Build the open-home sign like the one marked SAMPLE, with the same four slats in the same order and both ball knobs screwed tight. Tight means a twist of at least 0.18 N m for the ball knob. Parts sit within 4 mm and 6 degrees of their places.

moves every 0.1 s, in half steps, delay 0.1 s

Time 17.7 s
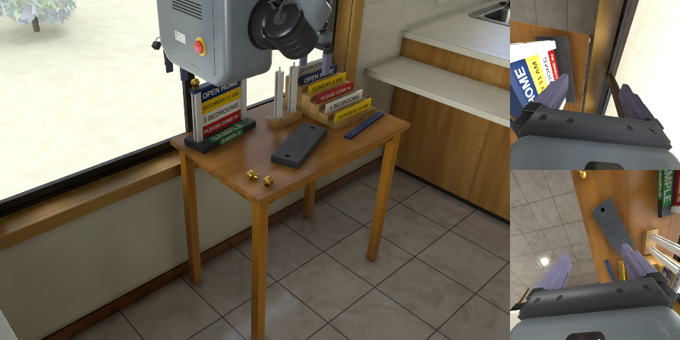C533 R550658648500600500436500577094e563536591 L426690710500600500436500577094e492589708

hold
B500499502
B501496507
B502492513
B503488520
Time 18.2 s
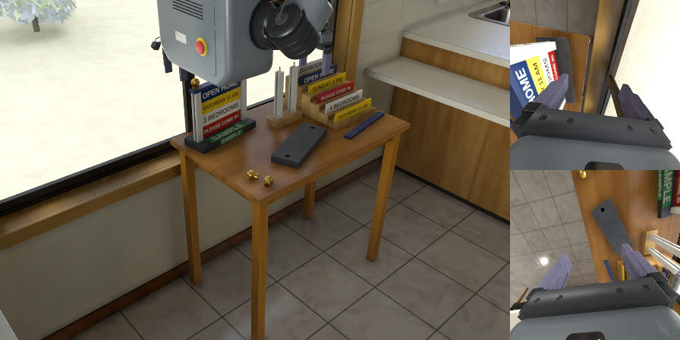C533 R550658648500600500435500576094e564536592 L425689708500600500435500576094e491589707

B505485526
B506481532
B506478539
B507475545
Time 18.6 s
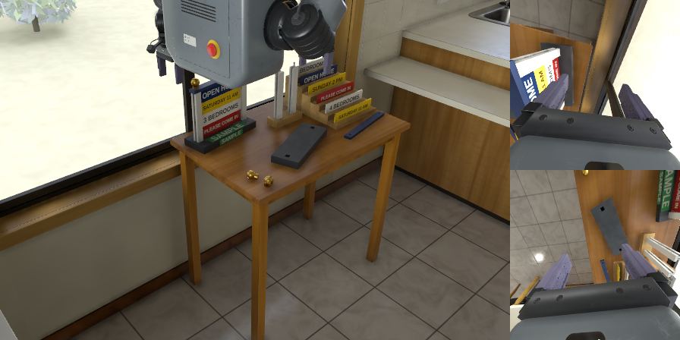C533 R550658651500600500426500568094e570536596 L419690696500600500426500568094e486589703

B509472550
B510468554
B511465559
B512463564
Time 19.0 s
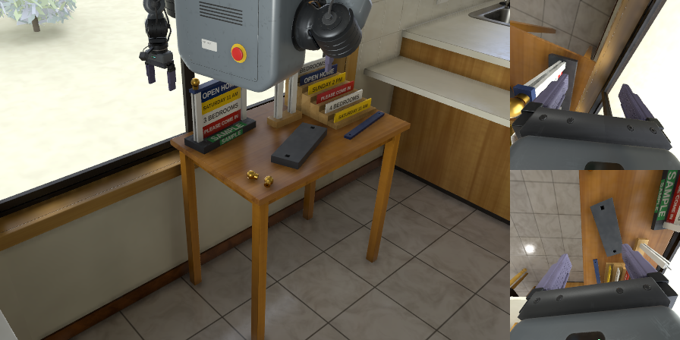C533 R551658655500600500417500556094e579536605 L414690679500600500417500556094e478589696

B513462568
B513460571
B514458575
B515456577
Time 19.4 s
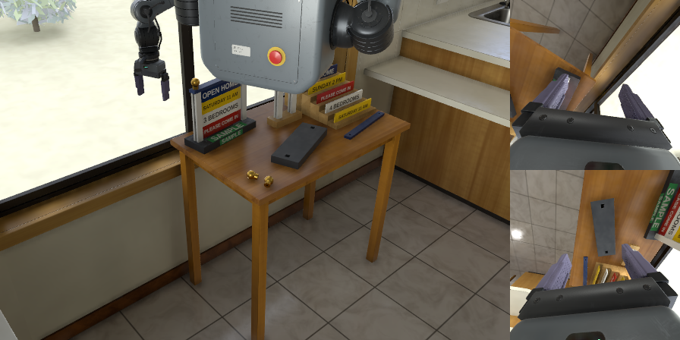C533 R550658660500600500407500536094e589536618 L411690655500600500407500536094e470589685

B515455579
B516454581
B516453582
B516453582
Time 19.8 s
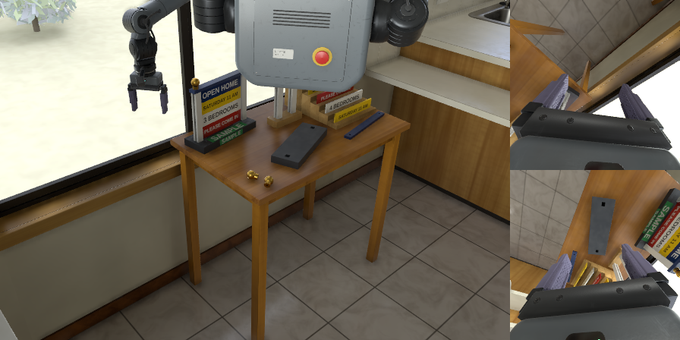C533 R547658667500600500401500512094e596536635 L415690626500600500401500512094e464589670

B516453582
B516454582
B516455581
B515455579
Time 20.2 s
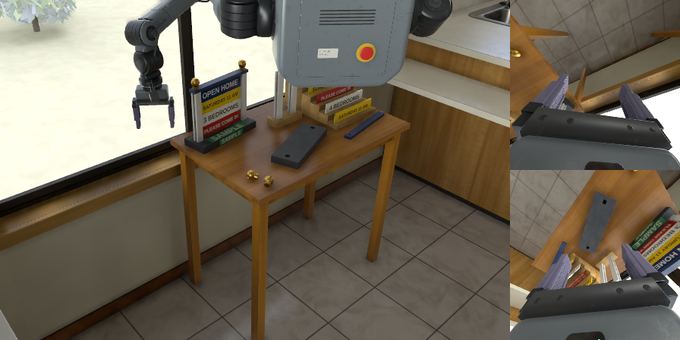C533 R544658672500600500401500486094e598536653 L426690599500600500401500486094e462589655

B514456576
B514458574
B514460571
B513461568
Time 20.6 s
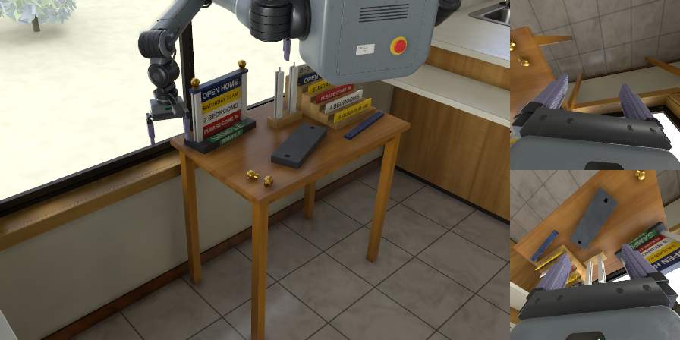C533 R539658676500600500407500464094e597536670 L441690578500600500407500464094e464589640

B512463564
B511466559
B510469555
B508472549
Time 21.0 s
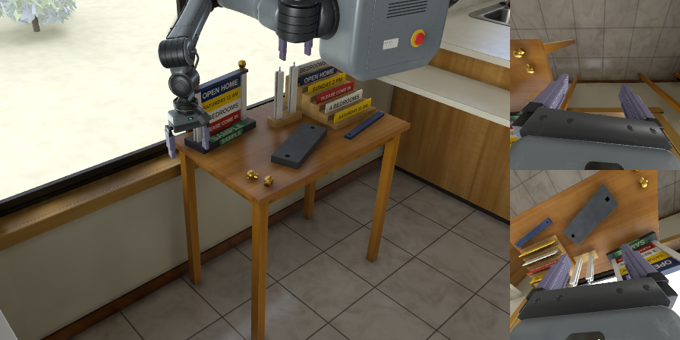C533 R535658678500600500415500447094e592536684 L457690564500600500415500447094e468589629

B507475544
B506478538
B506482532
B505485526
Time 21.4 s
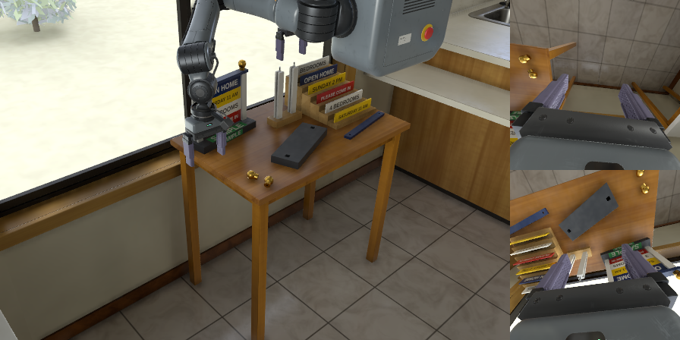C533 R532658679500600500422500437094e588536692 L468690556500600500422500437094e471589622

B503489519
B502493513
B501497506
hold
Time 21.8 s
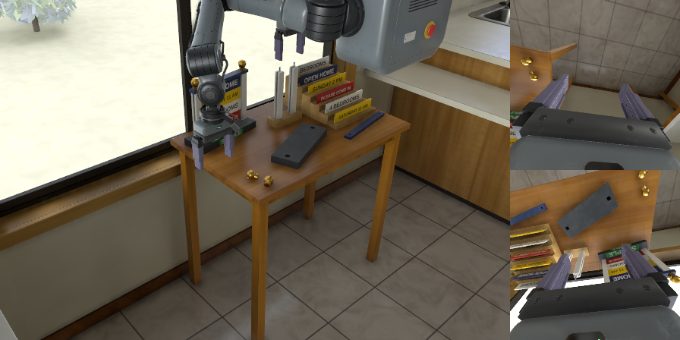C533 R531658679500600500425500434094e587536694 L472690554500600500425500434094e472589620

hold
hold
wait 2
L500500496498500501500
L501502491496502501500
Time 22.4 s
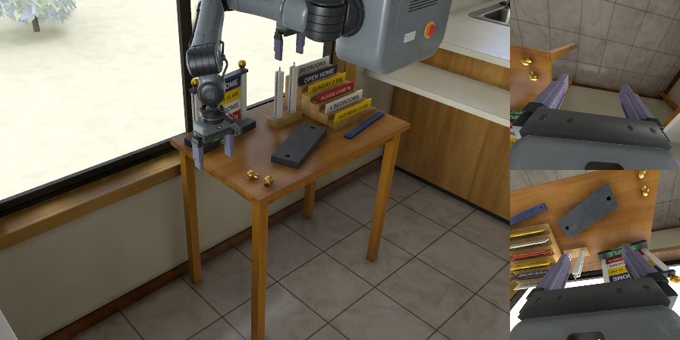C533 R531658679500600500425500434094e587536694 L472690553500600499425499434094e472589620

L501504485494504500500
L501504480491506499500
L501504474487506501500
L502504467485508501500
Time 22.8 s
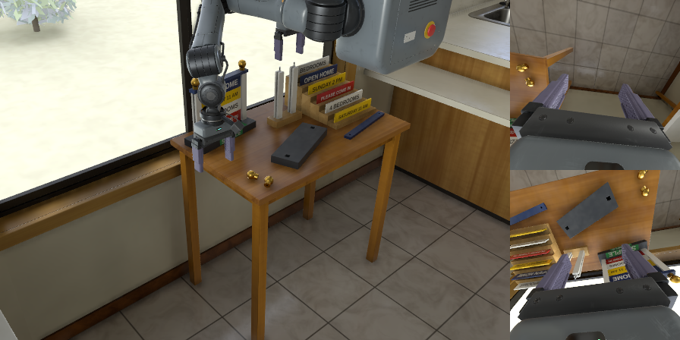C533 R531658679500600500425500434094e587536694 L472690549499600492423495437094e473592622

L503504463484510502500
L503502456482512503500
L501500452479514501500
L499498447477518500500
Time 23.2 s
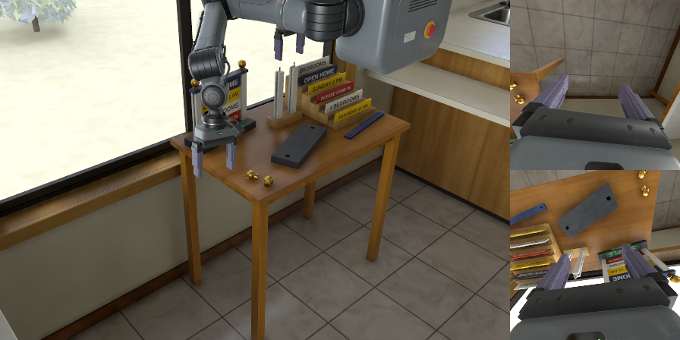C533 R531658679500600500425500434094e587536694 L473691539497598479417486446094e475598624

L500496444475520501500
L499494441472522500500
L496490439470524499500e521542516
L492486439468526499500e524544512
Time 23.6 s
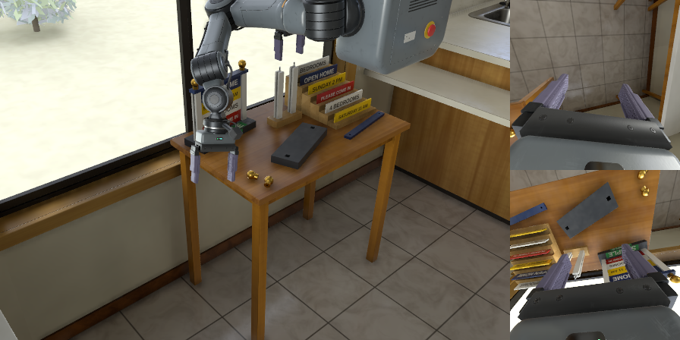C533 R531658679500600500425500434094e587536694 L473689526492591460409476465094e479608626

L489482438468530499500e526552512
L488478440467534498500e530558512
L485474444466536496500e533558513
L483472449465538492500e538560509
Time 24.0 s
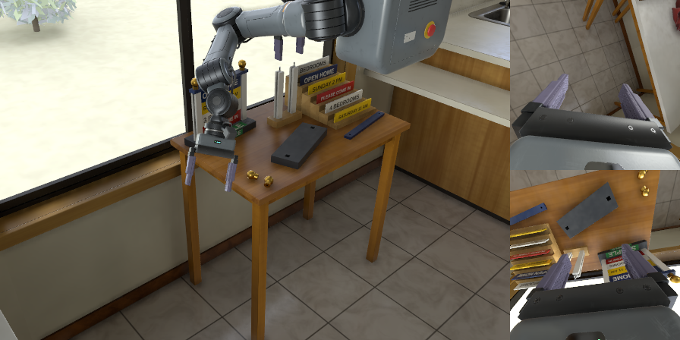C533 R531658679500600500425500434094e587536694 L469684512479577440403474500094e485619629

L479470455464542490500e541562508
L475468462463546488500e547564506
L473470468462550484500e552568502
L470472477461554481500e556568496
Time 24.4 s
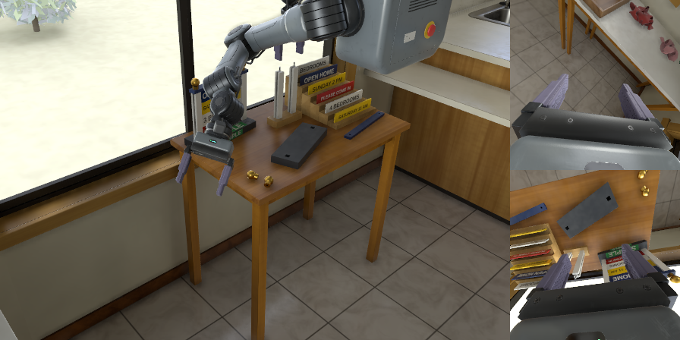C533 R531658679500600500425500434094e587536694 L463677504463562431409491541094e494633630

L468476484460558474500e555566494
L469482492458562469500e557564487
L470486499455562466500e556560485
L474494504452560463500e551552483
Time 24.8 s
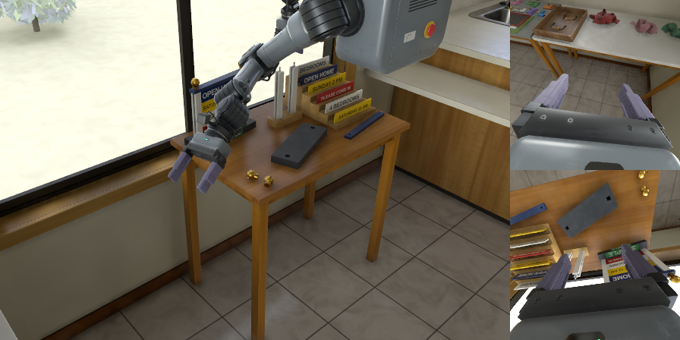C533 R531658679500600500425500434094e587536694 L457674502447552433435525572094e506647627

L474500505450560459500e545546479
L475504507448560460500e540542476
L478506509446558459500e533538475
L481508512441560458500e531536473
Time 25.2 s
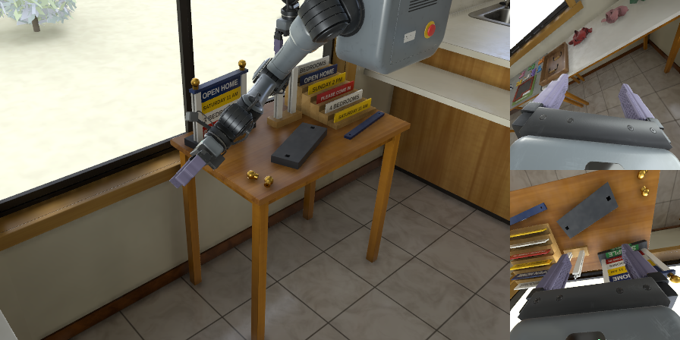C533 R531658679500600500425500434094e587536694 L452674504434546441485568571094e515656622

L482510513434562456500e532536466
L483508513427566455500e536540461
L485504512416570453500e542544448
L488496507408570456500e549548438
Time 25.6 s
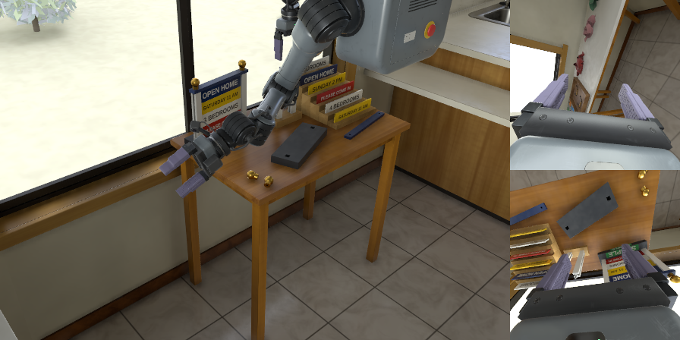C533 R531658679500600500425500434094e587536694 L448676507421541455544590505094e523665613

L488488502408566460500e557548429
L489480500409560464500
L488480502413556469500
L489484506417552472500
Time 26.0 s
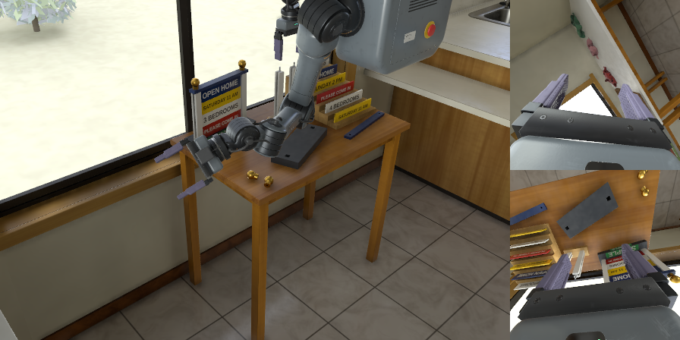C533 R531658679500600500425500434094e587536694 L446672508413536466549552430094e536674597

L492486512417552472500e566522419
L496492517417554474500e572516413
L500502523417558474500e570508414
L501510532418560476500e567498417
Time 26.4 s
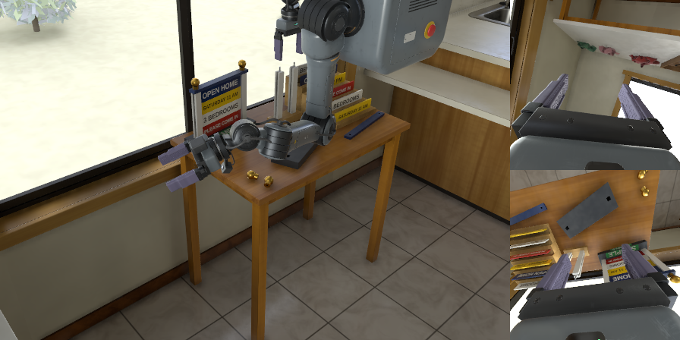C533 R531658679500600500425500434094e587536694 L445672512409538481515487402094e551678579

L503516537417564478500e567492417
L506518545416566483500e561486419
L506520549421568489500e554482428
L505520554426568498500e547478433
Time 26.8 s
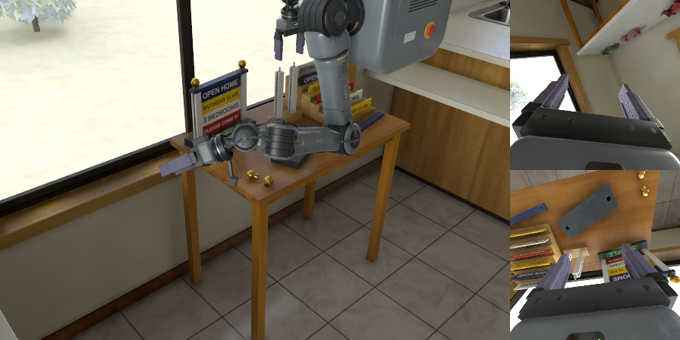C533 R531658679500600500425500434094e587536694 L446676521409542500471438427094e564675562

L507520557431566505500e541478439
L510522560436564507500e537476445
L513522562440564512500e531474447
L518522564442564518500e528474451
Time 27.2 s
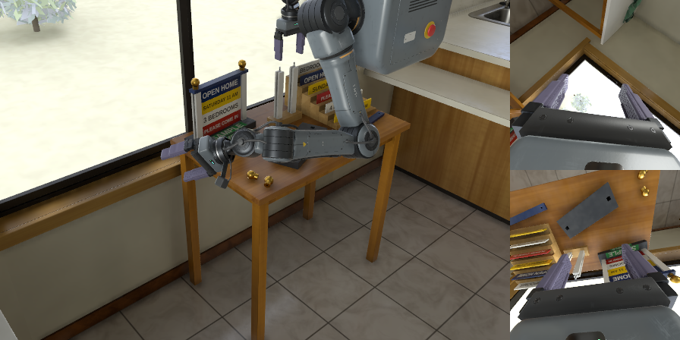C533 R531658679500600500425500434094e587536694 L449681536414543527454411494094e573669549

L521524571448564520500e523474453
L524528581453566522500e515472449
L525536600458572525500e503474445
L524546630470574522500e481480443
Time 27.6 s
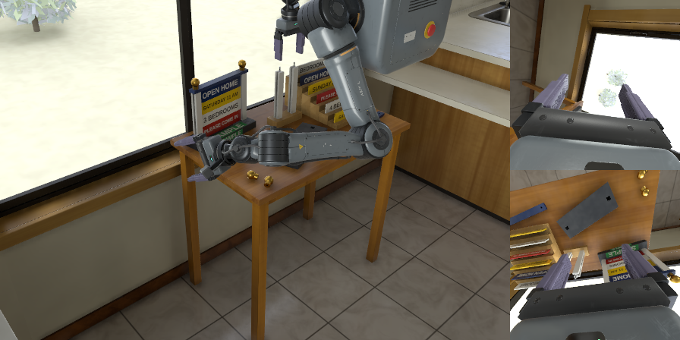C533 R531658679500600500425500434094e587536694 L454688557428542555482412544094e576663538

L520550653485568510500e454492447
L514552661496558495500e427502455
L511550658501548480500e406508465
L516548648500542472500e394508474
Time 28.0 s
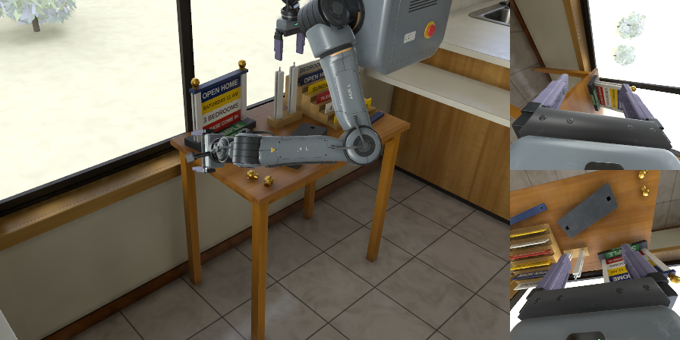C533 R531658679500600500425500434094e587536694 L457699588456546577497414550094e561663529

L523548635494536468500e390506480
L532550612485532467500e392500485
L538552588478528470500e393492489
L541556562471526475500e396484490
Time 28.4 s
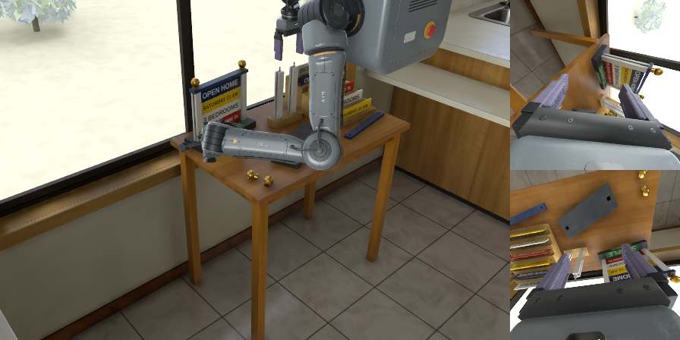C533 R531658679500600500425500434094e587536694 L465712615492563577491422562094e538663525

L541562534465524477500e401478493
L538562509462520480500e406472495
L531562486458516486500e411466495
L522562462455512489500e415462496
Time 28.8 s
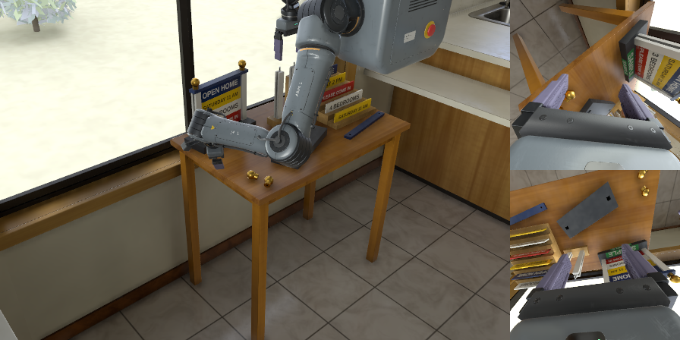C533 R531658679500600500425500434094e587536694 L473724616510581558492443581094e517657524

L510558441455510494500e420458498
L499552425452508499500e426454498
L490546412453504501500e432452500
L481536405454502503500e439452502
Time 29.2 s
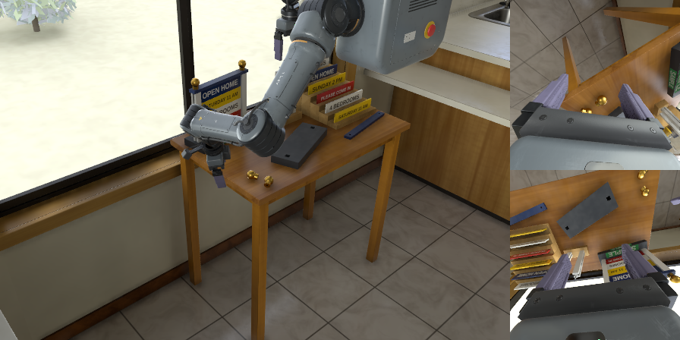C533 R531658679500600500425500434094e587536694 L472737598514597521495479598094e500647524

L475524405459500505500e443452502
L469514411464500505500e448452505
L466504423470498505500e453456507
L465496441476496505500e460460509
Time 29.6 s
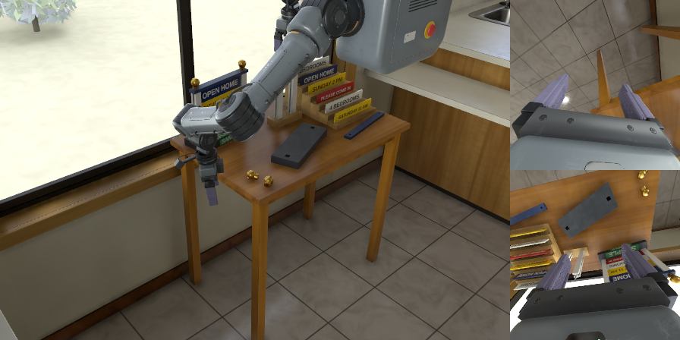C533 R531658679500600500425500434094e587536694 L466740581511599498495503600094e489637525

L468492456484496502500e465464509
L473488474491496499500e469466509
L477486490497494497500e472470511
L481486501501494497500e476474511
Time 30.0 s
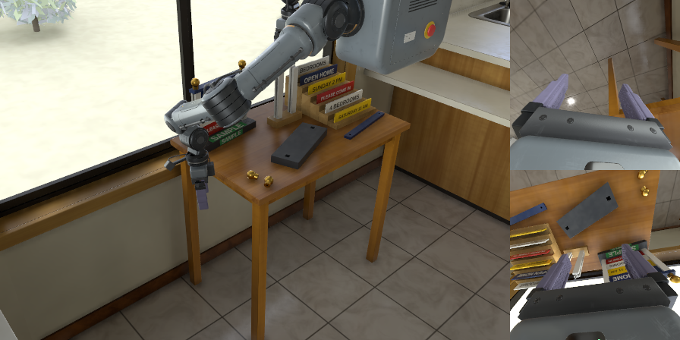C533 R531658679500600500425500434094e587536694 L459737574511599490491511599094e482629527

L485486510503494497500e481478512
L489486515504494494500e483482511
L489486517506494493500e485484510
L491486516507496495500e488484507
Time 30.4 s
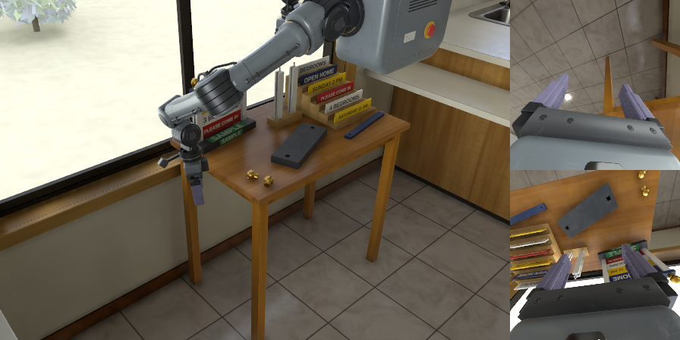C533 R531658679500600500425500434094e587536694 L457734577515599494487508599094e478625529

L491486516507496495500e489486506
L493488515506496493500e491488505
L494488513507496495500e491490505
L493488511505498496500e494488502
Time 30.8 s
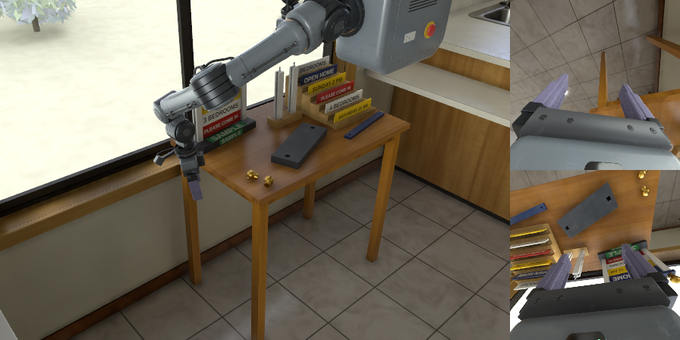C533 R531658679500600500425500434094e587536694 L455731580519598500484504599094e476622530

L495490510505498496500e493490505
L495490510505496496500e494490502
L496492506
L495492504502498499500
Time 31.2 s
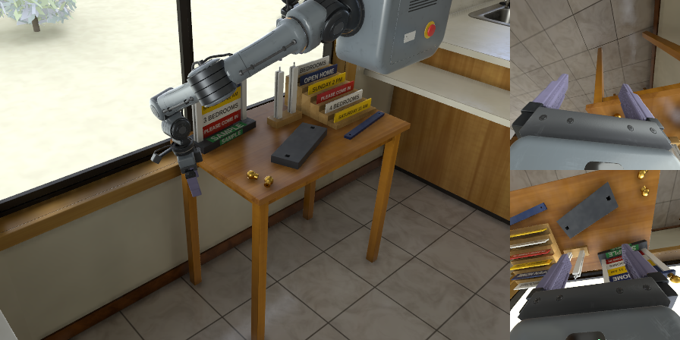C533 R531658679500600500425500434094e587536694 L454729582521598502482501598094e474620531

L496494506504498499500
L498496505
hold
L501498502
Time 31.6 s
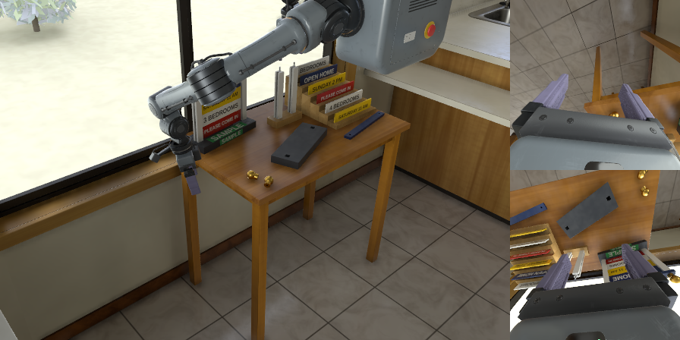C533 R531658679500600500425500434094e587536694 L454729583522598504481500598094e474620531

hold
hold
hold
R498512529500528500460
R494522558500556500460
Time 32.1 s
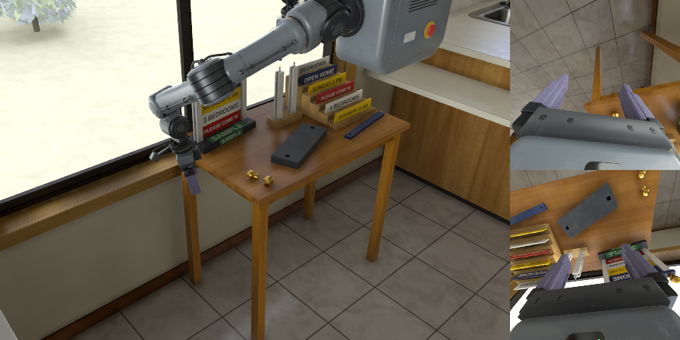C533 R530659682500600500419500441094e587537696 L454728583522598504481500598094e474620531

R492528574500572500460
R490532581500580500500e511566579
R490536585500584500500e520590597
R492536586502584499500e521594584
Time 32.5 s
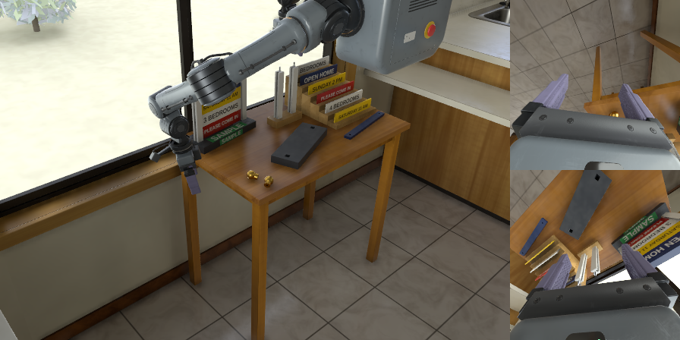C533 R528666700500600499400500497094e589551712 L454728583522598504481500598094e474620531

R492534586502584499500e518580559
R491534585500584500463
R491536583500582500500
R492538574502576499500
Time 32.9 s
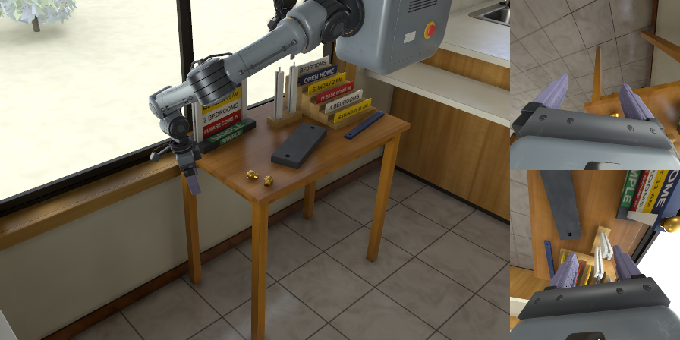C533 R527672716500600499414501552054e592567722 L454728583522598504481500598094e474620531

R495544549503550501500
R496546523503520501500
R499530509e496528506
hold
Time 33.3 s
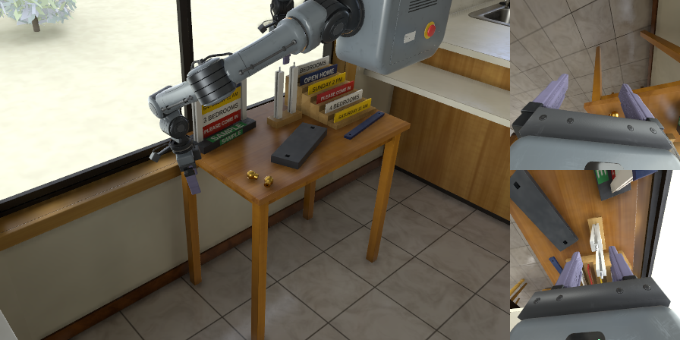C533 R526682726500600500435500576050e591575724 L454728583522598504481500598094e474620531

hold
hold
hold
R498530501498500501500
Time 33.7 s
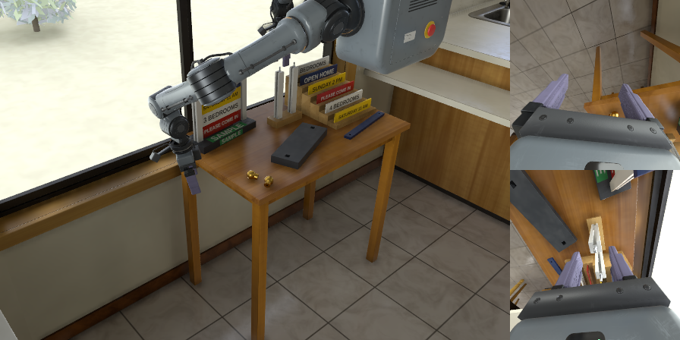C533 R526682726500600500434500575050e591575725 L454728583522598504481500598094e474620531

R498562501
R499574498e488560502
R500570500e493562503
R500556500
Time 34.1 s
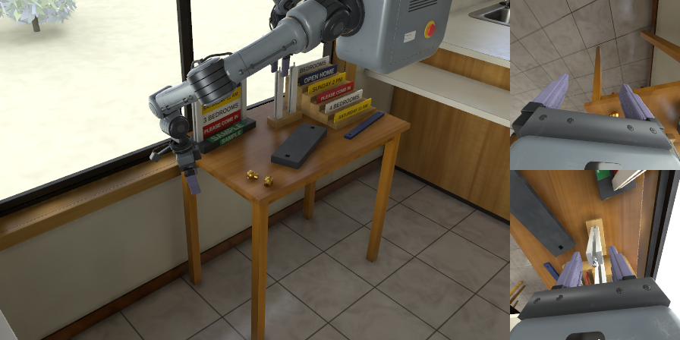C533 R526697726500600499434501575050e589587725 L454728583522598504481500598094e474620531

R500538500
R500518500
hold
hold
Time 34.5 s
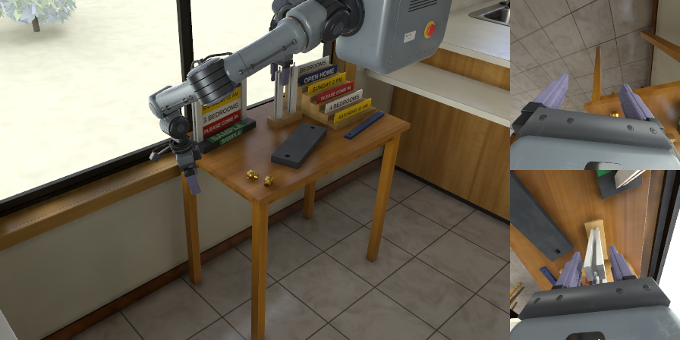C533 R526702726500600499434500575050e588591725 L454728583522598504481500598094e474620531

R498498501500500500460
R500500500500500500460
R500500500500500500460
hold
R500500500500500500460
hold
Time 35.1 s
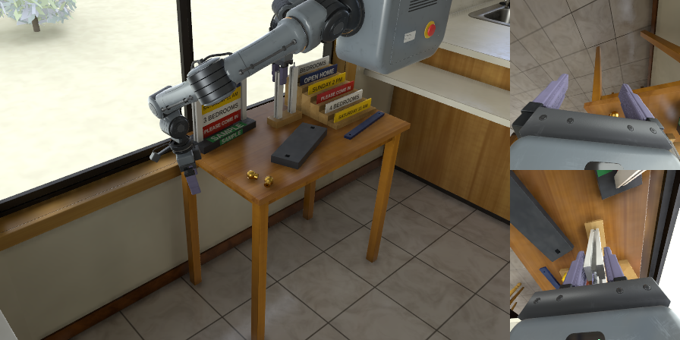C533 R526702726500600500434500575030e588591725 L454728583522598504481500598094e474620531

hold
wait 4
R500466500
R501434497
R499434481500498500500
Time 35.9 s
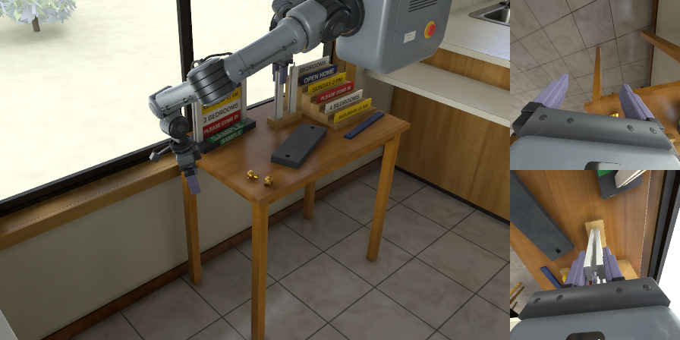C533 R526697725500600500434500575031e589586726 L454728583522598504481500598094e474620531

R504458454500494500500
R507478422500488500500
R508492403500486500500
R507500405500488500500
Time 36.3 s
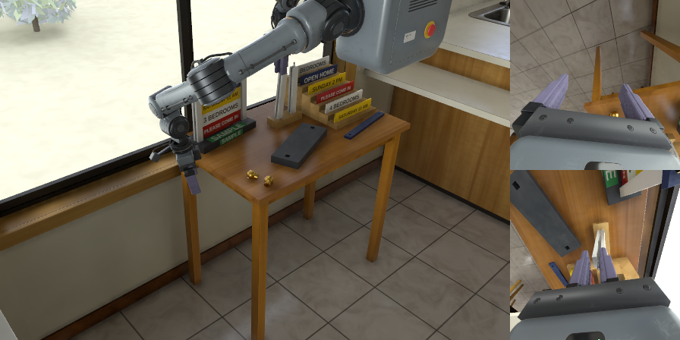C533 R527689713499600500430500571005e589581725 L454728583522598504481500598094e474620531

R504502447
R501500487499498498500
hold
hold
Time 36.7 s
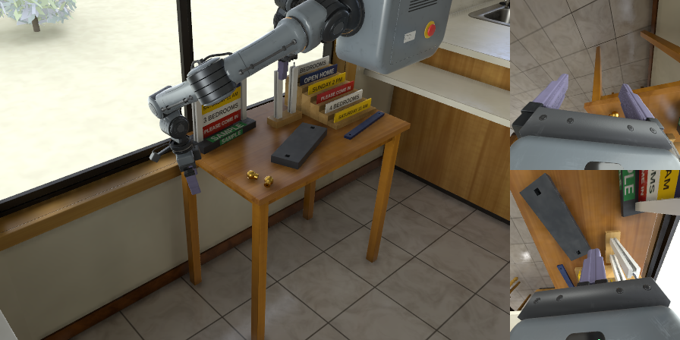C533 R527689703500600500427500568000e588581724 L454728583522598504481500598094e474620531

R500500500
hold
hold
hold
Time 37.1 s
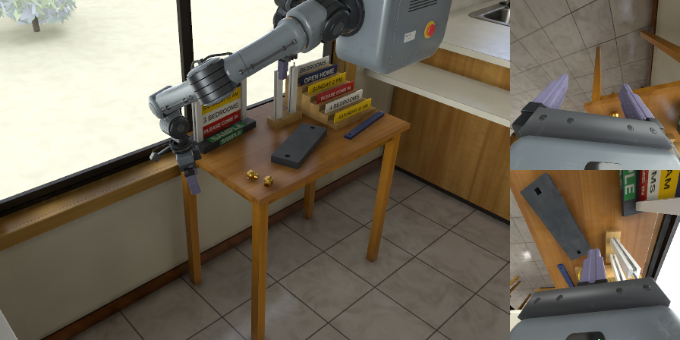C533 R527689703500600500427500568000e588581724 L454728583522598504481500598094e474620531

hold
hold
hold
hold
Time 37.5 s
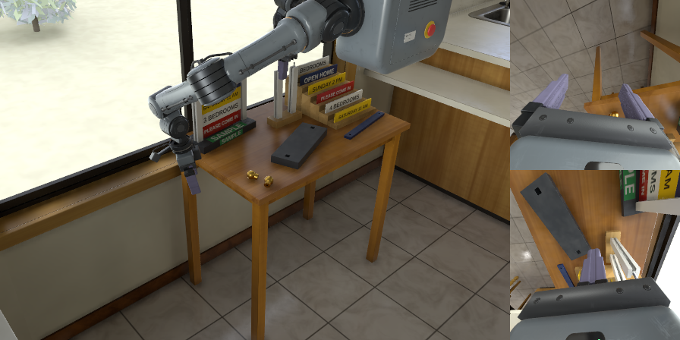C533 R527689703500600500427500568000e588581724 L454728583522598504481500598094e474620531

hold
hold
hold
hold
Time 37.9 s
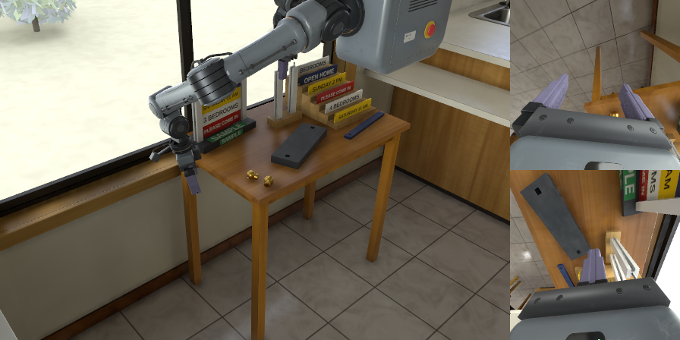C533 R527689703500600500427500568000e588581724 L454728583522598504481500598094e474620531

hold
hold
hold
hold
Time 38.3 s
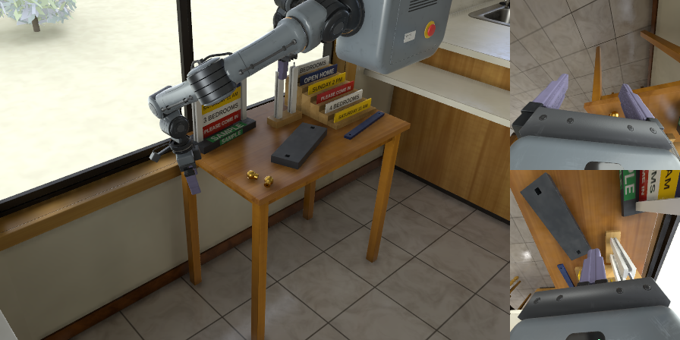C533 R527689703500600500427500568000e588581724 L454728583522598504481500598094e474620531

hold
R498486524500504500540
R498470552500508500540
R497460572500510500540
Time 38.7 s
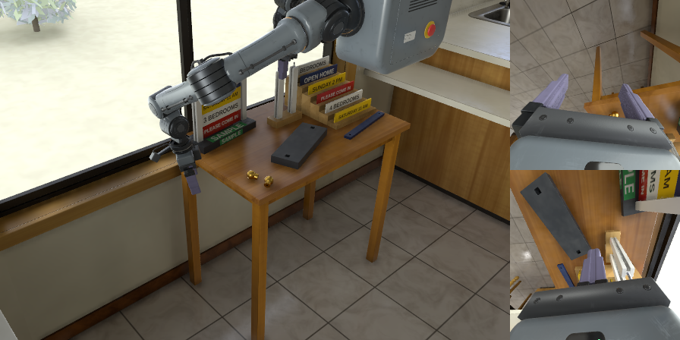C533 R527686707500600500428500569000e590579725 L454728583522598504481500598094e474620531

R498460574500512500540
R497468565500512500540
R498482552500510500540
R498506533500506500527
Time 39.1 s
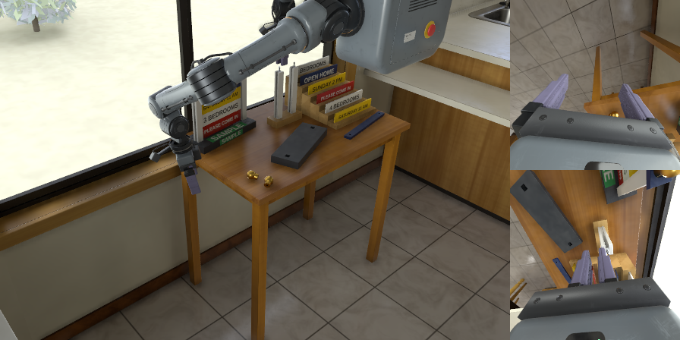C533 R527679722500600500434500575031e593576726 L454728583522598504481500598094e474620531

R499526515
R500522504
hold
hold
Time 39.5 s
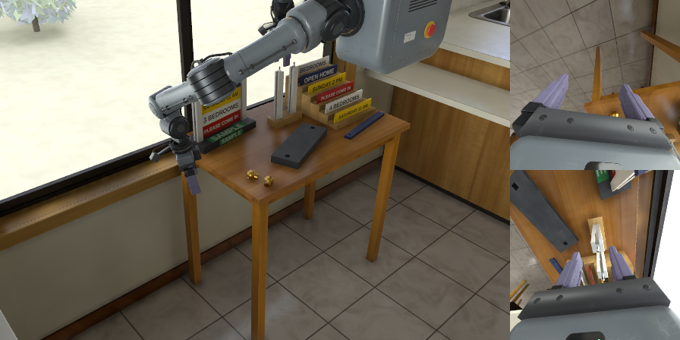C533 R527682725500600500436500577051e593579726 L454728583522598504481500598094e474620531

hold
hold
hold
hold
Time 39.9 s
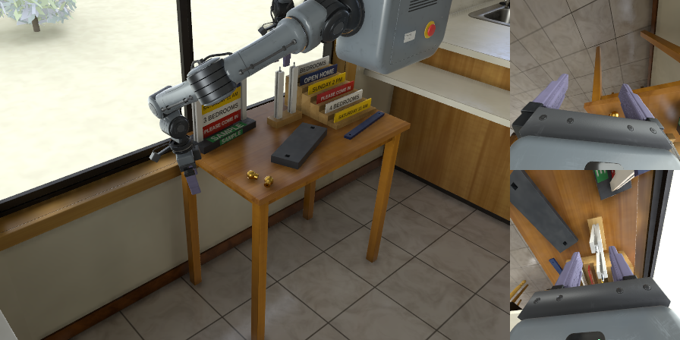C533 R527682725500600500436500577051e593578726 L454728583522598504481500598094e474620531

hold
hold
hold
hold
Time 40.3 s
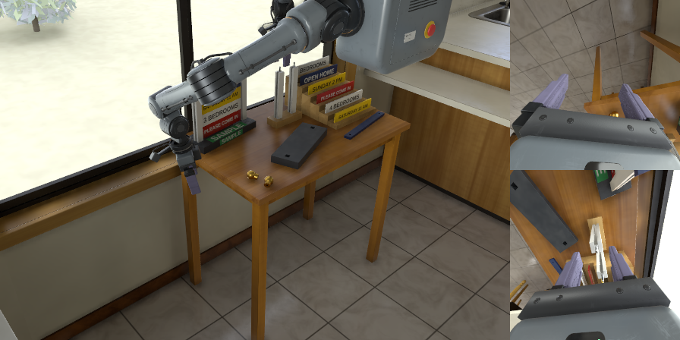C533 R527682725500600500436500577051e593578726 L454728583522598504481500598094e474620531

hold
R499532503
R497562503503498501500
R496574501
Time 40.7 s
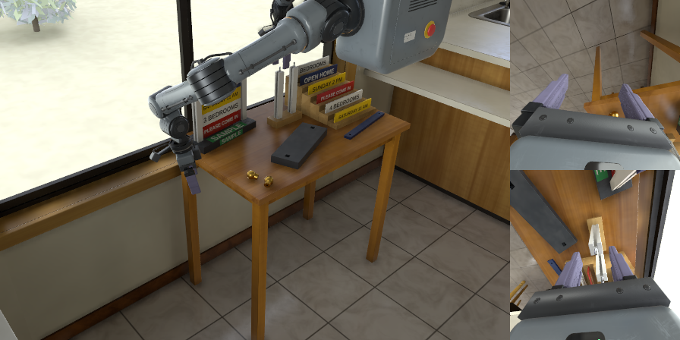C533 R526691726500600501435500576051e591583726 L454728583522598504481500598094e474620531

R498568501500500500500
R500556500
R500538500
R500518500
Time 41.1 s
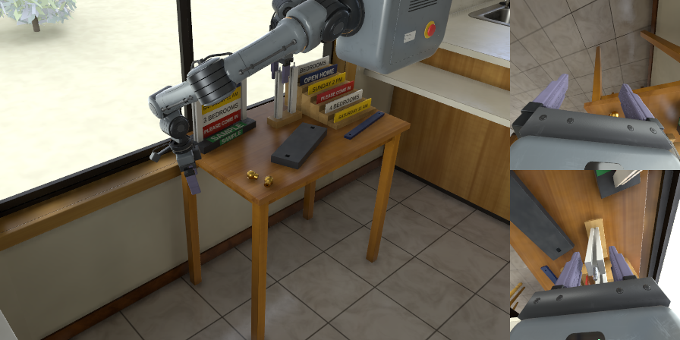C533 R526702726500600500435500576051e588591725 L454728583522598504481500598094e474620531

hold
R500500500
R500500500500500500460
R500500500500500500460
R500500500500500500460
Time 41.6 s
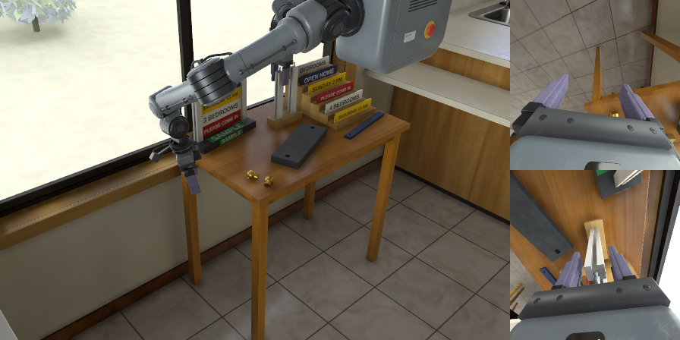C533 R526702726500600500435500576045e588591725 L454728583522598504481500598094e474620531

R500500500500500500460
R500500500500500500469
hold
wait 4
R500466500
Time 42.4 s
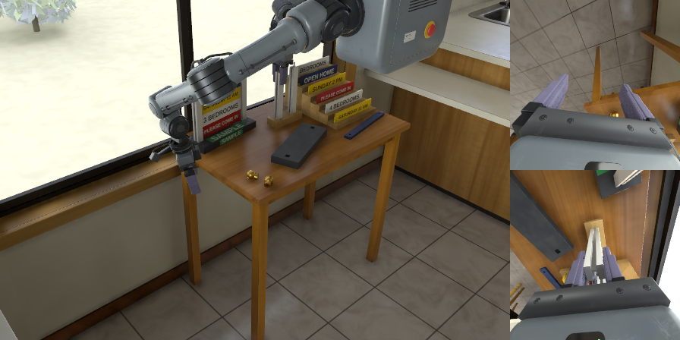C533 R526702726500600500435500576030e588591725 L454728583522598504481500598094e474620531

R500434496
R499434481500496500500
R502456454500492500500
R505476423500490500500
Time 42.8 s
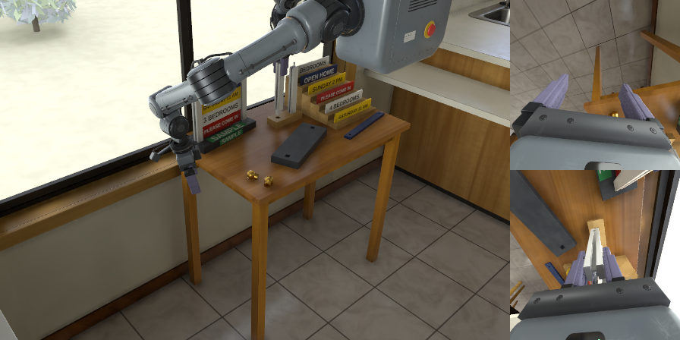C533 R526690721500600501433499574030e591583726 L454728583522598504481500598094e474620531

R508490403500486500500
R508498392500484500500e479490484
R506498393500484500500e470490477
R506496393497484499500
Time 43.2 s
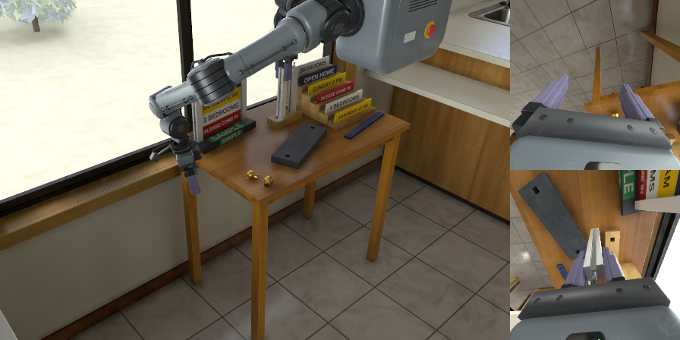C533 R528689695500600501424499565030e586581723 L454728583522598504481500598094e474620531

R508496390497484499500
R508498392500486500500
R508498392500486500500
R506498393500484500500
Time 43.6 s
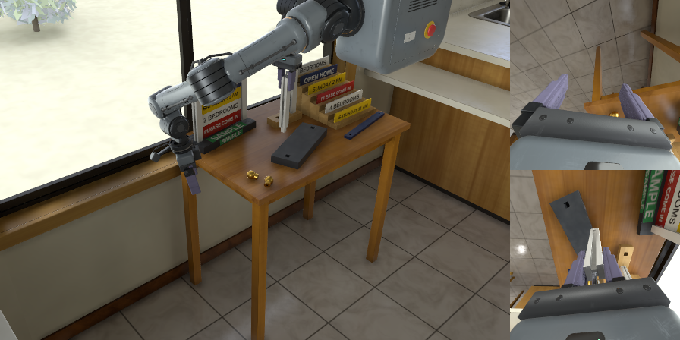C533 R530688674500600501418499557030e577582715 L454728583522598504481500598094e474620531

R506498393498484501500
R507502399498484501500
R506508414499486498500
R505524445499492498500
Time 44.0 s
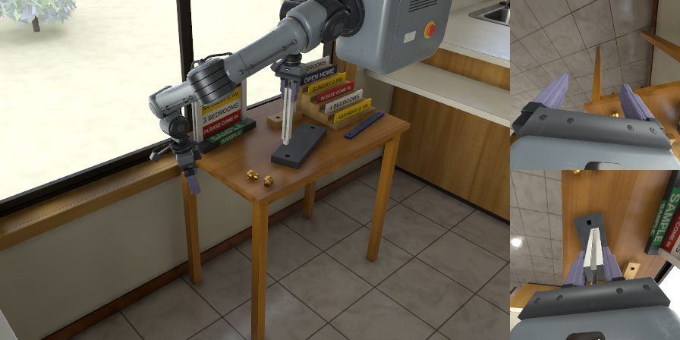C533 R531690650500600500411500546030e567584705 L454728583522598504481500598094e474620531

R503536475
R502526493
R499508498
hold
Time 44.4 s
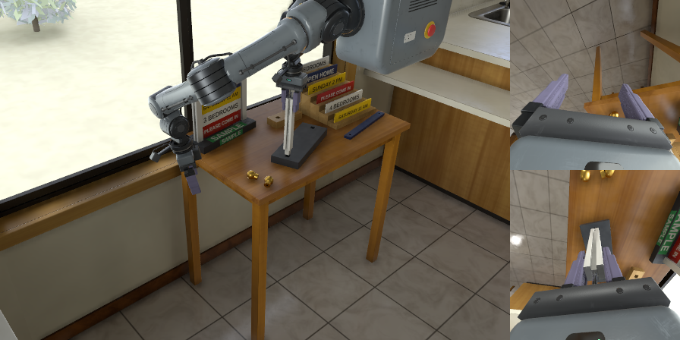C533 R531695648500600500411500546030e565588702 L454728583522598504481500598094e474620531

hold
hold
R500506500
R498512501
R498514501
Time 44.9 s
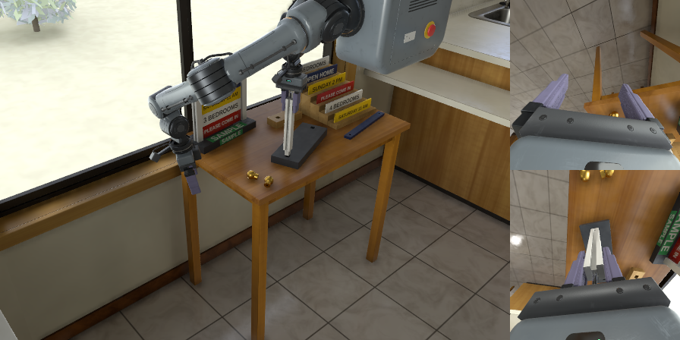C533 R531697648500600500411500546030e565589702 L454728583522598504481500598094e474620531

R500514500
R500508500
hold
hold
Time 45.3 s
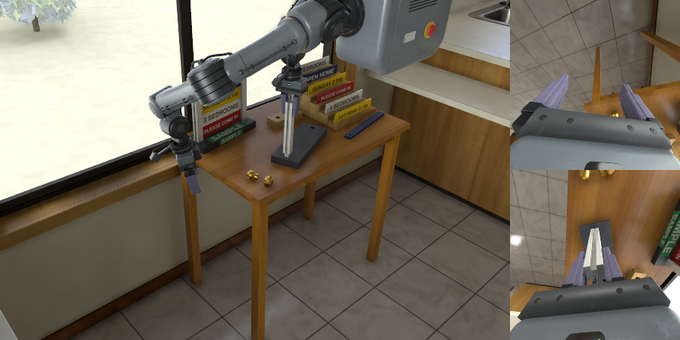C533 R531698648500600500411500546030e565590702 L454728583522598504481500598094e474620531

hold
R500508500
R500518500
R500520500
R500516500502500499520
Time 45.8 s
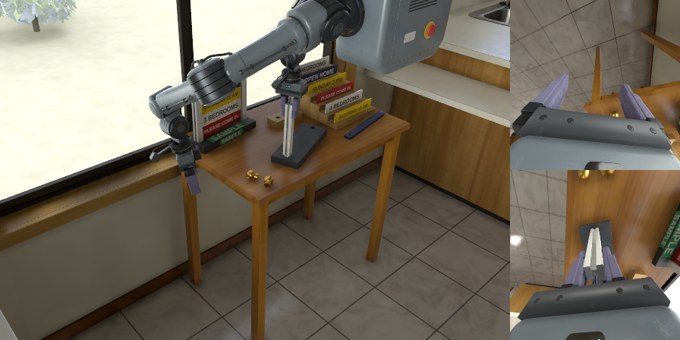C533 R532701648500600500411500546030e564593701 L454728583522598504481500598094e474620531

R498508501
R500502500
hold
hold
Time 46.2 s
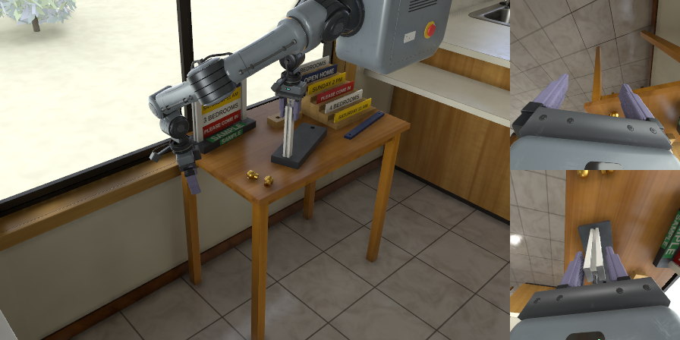C533 R531702648501600501411500546050e564593700 L454728583522598504481500598094e474620531

hold
hold
hold
R500464500
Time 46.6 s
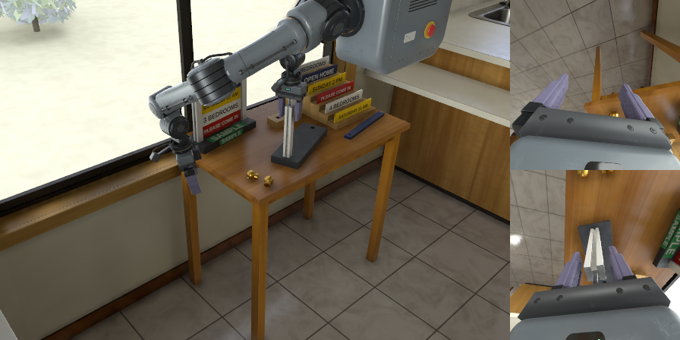C533 R532702648501600501411500546050e564593700 L454728583522598504481500598094e474620531

R500426500
R499406503
R500404504
R502426523500502500500
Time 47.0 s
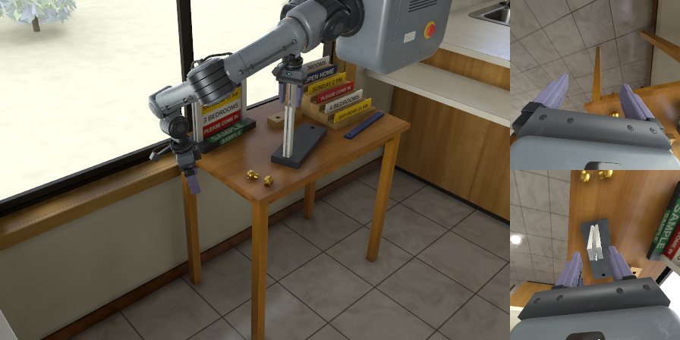C533 R531683649500600501411500546050e567581703 L454728583522598504481500598094e474620531

R505454547500506500500
R508478576500510500500e546474549
R509492597500512500500
R513498606500512500500
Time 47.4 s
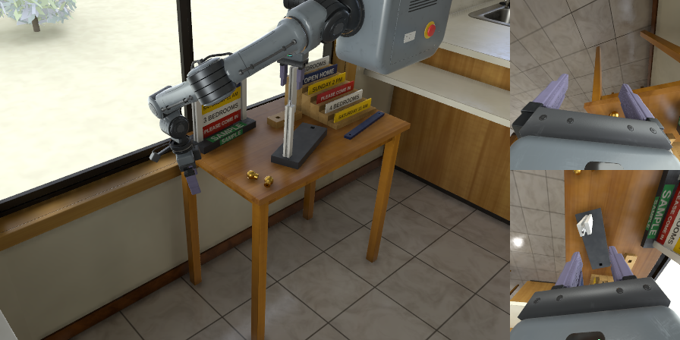C533 R533677664500600501414500552050e577575713 L454728583522598504481500598094e474620531

R511500609500512500500
R511500609500514500500
R511500609500514500500
R511500609500514500500
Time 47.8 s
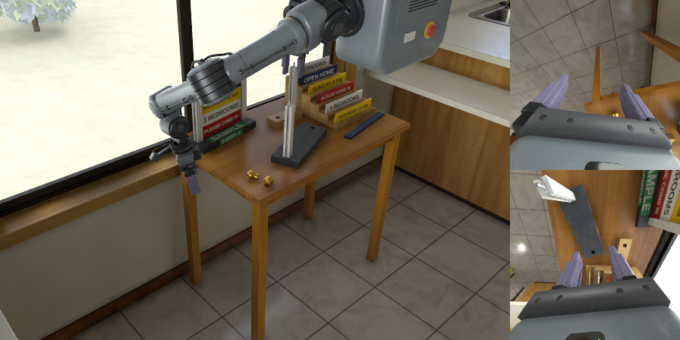C533 R536677689500600500420500560050e591574724 L454728583522598504481500598094e474620531

R511500607500514500500
R513498606500512500500
R511498607502512499500
R511498609502514499500
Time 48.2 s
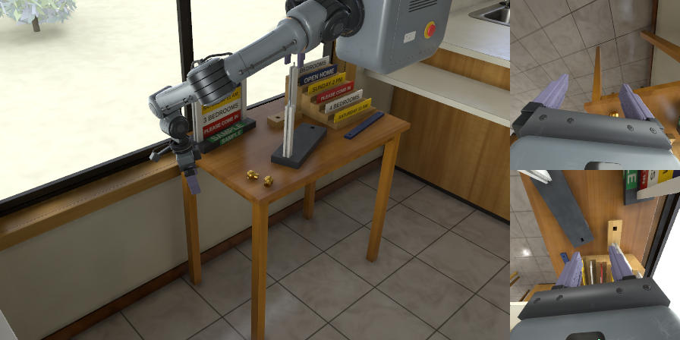C533 R539677716500600500428500569050e602574730 L454728583522598504481500598094e474620531

R511500607500514500500e530496512
R510502601500512500500
R508508589500512500500
R507524559
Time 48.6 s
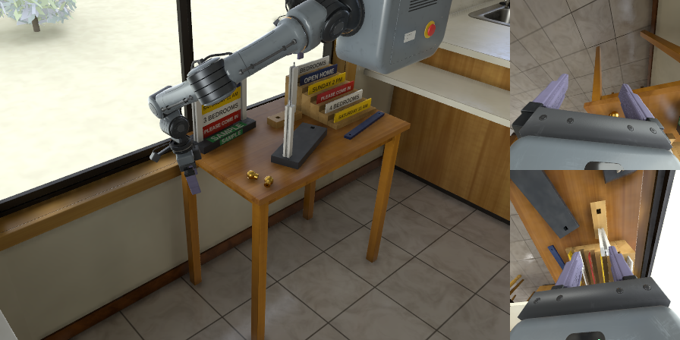C533 R541678737500600500435500576050e607575733 L454728583522598504481500598094e474620531

R504536528
R499526509503502501500
hold
R500500500500500500500
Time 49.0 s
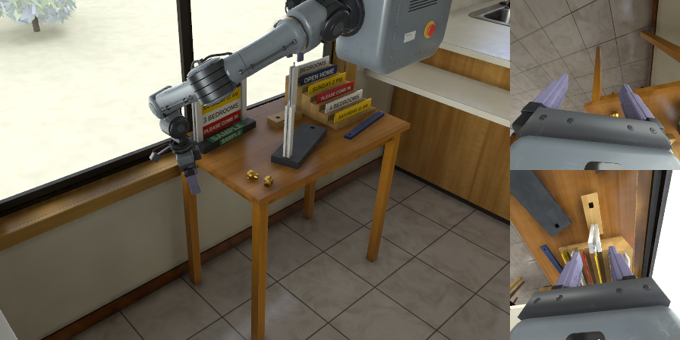C533 R541682739500600500435500576050e607578733 L454728583522598504481500598094e474620531

hold
hold
hold
R499530498
R499562498
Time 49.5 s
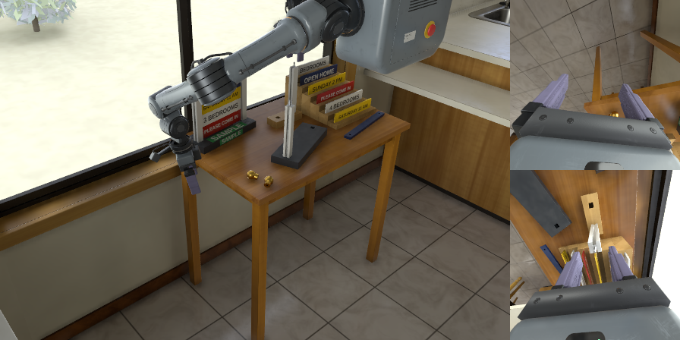C533 R541683739500600500435500576050e606580733 L454728583522598504481500598094e474620531

R501576497
R500570500
R498554501
R500536500
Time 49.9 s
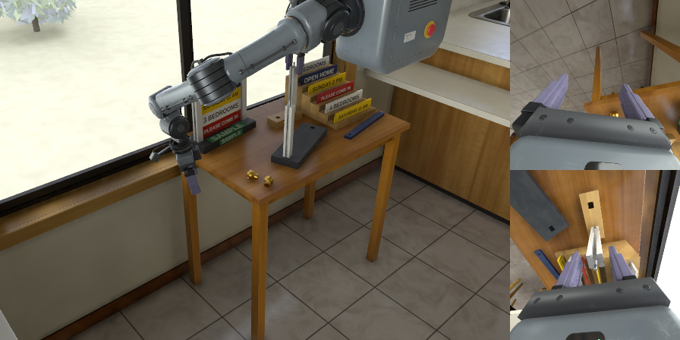C533 R541700739500600500435500576050e603589733 L454728583522598504481500598094e474620531

R500518500
hold
hold
R501500502500500500460
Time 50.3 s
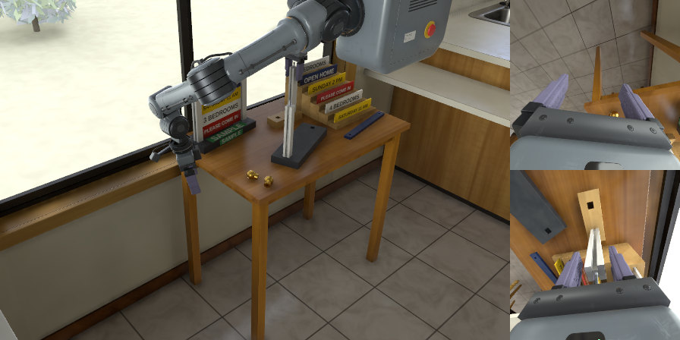C533 R541702739500600500435500576050e602591733 L454728583522598504481500598094e474620531

R501500502500500500460
R500500500500500500460
hold
hold
R500500500500500500463
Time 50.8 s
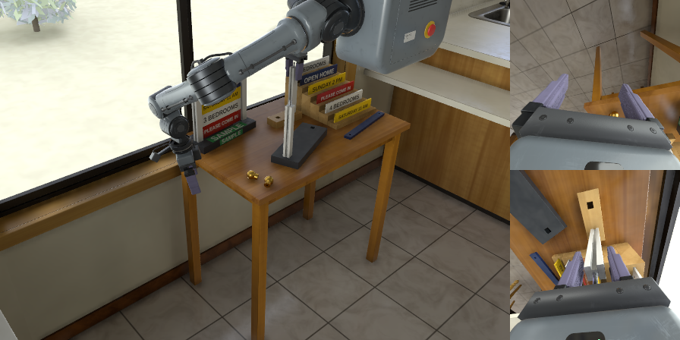C533 R541702739500600500435500576031e602591733 L454728583522598504481500598094e474620531

hold
hold
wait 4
R500466500
R501436497
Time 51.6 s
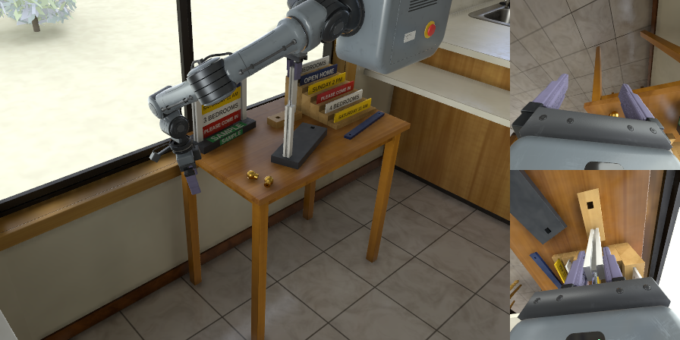C533 R541700739500600500435500576030e603589733 L454728583522598504481500598094e474620531

R509434484500494500500
R521452460500486500500
R533474436500480500500
R544490419500474500500e526480505
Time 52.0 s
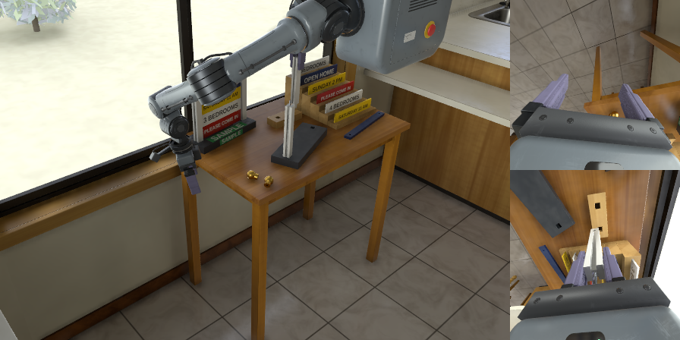C533 R546689730500600501428499569030e609581734 L454728583522598504481500598094e474620531

R551498408499472498500e520480503
R551498408499472498500
R546500414498472501500
R538508426498474501500
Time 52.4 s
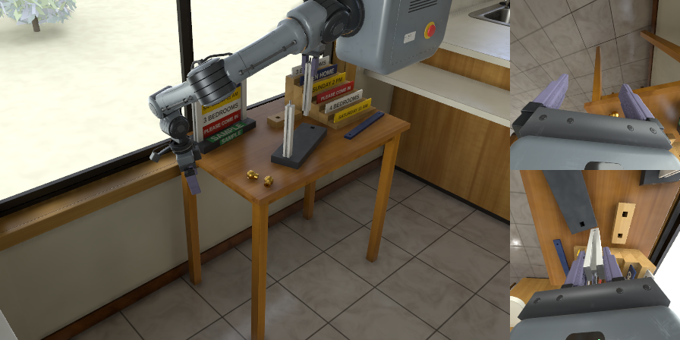C533 R558689708499600501413499550030e613578735 L454728583522598504481500598094e474620531

R525526452499484498500
R510536477
R503524492
R502508499
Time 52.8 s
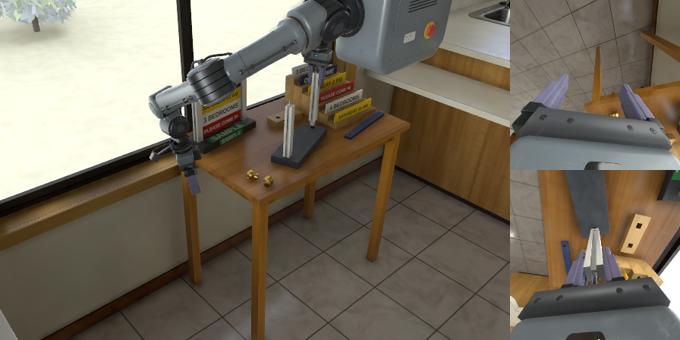C533 R560695703500600500411500546030e611582735 L454728583522598504481500598094e474620531

hold
hold
hold
R501506502
R499512503500498500500e503520503
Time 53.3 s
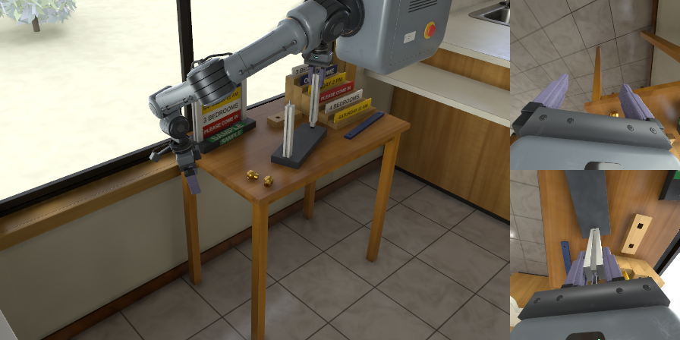C533 R560696704500600500411500546030e611583735 L454728583522598504481500598094e474620531

R499514503e503524503
R501512502e506520504
R500506500
hold
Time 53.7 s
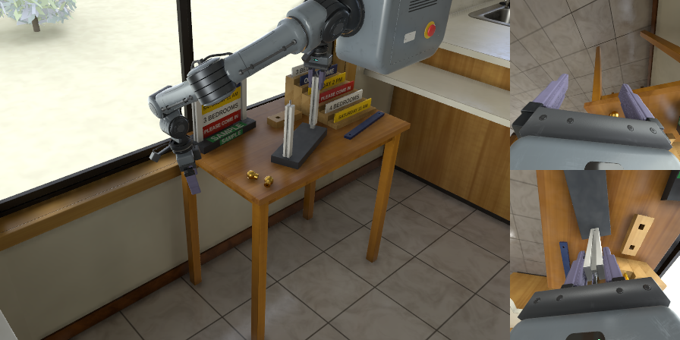C533 R560698704500600500411500545030e612587736 L454728583522598504481500598094e474620531

hold
hold
R500508500
R500518500
R500520500
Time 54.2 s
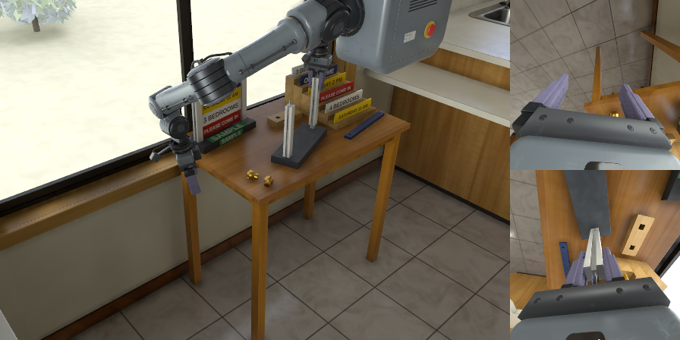C533 R560700704500600500411500545030e611589736 L454728583522598504481500598094e474620531

R498516501500500500520
R500508500
R500502500
hold
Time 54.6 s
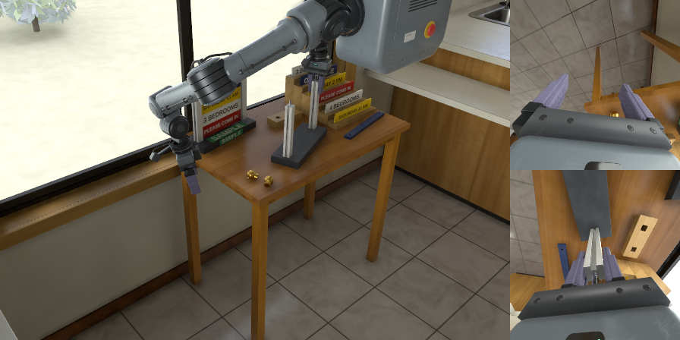C533 R560702704500600500411500545030e611590736 L454728583522598504481500598094e474620531

hold
hold
hold
hold
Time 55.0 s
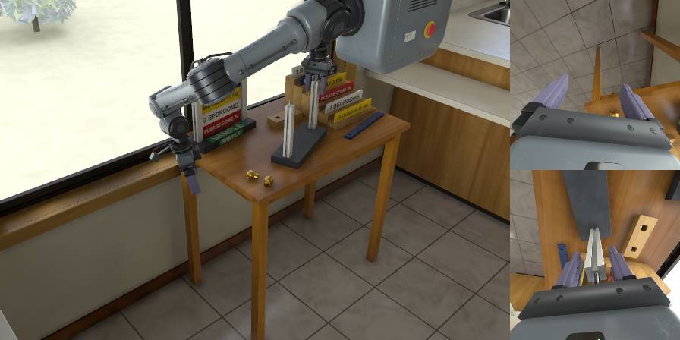C533 R560703704500600500411500545050e611590736 L454728583522598504481500598094e474620531

hold
hold
hold
hold
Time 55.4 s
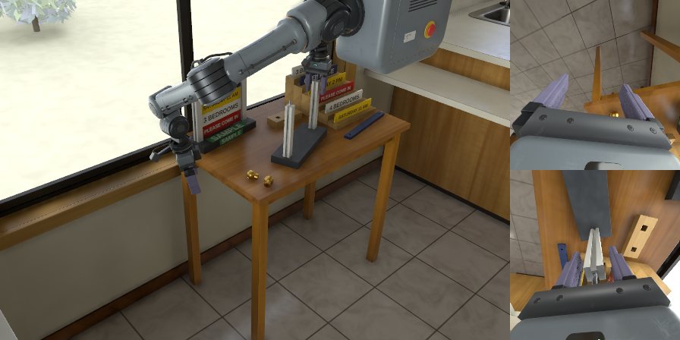C533 R560702704500600500411500545050e611590736 L454728583522598504481500598094e474620531

hold
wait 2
R500464500
R500428500
R499410503
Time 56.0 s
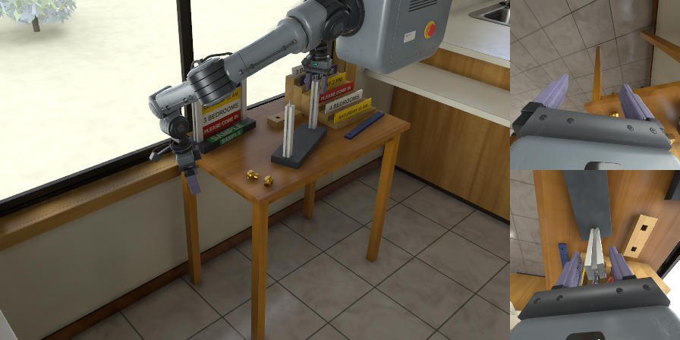C533 R560694704500600500411500545050e613585736 L454728583522598504481500598094e474620531

R501410502500502500468
R509432512
R517466528499504498500
R529504549499510498500
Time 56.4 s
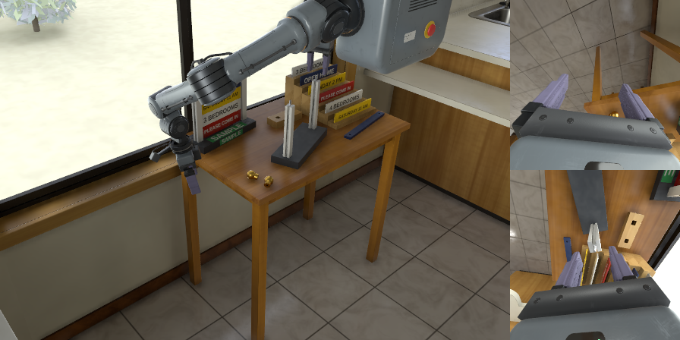C533 R561680706500600500411500546050e620577736 L454728583522598504481500598094e474620531

R539532569500514500500e558514512
R547546578500514500500e564520512
R546546583500514500500e564536510
R549548584500516500500e565546507
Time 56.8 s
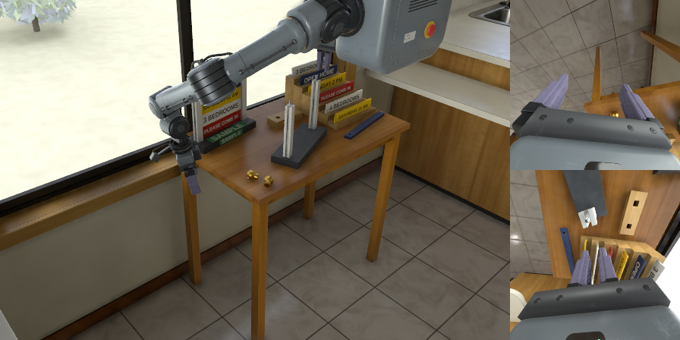C533 R570687721500600500417500555018e633582739 L454728583522598504481500598094e474620531

R551548583500516500500
R548546582501516502500e556538500
R547546585501516502500e551542498
R549548584502516499500e534532500
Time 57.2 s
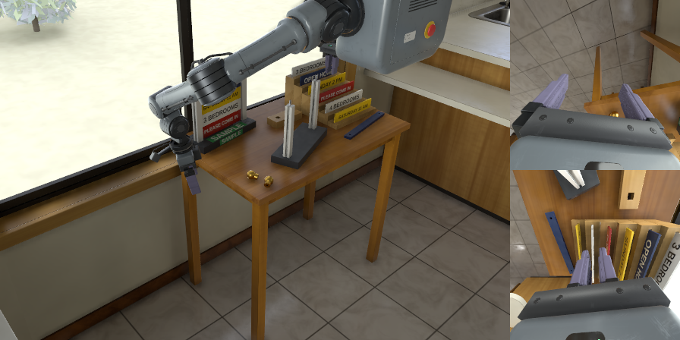C533 R581698740500600499424500565018e645591739 L454728583522598504481500598094e474620531

R548548582502514499500
R545546579501514502500
R543550574500514500500
R529552549502510499500
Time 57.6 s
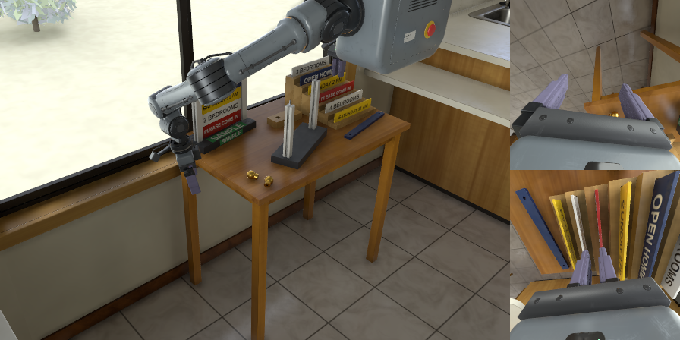C533 R593710760500600499433500574018e648597738 L454728583522598504481500598094e474620531

R511548524
R503530507
R501510502
hold
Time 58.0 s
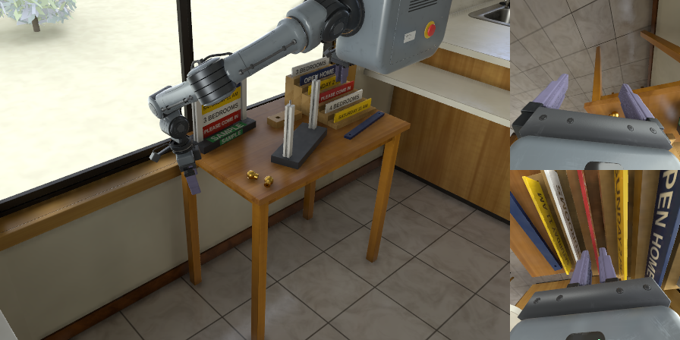C533 R595717763500600500434500575018e646600738 L454728583522598504481500598094e474620531

hold
hold
hold
R499526498498502501500
R499552498
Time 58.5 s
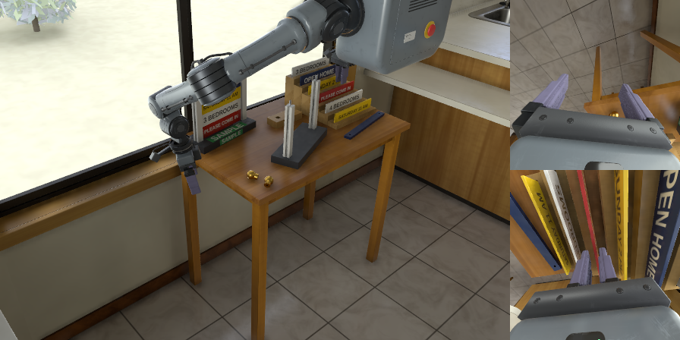C533 R595718763500600500434500575018e646602738 L454728583522598504481500598094e474620531

R499552498
R498538501
R500520500
hold
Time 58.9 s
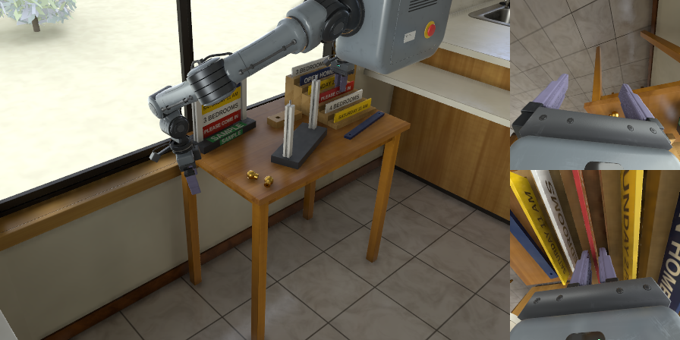C533 R594728763500600499435500576018e642607738 L454728583522598504481500598094e474620531

hold
R501500502500500500482
hold
R500500500
hold
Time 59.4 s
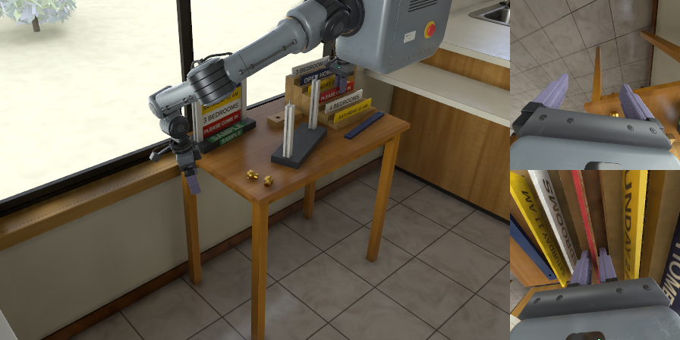C533 R595728763500600500435500576018e642607738 L454728583522598504481500598094e474620531

hold
hold
hold
hold
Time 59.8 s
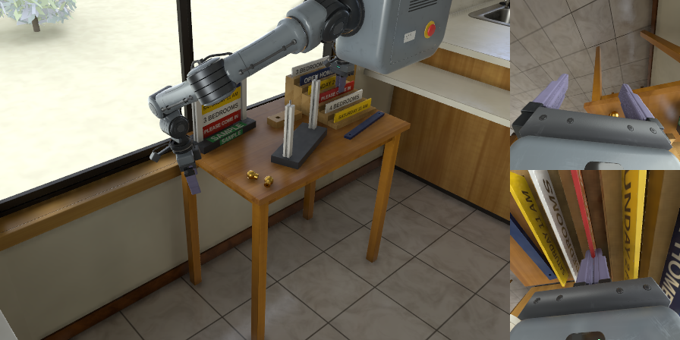C533 R594728763500600500435500576005e642606738 L454728583522598504481500598094e474620531

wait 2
R499468498
R493436494
R471430479500496500500
R446440460500492500500e482464505
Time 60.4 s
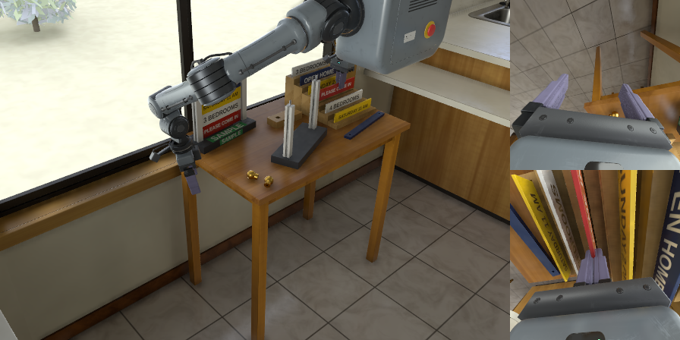C533 R593719762500600500435500576005e645601738 L454728583522598504481500598094e474620531

R428450446500490500500e462470506
R422454442499490498500e454478503
R423454437499488498500
R423454437500488500500
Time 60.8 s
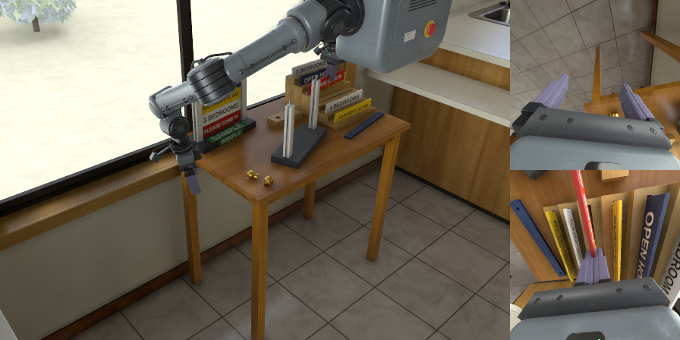C533 R578707750500600500429500570005e636595739 L454728583522598504481500598094e474619531

R430456433498490501500
R434452429498490501500
R440452422500488500500
R447452417500488500500
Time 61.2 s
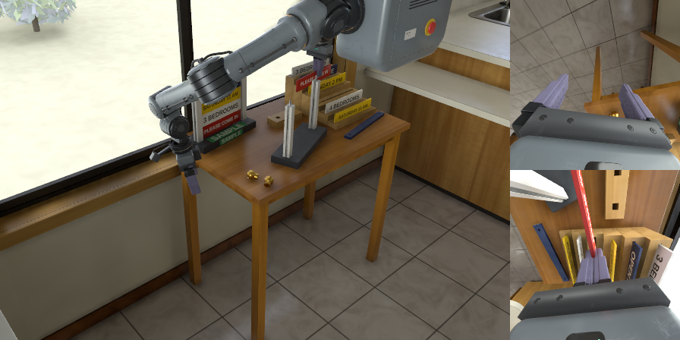C533 R562697735500600500423500564005e625592739 L454728583522598504481500598094e474619531

R456452412500488500500e452476491
R466452410500488500500e455474489
R477454406497490499500e460474490
R480452403498490501500e459470488
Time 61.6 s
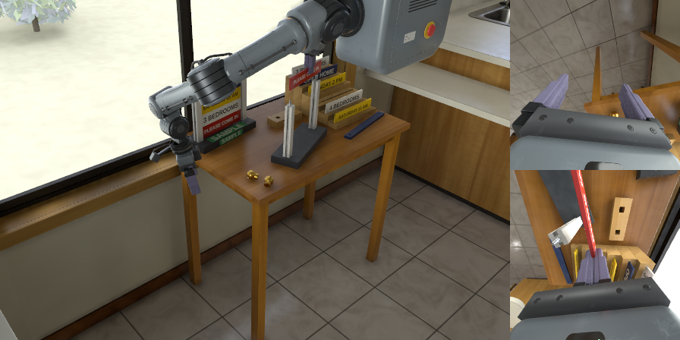C533 R553686715500600500418499557005e615586737 L454728583522598504481500598094e474620531

R485456403500488500500e447456479
R488456402499488498500e443454474
R489458408500490500500e450464476
R491466416498492501500e453466473
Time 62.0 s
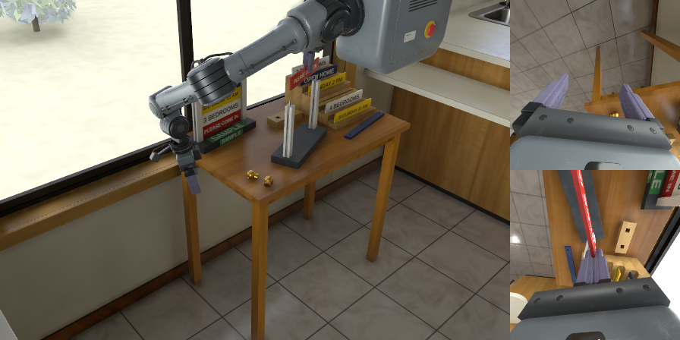C533 R550676693500600500413500549005e603577731 L454728583522598504481500598094e474620531

R494494440497494499500e458474475
R496524467500496500500e468500484
R499544485500498500500e478522493
R500546496
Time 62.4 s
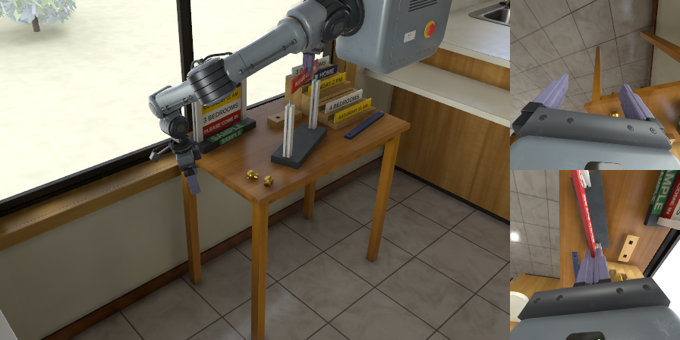C533 R549677682500600500411500546005e595576727 L454728583522598504481500598094e474620531

R498530501
hold
hold
hold
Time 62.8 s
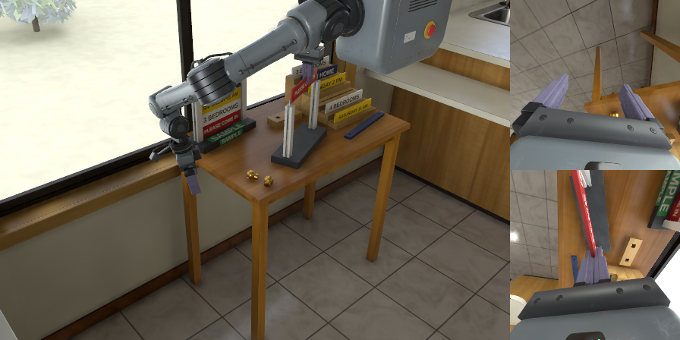C533 R548682681500600500411500546005e594579727 L454728583522598504481500598094e474620531

hold
R500504500
R501510502
R500514500
R500514500
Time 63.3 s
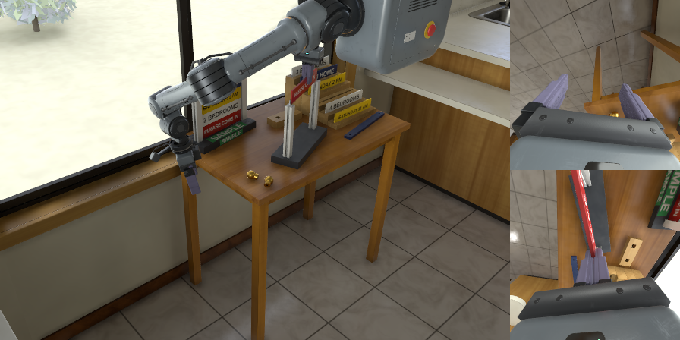C533 R548685682500600500411500546005e594580728 L454728583522598504481500598094e474620531

R500508500499500503500
hold
R500500500500500500500
hold
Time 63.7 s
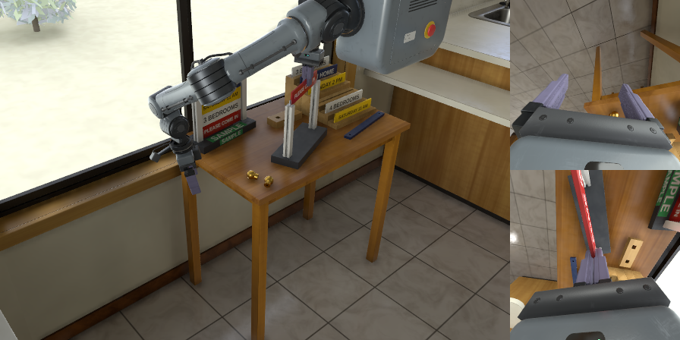C533 R548685682499600500411500546005e594581728 L454728583522598504481500598094e474620531

hold
hold
R500528500
R500558500
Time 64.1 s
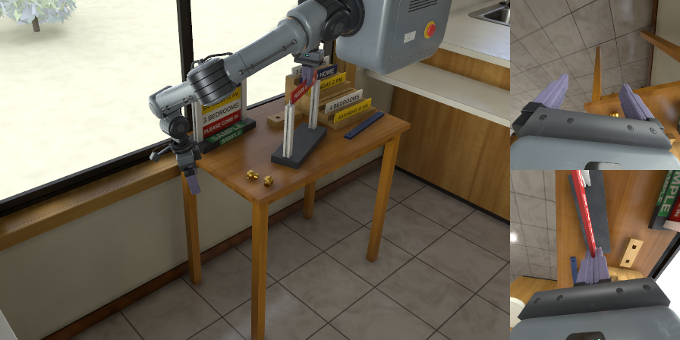C533 R548688682499600500411500546005e594583728 L454728583522598504481500598094e474620531

R499572498
R500574500
R500576500
R500576500
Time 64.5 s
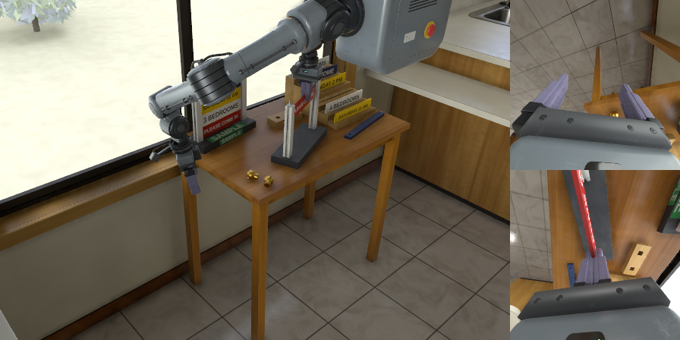C533 R548705682500600499411500546005e591594727 L454728583522598504481500598094e474620531

R502576499
R500576500
R500576500
R500574500e490544485
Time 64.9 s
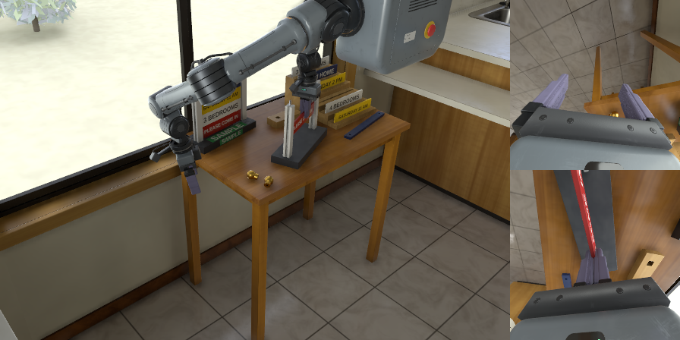C533 R549724682500600499411500546005e589606724 L454728583522598504481500598094e474620531

R500564500e492538486
R500550500e503542490
R500534500e511540496
R500522500500500500513e513528499
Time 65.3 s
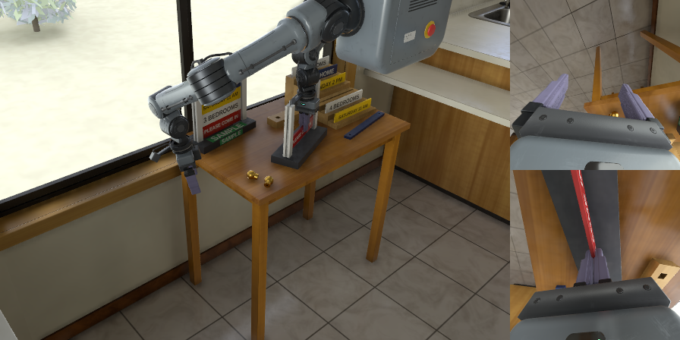C533 R548734681500600500411500546005e589616722 L454728583522598504481500598094e474620531

R500510500
hold
hold
hold
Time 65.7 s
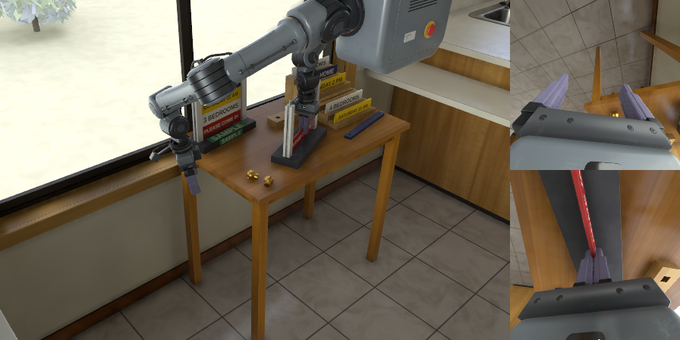C533 R548735682499600500411500546018e589617721 L454728583522598504481500598094e474620531

hold
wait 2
R500466500
R499432503
R495412515
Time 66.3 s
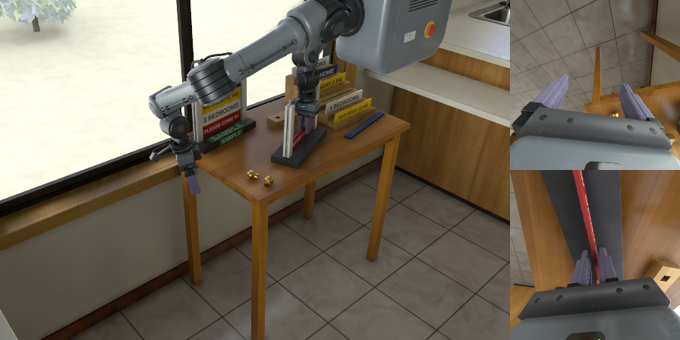C533 R548730681499600500411500546018e590612724 L454728583522598504481500598094e474620531

R491410527500502500500
R481428552500504500500
R472452579499508498500
R466468592499510498500
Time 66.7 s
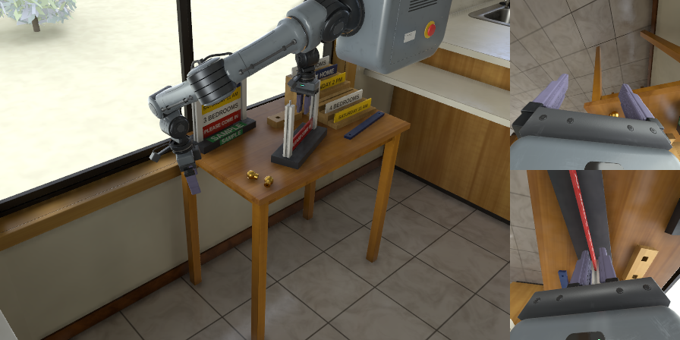C533 R545713690499600500412499548018e595601729 L454728583522598504481500598094e474620531

R465476594500508500500
R466480596500508500500
R468480596500510500500
R473478598500510500500
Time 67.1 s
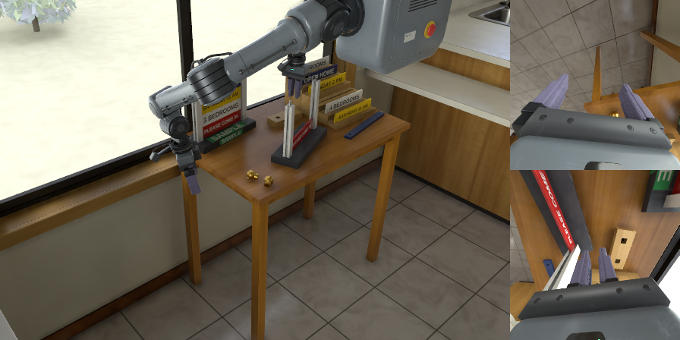C533 R537707714500600499416500555018e597597730 L454728583522598504481500598094e474620531

R480476600500508500500
R489476600502508499500
R498476601502510499500
R510478599500510500500
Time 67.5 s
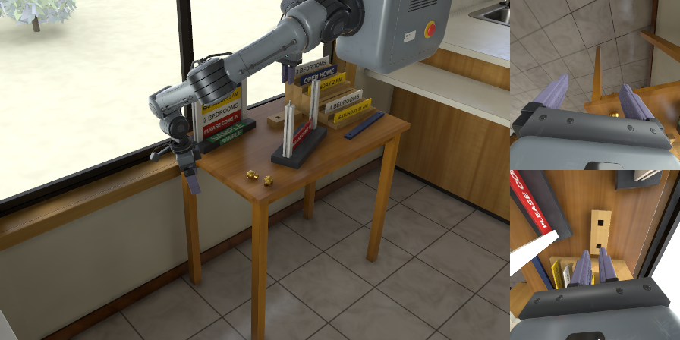C533 R534702734500600500420500560018e598594731 L454728583522598504481500598094e474620531

R522478598501510502500
R532476595501510502500
R541476591500510500500
R550478588502510499500
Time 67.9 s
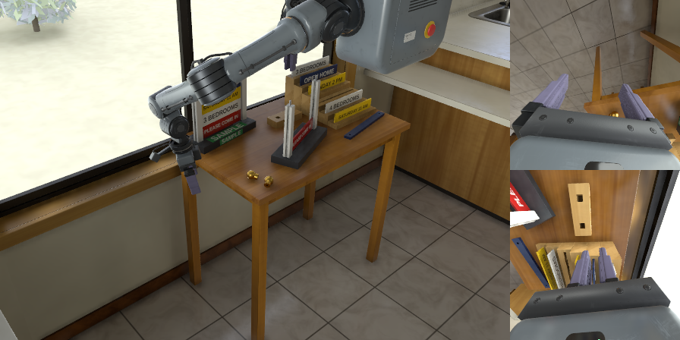C533 R541696758499600499425500566018e603592733 L454728583522598504481500598094e474620531

R559478582502508499500
R564478578500508500500
R564478578500510500500
R566480578500510500500
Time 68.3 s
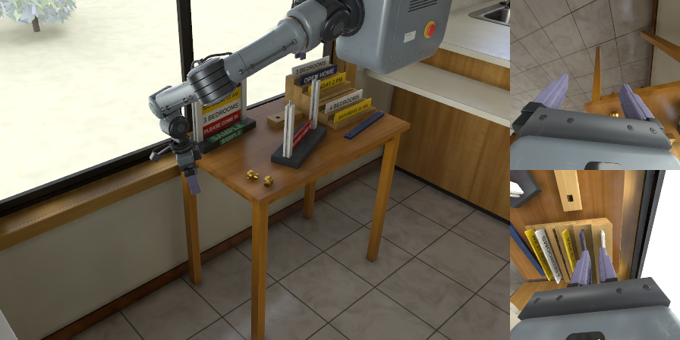C533 R555691776499600500430500571018e610590735 L454728583522598504481500598094e474620531

R565486576500508500500
R557506566499508498500
R543528552501506497500
R525544531502502499500
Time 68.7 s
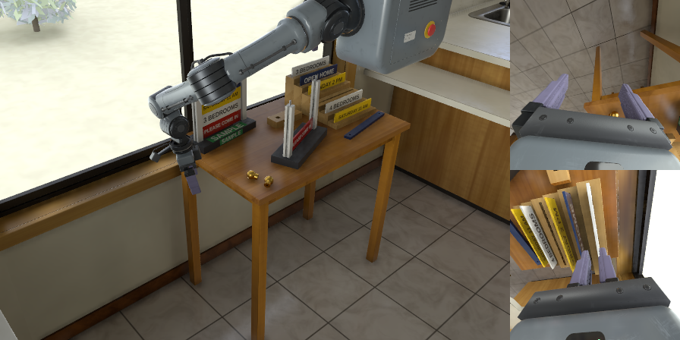C533 R567691790500600499434500575018e610594736 L454728583522598504481500598094e474620531

R511550513
R503532503
R498510501
hold
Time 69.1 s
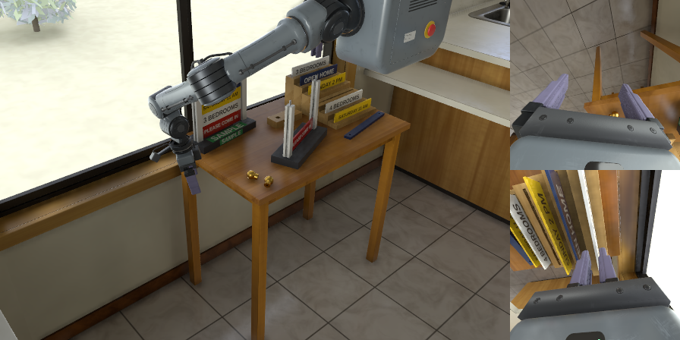C533 R569699793500600500434500575018e608599735 L454728583522598504481500598094e474620531

hold
hold
R501528502
R499552503500502500500
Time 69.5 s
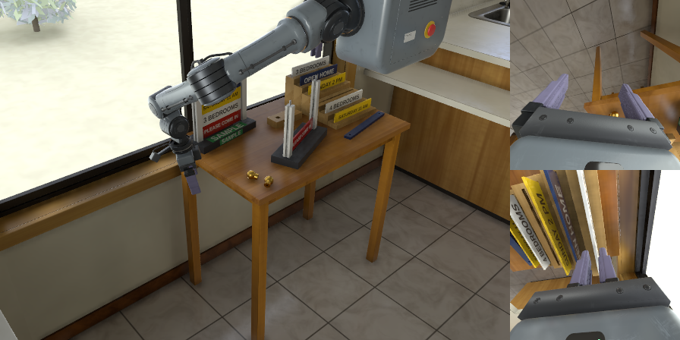C533 R569703793500600500435500576018e607601734 L454728583522598504481500598094e474620531

R499554498
R498538501
R501520502
hold
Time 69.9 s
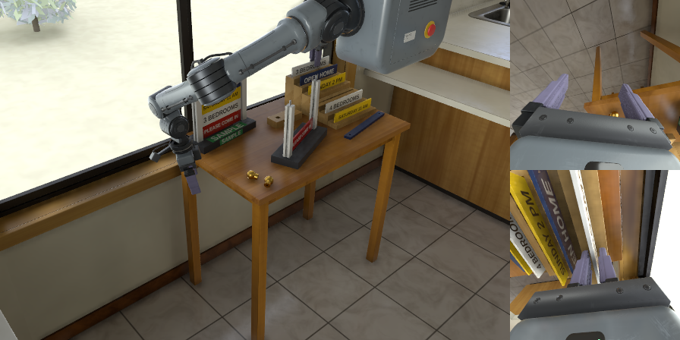C533 R569710793500600500435500576018e603609731 L454728583522598504481500598094e474620531

hold
R500500500500500500482
R500500500
hold
hold
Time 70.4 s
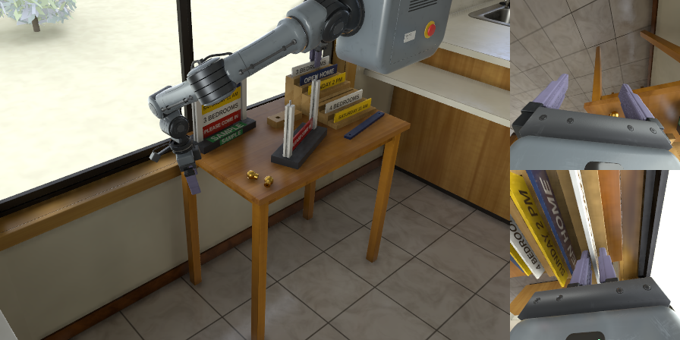C533 R569710793500600500435500576009e603609731 L454728583522598504481500598094e474620531

hold
hold
R499470498
R499442492
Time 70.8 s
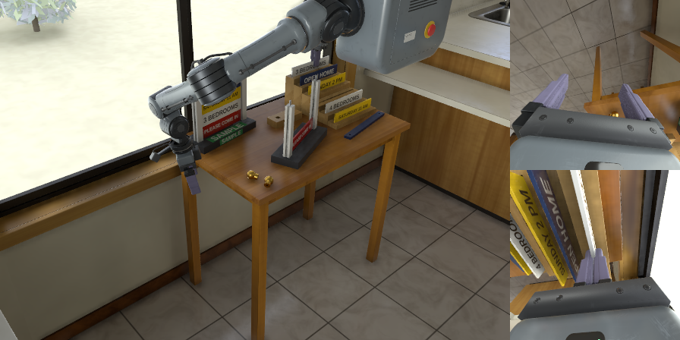C533 R569708793500600500435500576005e605606733 L454728583522598504481500598094e474620531

R495438470500496500500
R489454438498494501500
R484466414498492501500
R483470404500490500500
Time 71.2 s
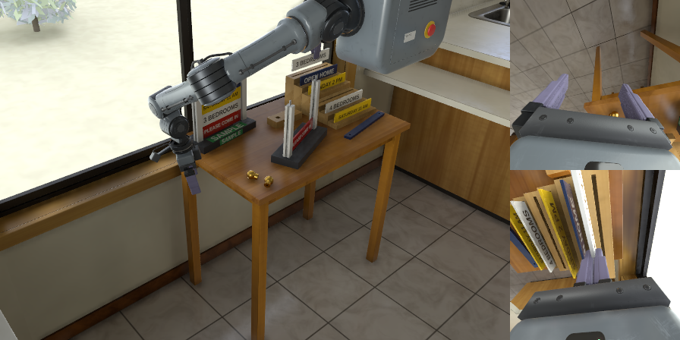C533 R567696781500600500432500573005e618592738 L454728583522598504481500598094e474620531

R481474398500488500500
R483474398497490499500
R483474398497490499500e513472499
R483476398498490501500
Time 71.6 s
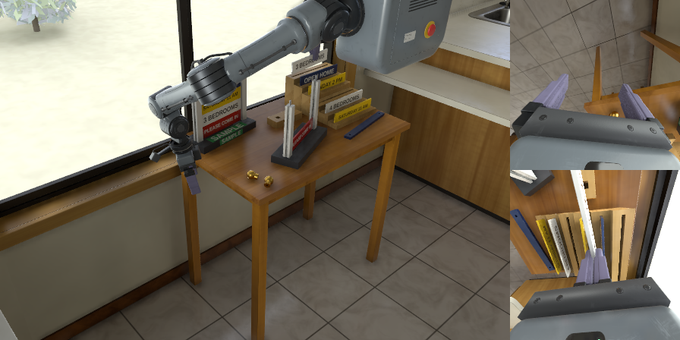C533 R563690758500600501426500567005e625585738 L454728583522598504481500598094e474620531

R483476398498490501500
R481474398498490501500
R481474398499490498500
R481474400499490498500
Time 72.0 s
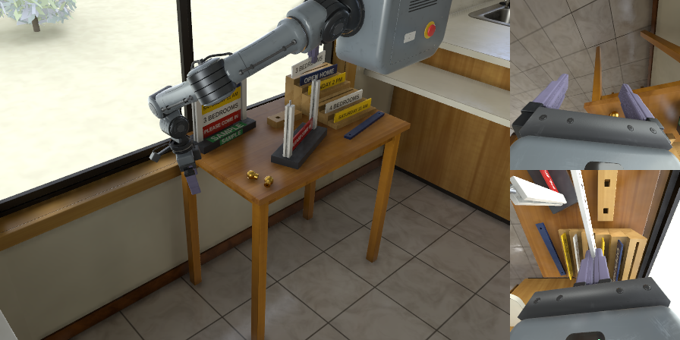C533 R558684736500600500421499562005e624582738 L454728583522598504481500598094e474620531

R483474399498490501500
R481474400498490501500
R481476400499490498500e458484490
R481476398500490500500e449480485
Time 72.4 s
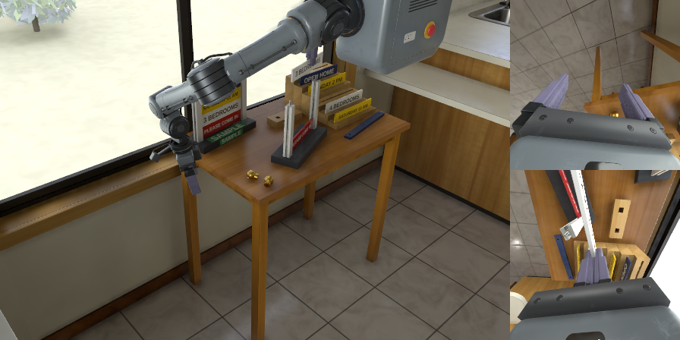C533 R554679713500600500417500555005e617579736 L454728583522598504481500598094e474620531

R481474398498490501500
R483474399498490501500
R483476404500490500500
R484482414499490498500
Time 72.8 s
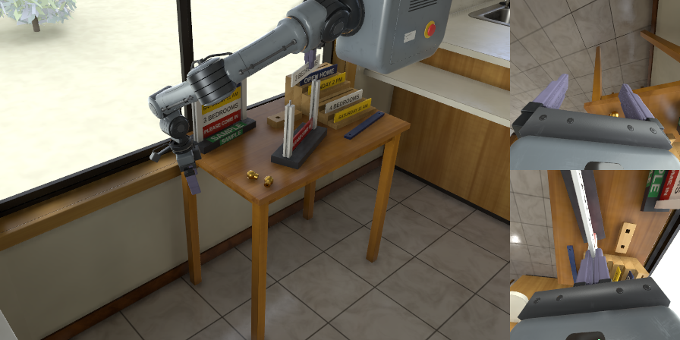C533 R550673691499600500413499549005e604575732 L454728583522598504481500598094e474620531

R490506440
R494534466500496500500
R497548486
R499546496
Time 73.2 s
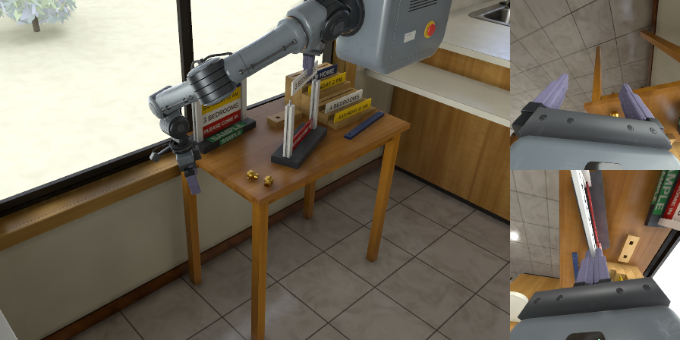C533 R549679682500600500411500545005e596579728 L454728583522598504481500598094e474620531

R500528500
hold
hold
hold
hold
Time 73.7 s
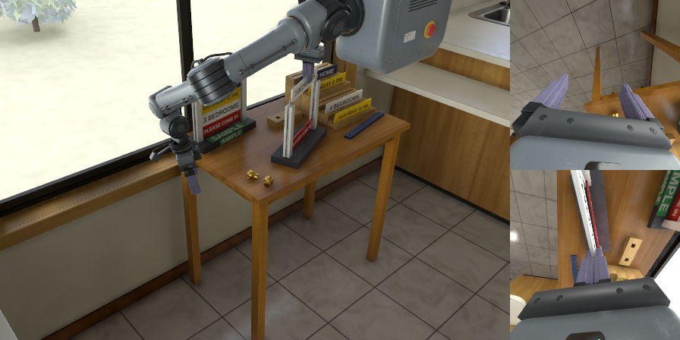C533 R549682682500600500411500545005e595582729 L454728583522598504481500598094e474620531

R501504502
R499510503498502501500
R499514503
R500514500
hold
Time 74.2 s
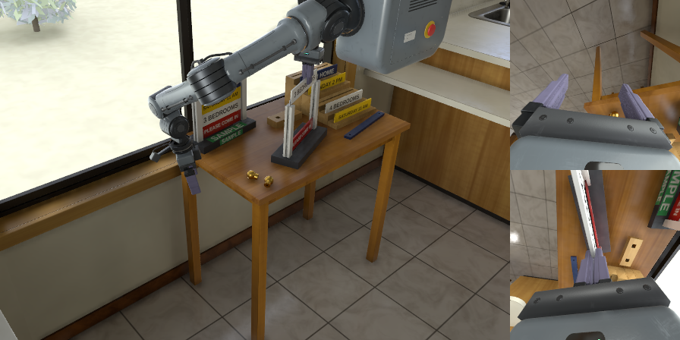C533 R549685682500600499411500546005e596584729 L454728583522598504481500598094e474620531

hold
hold
R500526500
R500554500
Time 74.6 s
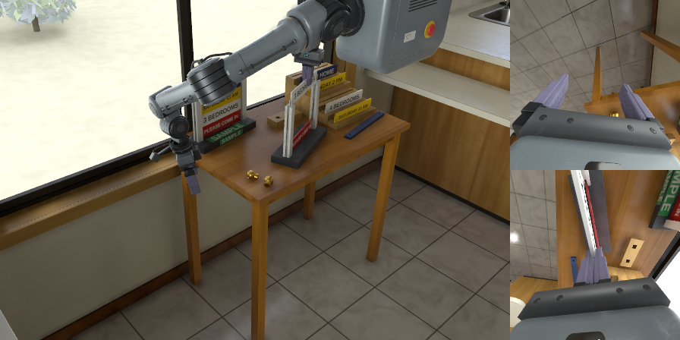C533 R548687682500600499411500546005e595586729 L454728583522598504481500598094e474620531

R500568500e485538493
R500570500
R500570500
R502570499
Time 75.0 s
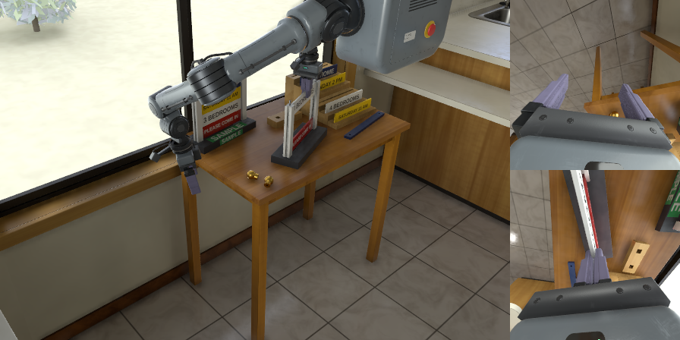C533 R549703682500600499411500546005e592595728 L454728583522598504481500598094e474620531

R500570500
R500568500
R500556500
R500540500
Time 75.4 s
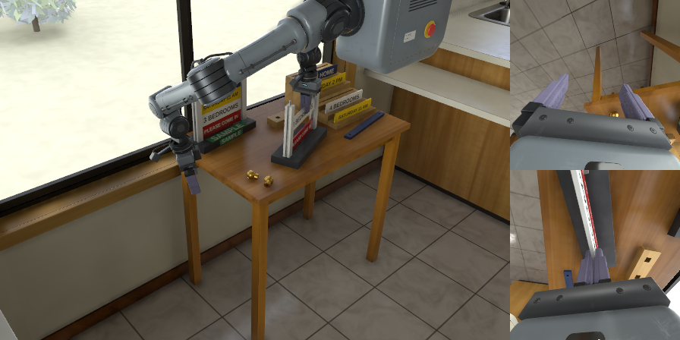C533 R549717682500600499411500546005e591605725 L454728583522598504481500598094e474620531

R500528500
R500520500500500500513
R500510500
hold
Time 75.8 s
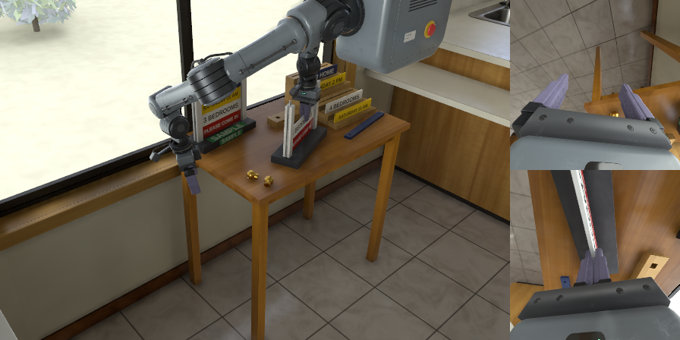C533 R549722682500600500411500546005e590608724 L454728583522598504481500598094e474620531

hold
R500500500
hold
hold
R500466500
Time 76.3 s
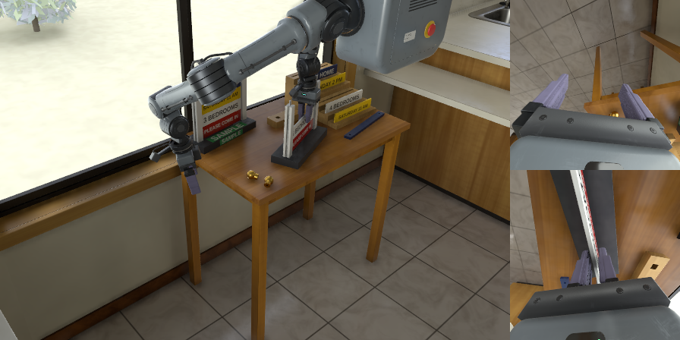C533 R549723682500600499411500546018e590608725 L454728583522598504481500598094e474620531

R503430501
R511416507
R528422511
R556450519500506500500
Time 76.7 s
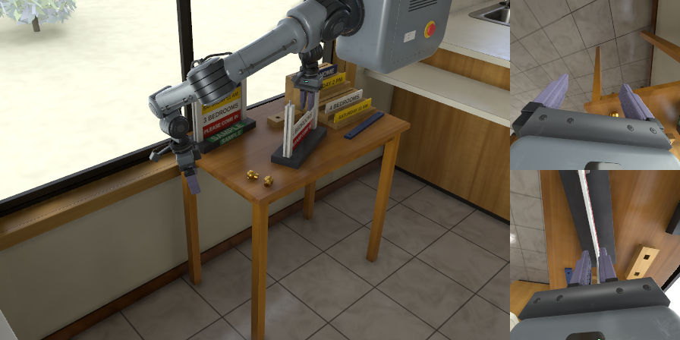C533 R552706683499600499411500546018e595597729 L454728583522598504481500598094e474620531

R582484529500512500500
R596506534499512498500e580492532
R598514538499512498500
R595516541500512500500
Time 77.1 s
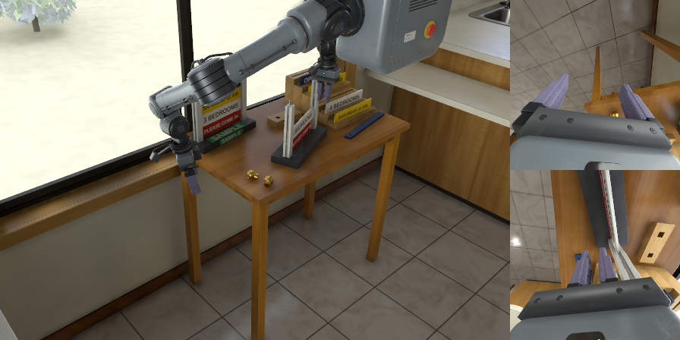C533 R571705691500600499416500554018e613595736 L454728583522598504481500598094e474620531

R592518546500512500500e623524520
R588518557500514500500e640534509
R581518566500514500500e638526497
R571518576502512499500e618508489
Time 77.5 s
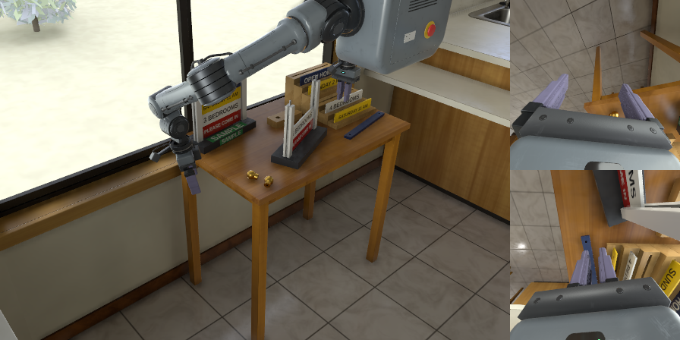C533 R591709703499600499422500562018e643600739 L454728583522598504481500598094e474620531

R562518584500512500500e604506480
R554518591500512500500e591510476
R546518594500512500500
R539516597500512500500
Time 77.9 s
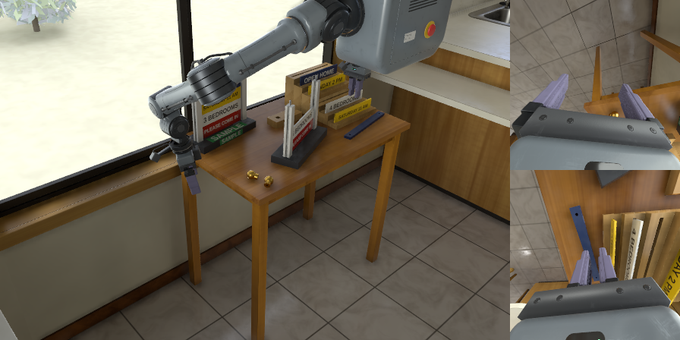C533 R603713722499600499428500569018e663601734 L454728583522598504481500598094e474620531

R536520595502512499500
R533538586502512499500
R526554569500510500500
R516560541
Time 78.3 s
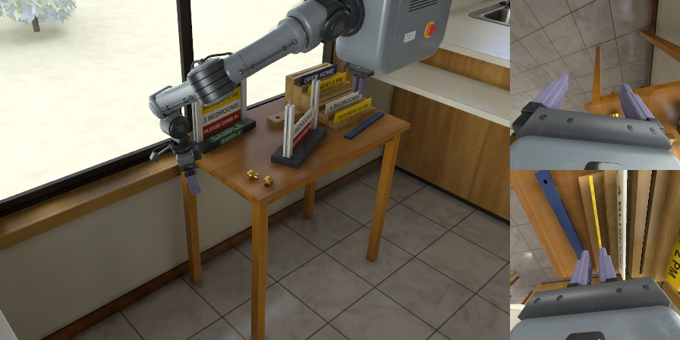C533 R611723743500600499435500576018e666603733 L454728583522598504481500598094e474620531

R505554518
R501532504
R500510500
hold
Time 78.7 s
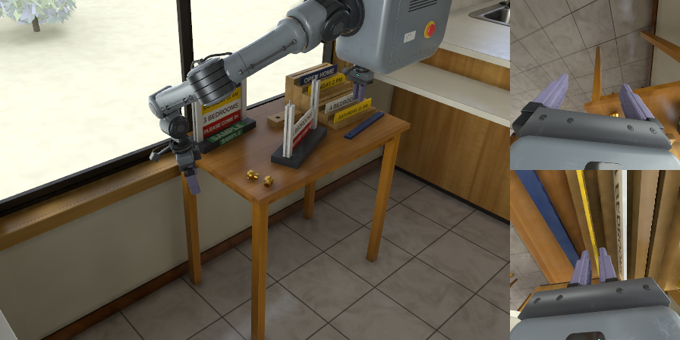C533 R612729744500600500434500576018e663606734 L454728583522598504481500598094e474620531

R500500500
hold
hold
R500528500
R499554498
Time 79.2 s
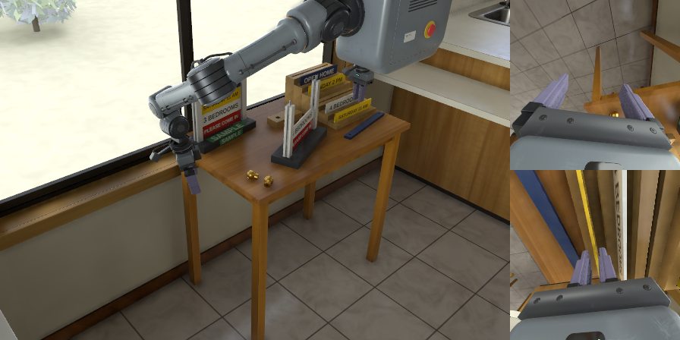C533 R612731744500600500435500576018e662607734 L454728583522598504481500598094e474620531

R499552496e470522505
R500536500
R499518503
hold
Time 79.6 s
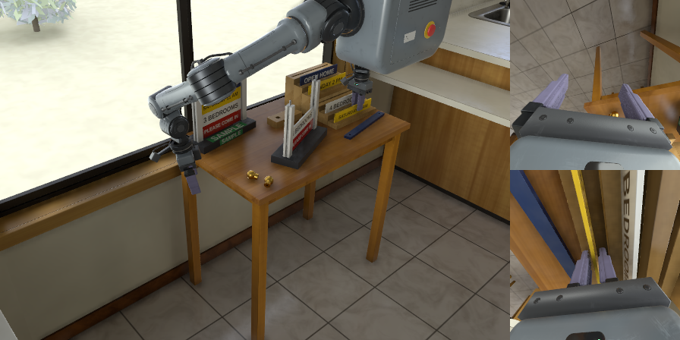C533 R611740744500600500434500576018e657611735 L454728583522598504481500598094e474620531

R500500500
R500500500500502500482
hold
hold
hold
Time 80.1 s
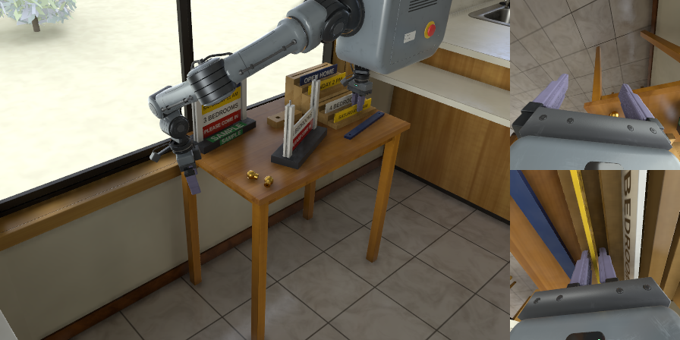C533 R611740744500600500435500576018e657612735 L454728583522598504481500598094e474620531

hold
hold
hold
hold
R499468496
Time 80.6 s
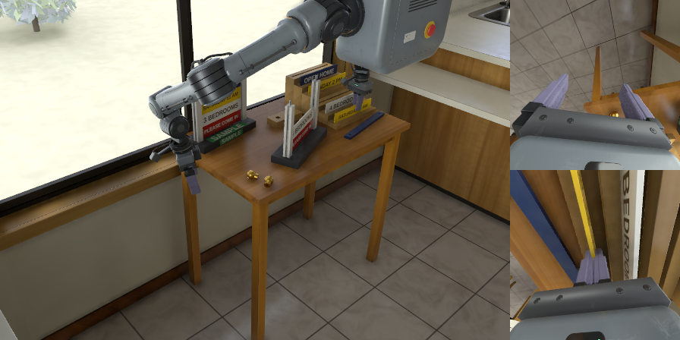C533 R611739743500600500435500576005e657611735 L454728583522598504481500598094e474620531

R496434491500498500500
R484426474500496500500
R467432448499492498500
R455438432499490498500
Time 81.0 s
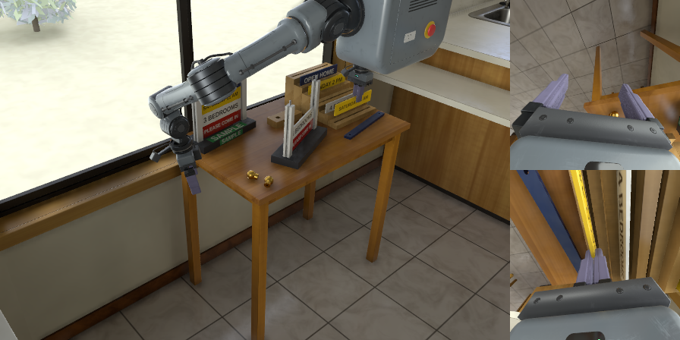C533 R606723735500600500432500573005e662605734 L454728583522598504481500598094e474620531

R451442427500490500500
R452442424500488500500
R450442425500488500500e458480514
R447442428500488500500
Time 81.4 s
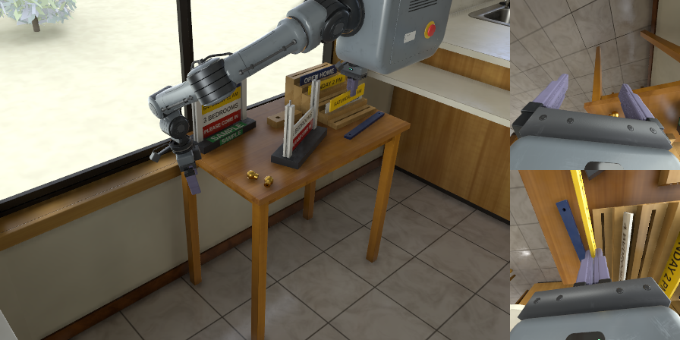C533 R595710719500600501426499567005e656601736 L454728583522598504481500598094e474620531

R443442430497488499500
R440442433497490499500
R437442436500490500500
R434440439500488500500
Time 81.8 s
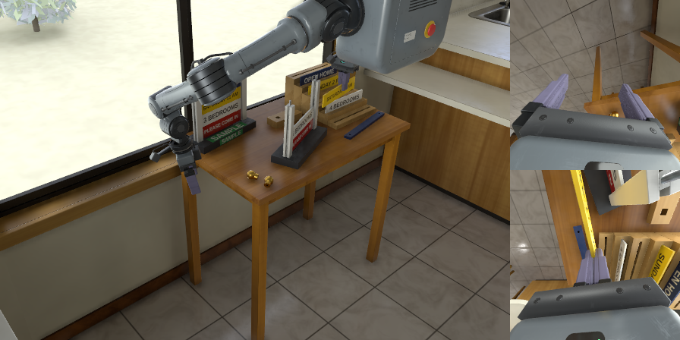C533 R581697704500600500420500560005e640597739 L454728583522598504481500598094e474620531

R433442442498488501500
R428442446498490501500e398452492 Le498500501
R425442449500490500500e392438481
R424440452500488500500e399432472
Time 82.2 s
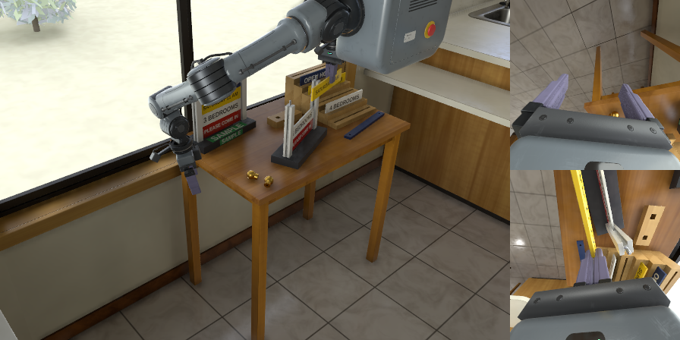C533 R567685693500600500416500554005e618588737 L454728583522598504481500598094e474620531

R424442452498488501500e409432464
R430448456500490500500e425448466
R438458461500492500500e439470470
R458490473498494501500
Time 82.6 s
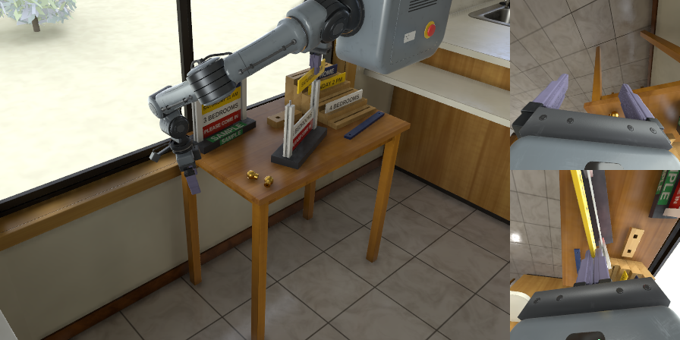C533 R552674683500600500412500547005e601576730 L454728583522598504481500598094e474619531

R475522486498496501500
R491542493500498500500
R497546499
R500530500
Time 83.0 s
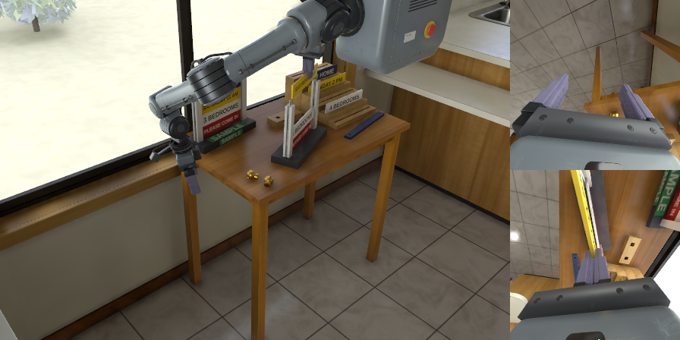C533 R549682681500600500411500546005e596581729 L454728583522598504481500598094e474619531

hold
hold
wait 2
R498506501
R499510503
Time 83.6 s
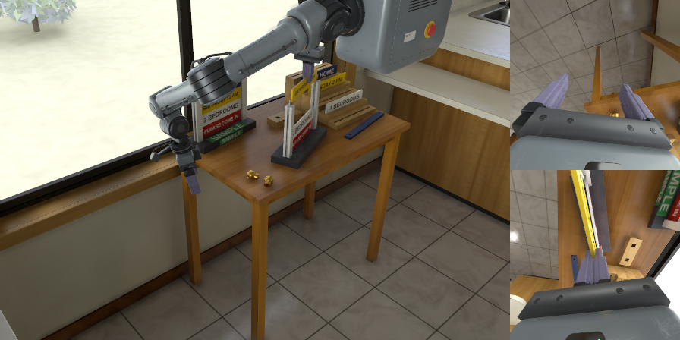C533 R549683682500600500411500546005e595582729 L454728583522598504481500598094e474619531

R498512501
R500512500
hold
hold
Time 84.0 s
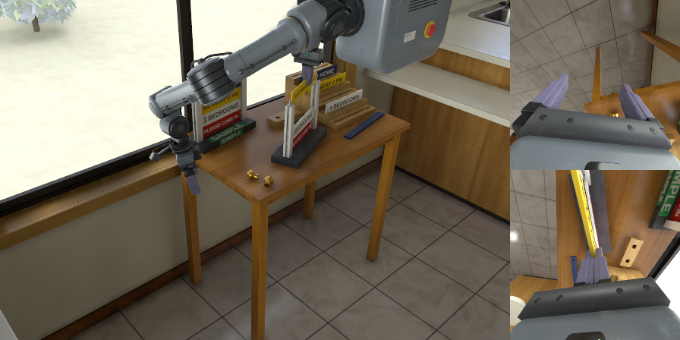C533 R549685682500600500411500546005e595584729 L454728583522598504481500598094e474619531

hold
R500530500
R500562500
R500576500
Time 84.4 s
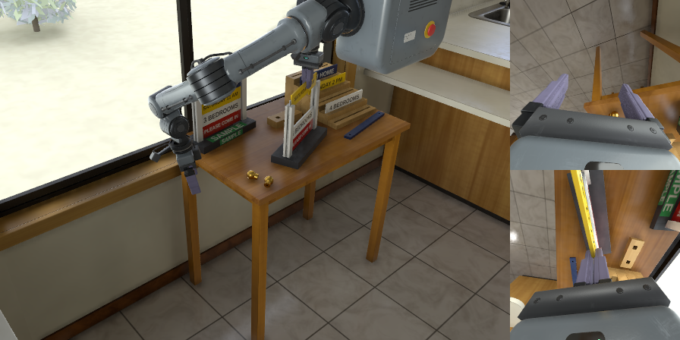C533 R549692682500600500411500546005e594589728 L454728583522598504481500598094e474619531

R498574501
R500566500
R502554499
R500536500
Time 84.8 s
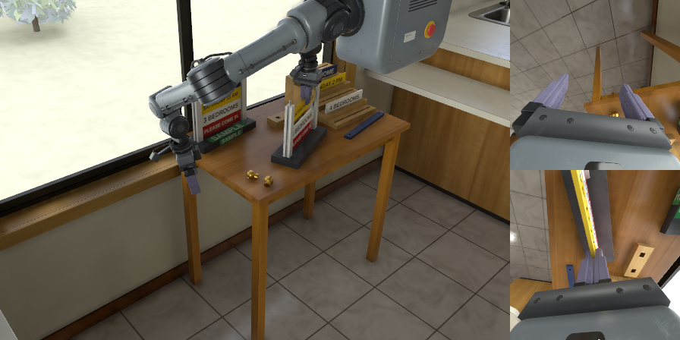C533 R548707682500600500411500546005e592599727 L454728583522598504481500598094e474619531

R500524500498500501513
R500512500
hold
hold
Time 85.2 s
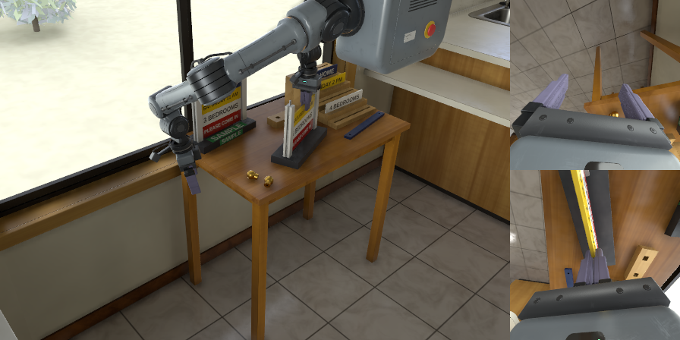C533 R549710682500600499411500546005e592601727 L454728583522598504481500598094e474619531

hold
hold
hold
hold
hold
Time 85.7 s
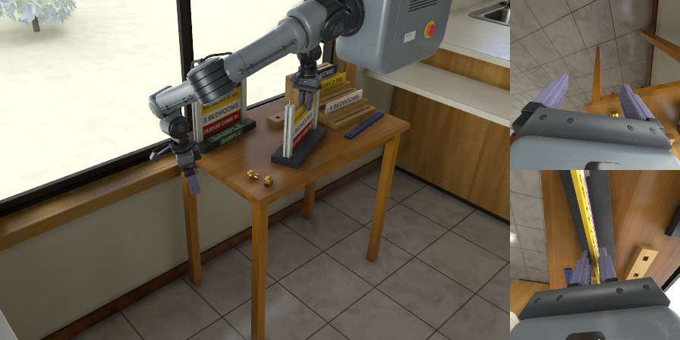C533 R549710682500600499411500546018e592601727 L454728583522598504481500598094e474619531

hold
R500464500e501470504
R501426502
R500406511
R501404521
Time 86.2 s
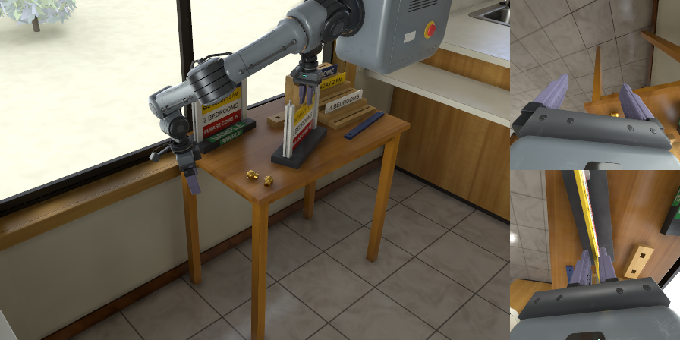C533 R549699682500600499411500546018e594591729 L454728583522598504481500598094e474619531

R504416550502504499500
R508438576502510499500
R508468595500512500500
R510494605499512498500
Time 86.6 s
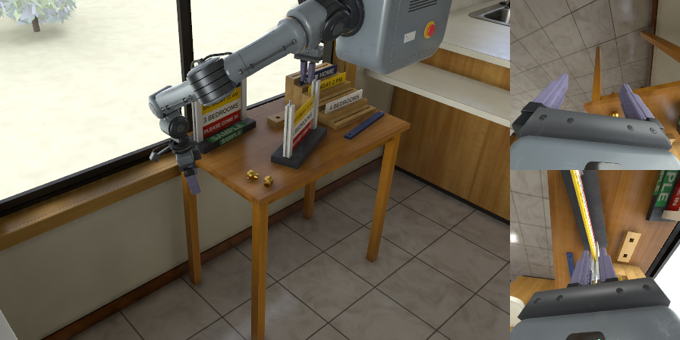C533 R550683698499600500414499551018e606582733 L454728583522598504481500598094e474619531

R511508609499512498500
R513512606500510500500
R517514607500510500500e540500510
R521514605502512499500
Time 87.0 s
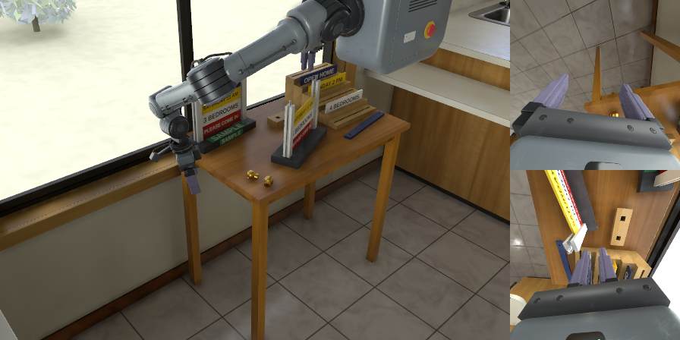C533 R552684719500600499418500557018e617582737 L454728583522598504481500598094e474619531

R525512604503512501500
R529514605500512500500
R535514602500512500500
R538514601502512499500
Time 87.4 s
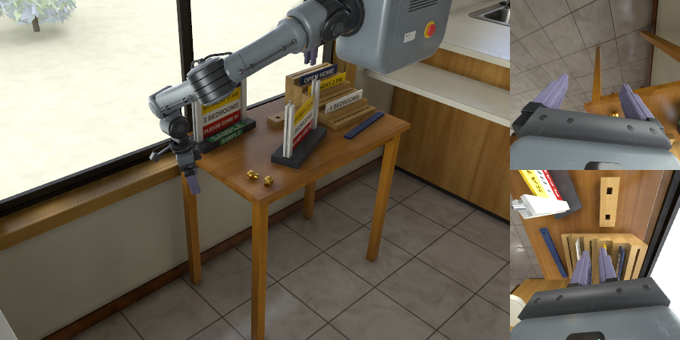C533 R558687743500600499424501564018e624584738 L454728583522598504481500598094e474619531

R541512598502510499500
R543512597501510502500
R548512597501512502500
R549516595500512500500
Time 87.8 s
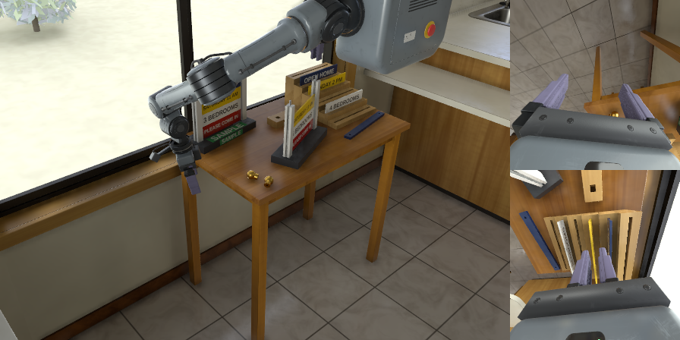C533 R568690765500600499429500571018e629586739 L454728583522598504481500598094e474619531

R543534584502510499500
R533550571502508499500
R521560543
R508556516
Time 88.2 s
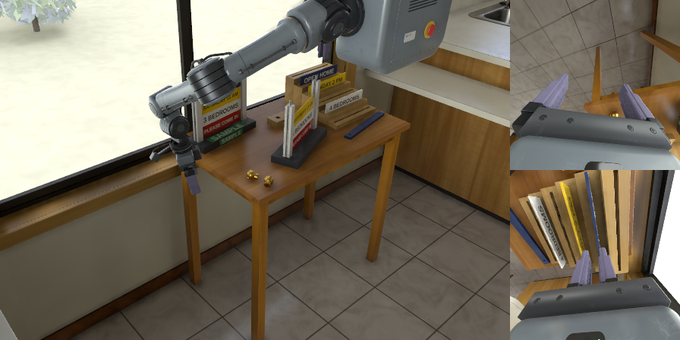C533 R577700783500600500435500576018e625594739 L454728583522598504481500598094e474619531

R501536502
hold
hold
hold
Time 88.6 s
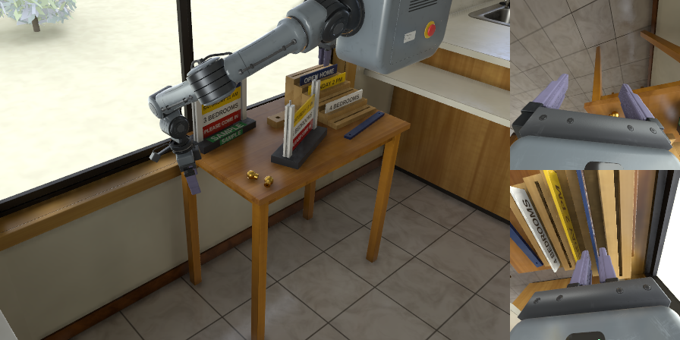C533 R577705783500600500434500576018e624597739 L454728583522598504481500598094e474619531

hold
R500526500
R500552500
R499554498
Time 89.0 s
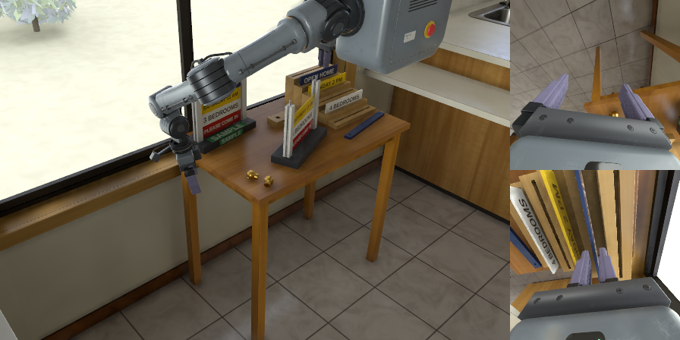C533 R577711783500600500434500576018e622601738 L454728583522598504481500598094e474619531

R500538500
R501518502
R501506502
hold
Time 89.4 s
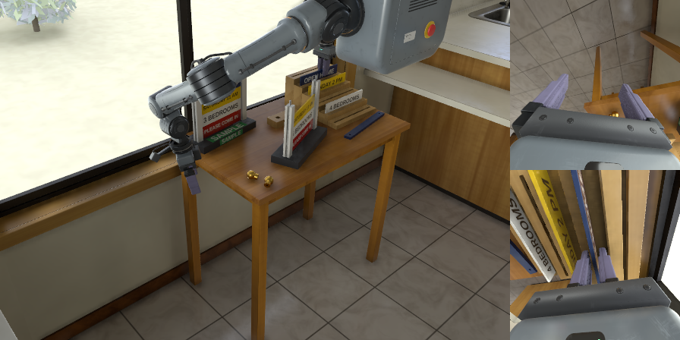C533 R577716783500600500435500576018e620604737 L454728583522598504481500598094e474619531

R499500498500500500482
hold
hold
hold
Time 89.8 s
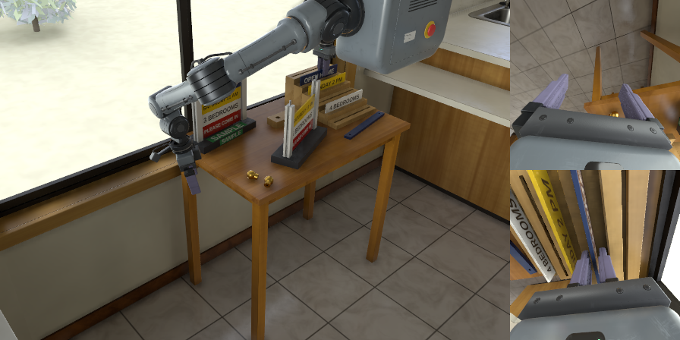C533 R577716783500600500435500576006e620604737 L454728583522598504481500598094e474619531

hold
hold
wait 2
R500468500
R499436496
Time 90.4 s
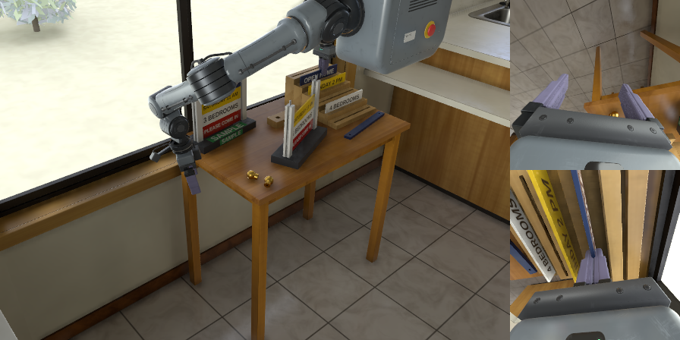C533 R577711783500600500435500576005e621602738 L454728583522598504481500598094e474619531

R494418479
R489422453498496501500e534436506 Le500502500
R480438431498492501500e533450502
R474458416499490498500e524466502
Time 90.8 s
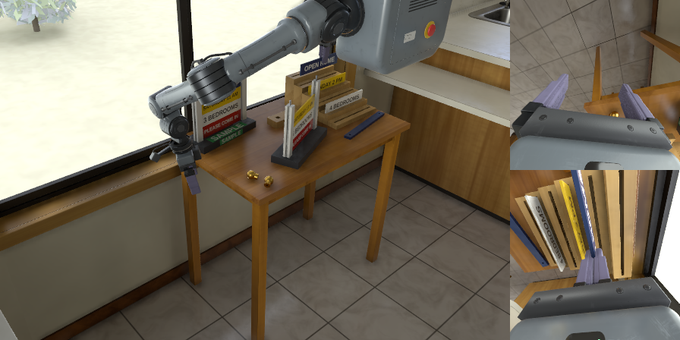C533 R575697774499600500432499574005e629590739 L454728583522598504481500598094e474620531

R473472406499490498500e513474499
R475474405500490500500
R475472407498490501500
R473474406498490501500
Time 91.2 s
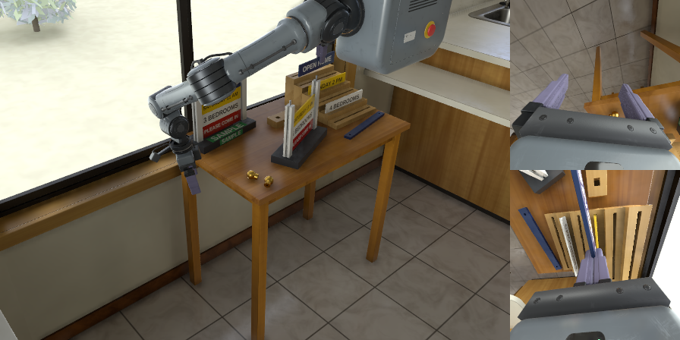C533 R569690753500600500427500568005e632585739 L454728583522598504481500598094e474620531

R472474404500490500500
R473474406500488500500
R473474407497488499500
R473474406497490499500
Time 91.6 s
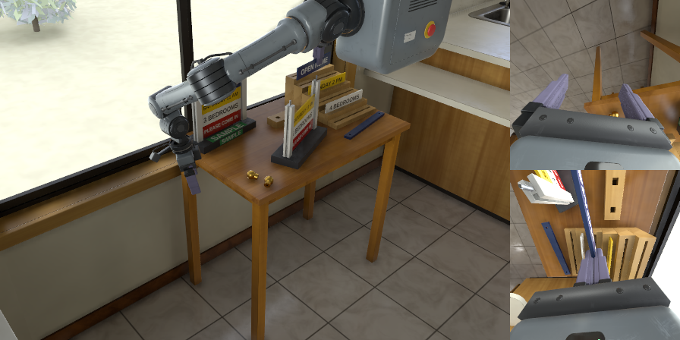C533 R563685731500600500421500561005e628582738 L454728583522598504481500598094e474620531

R473474406500490500500e459482492
R473474406500490500500e453480490
R475474405498490501500e450484487
R475474405498490501500
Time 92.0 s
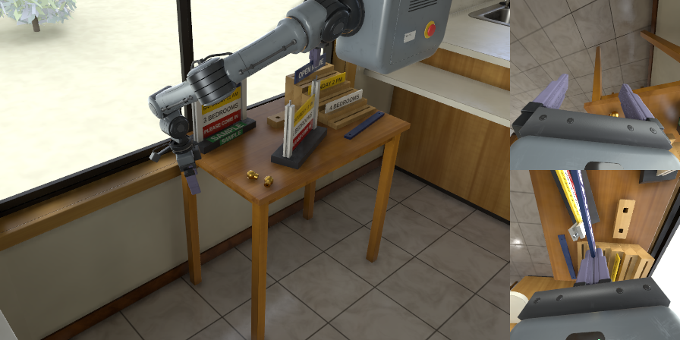C533 R557679710500600500417500555005e618578736 L454728583522598504481500598094e474620531

R473474406500490500500
R473474407500490500500
R476476413499490498500
R479484422497492499500
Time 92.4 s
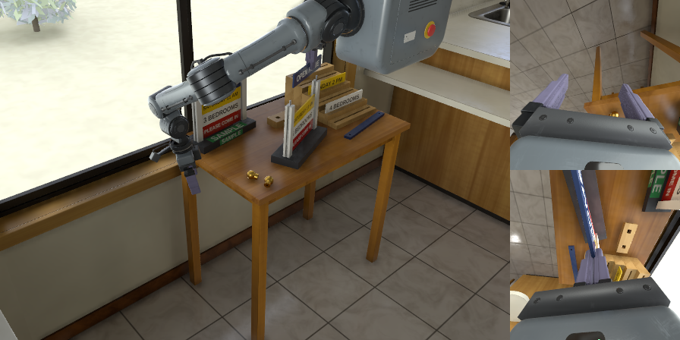C533 R551673690500600500413500549005e604575731 L454728583522598504481500598094e474620531

R484510446498494501500
R491536471
R496548489
R499544498
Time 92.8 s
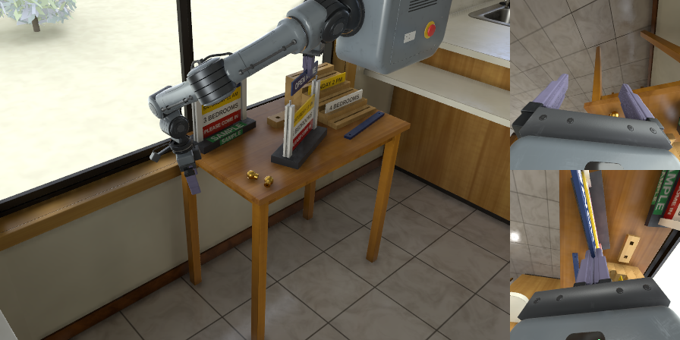C533 R549679681500600500411500546005e596580729 L454728583522598504481500598094e474620531

R500526500
hold
hold
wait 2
R500506500500498500500
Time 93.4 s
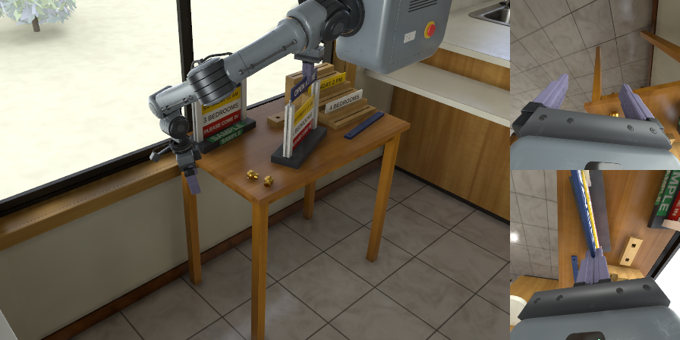C533 R549682681500600500411500546005e595582729 L454728583522598504481500598094e474620531

R499512503
R498512501
R500510500501500502500
R502508499
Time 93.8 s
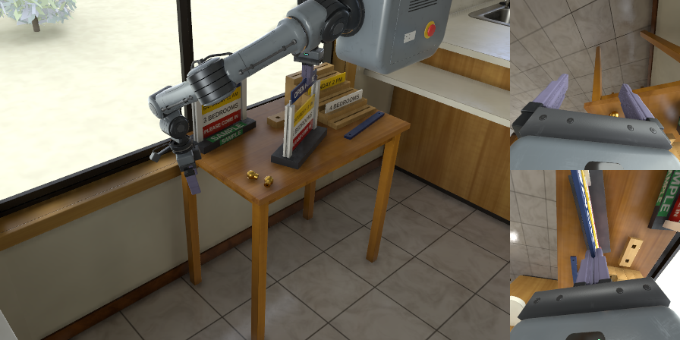C533 R548685682499600500411499546005e595584729 L454728583522598504481500598094e474620531

hold
hold
hold
R498524501
R498548501e488522496
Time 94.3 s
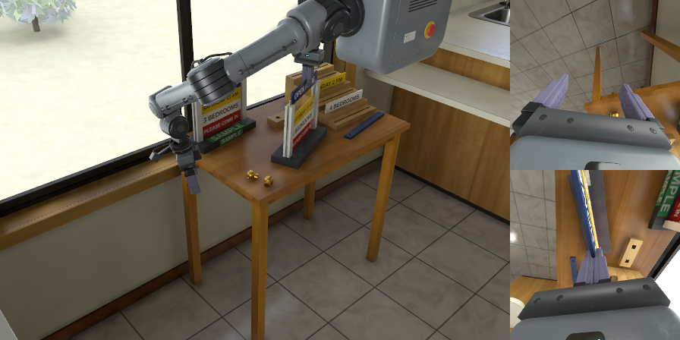C533 R548687682499600500411499546005e595585729 L454728583522598504481500598094e474620531

R502548499e486526492
R500534500
R500526500500500500500
R500520500500500500513
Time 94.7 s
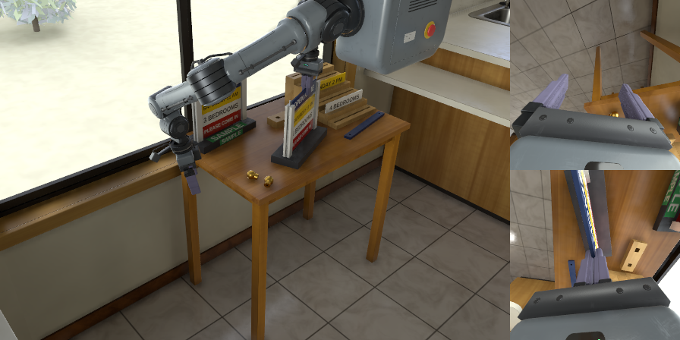C533 R548696682499600500411499546005e593590728 L454728583522598504481500598094e474620531

hold
R500502500
hold
hold
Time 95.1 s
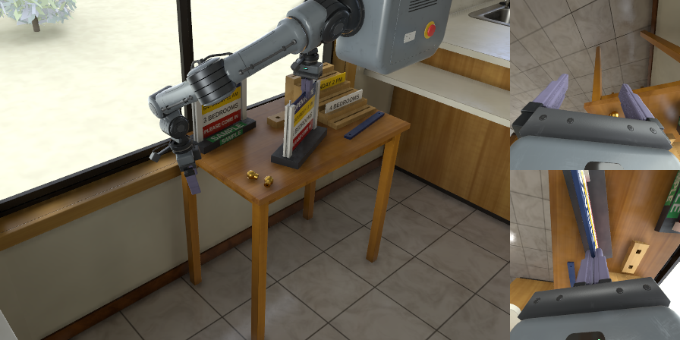C533 R548698682499600500411499546017e592591728 L454728583522598504481500598094e474620531

hold
hold
hold
R500464500 L522502519500508500460
R503428501500500500532 L547502540500514500460
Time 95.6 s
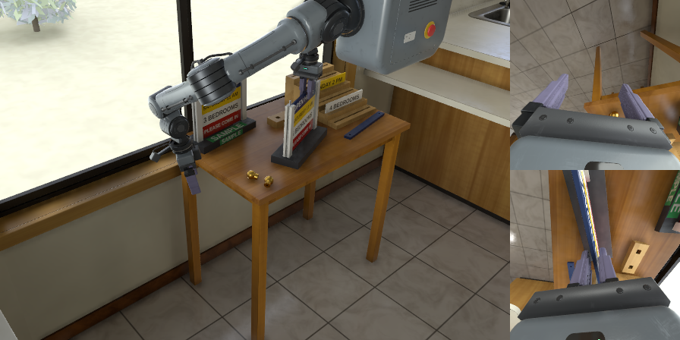C533 R548692681499600500411499546018e593589728 L457729586522598503485500599094e474620531

R514420508 L562504556500518500460
R526436507 L570504559500522500500
R548476514499504498500 L575504562500522500500
R571518522499508498500 L572504560499522498463
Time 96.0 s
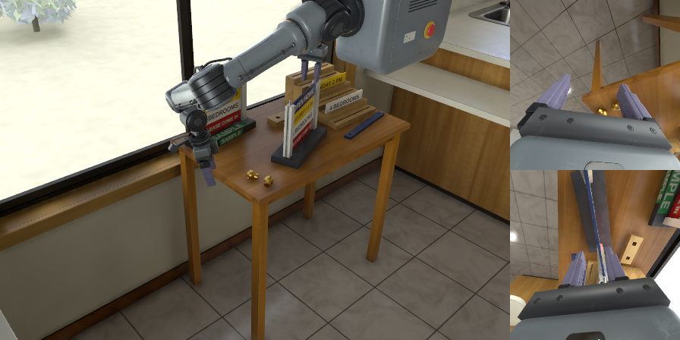C533 R554682684499600500412499547050e601581731 L471729597522598500499500600073e475627536

R584544524500508500500 L572504560499522498500
R587554527500506500500 L573504562500522500500e499536548
R588558529500506500500 L573506562500522500500e490522557
R585558532500508500500 L568506562500522500500e484514566
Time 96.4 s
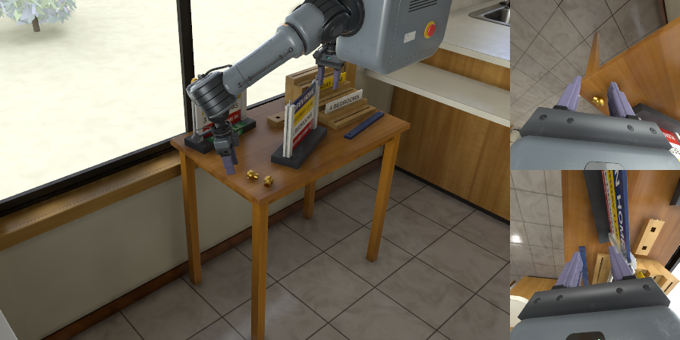C533 R573693689499600500414499552050e617588737 L487730611522598496516500599050e474634547

R583560539500508500500 L564508555499522498500e488516564
R583560543500506500500e611548509 L556514545499520498500e495518560
R578558547500506500500e623558498 L535526530e497512544
R576560553500508500500e622550488 L516534513e503510525
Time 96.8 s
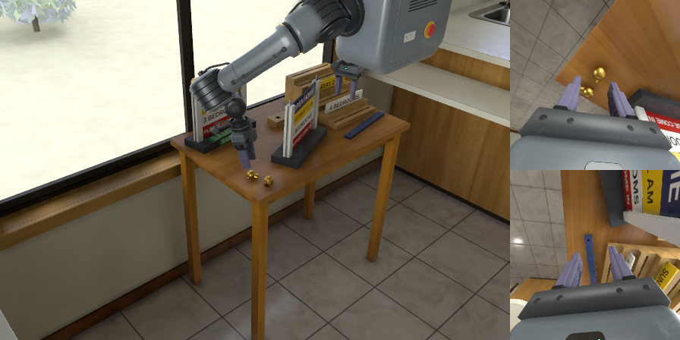C533 R592706699500600500417500556050e641599739 L498734621522597493529500596050e472638560

R571560557500508500500e608532480 L506524504
R568558562500506500500e599528473
R567558564500506500500
R565560563500508500500
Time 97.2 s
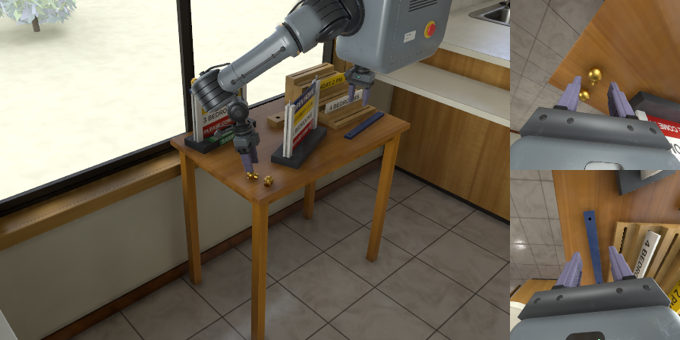C533 R609721714500600500421500561050e663605734 L499737621522597493529500596050e473639561

R555570554500506500500
R542580544500504500500
R526576524
R511562511503502501500
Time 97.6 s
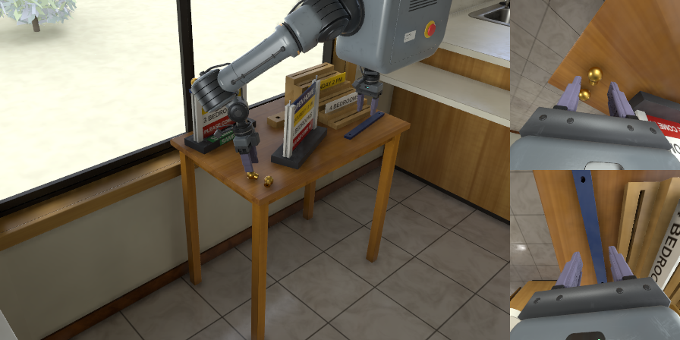C533 R617736722500600499423501563050e666610732 L499737621522597493529500596050e473639561

R501534504
R500510500500500500500
hold
hold
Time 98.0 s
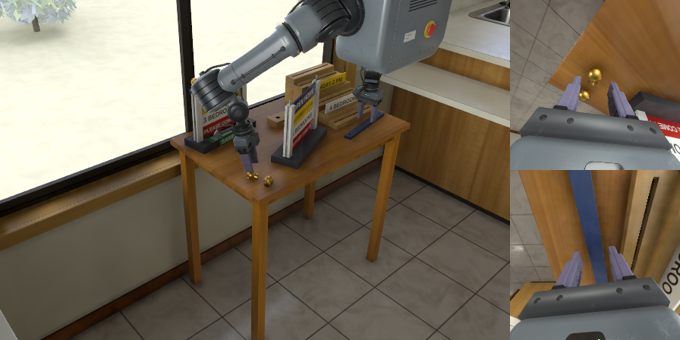C533 R618741722500600500423500564050e665613732 L499737621522597493529500596050e473639561

hold
R498516501
R497534499
R497536497
R500526500
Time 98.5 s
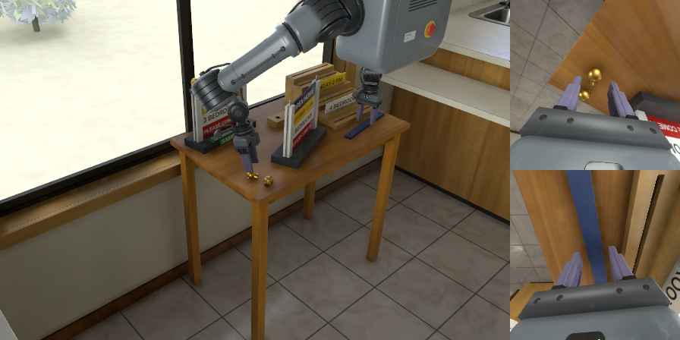C533 R617746722500600500423500564050e661616732 L499737621522597493529500596050e473639561

R501514502
hold
hold
R500500500501500502460
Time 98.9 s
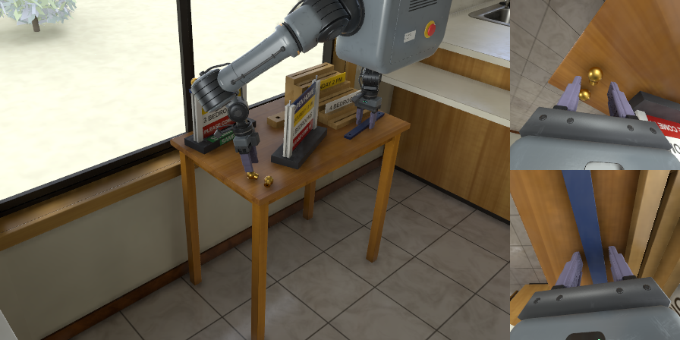C533 R617748722500600500423500564050e661617732 L499737621522597493529500596050e473639561

R500500500500500500460
R502500499500500500460
hold
R500500500500500500461
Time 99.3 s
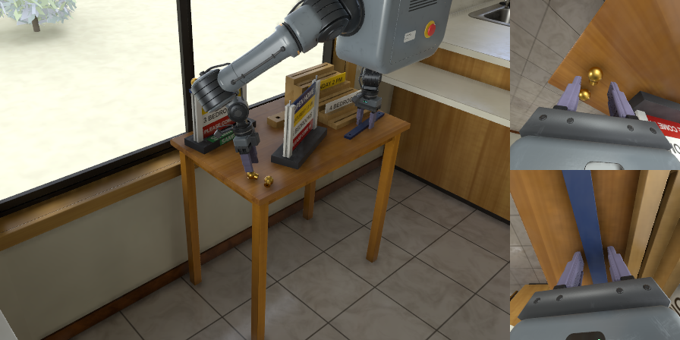C533 R617748722500600500423500564030e661617732 L499737621522597493529500596050e473639561

hold
hold
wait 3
R499468498
R496434495
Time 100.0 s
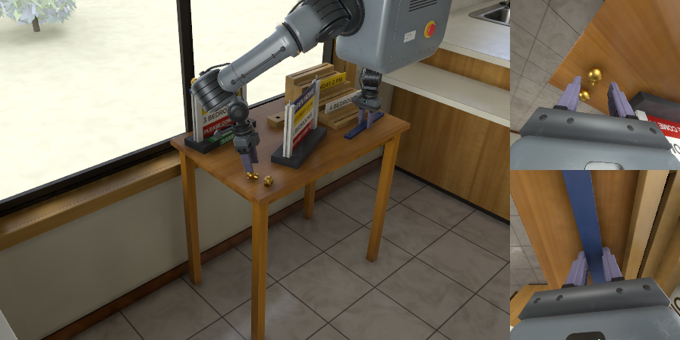C533 R617745722500600500423500564029e662616732 L499737621522597493529500596050e473639561

R484418487e525456503
R472416470499496498500
R457426454499494498500 L497500499
R446438443500494500500
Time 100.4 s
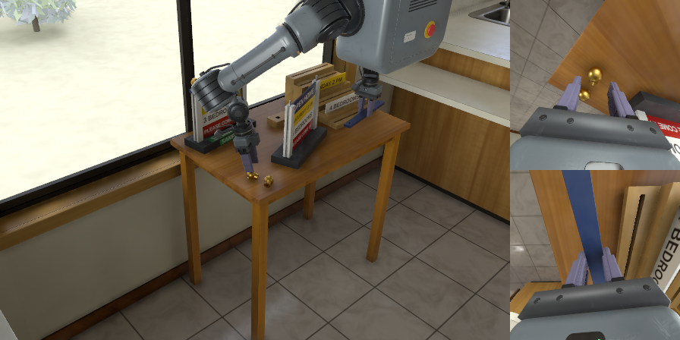C533 R613729717500600500422500562029e665608733 L499737621522597493529500596050e473639561

R441444439500494500500
R441444441500494500500
R439446442500494500500e424494518
R438446442500494500500e411488519
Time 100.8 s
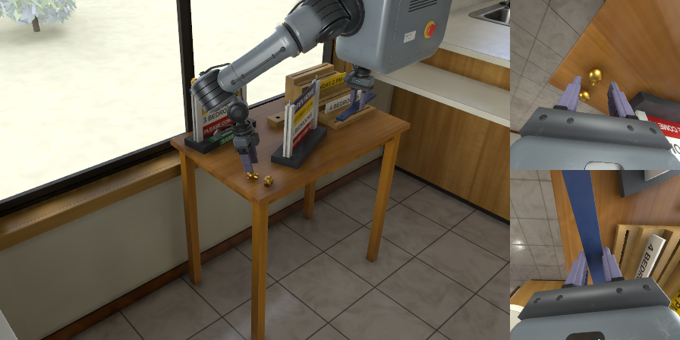C533 R600717704500600501419499559029e652607737 L499737621522597493529500596050e473639561

R435444448497494499500
R434444450497494499500
R431444453500494500500
R428444457500494500500e398470496
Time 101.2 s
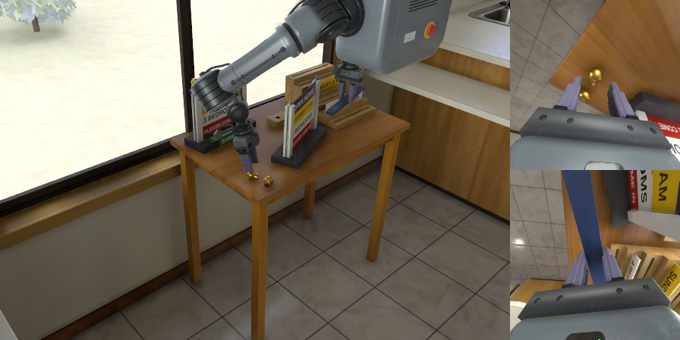C533 R585704693500600500416500555029e631604739 L499737621522597493529500596050e473639561

R426444462500494500500e393450487
R423446465500494500500e396444480
R421446468500494500500e405432474
R422446470500494500500e418438471
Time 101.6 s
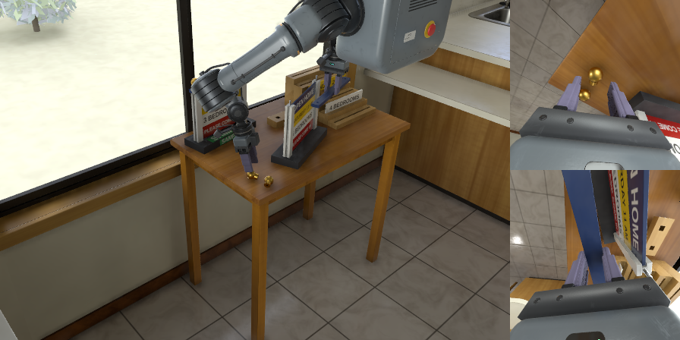C533 R566690683500600500414500551029e608591735 L499737621522597493529500596050e473639561

R421444472500494500500e434454472
R425448471497494499500e440452467 L502500499500502500500
R433460476500494500500e447446467
R449480483e456468470
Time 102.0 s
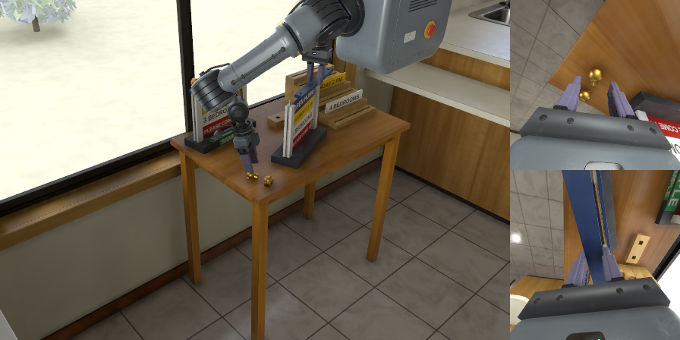C533 R551680678500600500412500547029e593580727 L499737621522597493530500595050e473639561

R472508489500498500500
R488530496 L500500500
R497524499
R500508500
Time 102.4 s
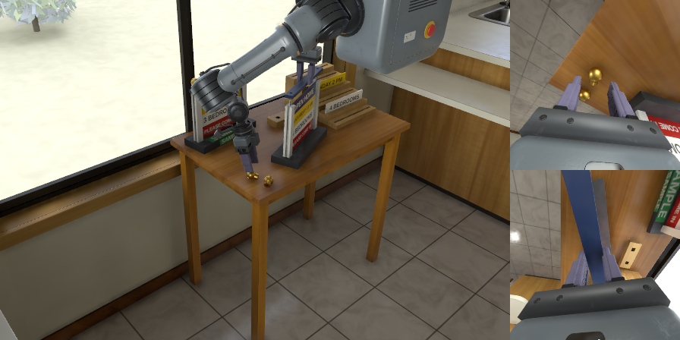C533 R546683676501600500411501546029e589582725 L499737621522597493530500595050e473639561

hold
hold
hold
R498504501
R499510503499500503500
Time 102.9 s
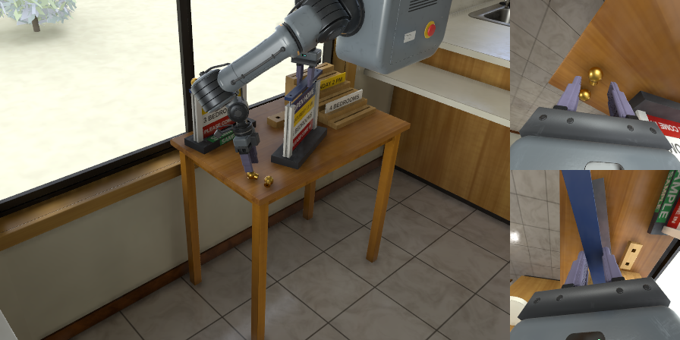C533 R545684676500600500411500546029e589582725 L499737621522597493530500595050e473639561

R501512502
R500510500
R500506500
R500502500
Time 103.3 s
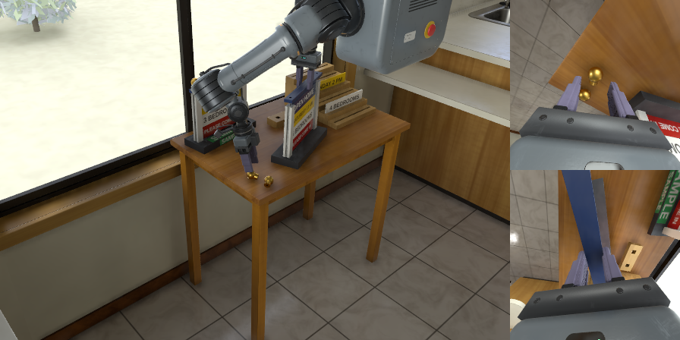C533 R546686676499600500411500546029e590584725 L499737621522597493530500595050e473639561

hold
hold
R500508500
R500516500
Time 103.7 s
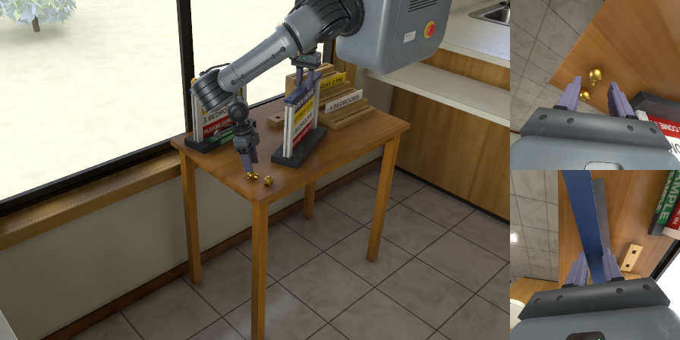C533 R546687676499600500411500546029e589584725 L499737621522597493530500595050e473639561

R500518500
R500516500500500500521
R500510500
hold
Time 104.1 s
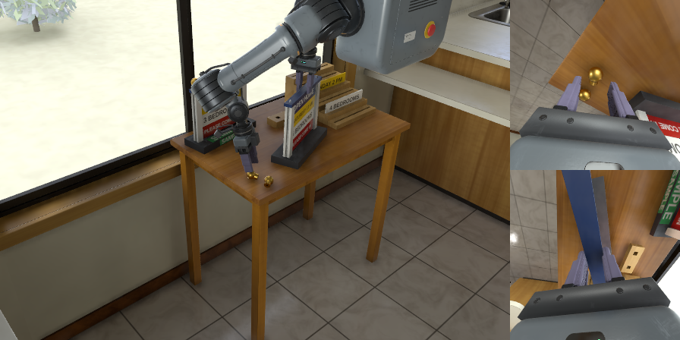C533 R546690676499600500411500546029e589586725 L499737621522597493530500595050e473639561

hold
hold
hold
hold
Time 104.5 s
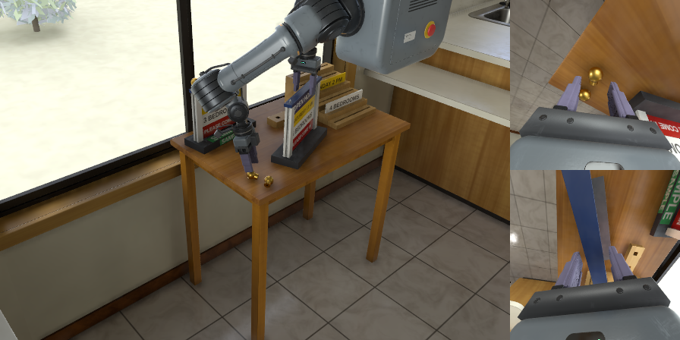C533 R546690676499600500411500546050e589586725 L499737621522597493530500595050e473639561

hold
R500468500 L500526500
R502438506 L499550498
R513442527500504500500 L502550499
R523460549499508498500 L500536500501498502460
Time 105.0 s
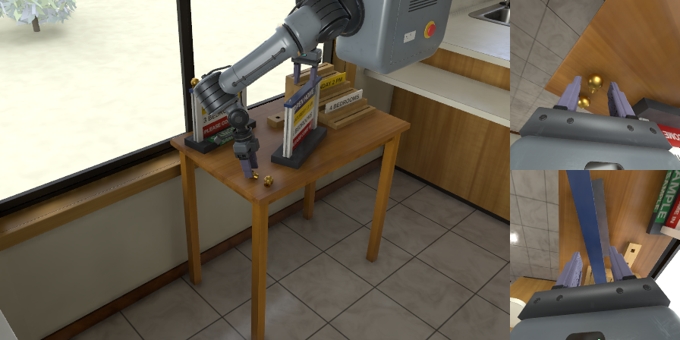C533 R547680679499600500412499547050e593580727 L499745621522597493530500595050e475642562

R534474573499512498500 L498518501503498501460
R540486589500516500500e583482533 L500506500502500499460
R544490594500516500500
R544490594500516500500 L500500500500500500461
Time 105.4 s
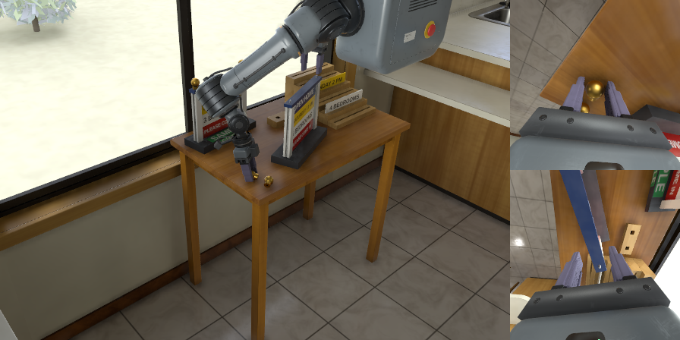C533 R555676697499600499417500556050e611576734 L499747621522597494529499596031e475643562

R545490596500518500500
R545490596502518499500
R544490594502516499500
R543488595500516500500
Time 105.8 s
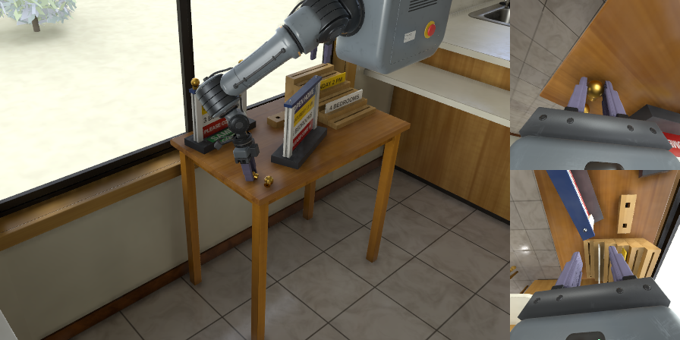C533 R566673721499600500426500568050e630576738 L499747621522597494529499596030e475643562

R543488597500516500500
R545490596502516499500e557496498
R544490594502516499500e547494495
R543490595500516500500
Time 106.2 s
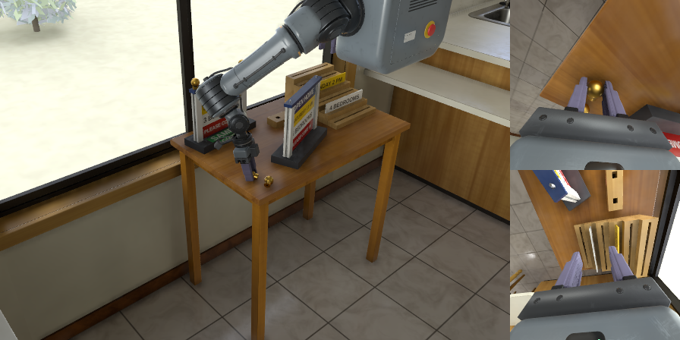C533 R575671740499600500434499575050e644576737 L499747621522597494529499596030e475643562

R542494587499516498500
R535500576502516499500
R523518549
R511534524500504500500
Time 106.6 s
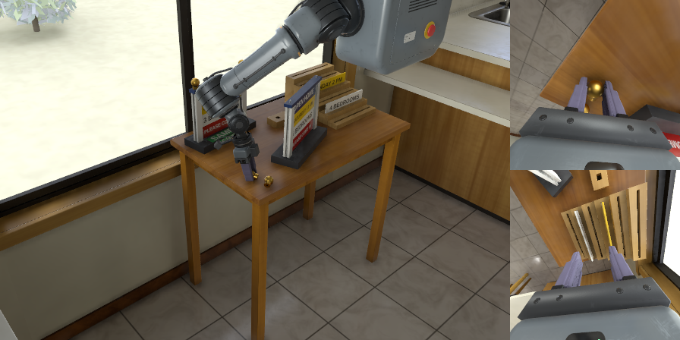C533 R583673756500600500443500582050e649578737 L499747621522597494529499596030e475643562

R503526507
hold
hold
hold
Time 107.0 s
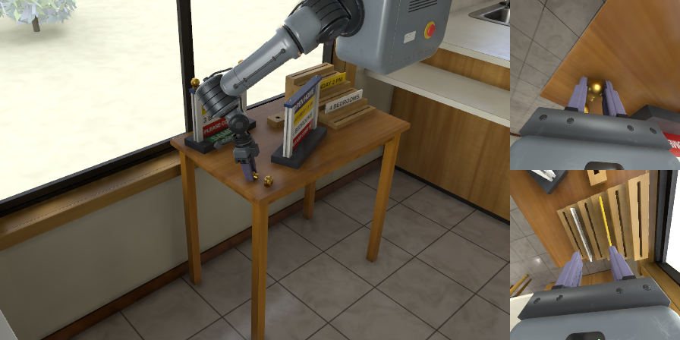C533 R583675757500600500443500582050e649579737 L499747621522597494529499596030e475643562

hold
L501464502
L502430506501502502500
R498500501 L503416525501510508500
L509414546504520516500e473464542
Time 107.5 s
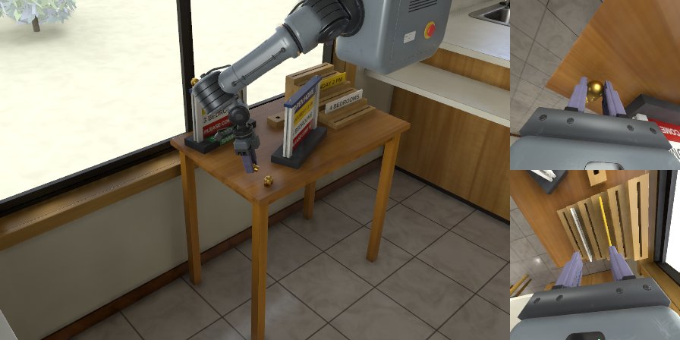C533 R583675757499600500443500582050e649579737 L500733625517598494534500594030e473639562

L514424572510530522500e468456574
L516438586514538527500e474458595
L520446591515540528500e481458603
L520446593519540527500e487446606
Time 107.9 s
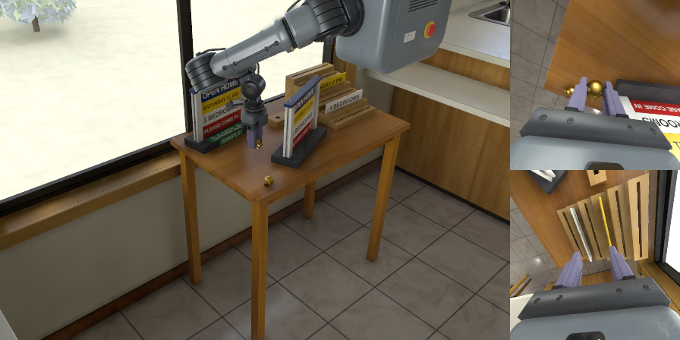C533 R583675757500600500443500582050e649579737 L503719644496600504560499580030e467629581

L520446593521538526500e493444599
L524444591523538526500e503460582
L535442592526540522500e510476565
L540442589529542521500e510482550
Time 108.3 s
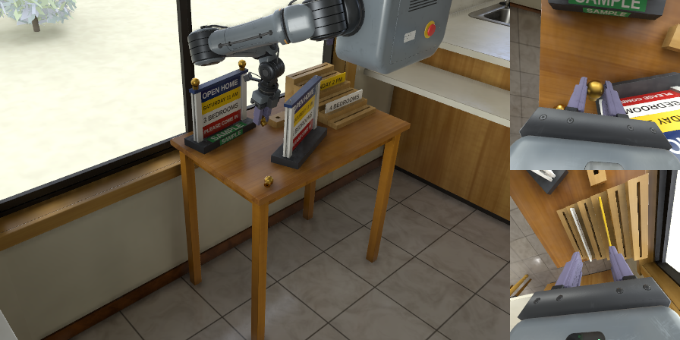C533 R583675757500600500443500582050e649579737 L510706664482595526581500558030e467620600

L547442585531542518500
L554440580532542516500
L561438575533540513500e506502511
L567438571534540511500
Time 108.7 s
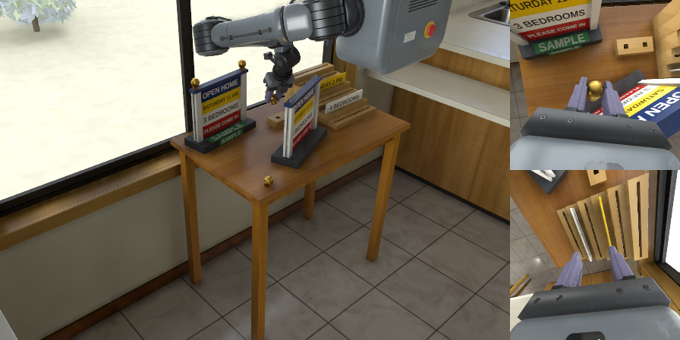C533 R583675757499600500443500582050e649579737 L520694680483585550594500533030e469618606

L576440565535542508500
L579440562534542506500
L583440556535540502500e494474507
L586438553536540499500
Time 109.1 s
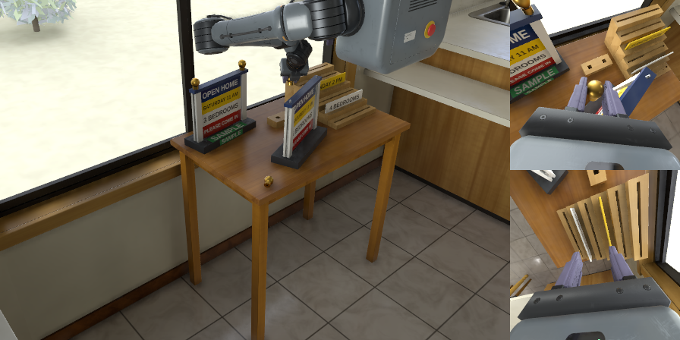C533 R583675757500600500443500582050e649579737 L538681694498568573600500502030e469615608

L588438550535540495500
L587444548534540494500
L574472543529536493500
L555504533525528493500
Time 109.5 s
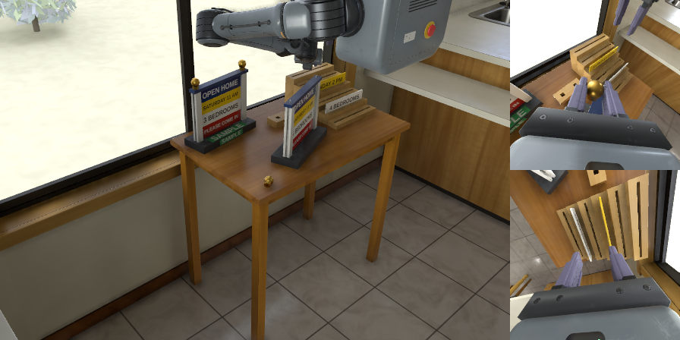C533 R583675757500600500443500582050e649579737 L557671704523549584596500473030e471614613

L532534518515516494500
L513548506
L503534501
hold
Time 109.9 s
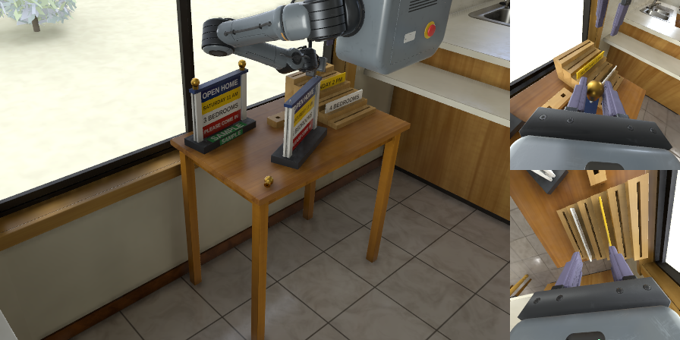C533 R583675757500600500443500582050e649579737 L561678706530542585594500467030e474621614

hold
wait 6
L500502500
L500506500501498502500
L500510500
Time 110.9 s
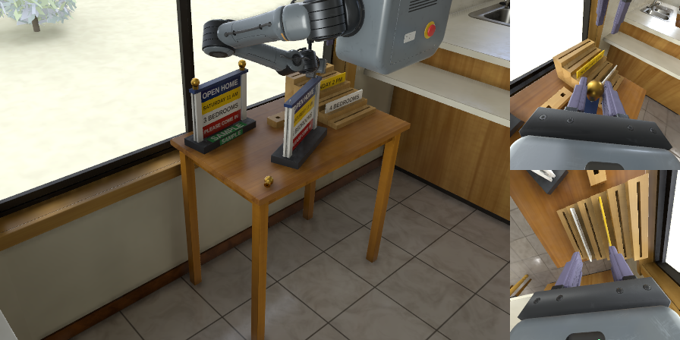C533 R583675757499600500443500582050e649579737 L561679706530542586595500467030e475622614

L500510500
L498508501e502496506
L498508501e502496506
L498506501e501500502
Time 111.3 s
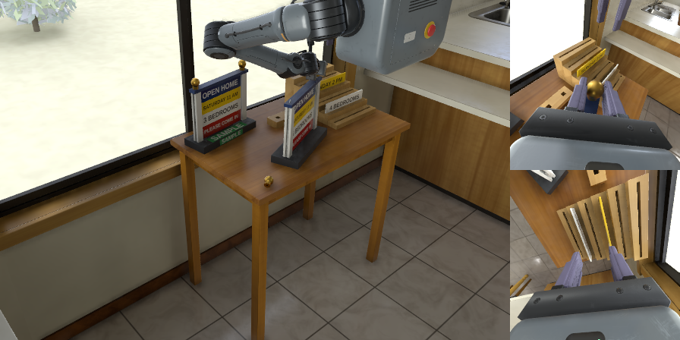C533 R583675757499600500443500582050e649579737 L561681706529542586595500468030e475622615

L502504499498500501500e500500500
hold
L500502500
hold
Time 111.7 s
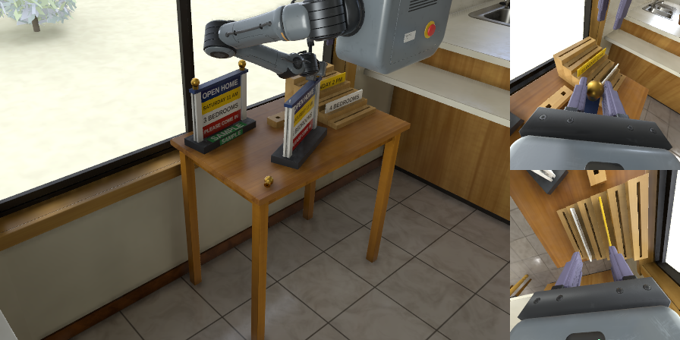C533 R583675757500600500443500582050e649579737 L561681706529543586595500468030e475622615

L500502500500500500516
hold
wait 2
L500500500
hold
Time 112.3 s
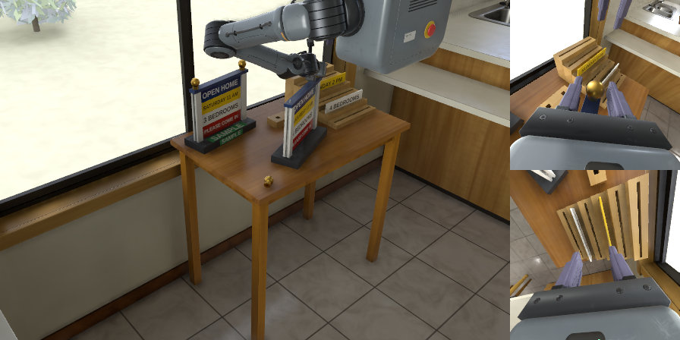C533 R583675757499600500443500582050e649579737 L561682706529543586595500468046e475622615

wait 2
L500466500
L499434498500500500504
L489434493494498502500
R499500496500500500496 L482452486486494503500e482444498
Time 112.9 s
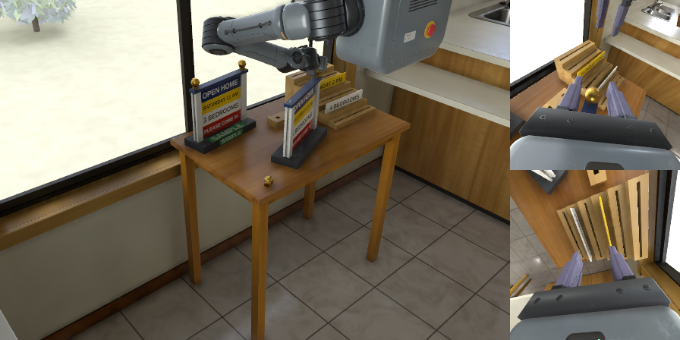C533 R583675757499600500443500582050e649579737 L560673706529543585595500468046e472615614

R490496478 L465484470472486506500e487422511
R483492460 L448512453461478510500e498400529
R478492448 L437524447455474511500e513406536
R475492441 L432528445452472508500e514432531
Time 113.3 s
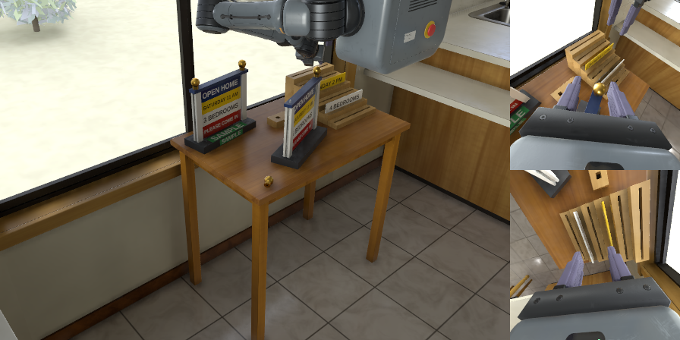C533 R580674749499600500443500582046e648578737 L550671697514566574598500482050e471597618

R471490434 L430530439449470507500e517450528
R467488425 L426532428442468505500e517454521
R465488419 L424534418436464501500e511460513
R462488416 L427534408432462496500
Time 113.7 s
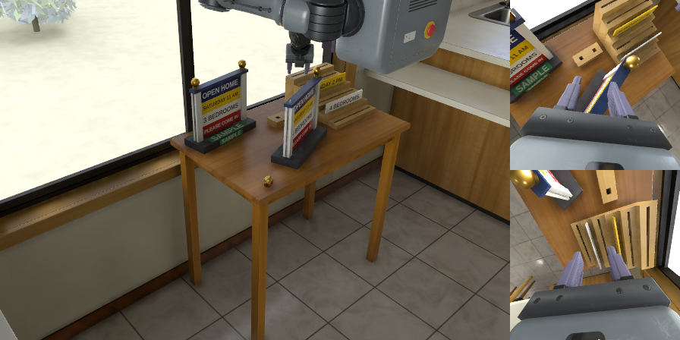C533 R574672735500600500443500582046e641577738 L536677684499588547600500503050e474587622

R461486414 L436532405432460489500
R463488414e443484496 L451528411448452488500e489494483
R464488415 L464524422470440490500e487488477
R467492425 L473520435487428494500e482500468
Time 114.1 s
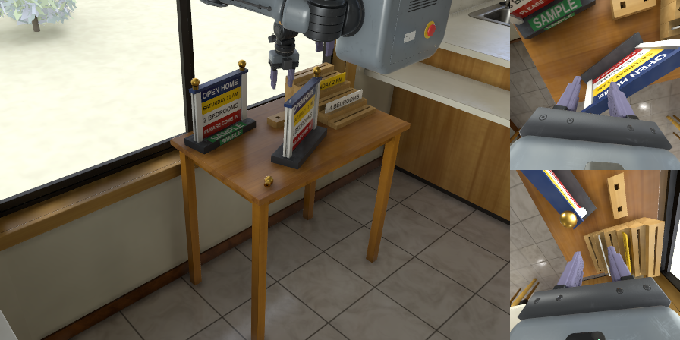C533 R565669716500600500443500582046e629573737 L523683664498600506593500537050e471585617

R473502435 L479518446498422501500e479512467
R484518457 L482516447504418505500e482520468
R490530480 L484514446505418507500e491496482
R497524493 L488516445502418506500e496488491
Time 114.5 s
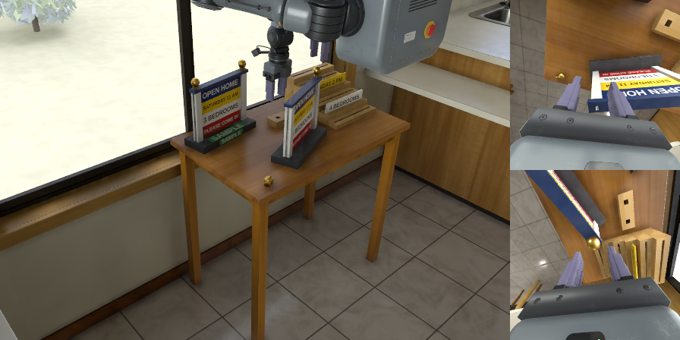C533 R560671704500600500443500582046e620575736 L518687651494600503555500583050e467586611

R500508500 L488514445502418506500e496500491
L491514442501418508500e496504495
L493516441499418509500e502496506
L494518445498418507500e502496506
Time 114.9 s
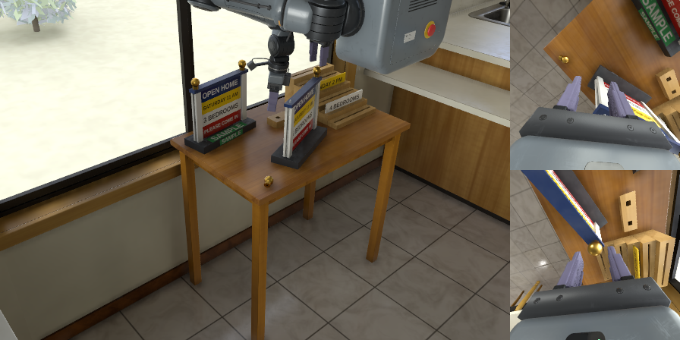C533 R560673704500600500443500582046e620576736 L515690639488599499495500600050e467586610

L495520446498418507500
L495522448496416506500
L499526451496416506500
L499528458496418506500
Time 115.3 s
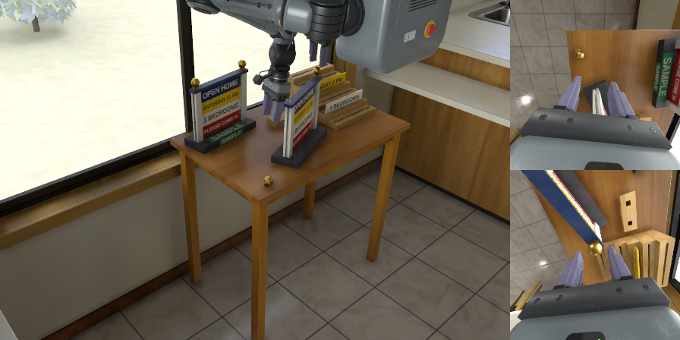C533 R560673704499600500443500582046e620575736 L514695625487598487431500572050e466591608

L500532460493422505500e488528479
L497546458494438502500e489536472
L498562456496458501500
L498580462498480501500
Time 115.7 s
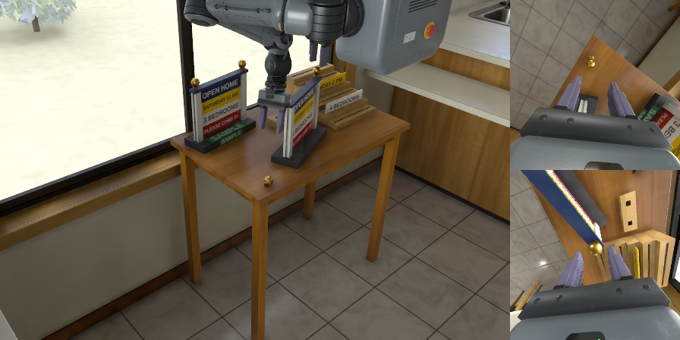C533 R560673704499600500443500582046e620576736 L514704617492598479406500535050e464600603

L498596473500494500500
L499602485e509582479
L500600494e514586475
L499584498e516570481
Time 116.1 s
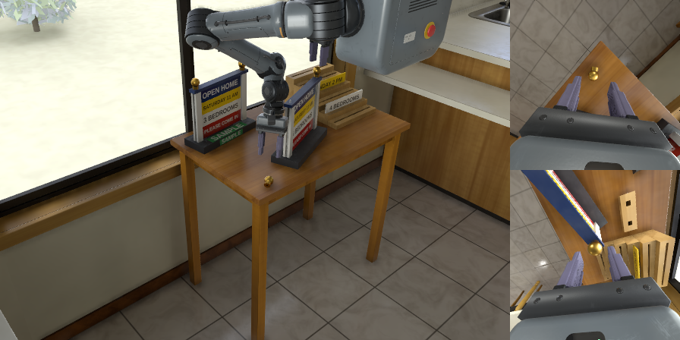C533 R560673704499600500443500582046e620575736 L513725612494597478404500529050e466617598

L500564500e514556480
L501536502e508534482
L500512500
hold
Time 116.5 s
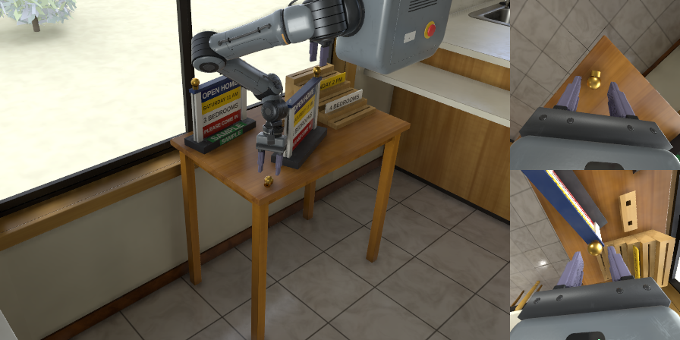C533 R560673704499600500443500582046e620575736 L513737612493597478404500530050e468625595

hold
hold
L500524500
L500550500
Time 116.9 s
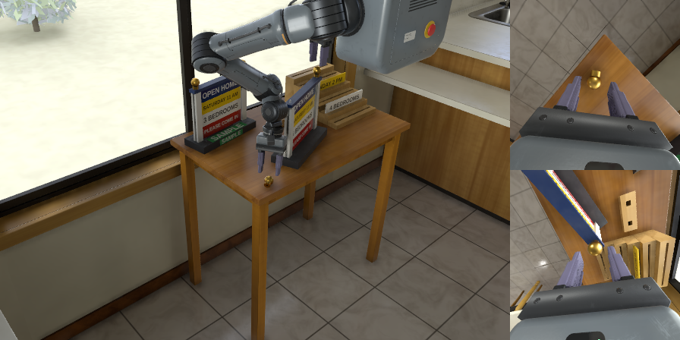C533 R560673704499600500443500582046e620575736 L513739612493597479404500530050e468626595

L501550497
L498534501
L499518503
hold
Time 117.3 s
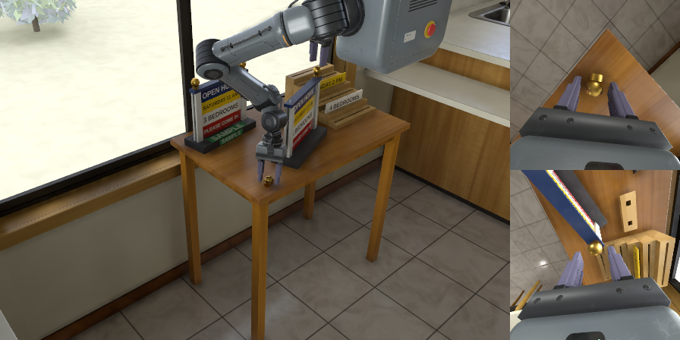C533 R560673704499600500443500582046e620575736 L513747612493597478405500530050e471631596

hold
L500498500500498500460
L500498500500498500460
L500500500500500500460
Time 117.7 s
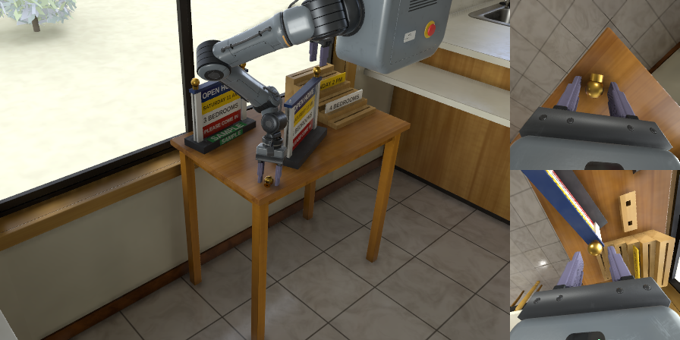C533 R560673704499600500443500582046e620575736 L513747612494597478404500529050e471631596

hold
L500500500500500500460
L500500500500500500467
hold
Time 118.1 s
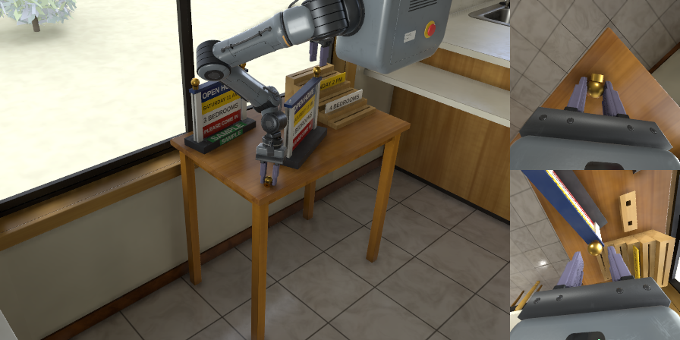C533 R560673704499600500443500582046e620575736 L513747612494597478404500529030e471631596

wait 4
L500468500
L500434500e480462497
L497414499e475450497
L499404498e476448494
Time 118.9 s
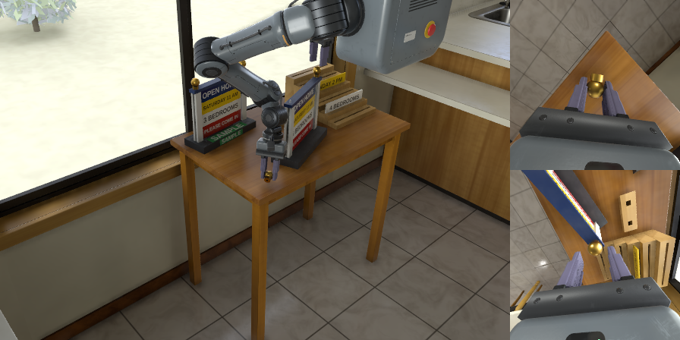C533 R560673704499600500443500582046e620576736 L513738612494598479404500529030e467624595

L500400500e479446495
L499400503e481440501
L498402507e485424516
L499404515502502499500e485430506
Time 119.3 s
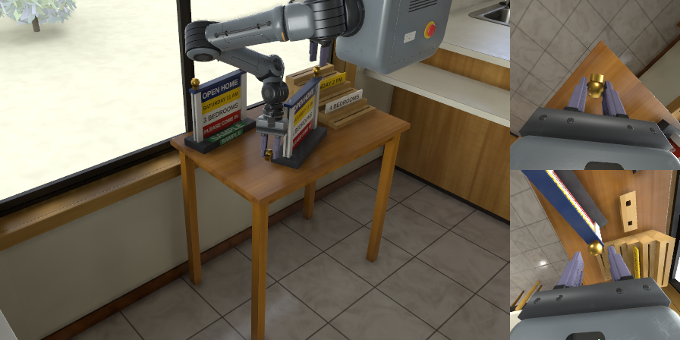C533 R560673704499600500443500582046e620575736 L513715612494598479404500529030e463610595

L498418533521516492500
L499436549540530483500
L503446563552538474500
L507450574556542468500
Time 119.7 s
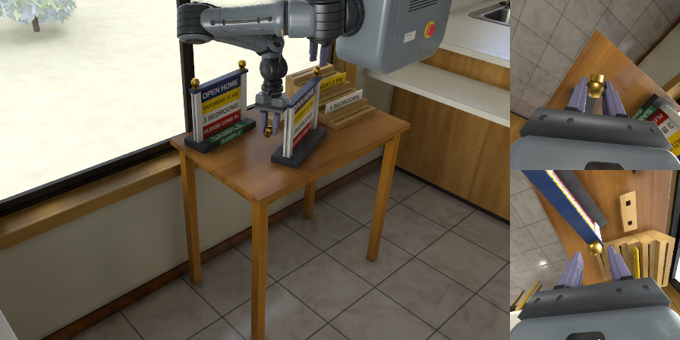C533 R560673704499600500443500582046e620575736 L513699621501600500410501544030e458600576

L513450574555544464500
R500500500 L523448571553544459500
L536446566551542453500
L546444560547542450500e510506464
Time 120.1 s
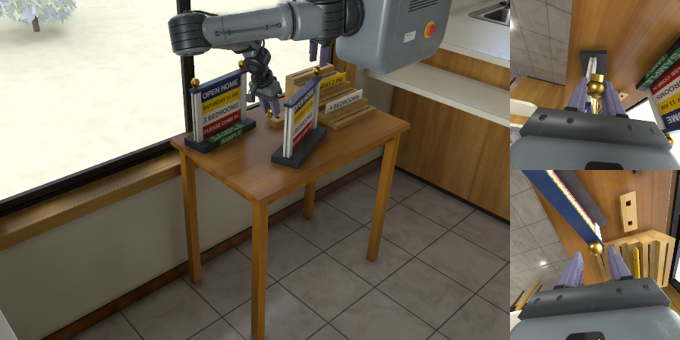C533 R560673704499600500443500582046e620575736 L519686638540585535433502574030e461600551

L556444552542544448500e500508504
L561446541537542445500e493516533
L551462532526534451500
L536482521518526463500
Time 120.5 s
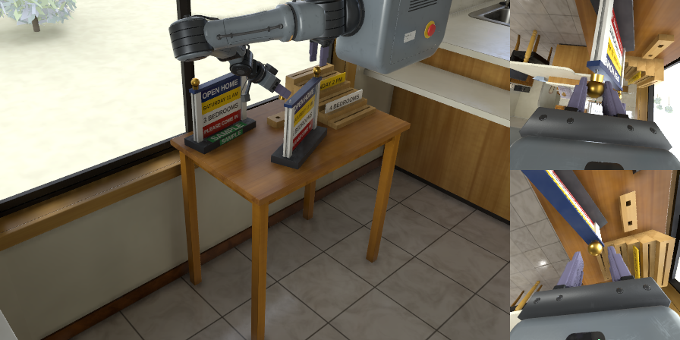C533 R560673704500600500443500582046e620575736 L531675647578551535459500591030e461603556

L521510511509514479500
L508530505
L503524501
hold
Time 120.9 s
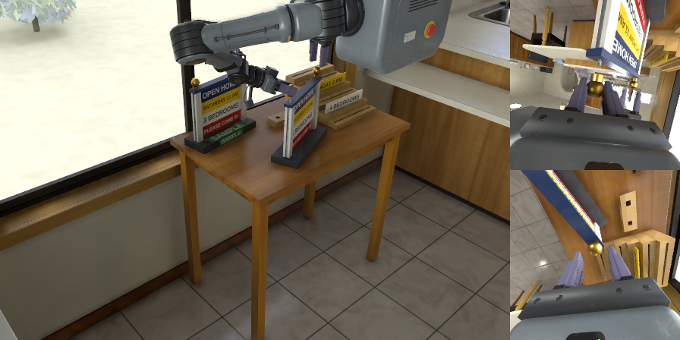C533 R560673704500600500443500582046e620575736 L534678649585542532465500594030e460607561

L500502500
hold
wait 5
L500502500
L500506500
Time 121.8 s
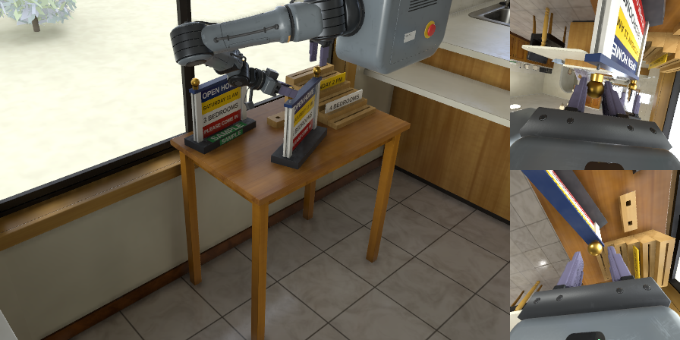C533 R560673704499600500443500582046e620575736 L534679649584543532464500593030e460607561

L499510498499502498500
L499510498
L500510500500500500500
L500510500
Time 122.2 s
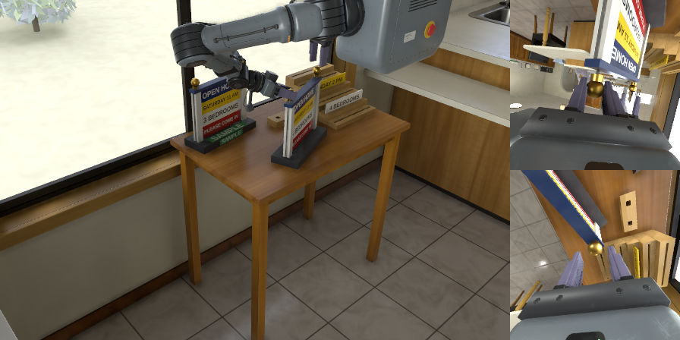C533 R560673704499600500443500582046e620575736 L534681649585542531465501594030e460609562

L500508500
hold
L500500500
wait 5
L500500500500500500516
hold
hold
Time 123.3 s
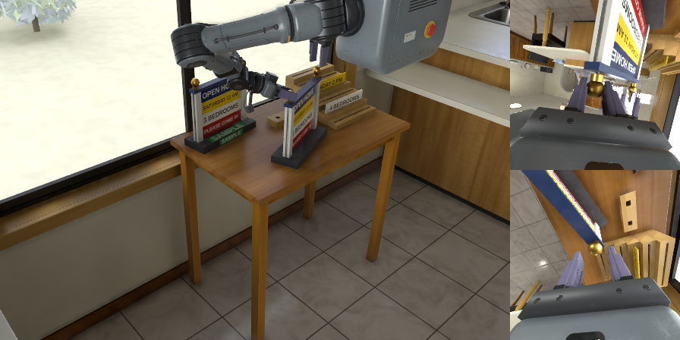C533 R560673704499600500443500582046e620575736 L534681649585542531465501594030e460609562

hold
hold
hold
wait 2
R500524500 L502504499491500527500
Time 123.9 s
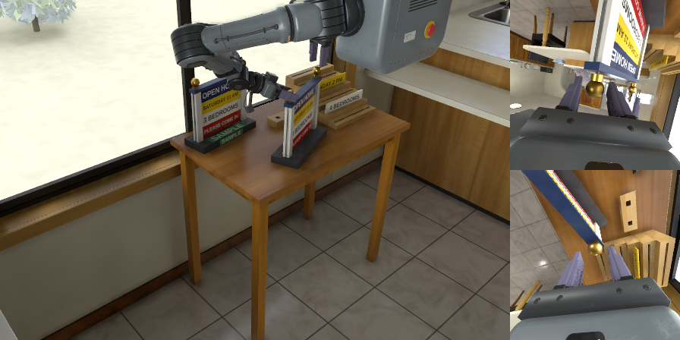C533 R560673704499600500443500582046e620575736 L534681649585542532465501594046e460609562

R500546500 L502506499480500555500
R500550500 L498508501471500571500
R501544502 L496510500468500580500e493442616
R501526502 L493508498470500580500
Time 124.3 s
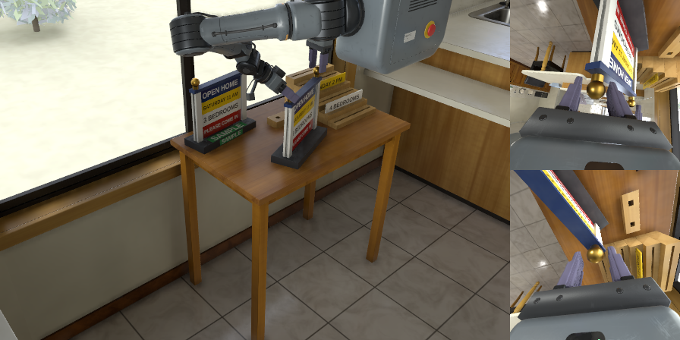C533 R560682704500600500443500582046e617582737 L534683649559578521465501593046e458599577

L490506497473500575500
L493504498477502564500
R502498499500500500460 L496502500479502553460
R501500497500500500460 L496502500486500535460e552464604
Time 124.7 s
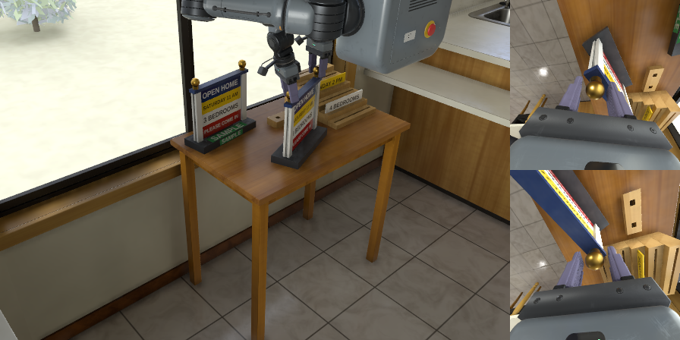C533 R560684704500600500443500582046e617582737 L532684648511599505465500594046e468588612

R500500500500500500460 L498500501495498515460
hold
R500500500500500500465
R500500500 L502500499500500500469
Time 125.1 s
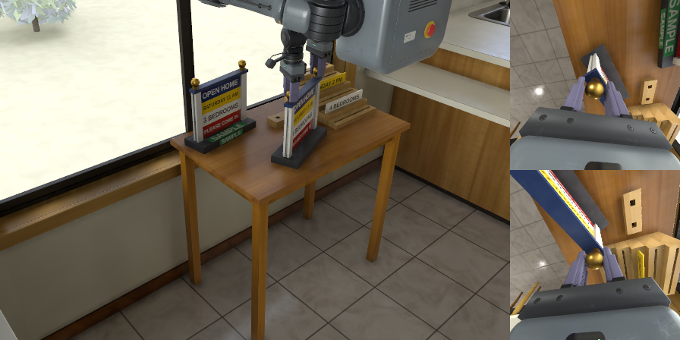C533 R560684704500600500443500582030e617582737 L531684648500600501464500593031e471586618

hold
hold
hold
hold
R500500500500534500500 L500500500500536500500
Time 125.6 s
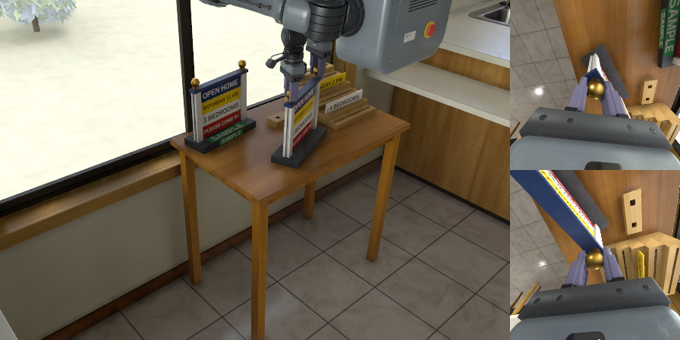C533 R560684704500600500443500582030e617582737 L532684648500600501464499593030e472586618

R500500500500572500500 L500500500498572501500
R500500500500592500500e503510501 L500500500498592501500e501486504
R500500500500602500500 L500500500500602500500
R500500500502606499500 L500500500500606500500e503482503
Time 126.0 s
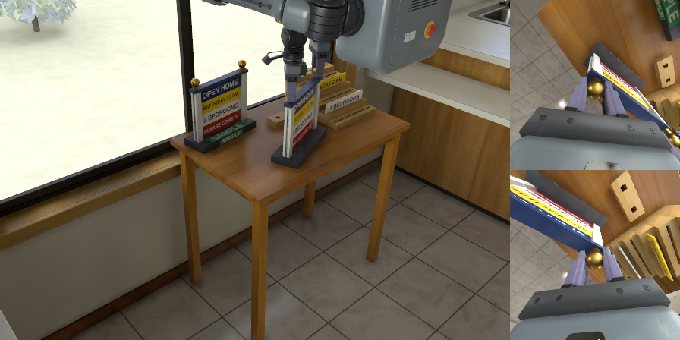C533 R560684704500600500495500600030e618585737 L532684648500600500520500598030e472584619

R500500500502608499500 L500500500500608500500
R499500503500608500500e500506500 L500500500500608500500
R501500502500608500500e497488499 L500500500500608500500
R501500502502608499500 L500500500500608500500
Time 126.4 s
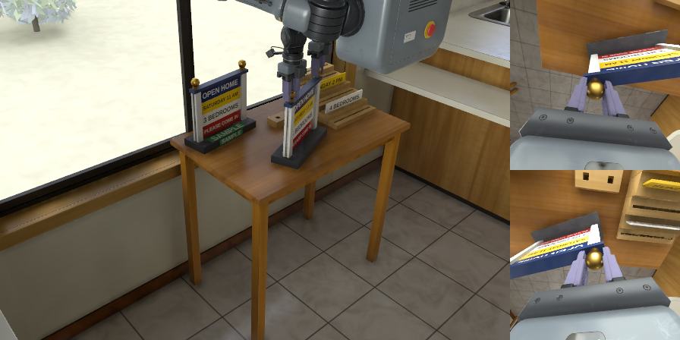C533 R560684704500600500570501571030e618586737 L532684648500600500585500552030e473580620

R500500500502608499500e498506501 L500500500500608500500e508482505
R500500500502608499500e498504501 L500500500500608500500
R500500500500608500500e495490498 L500500500500608500500
R500500500499608498500 L500500500502608499500
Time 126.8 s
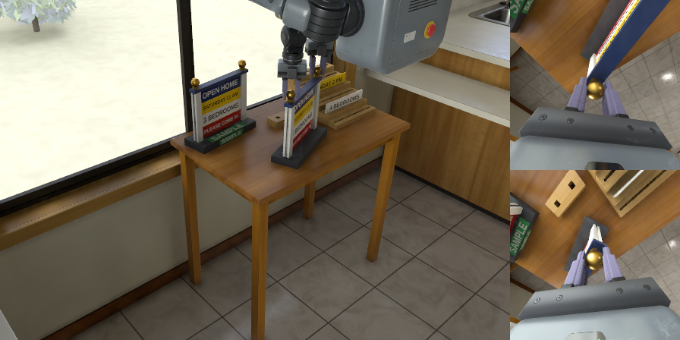C533 R560684704500600500600500496030e618586737 L532684648500600499596500472030e475576621

R500500500499608498500e501504502 L501500502502608499500
R502500499500608500500 L501500502500606500500
R503500501500606500500e500492500 L501500502500608500500
R500500500500608500500 L498502501502608499500
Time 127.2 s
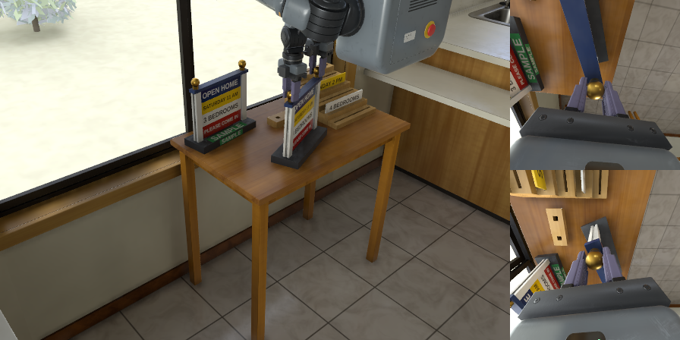C533 R560684704500600500565500424030e618586737 L532684648500600499545499411030e477573622

R500500500499608498500e500504500 L500502500502608499500e510480505
R500500500500608500500e503504501 L500500500503608501500
R502500499500604500500e500490500 L501500502503604501500
R500500500500586500500 L501500502502586499500
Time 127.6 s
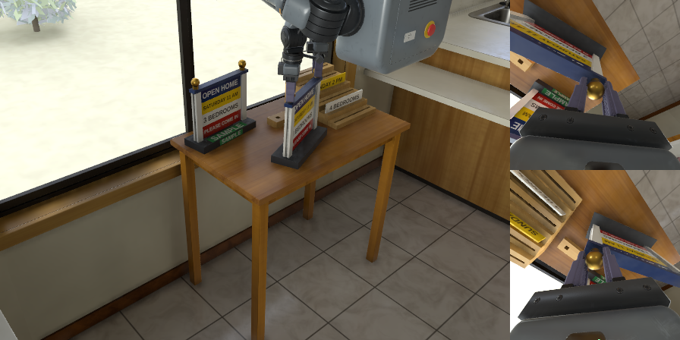C533 R560684704500600500488500401030e618586737 L531684648500600499465499406030e479568624

R500500500500564500500 L501500502500566500500
R500500500500536500500e500498500 L501500502502536499500
R500500500500512500500
hold
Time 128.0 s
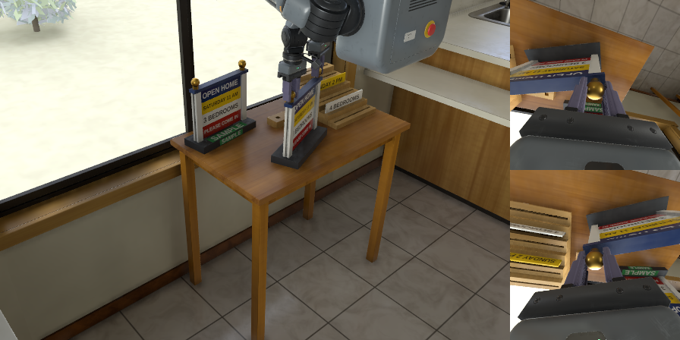C533 R560684704500600500450500413030e618586737 L531684648499600500431499428030e480567624

hold
R501500502500500500510 L502500499500500500510
hold
hold
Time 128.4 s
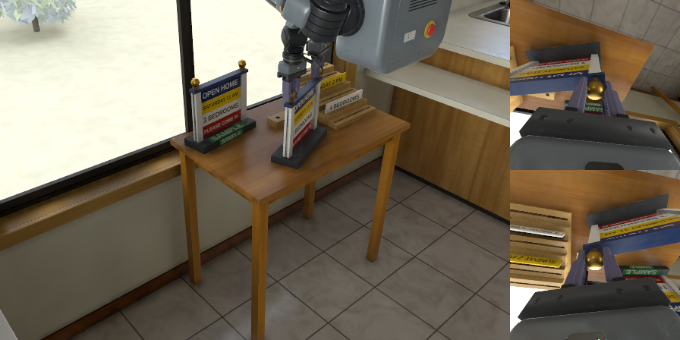C533 R560684704500600500450500413036e618586737 L532684648499600500431499428030e480567625

hold
hold
hold
R499500498500482500500 L500500500502482499500
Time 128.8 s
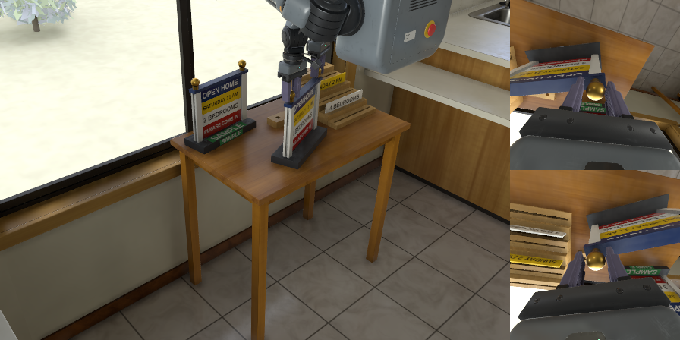C533 R560684704500600500450500413040e618586737 L532684648499600500431499428040e480567624

R499500498500450500500 L500500500502450499500
R500500500500422500500 L500500500499422498500
R501500502500404500500 L500500500500404500500
R500500500500396500500e494480496 L500500500500396500500e495512498
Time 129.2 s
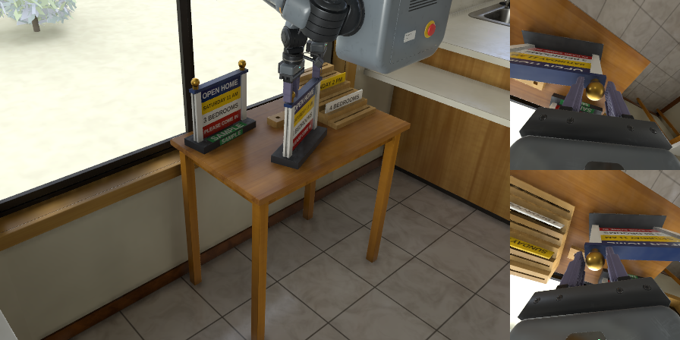C533 R560684704500600500492500400040e617585737 L532684648500600500468500405040e478571623

R500500500500394500500 L500502500500394500500
R500500500500394500500 L499500503500394500500
R500500500500394500500e494482496 L501500502500394500500
R500500500500392500500 L500500500500392500500
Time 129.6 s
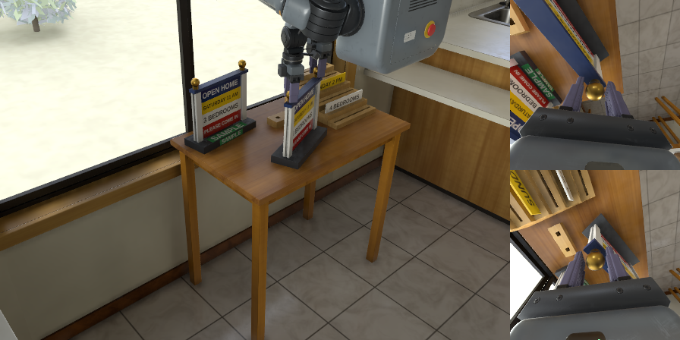C533 R560685704500600500567500426040e616581736 L532684648500600500547500412040e476574622

R500498500500392500500 L500500500500394500500e494514496
R500500500500394500500 L500500500500394500500
R500500500500394500500e494478496 L500500500500392500500
R500500500500394500500 L500500500500394500500
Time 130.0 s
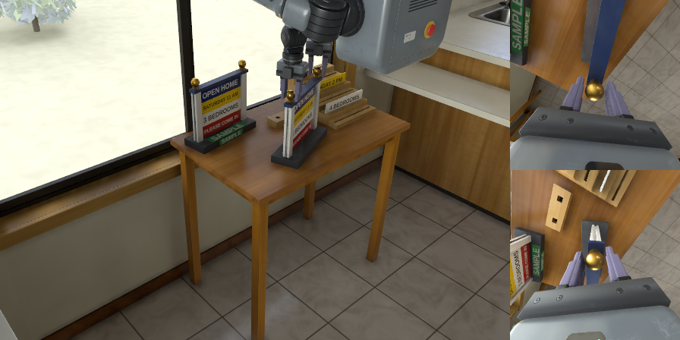C533 R560685704500600500600500499040e614577735 L532684648500600500597500475040e474578621

R500500500500394500500 L500500500500394500500
R500500500500394500500e491480493 L500500500500394500500e496512495
R500500500500394500500 L499500498500394500500
R500498500500394500500 L500500500500394500500
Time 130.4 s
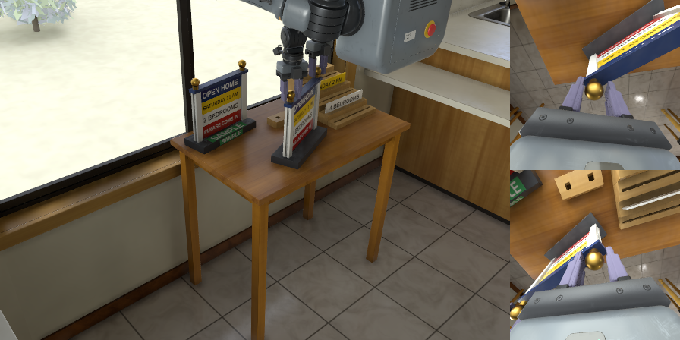C533 R560684704500600500561500579040e613573734 L531684648500600500579500562040e473581619

R500500500500392500500e502500499 L500500500500394500500e496514500
R500500500500392500500 L500500500500394500500
R500500500500394500500 L500500500500394500500
R500500500500394500500e503506503 L500500500500392500500e499512498
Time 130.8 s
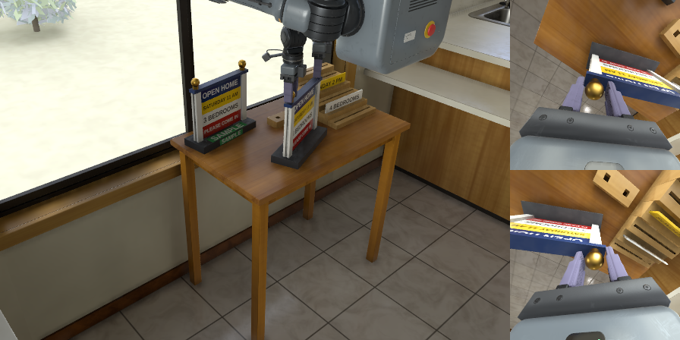C533 R560684704500600500494500600040e612571733 L532684648500600501519499598040e472585618

R500500500500394500500 L500500500500392500500
R500500500500394500500 L502500499500394500500e497508499
R500500500500394500500e503504501 L500500500500396500500e504486505
R500500500499406498500 L500500500500406500500e504484505
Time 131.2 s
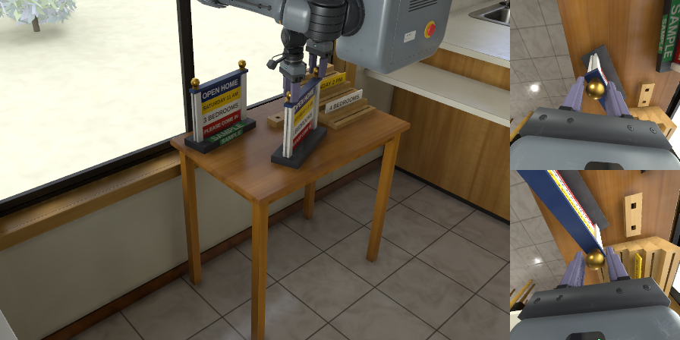C533 R560684704499600500423499564040e613572734 L532684648500600501441500581040e472585619

R500500500499424498500 L500500500500424500500
R498500501500450500460 L500500500500450500460
R503500501500478500500 L500500500499478498500
hold
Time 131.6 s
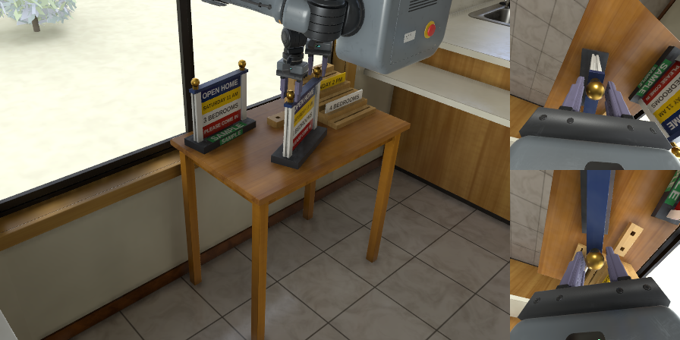C533 R560684704500600500402500520040e612571733 L532684648500600501410500543040e472586618

R500500500 L500500500500500500500
hold
hold
hold
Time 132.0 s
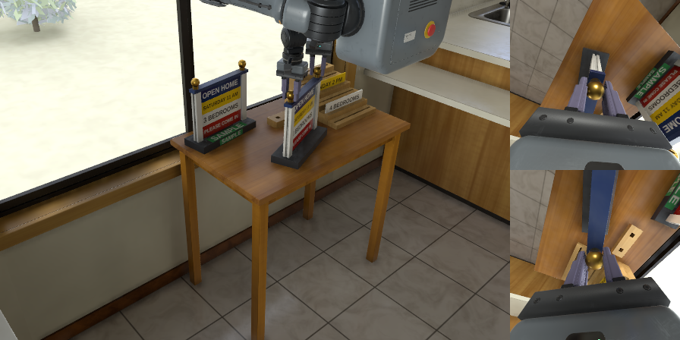C533 R560684704500600500402500519030e612571733 L532684648500600500409500542030e472586618

hold
R500500500500520500500 L500500500500518500500
R500500500500552500500 L500500500500552500500e503488503
R500500500500580500500 L500500500500580500500
R500500500500598500500 L500500500500598500500
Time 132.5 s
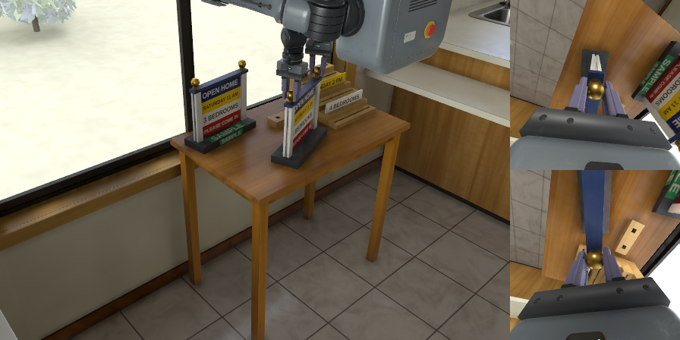C533 R560684704500600500415500552030e613573734 L532684648500600500430500571030e472584619

R500500500500604500500 L500500500500606500500e509484507
R500500500501606502500 L500500500500606500500
R498500501501608502500 L500500500500608500500
R498500501502608499500e504516505 L501500502502608499500e508484505
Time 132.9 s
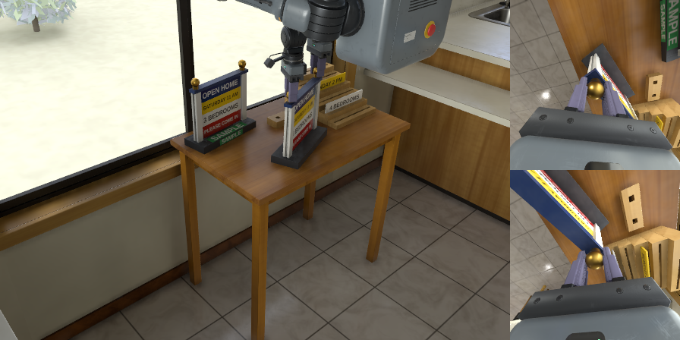C533 R560684704500600500469500595030e616578736 L532684648500600500493500600030e473581620

R498500501502608499500 L501500502502608499500
R501500502502608499500 L501500502502608499500
R501500502502608499500e505514502 L501500502502608499500e506484504
R501500502502608499500 L501500502502608499500
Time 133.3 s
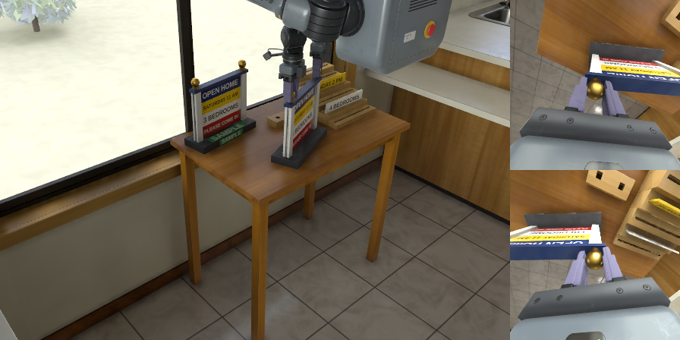C533 R560684704500600499558501581030e617582737 L532684648500600499576500565030e475577621

R501500502502608499500 L500500500502608499500
R501500502502608499500e501512502 L500500500502606499500e508482503
R501500502502608499500 L501500502500608500500
R500500500501608497500 L501500502500608500500
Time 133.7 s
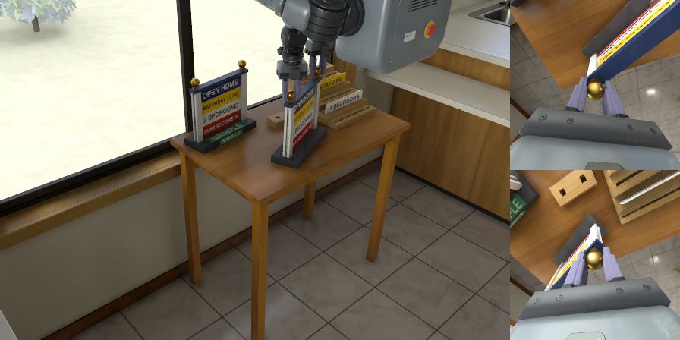C533 R560685704499600500599501512030e618585737 L532685648500600500599500487030e477573622

R502500499499608498500e500514500 L500500500500608500500
R502500499500606500500 L500500500500608500500e510480505
R502500499500608500500e497490499 L500500500500608500500
R500500500499608498500 L500500500500608500500
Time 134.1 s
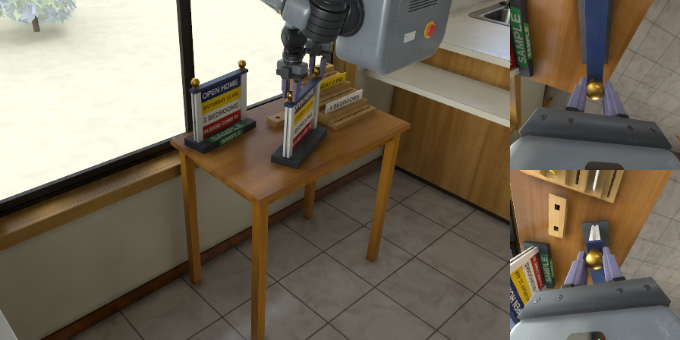C533 R560685704500600500582501443030e618587737 L532685648500600500566500425030e479569624

R500500500499608498500e501504502 L500500500500608500500
R502500499500608500500 L500500500500608500500
R500500500500606500500e497492499 L500500500500606500500e513480506
R500500500500606500500e495488498 L500500500500606500500
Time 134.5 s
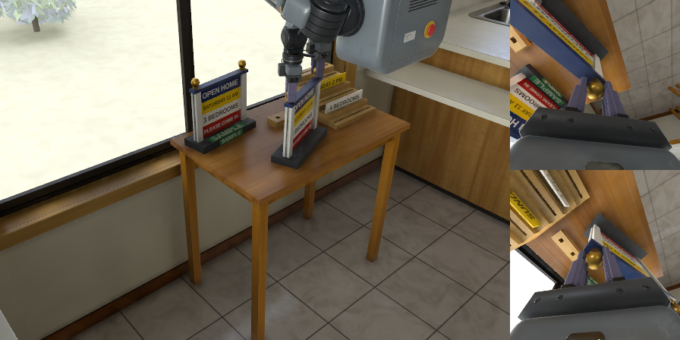C533 R560685704500600500504500400030e618587737 L532685648500600500479500402030e481566625

R500500500500596500500 L500500500500596500500
R500500500500578500500 L500500500500578500500
R500500500500552500500 L501500502500552500500
R500500500500522500500 L501500502500522500500
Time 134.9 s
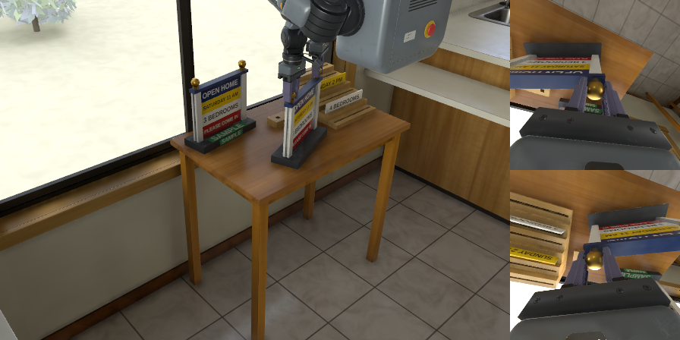C533 R560685704500600500450500413030e618588738 L532685648500600500431500428030e483563626

hold
L500500500
hold
R500500500500500500510 L500500500500500500510
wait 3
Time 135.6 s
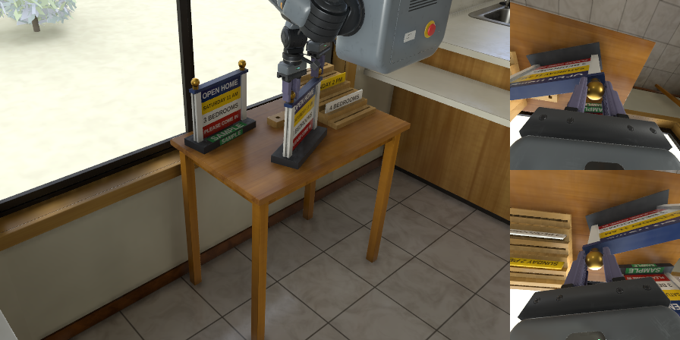C533 R560685704501600500446500416030e618589738 L532685648500600500427500432030e483563626

hold
hold
hold
hold
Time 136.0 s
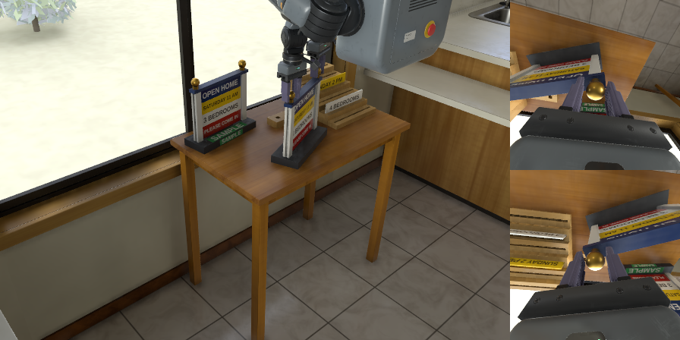C533 R560685704501600500446500416040e618589738 L532685648500600500427500432040e483563626

R500500500500482500500e497492499 L500500500500482500500
R500500500500448500500 L500500500500448500500
R500500500500420500500 L500500500500420500500e492510497
R500500500500404500500 L500500500500404500500
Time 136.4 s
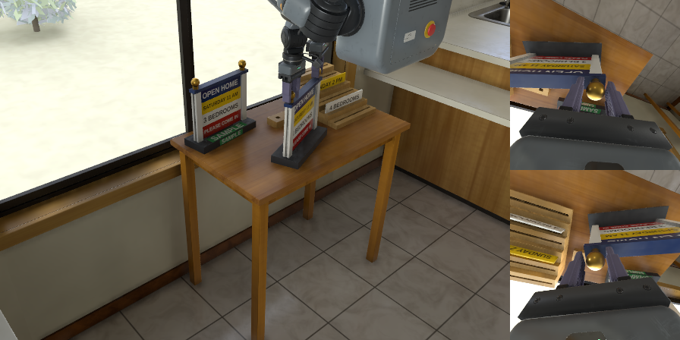C533 R560685704501600500478500402040e618587737 L532685648500600499455499411040e482564625

R500500500500396500500e495480498 L500500500500396500500
R500500500500394500500 L500500500500392500500
R500500500500392500500 L500500500500392500500
R500500500500392500500e495482498 L500500500500394500500e492514495
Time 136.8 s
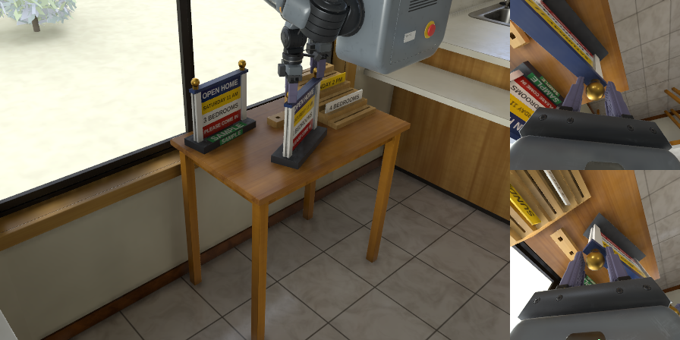C533 R560685704500600500564500424040e617583737 L532685648500600499544499410040e479569623

R500500500500392500500 L500500500500392500500
R500498500500394500500 L500500500501392502500
R500500500500394500500e494480496 L500500500500394500500
R501500502500392500500 L500500500500394500500
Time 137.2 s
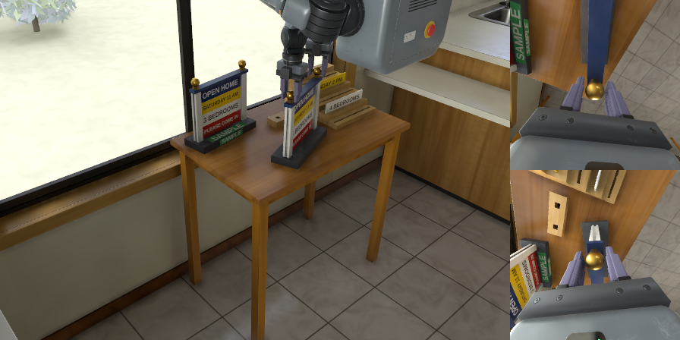C533 R560685704500600501599500485040e615579736 L532685648500600500592499462040e477573622

R498500501500392500500 L498500501500392500500e494512496
R500500500500394500500 L502500499500392500500
R500500500500392500500e491478493 L500500500500392500500
R500500500500392500500 L500502500500394500500
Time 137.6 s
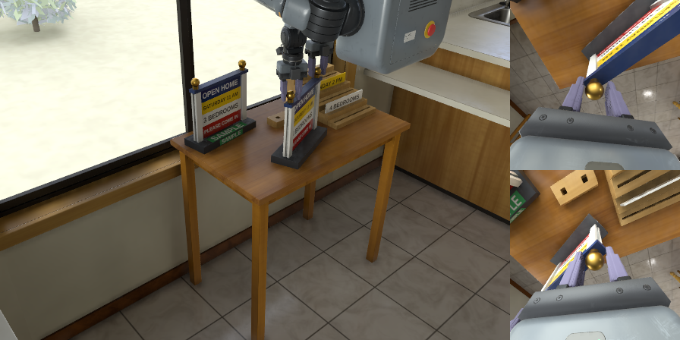C533 R560685704500600501571500571040e614575735 L532685648501600500586500551040e475576621

R500500500500392500500 L500500500500392500500
R500500500500394500500e491480493 L500500500500392500500e499512496
R500500500500394500500e497494497 L500500500500394500500
R500498500500392500500e503504501 L500500500500394500500
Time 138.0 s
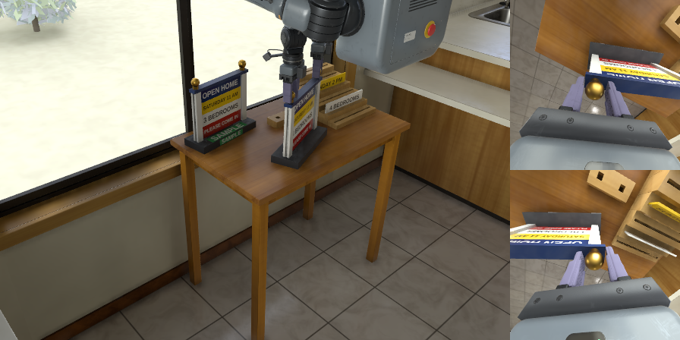C533 R560685704499600500507500600040e612572734 L531685648500600500531500595040e474579620

R502500499500392500500 L500500500500392500500
R499500498500392500500e500502500 L500500500500392500500
R500500500500394500500 L500500500500392500500
R501500502499394498500 L500500500500394500500
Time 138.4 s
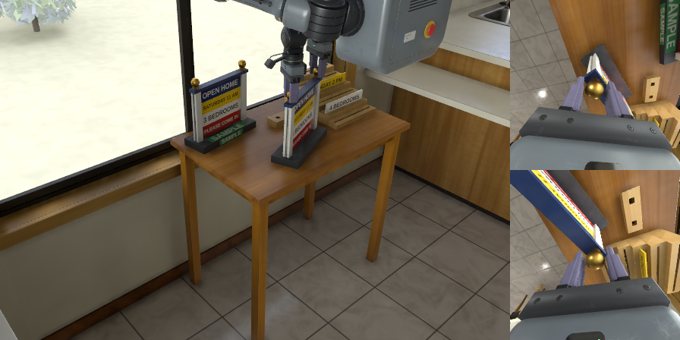C533 R560685704500600500424500565040e613572734 L532685648500600501442499582040e472583619

R500500500500404500500e500504500 L501500502500406500500e497510499
R500500500500424500500e507516506 L500500500500424500500
R502500499500450500460 L502500499499448498460
R498500501500478500500 L500500500
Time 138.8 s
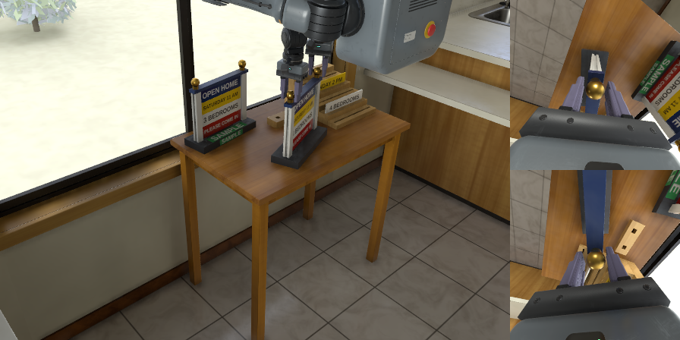C533 R560685704500600500402500521040e613573734 L532685648500600500410500544040e472585619

L500500500500496500500
L500500500
hold
hold
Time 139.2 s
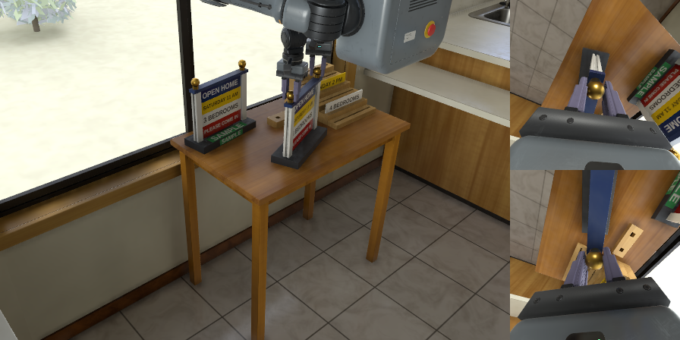C533 R560685704500600500402500521030e613573734 L532685648500600500410500544030e472585619

R500500500500518500500 L500500500500518500500
R500500500500552500500 L500500500500552500500
R500500500500580500500 L500500500500580500500
R500500500500596500500 L500500500500596500500e507480506
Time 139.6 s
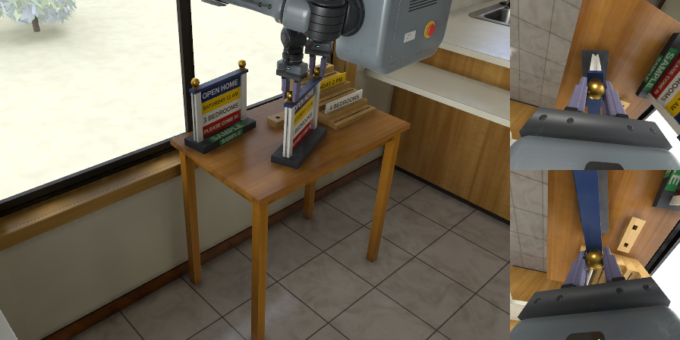C533 R560685704500600500421500561030e614575735 L532685648500600500438500579030e472585619

R500500500500604500500 L500500500501604502500
R500500500501608502500 L500500500501608502500
R500500500501608502500e505514502 L500500500500608500500
R498500501500608500500 L498500501500608500500
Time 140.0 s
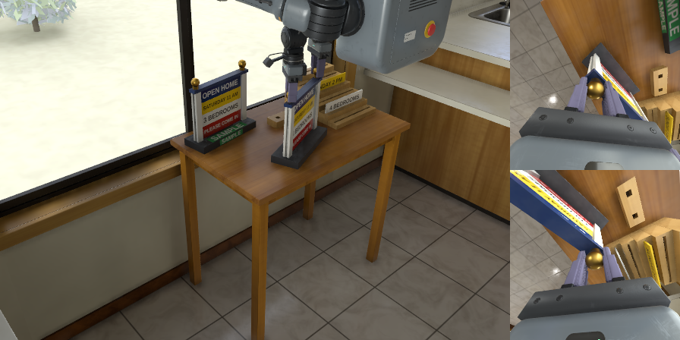C533 R560685704500600500481500598030e616579736 L532685648500600500505500600030e473581620

R499500503502608499500 L500500500502608499500e505482502
R500500500502608499500 L500500500502608499500
R501500502502608499500 L501500502500608500500
R501500502502608499500 L501500502500608500500e509482507
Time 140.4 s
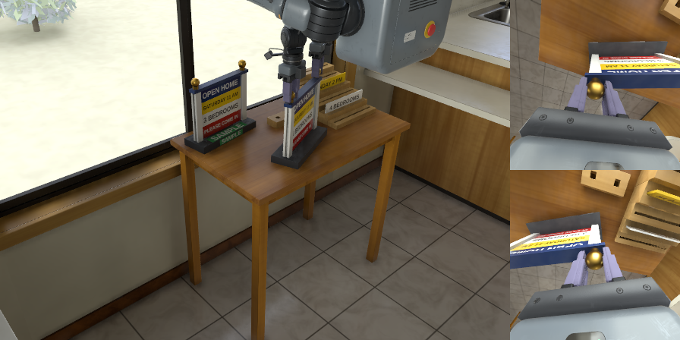C533 R560685704500600500559501580030e617583737 L532685648500600499577500564030e475578621

R501500502502608499500 L501500502502608499500
R501500502502608499500e501508502 L501500502502608499500
R501500502502606499500 L501500502502608499500
R500500500499608498500 L501500502500608500500e508482505
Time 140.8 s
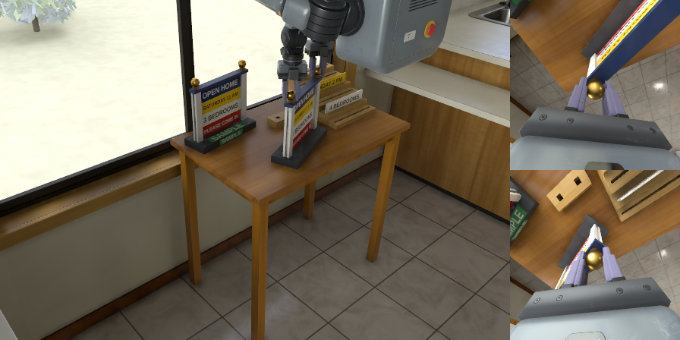C533 R560685704500600500600500500030e618586737 L532685648500600500597500476030e476574622

R502500499499608498500e497506499 L500500500500608500500
R502500499500608500500e497488499 L500500500500608500500
R502500499500608500500 L500500500500608500500
R500500500499608498500 L500500500500606500500e511480507
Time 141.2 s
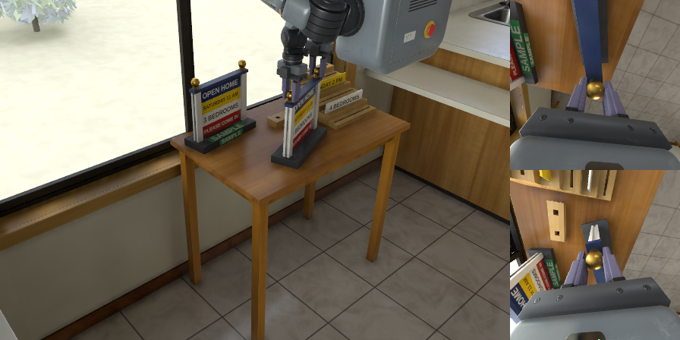C533 R560685704500600500575500434030e618587737 L532685648500600500556500417030e479570624

R500500500499608498500e498498501 L500500500500606500500
R500500500500608500500e495488498 L500500500500608500500
R500500500500606500500 L500500500500608500500
R500500500500606500500e505508502 L500500500500608500500
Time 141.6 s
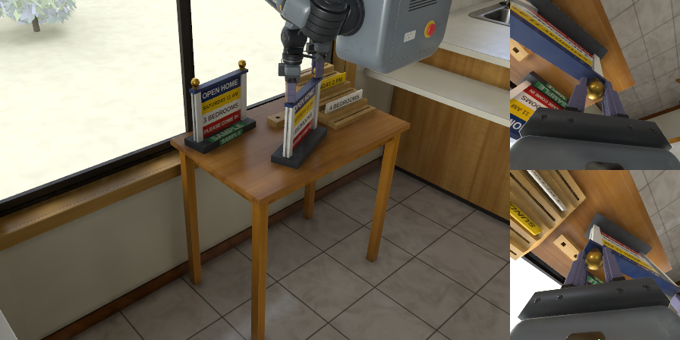C533 R560685704500600500502500400030e618587737 L532685648500600500478500402030e481566625

R500500500500596500500 L500500500500596500500
R500500500500578500500 L500500500500576500500
R500500500500552500500 L500500500500550500500
R500500500500522500500 L501500502500522500500
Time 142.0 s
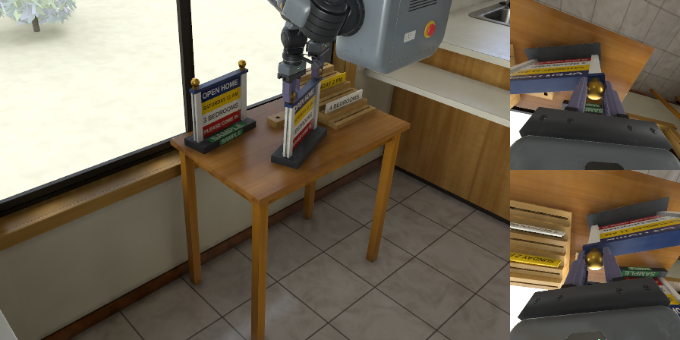C533 R560685704500600500445500417030e618589738 L532685648500600499427500432030e483564626

hold
hold
L500500500
R500500500500500500510 L500500500502500499510
hold
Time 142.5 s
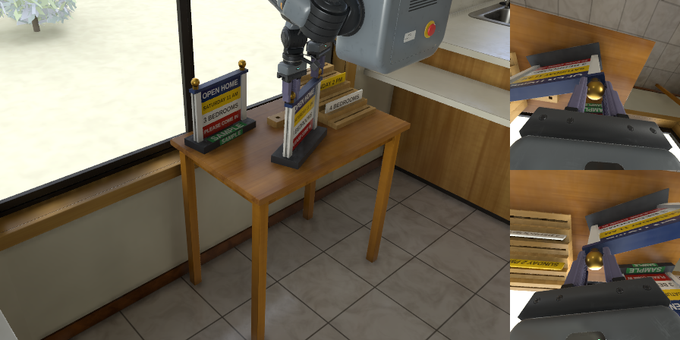C533 R560685704500600500444500417030e618590738 L531685648500600500426500433030e483563626

hold
hold
hold
hold
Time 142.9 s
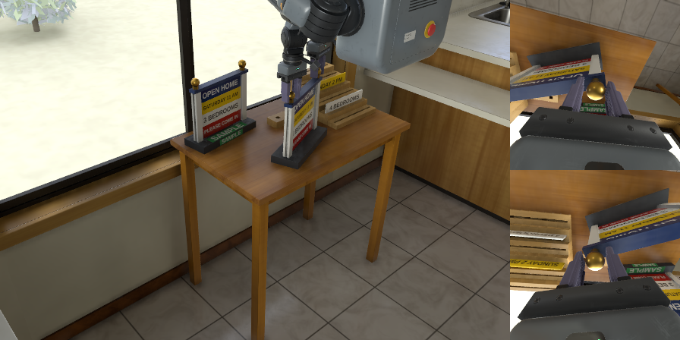C533 R560685704500600500444500417040e618590738 L532685648500600500426500433040e483563626

R501500502500482500500 L500500500500482500500
R501500502500448500500 L500500500500450500500e500504500
R500500500500420500500e492484497 L500500500500422500500
R500498500500404500500 L500500500500402500500
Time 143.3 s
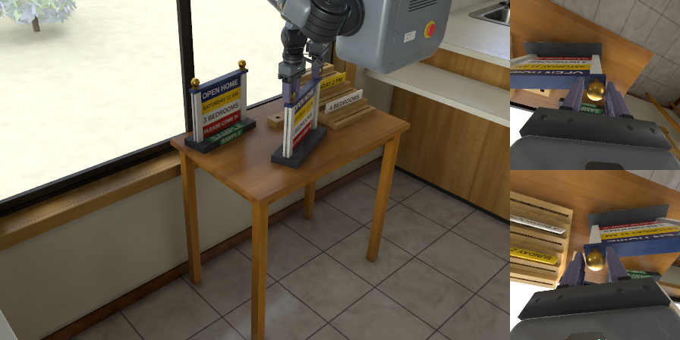C533 R560685704501600500477500403040e618588737 L532685648500600500454500411040e482564625

R499498498500396500500 L500500500500394500500
R500500500500392500500e492482497 L500500500500392500500
R500502500500392500500 L500500500500392500500
R500500500500392500500 L500500500500392500500e492514497
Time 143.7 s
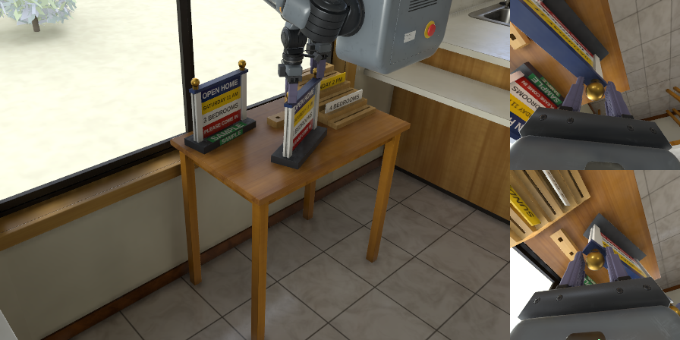C533 R560685704500600500555500416040e617584737 L532685648500600500533500406040e479569624

R502500499500392500500 L500500500500392500500
R500500500500392500500e494482496 L500500500500394500500
R500500500500392500500 L500500500500394500500
R500500500500394500500 L500500500500392500500e492514495
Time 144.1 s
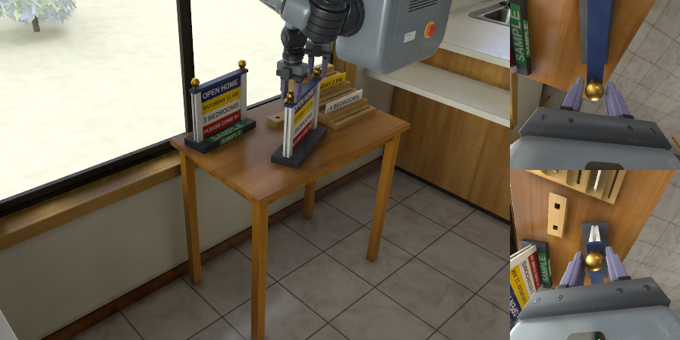C533 R560685704500600501599500485040e616581736 L532685648500600500592500461040e477573622

R500500500500394500500 L500500500500392500500
R500500500500392500500e494478496 L500500500500392500500
R500500500499392498500 L500500500500392500500
R498498501500392500500 L500500500500392500500
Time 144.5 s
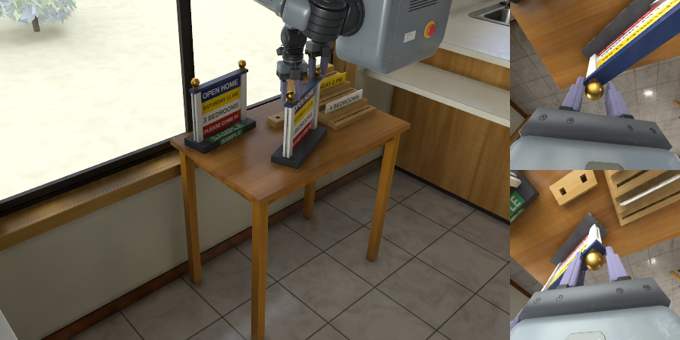C533 R560685704500600500578500562040e614577735 L532685648500600500591500541040e475576621

R500500500500392500500e493480494 L500500500500394500500e497514497
R500500500500392500500 L500500500500394500500
R500500500500394500500 L500500500500392500500
R500500500500394500500e500496500 L500500500500392500500e497514497
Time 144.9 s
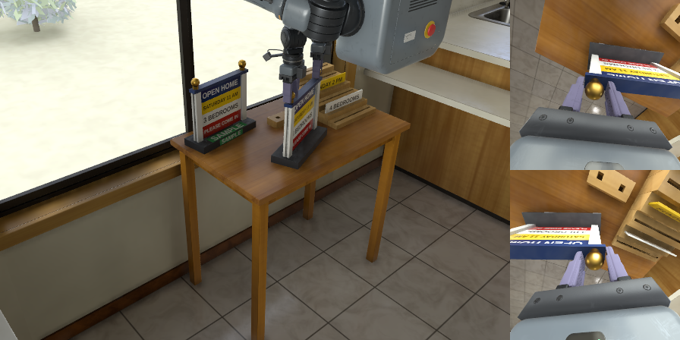C533 R560685704500600501508500600040e612573734 L532685648500600500531500595040e473580620

R500500500500392500500 L500500500500392500500
R500500500500392500500 L500500500500392500500
R499500498499392498500e503504501 L500500500500392500500e496514500
R500500500499392498500 L500502500500394500500
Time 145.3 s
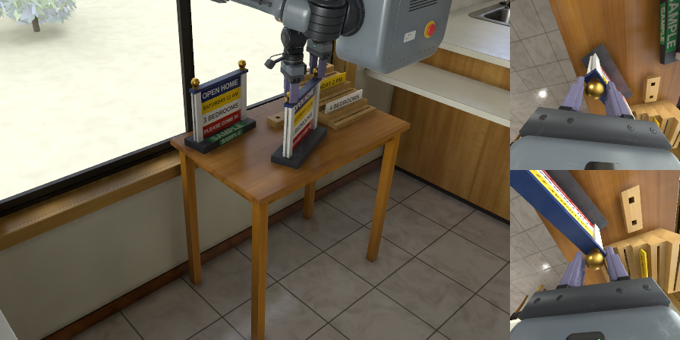C533 R560685704500600500431500573040e612573734 L531685648500600500451499587040e472584619

R500500500500394500500 L500500500500394500500
R500498500500394500500 L500500500500392500500e497508499
R501500502500404500500 L500500500500404500500
R500500500498422501500 L500500500500424500500
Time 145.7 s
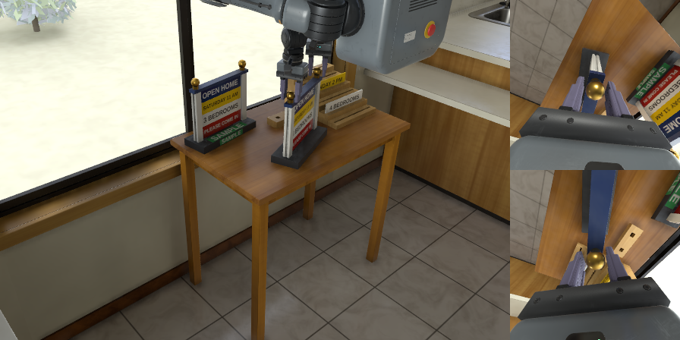C533 R560685704500600500400500496040e611570733 L532685648499600500402499520040e472586619

R502500499499448498460 L500500500499450498460
R500500500500478500500 L500500500500478500500
R498500501 L500500500500494500500
hold
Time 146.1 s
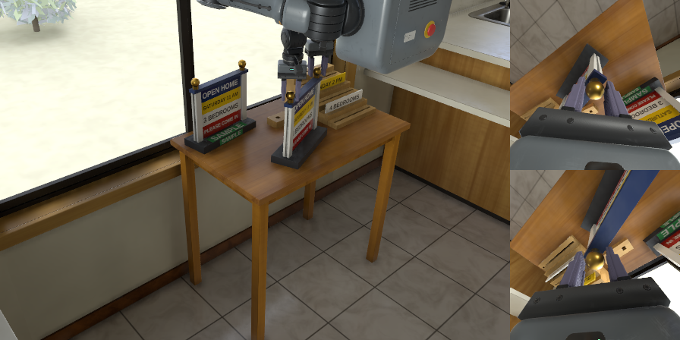C533 R560685704500600500402500479033e611569732 L531685648500600500400500504030e472587618

hold
hold
R500500500500518500500 L502500499500520500500
R500500500500552500500 L500500500500552500500
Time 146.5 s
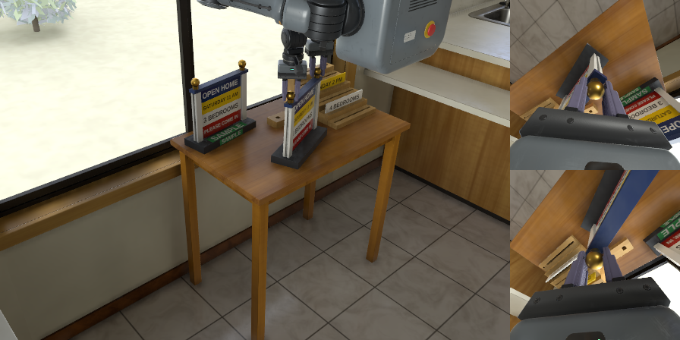C533 R560685704500600500401500485030e611569732 L532685648499600500400499510030e472587619

R500500500500580500500 L500500500499580498500e499488498
R500500500500596500500 L500500500500596500500
R500500500500604500500 L502500499500604500500
R500500500500608500500 L500500500500608500500e506484504
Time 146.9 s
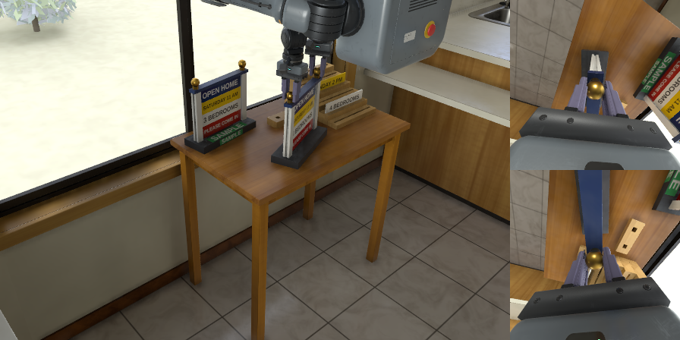C533 R560685704500600500421500561030e613574734 L532685648500600500438500578030e472585619

R500500500500608500500e506514504 L500500500500608500500
R500500500500608500500 L500500500500608500500
R500500500500608500500 L500500500500608500500e509484507
R500500500500608500500 L500500500500608500500
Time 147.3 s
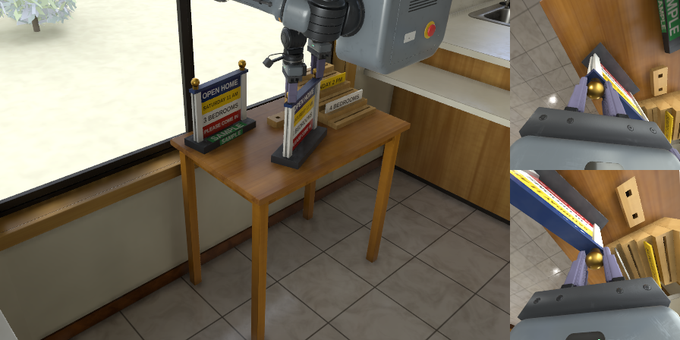C533 R560685704500600500491500600030e615577735 L532685648500600500516500599030e473581620

R500500500500608500500 L500500500500608500500
R500500500500608500500 L500500500500606500500e506484504
R501500502502608499500 L501500502500608500500
R501500502502606499500e503512503 L501500502500608500500
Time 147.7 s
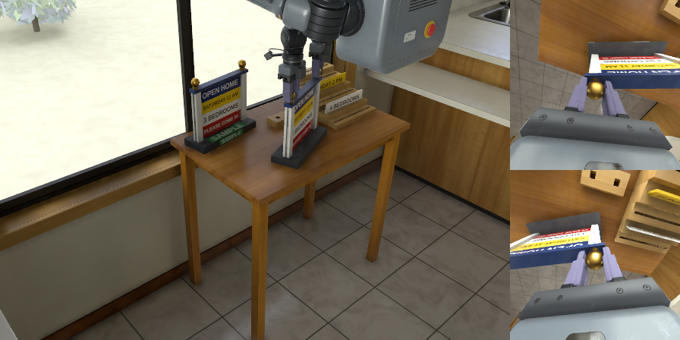C533 R560685704500600500568500574030e616582737 L532685648500600499583500555030e475578621

R501500502502608499500 L500500500500608500500
R501500502502608499500 L500500500502608499500e508480503
R501500502502608499500 L500500500502608499500
R500500500502608499500e501514502 L501500502500608500500
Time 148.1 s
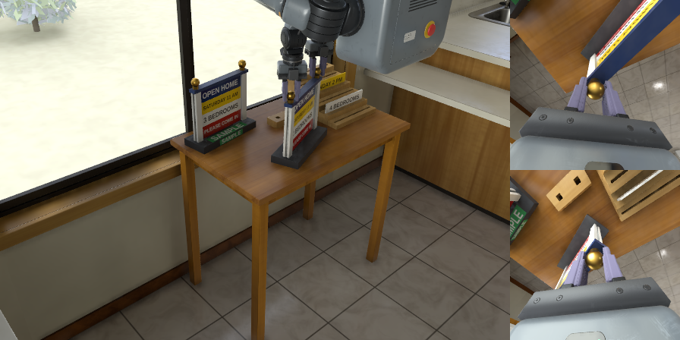C533 R560685704500600500599500510030e618586737 L532685648500600500599500486030e476574622

R500500500500608500500 L501500502500608500500
R500500500500606500500e501510502 L500500500500608500500e511482507
R500500500500608500500e497500499 L500500500502608499500
R500500500500608500500e495492498 L501500502500608500500
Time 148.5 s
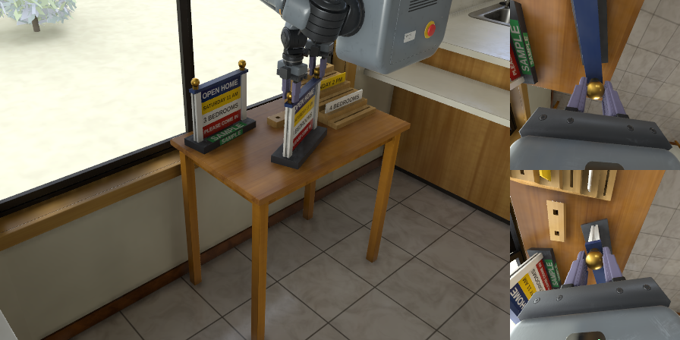C533 R560685704500600500575500434030e618588737 L532685648500600500557500418030e479570623

R501500502500608500500 L501500502500608500500
R501500502500606500500e504508500 L501500502500606500500e514482510
R501500502500596500500e503504501 L501502502500596500500
R501500502500580500500e497486499 L501500502500580500500
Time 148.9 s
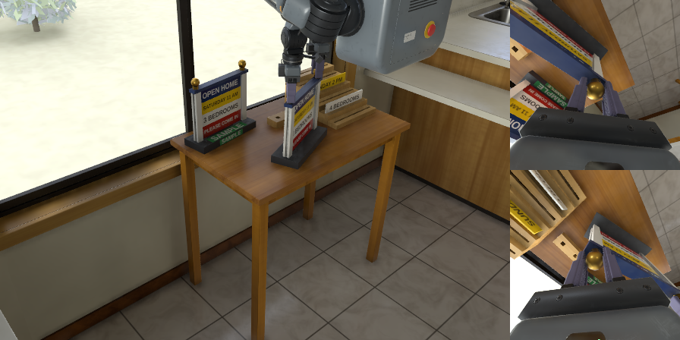C533 R560685704500600500507500400031e618588737 L532685648500600499483499402031e482566625

R500500500500554500500 L500500500502554499500
R500500500500524500500 L499500503502524499500
L501500502500508500500
hold
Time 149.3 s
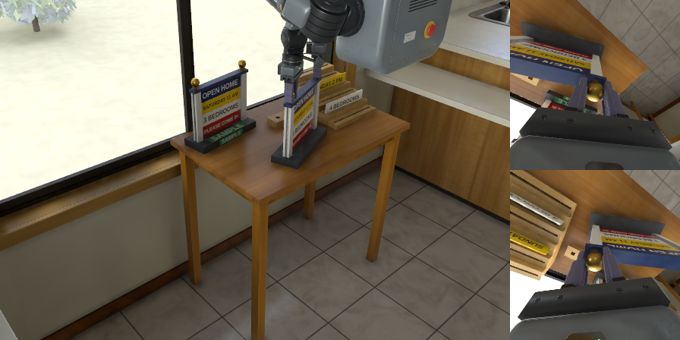C533 R560685704500600500484500401030e617587737 L532685648500600500460500408030e482565625

hold
R500500500500504500516 L501500502500502500516
hold
hold
hold
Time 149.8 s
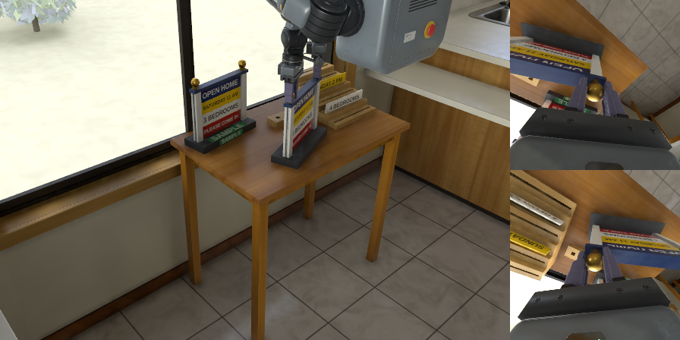C533 R560685704500600500484500401030e618587737 L532685648500600500460500408030e482565625

hold
hold
hold
hold
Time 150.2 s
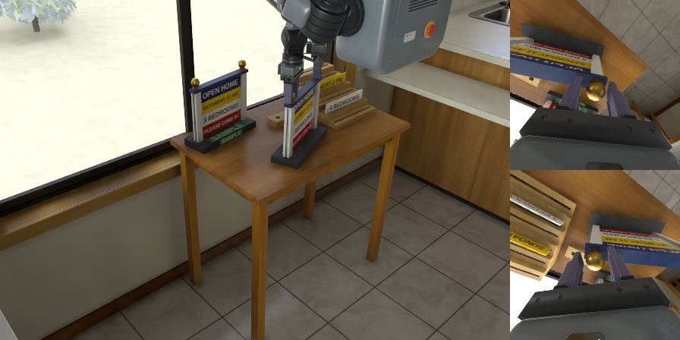C533 R560685704500600500483500402046e618587737 L532685648500600500459500409046e482565625

R500486500500500500540 L500486500500500500540
R500458500500500500540e506464498 L500458500500500500540
R500432500500500500540e505432492 L498434501500500500534
R501418502500500500540e510422488 L498420501
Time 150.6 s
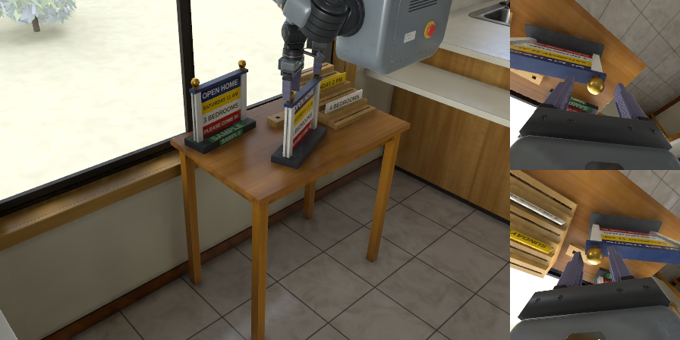C533 R560677704500600500482500402046e619579737 L532677648500600500459500409086e482559621

R500424500500500500540e512428487 L499422498
R500440500499500498535e510444488 L499438498
R500462500e505468492 L500462500
R500484500e503486497
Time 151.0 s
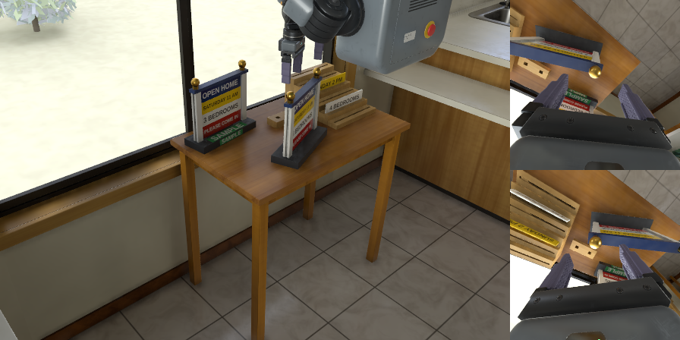C533 R560663704501600500482500402086e621567734 L531663648500600500459500409094e483549614

L500498500
hold
hold
hold
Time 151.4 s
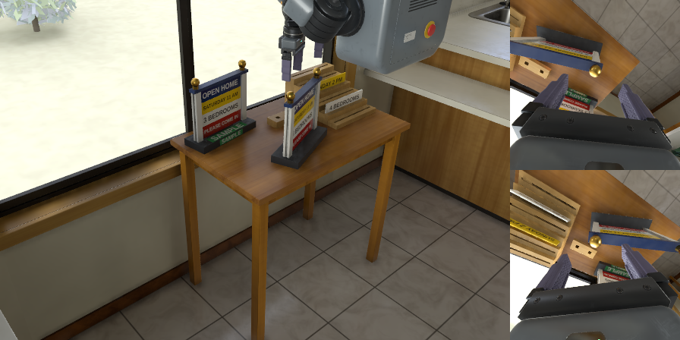C533 R560663704501600500482500402094e621566734 L531663648500600500459500409094e483549613

hold
hold
hold
hold
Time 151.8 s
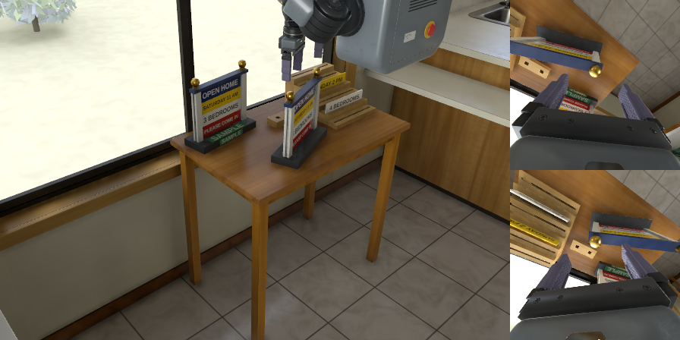C533 R560663704501600500482500402094e621566734 L531663648500600500459500409094e483549613

hold
hold
hold
hold
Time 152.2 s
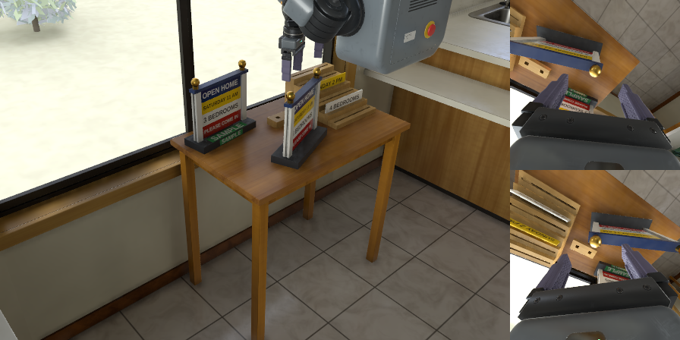C533 R560663704501600500482500402094e621566734 L531663648500600500459500409094e483549613

done
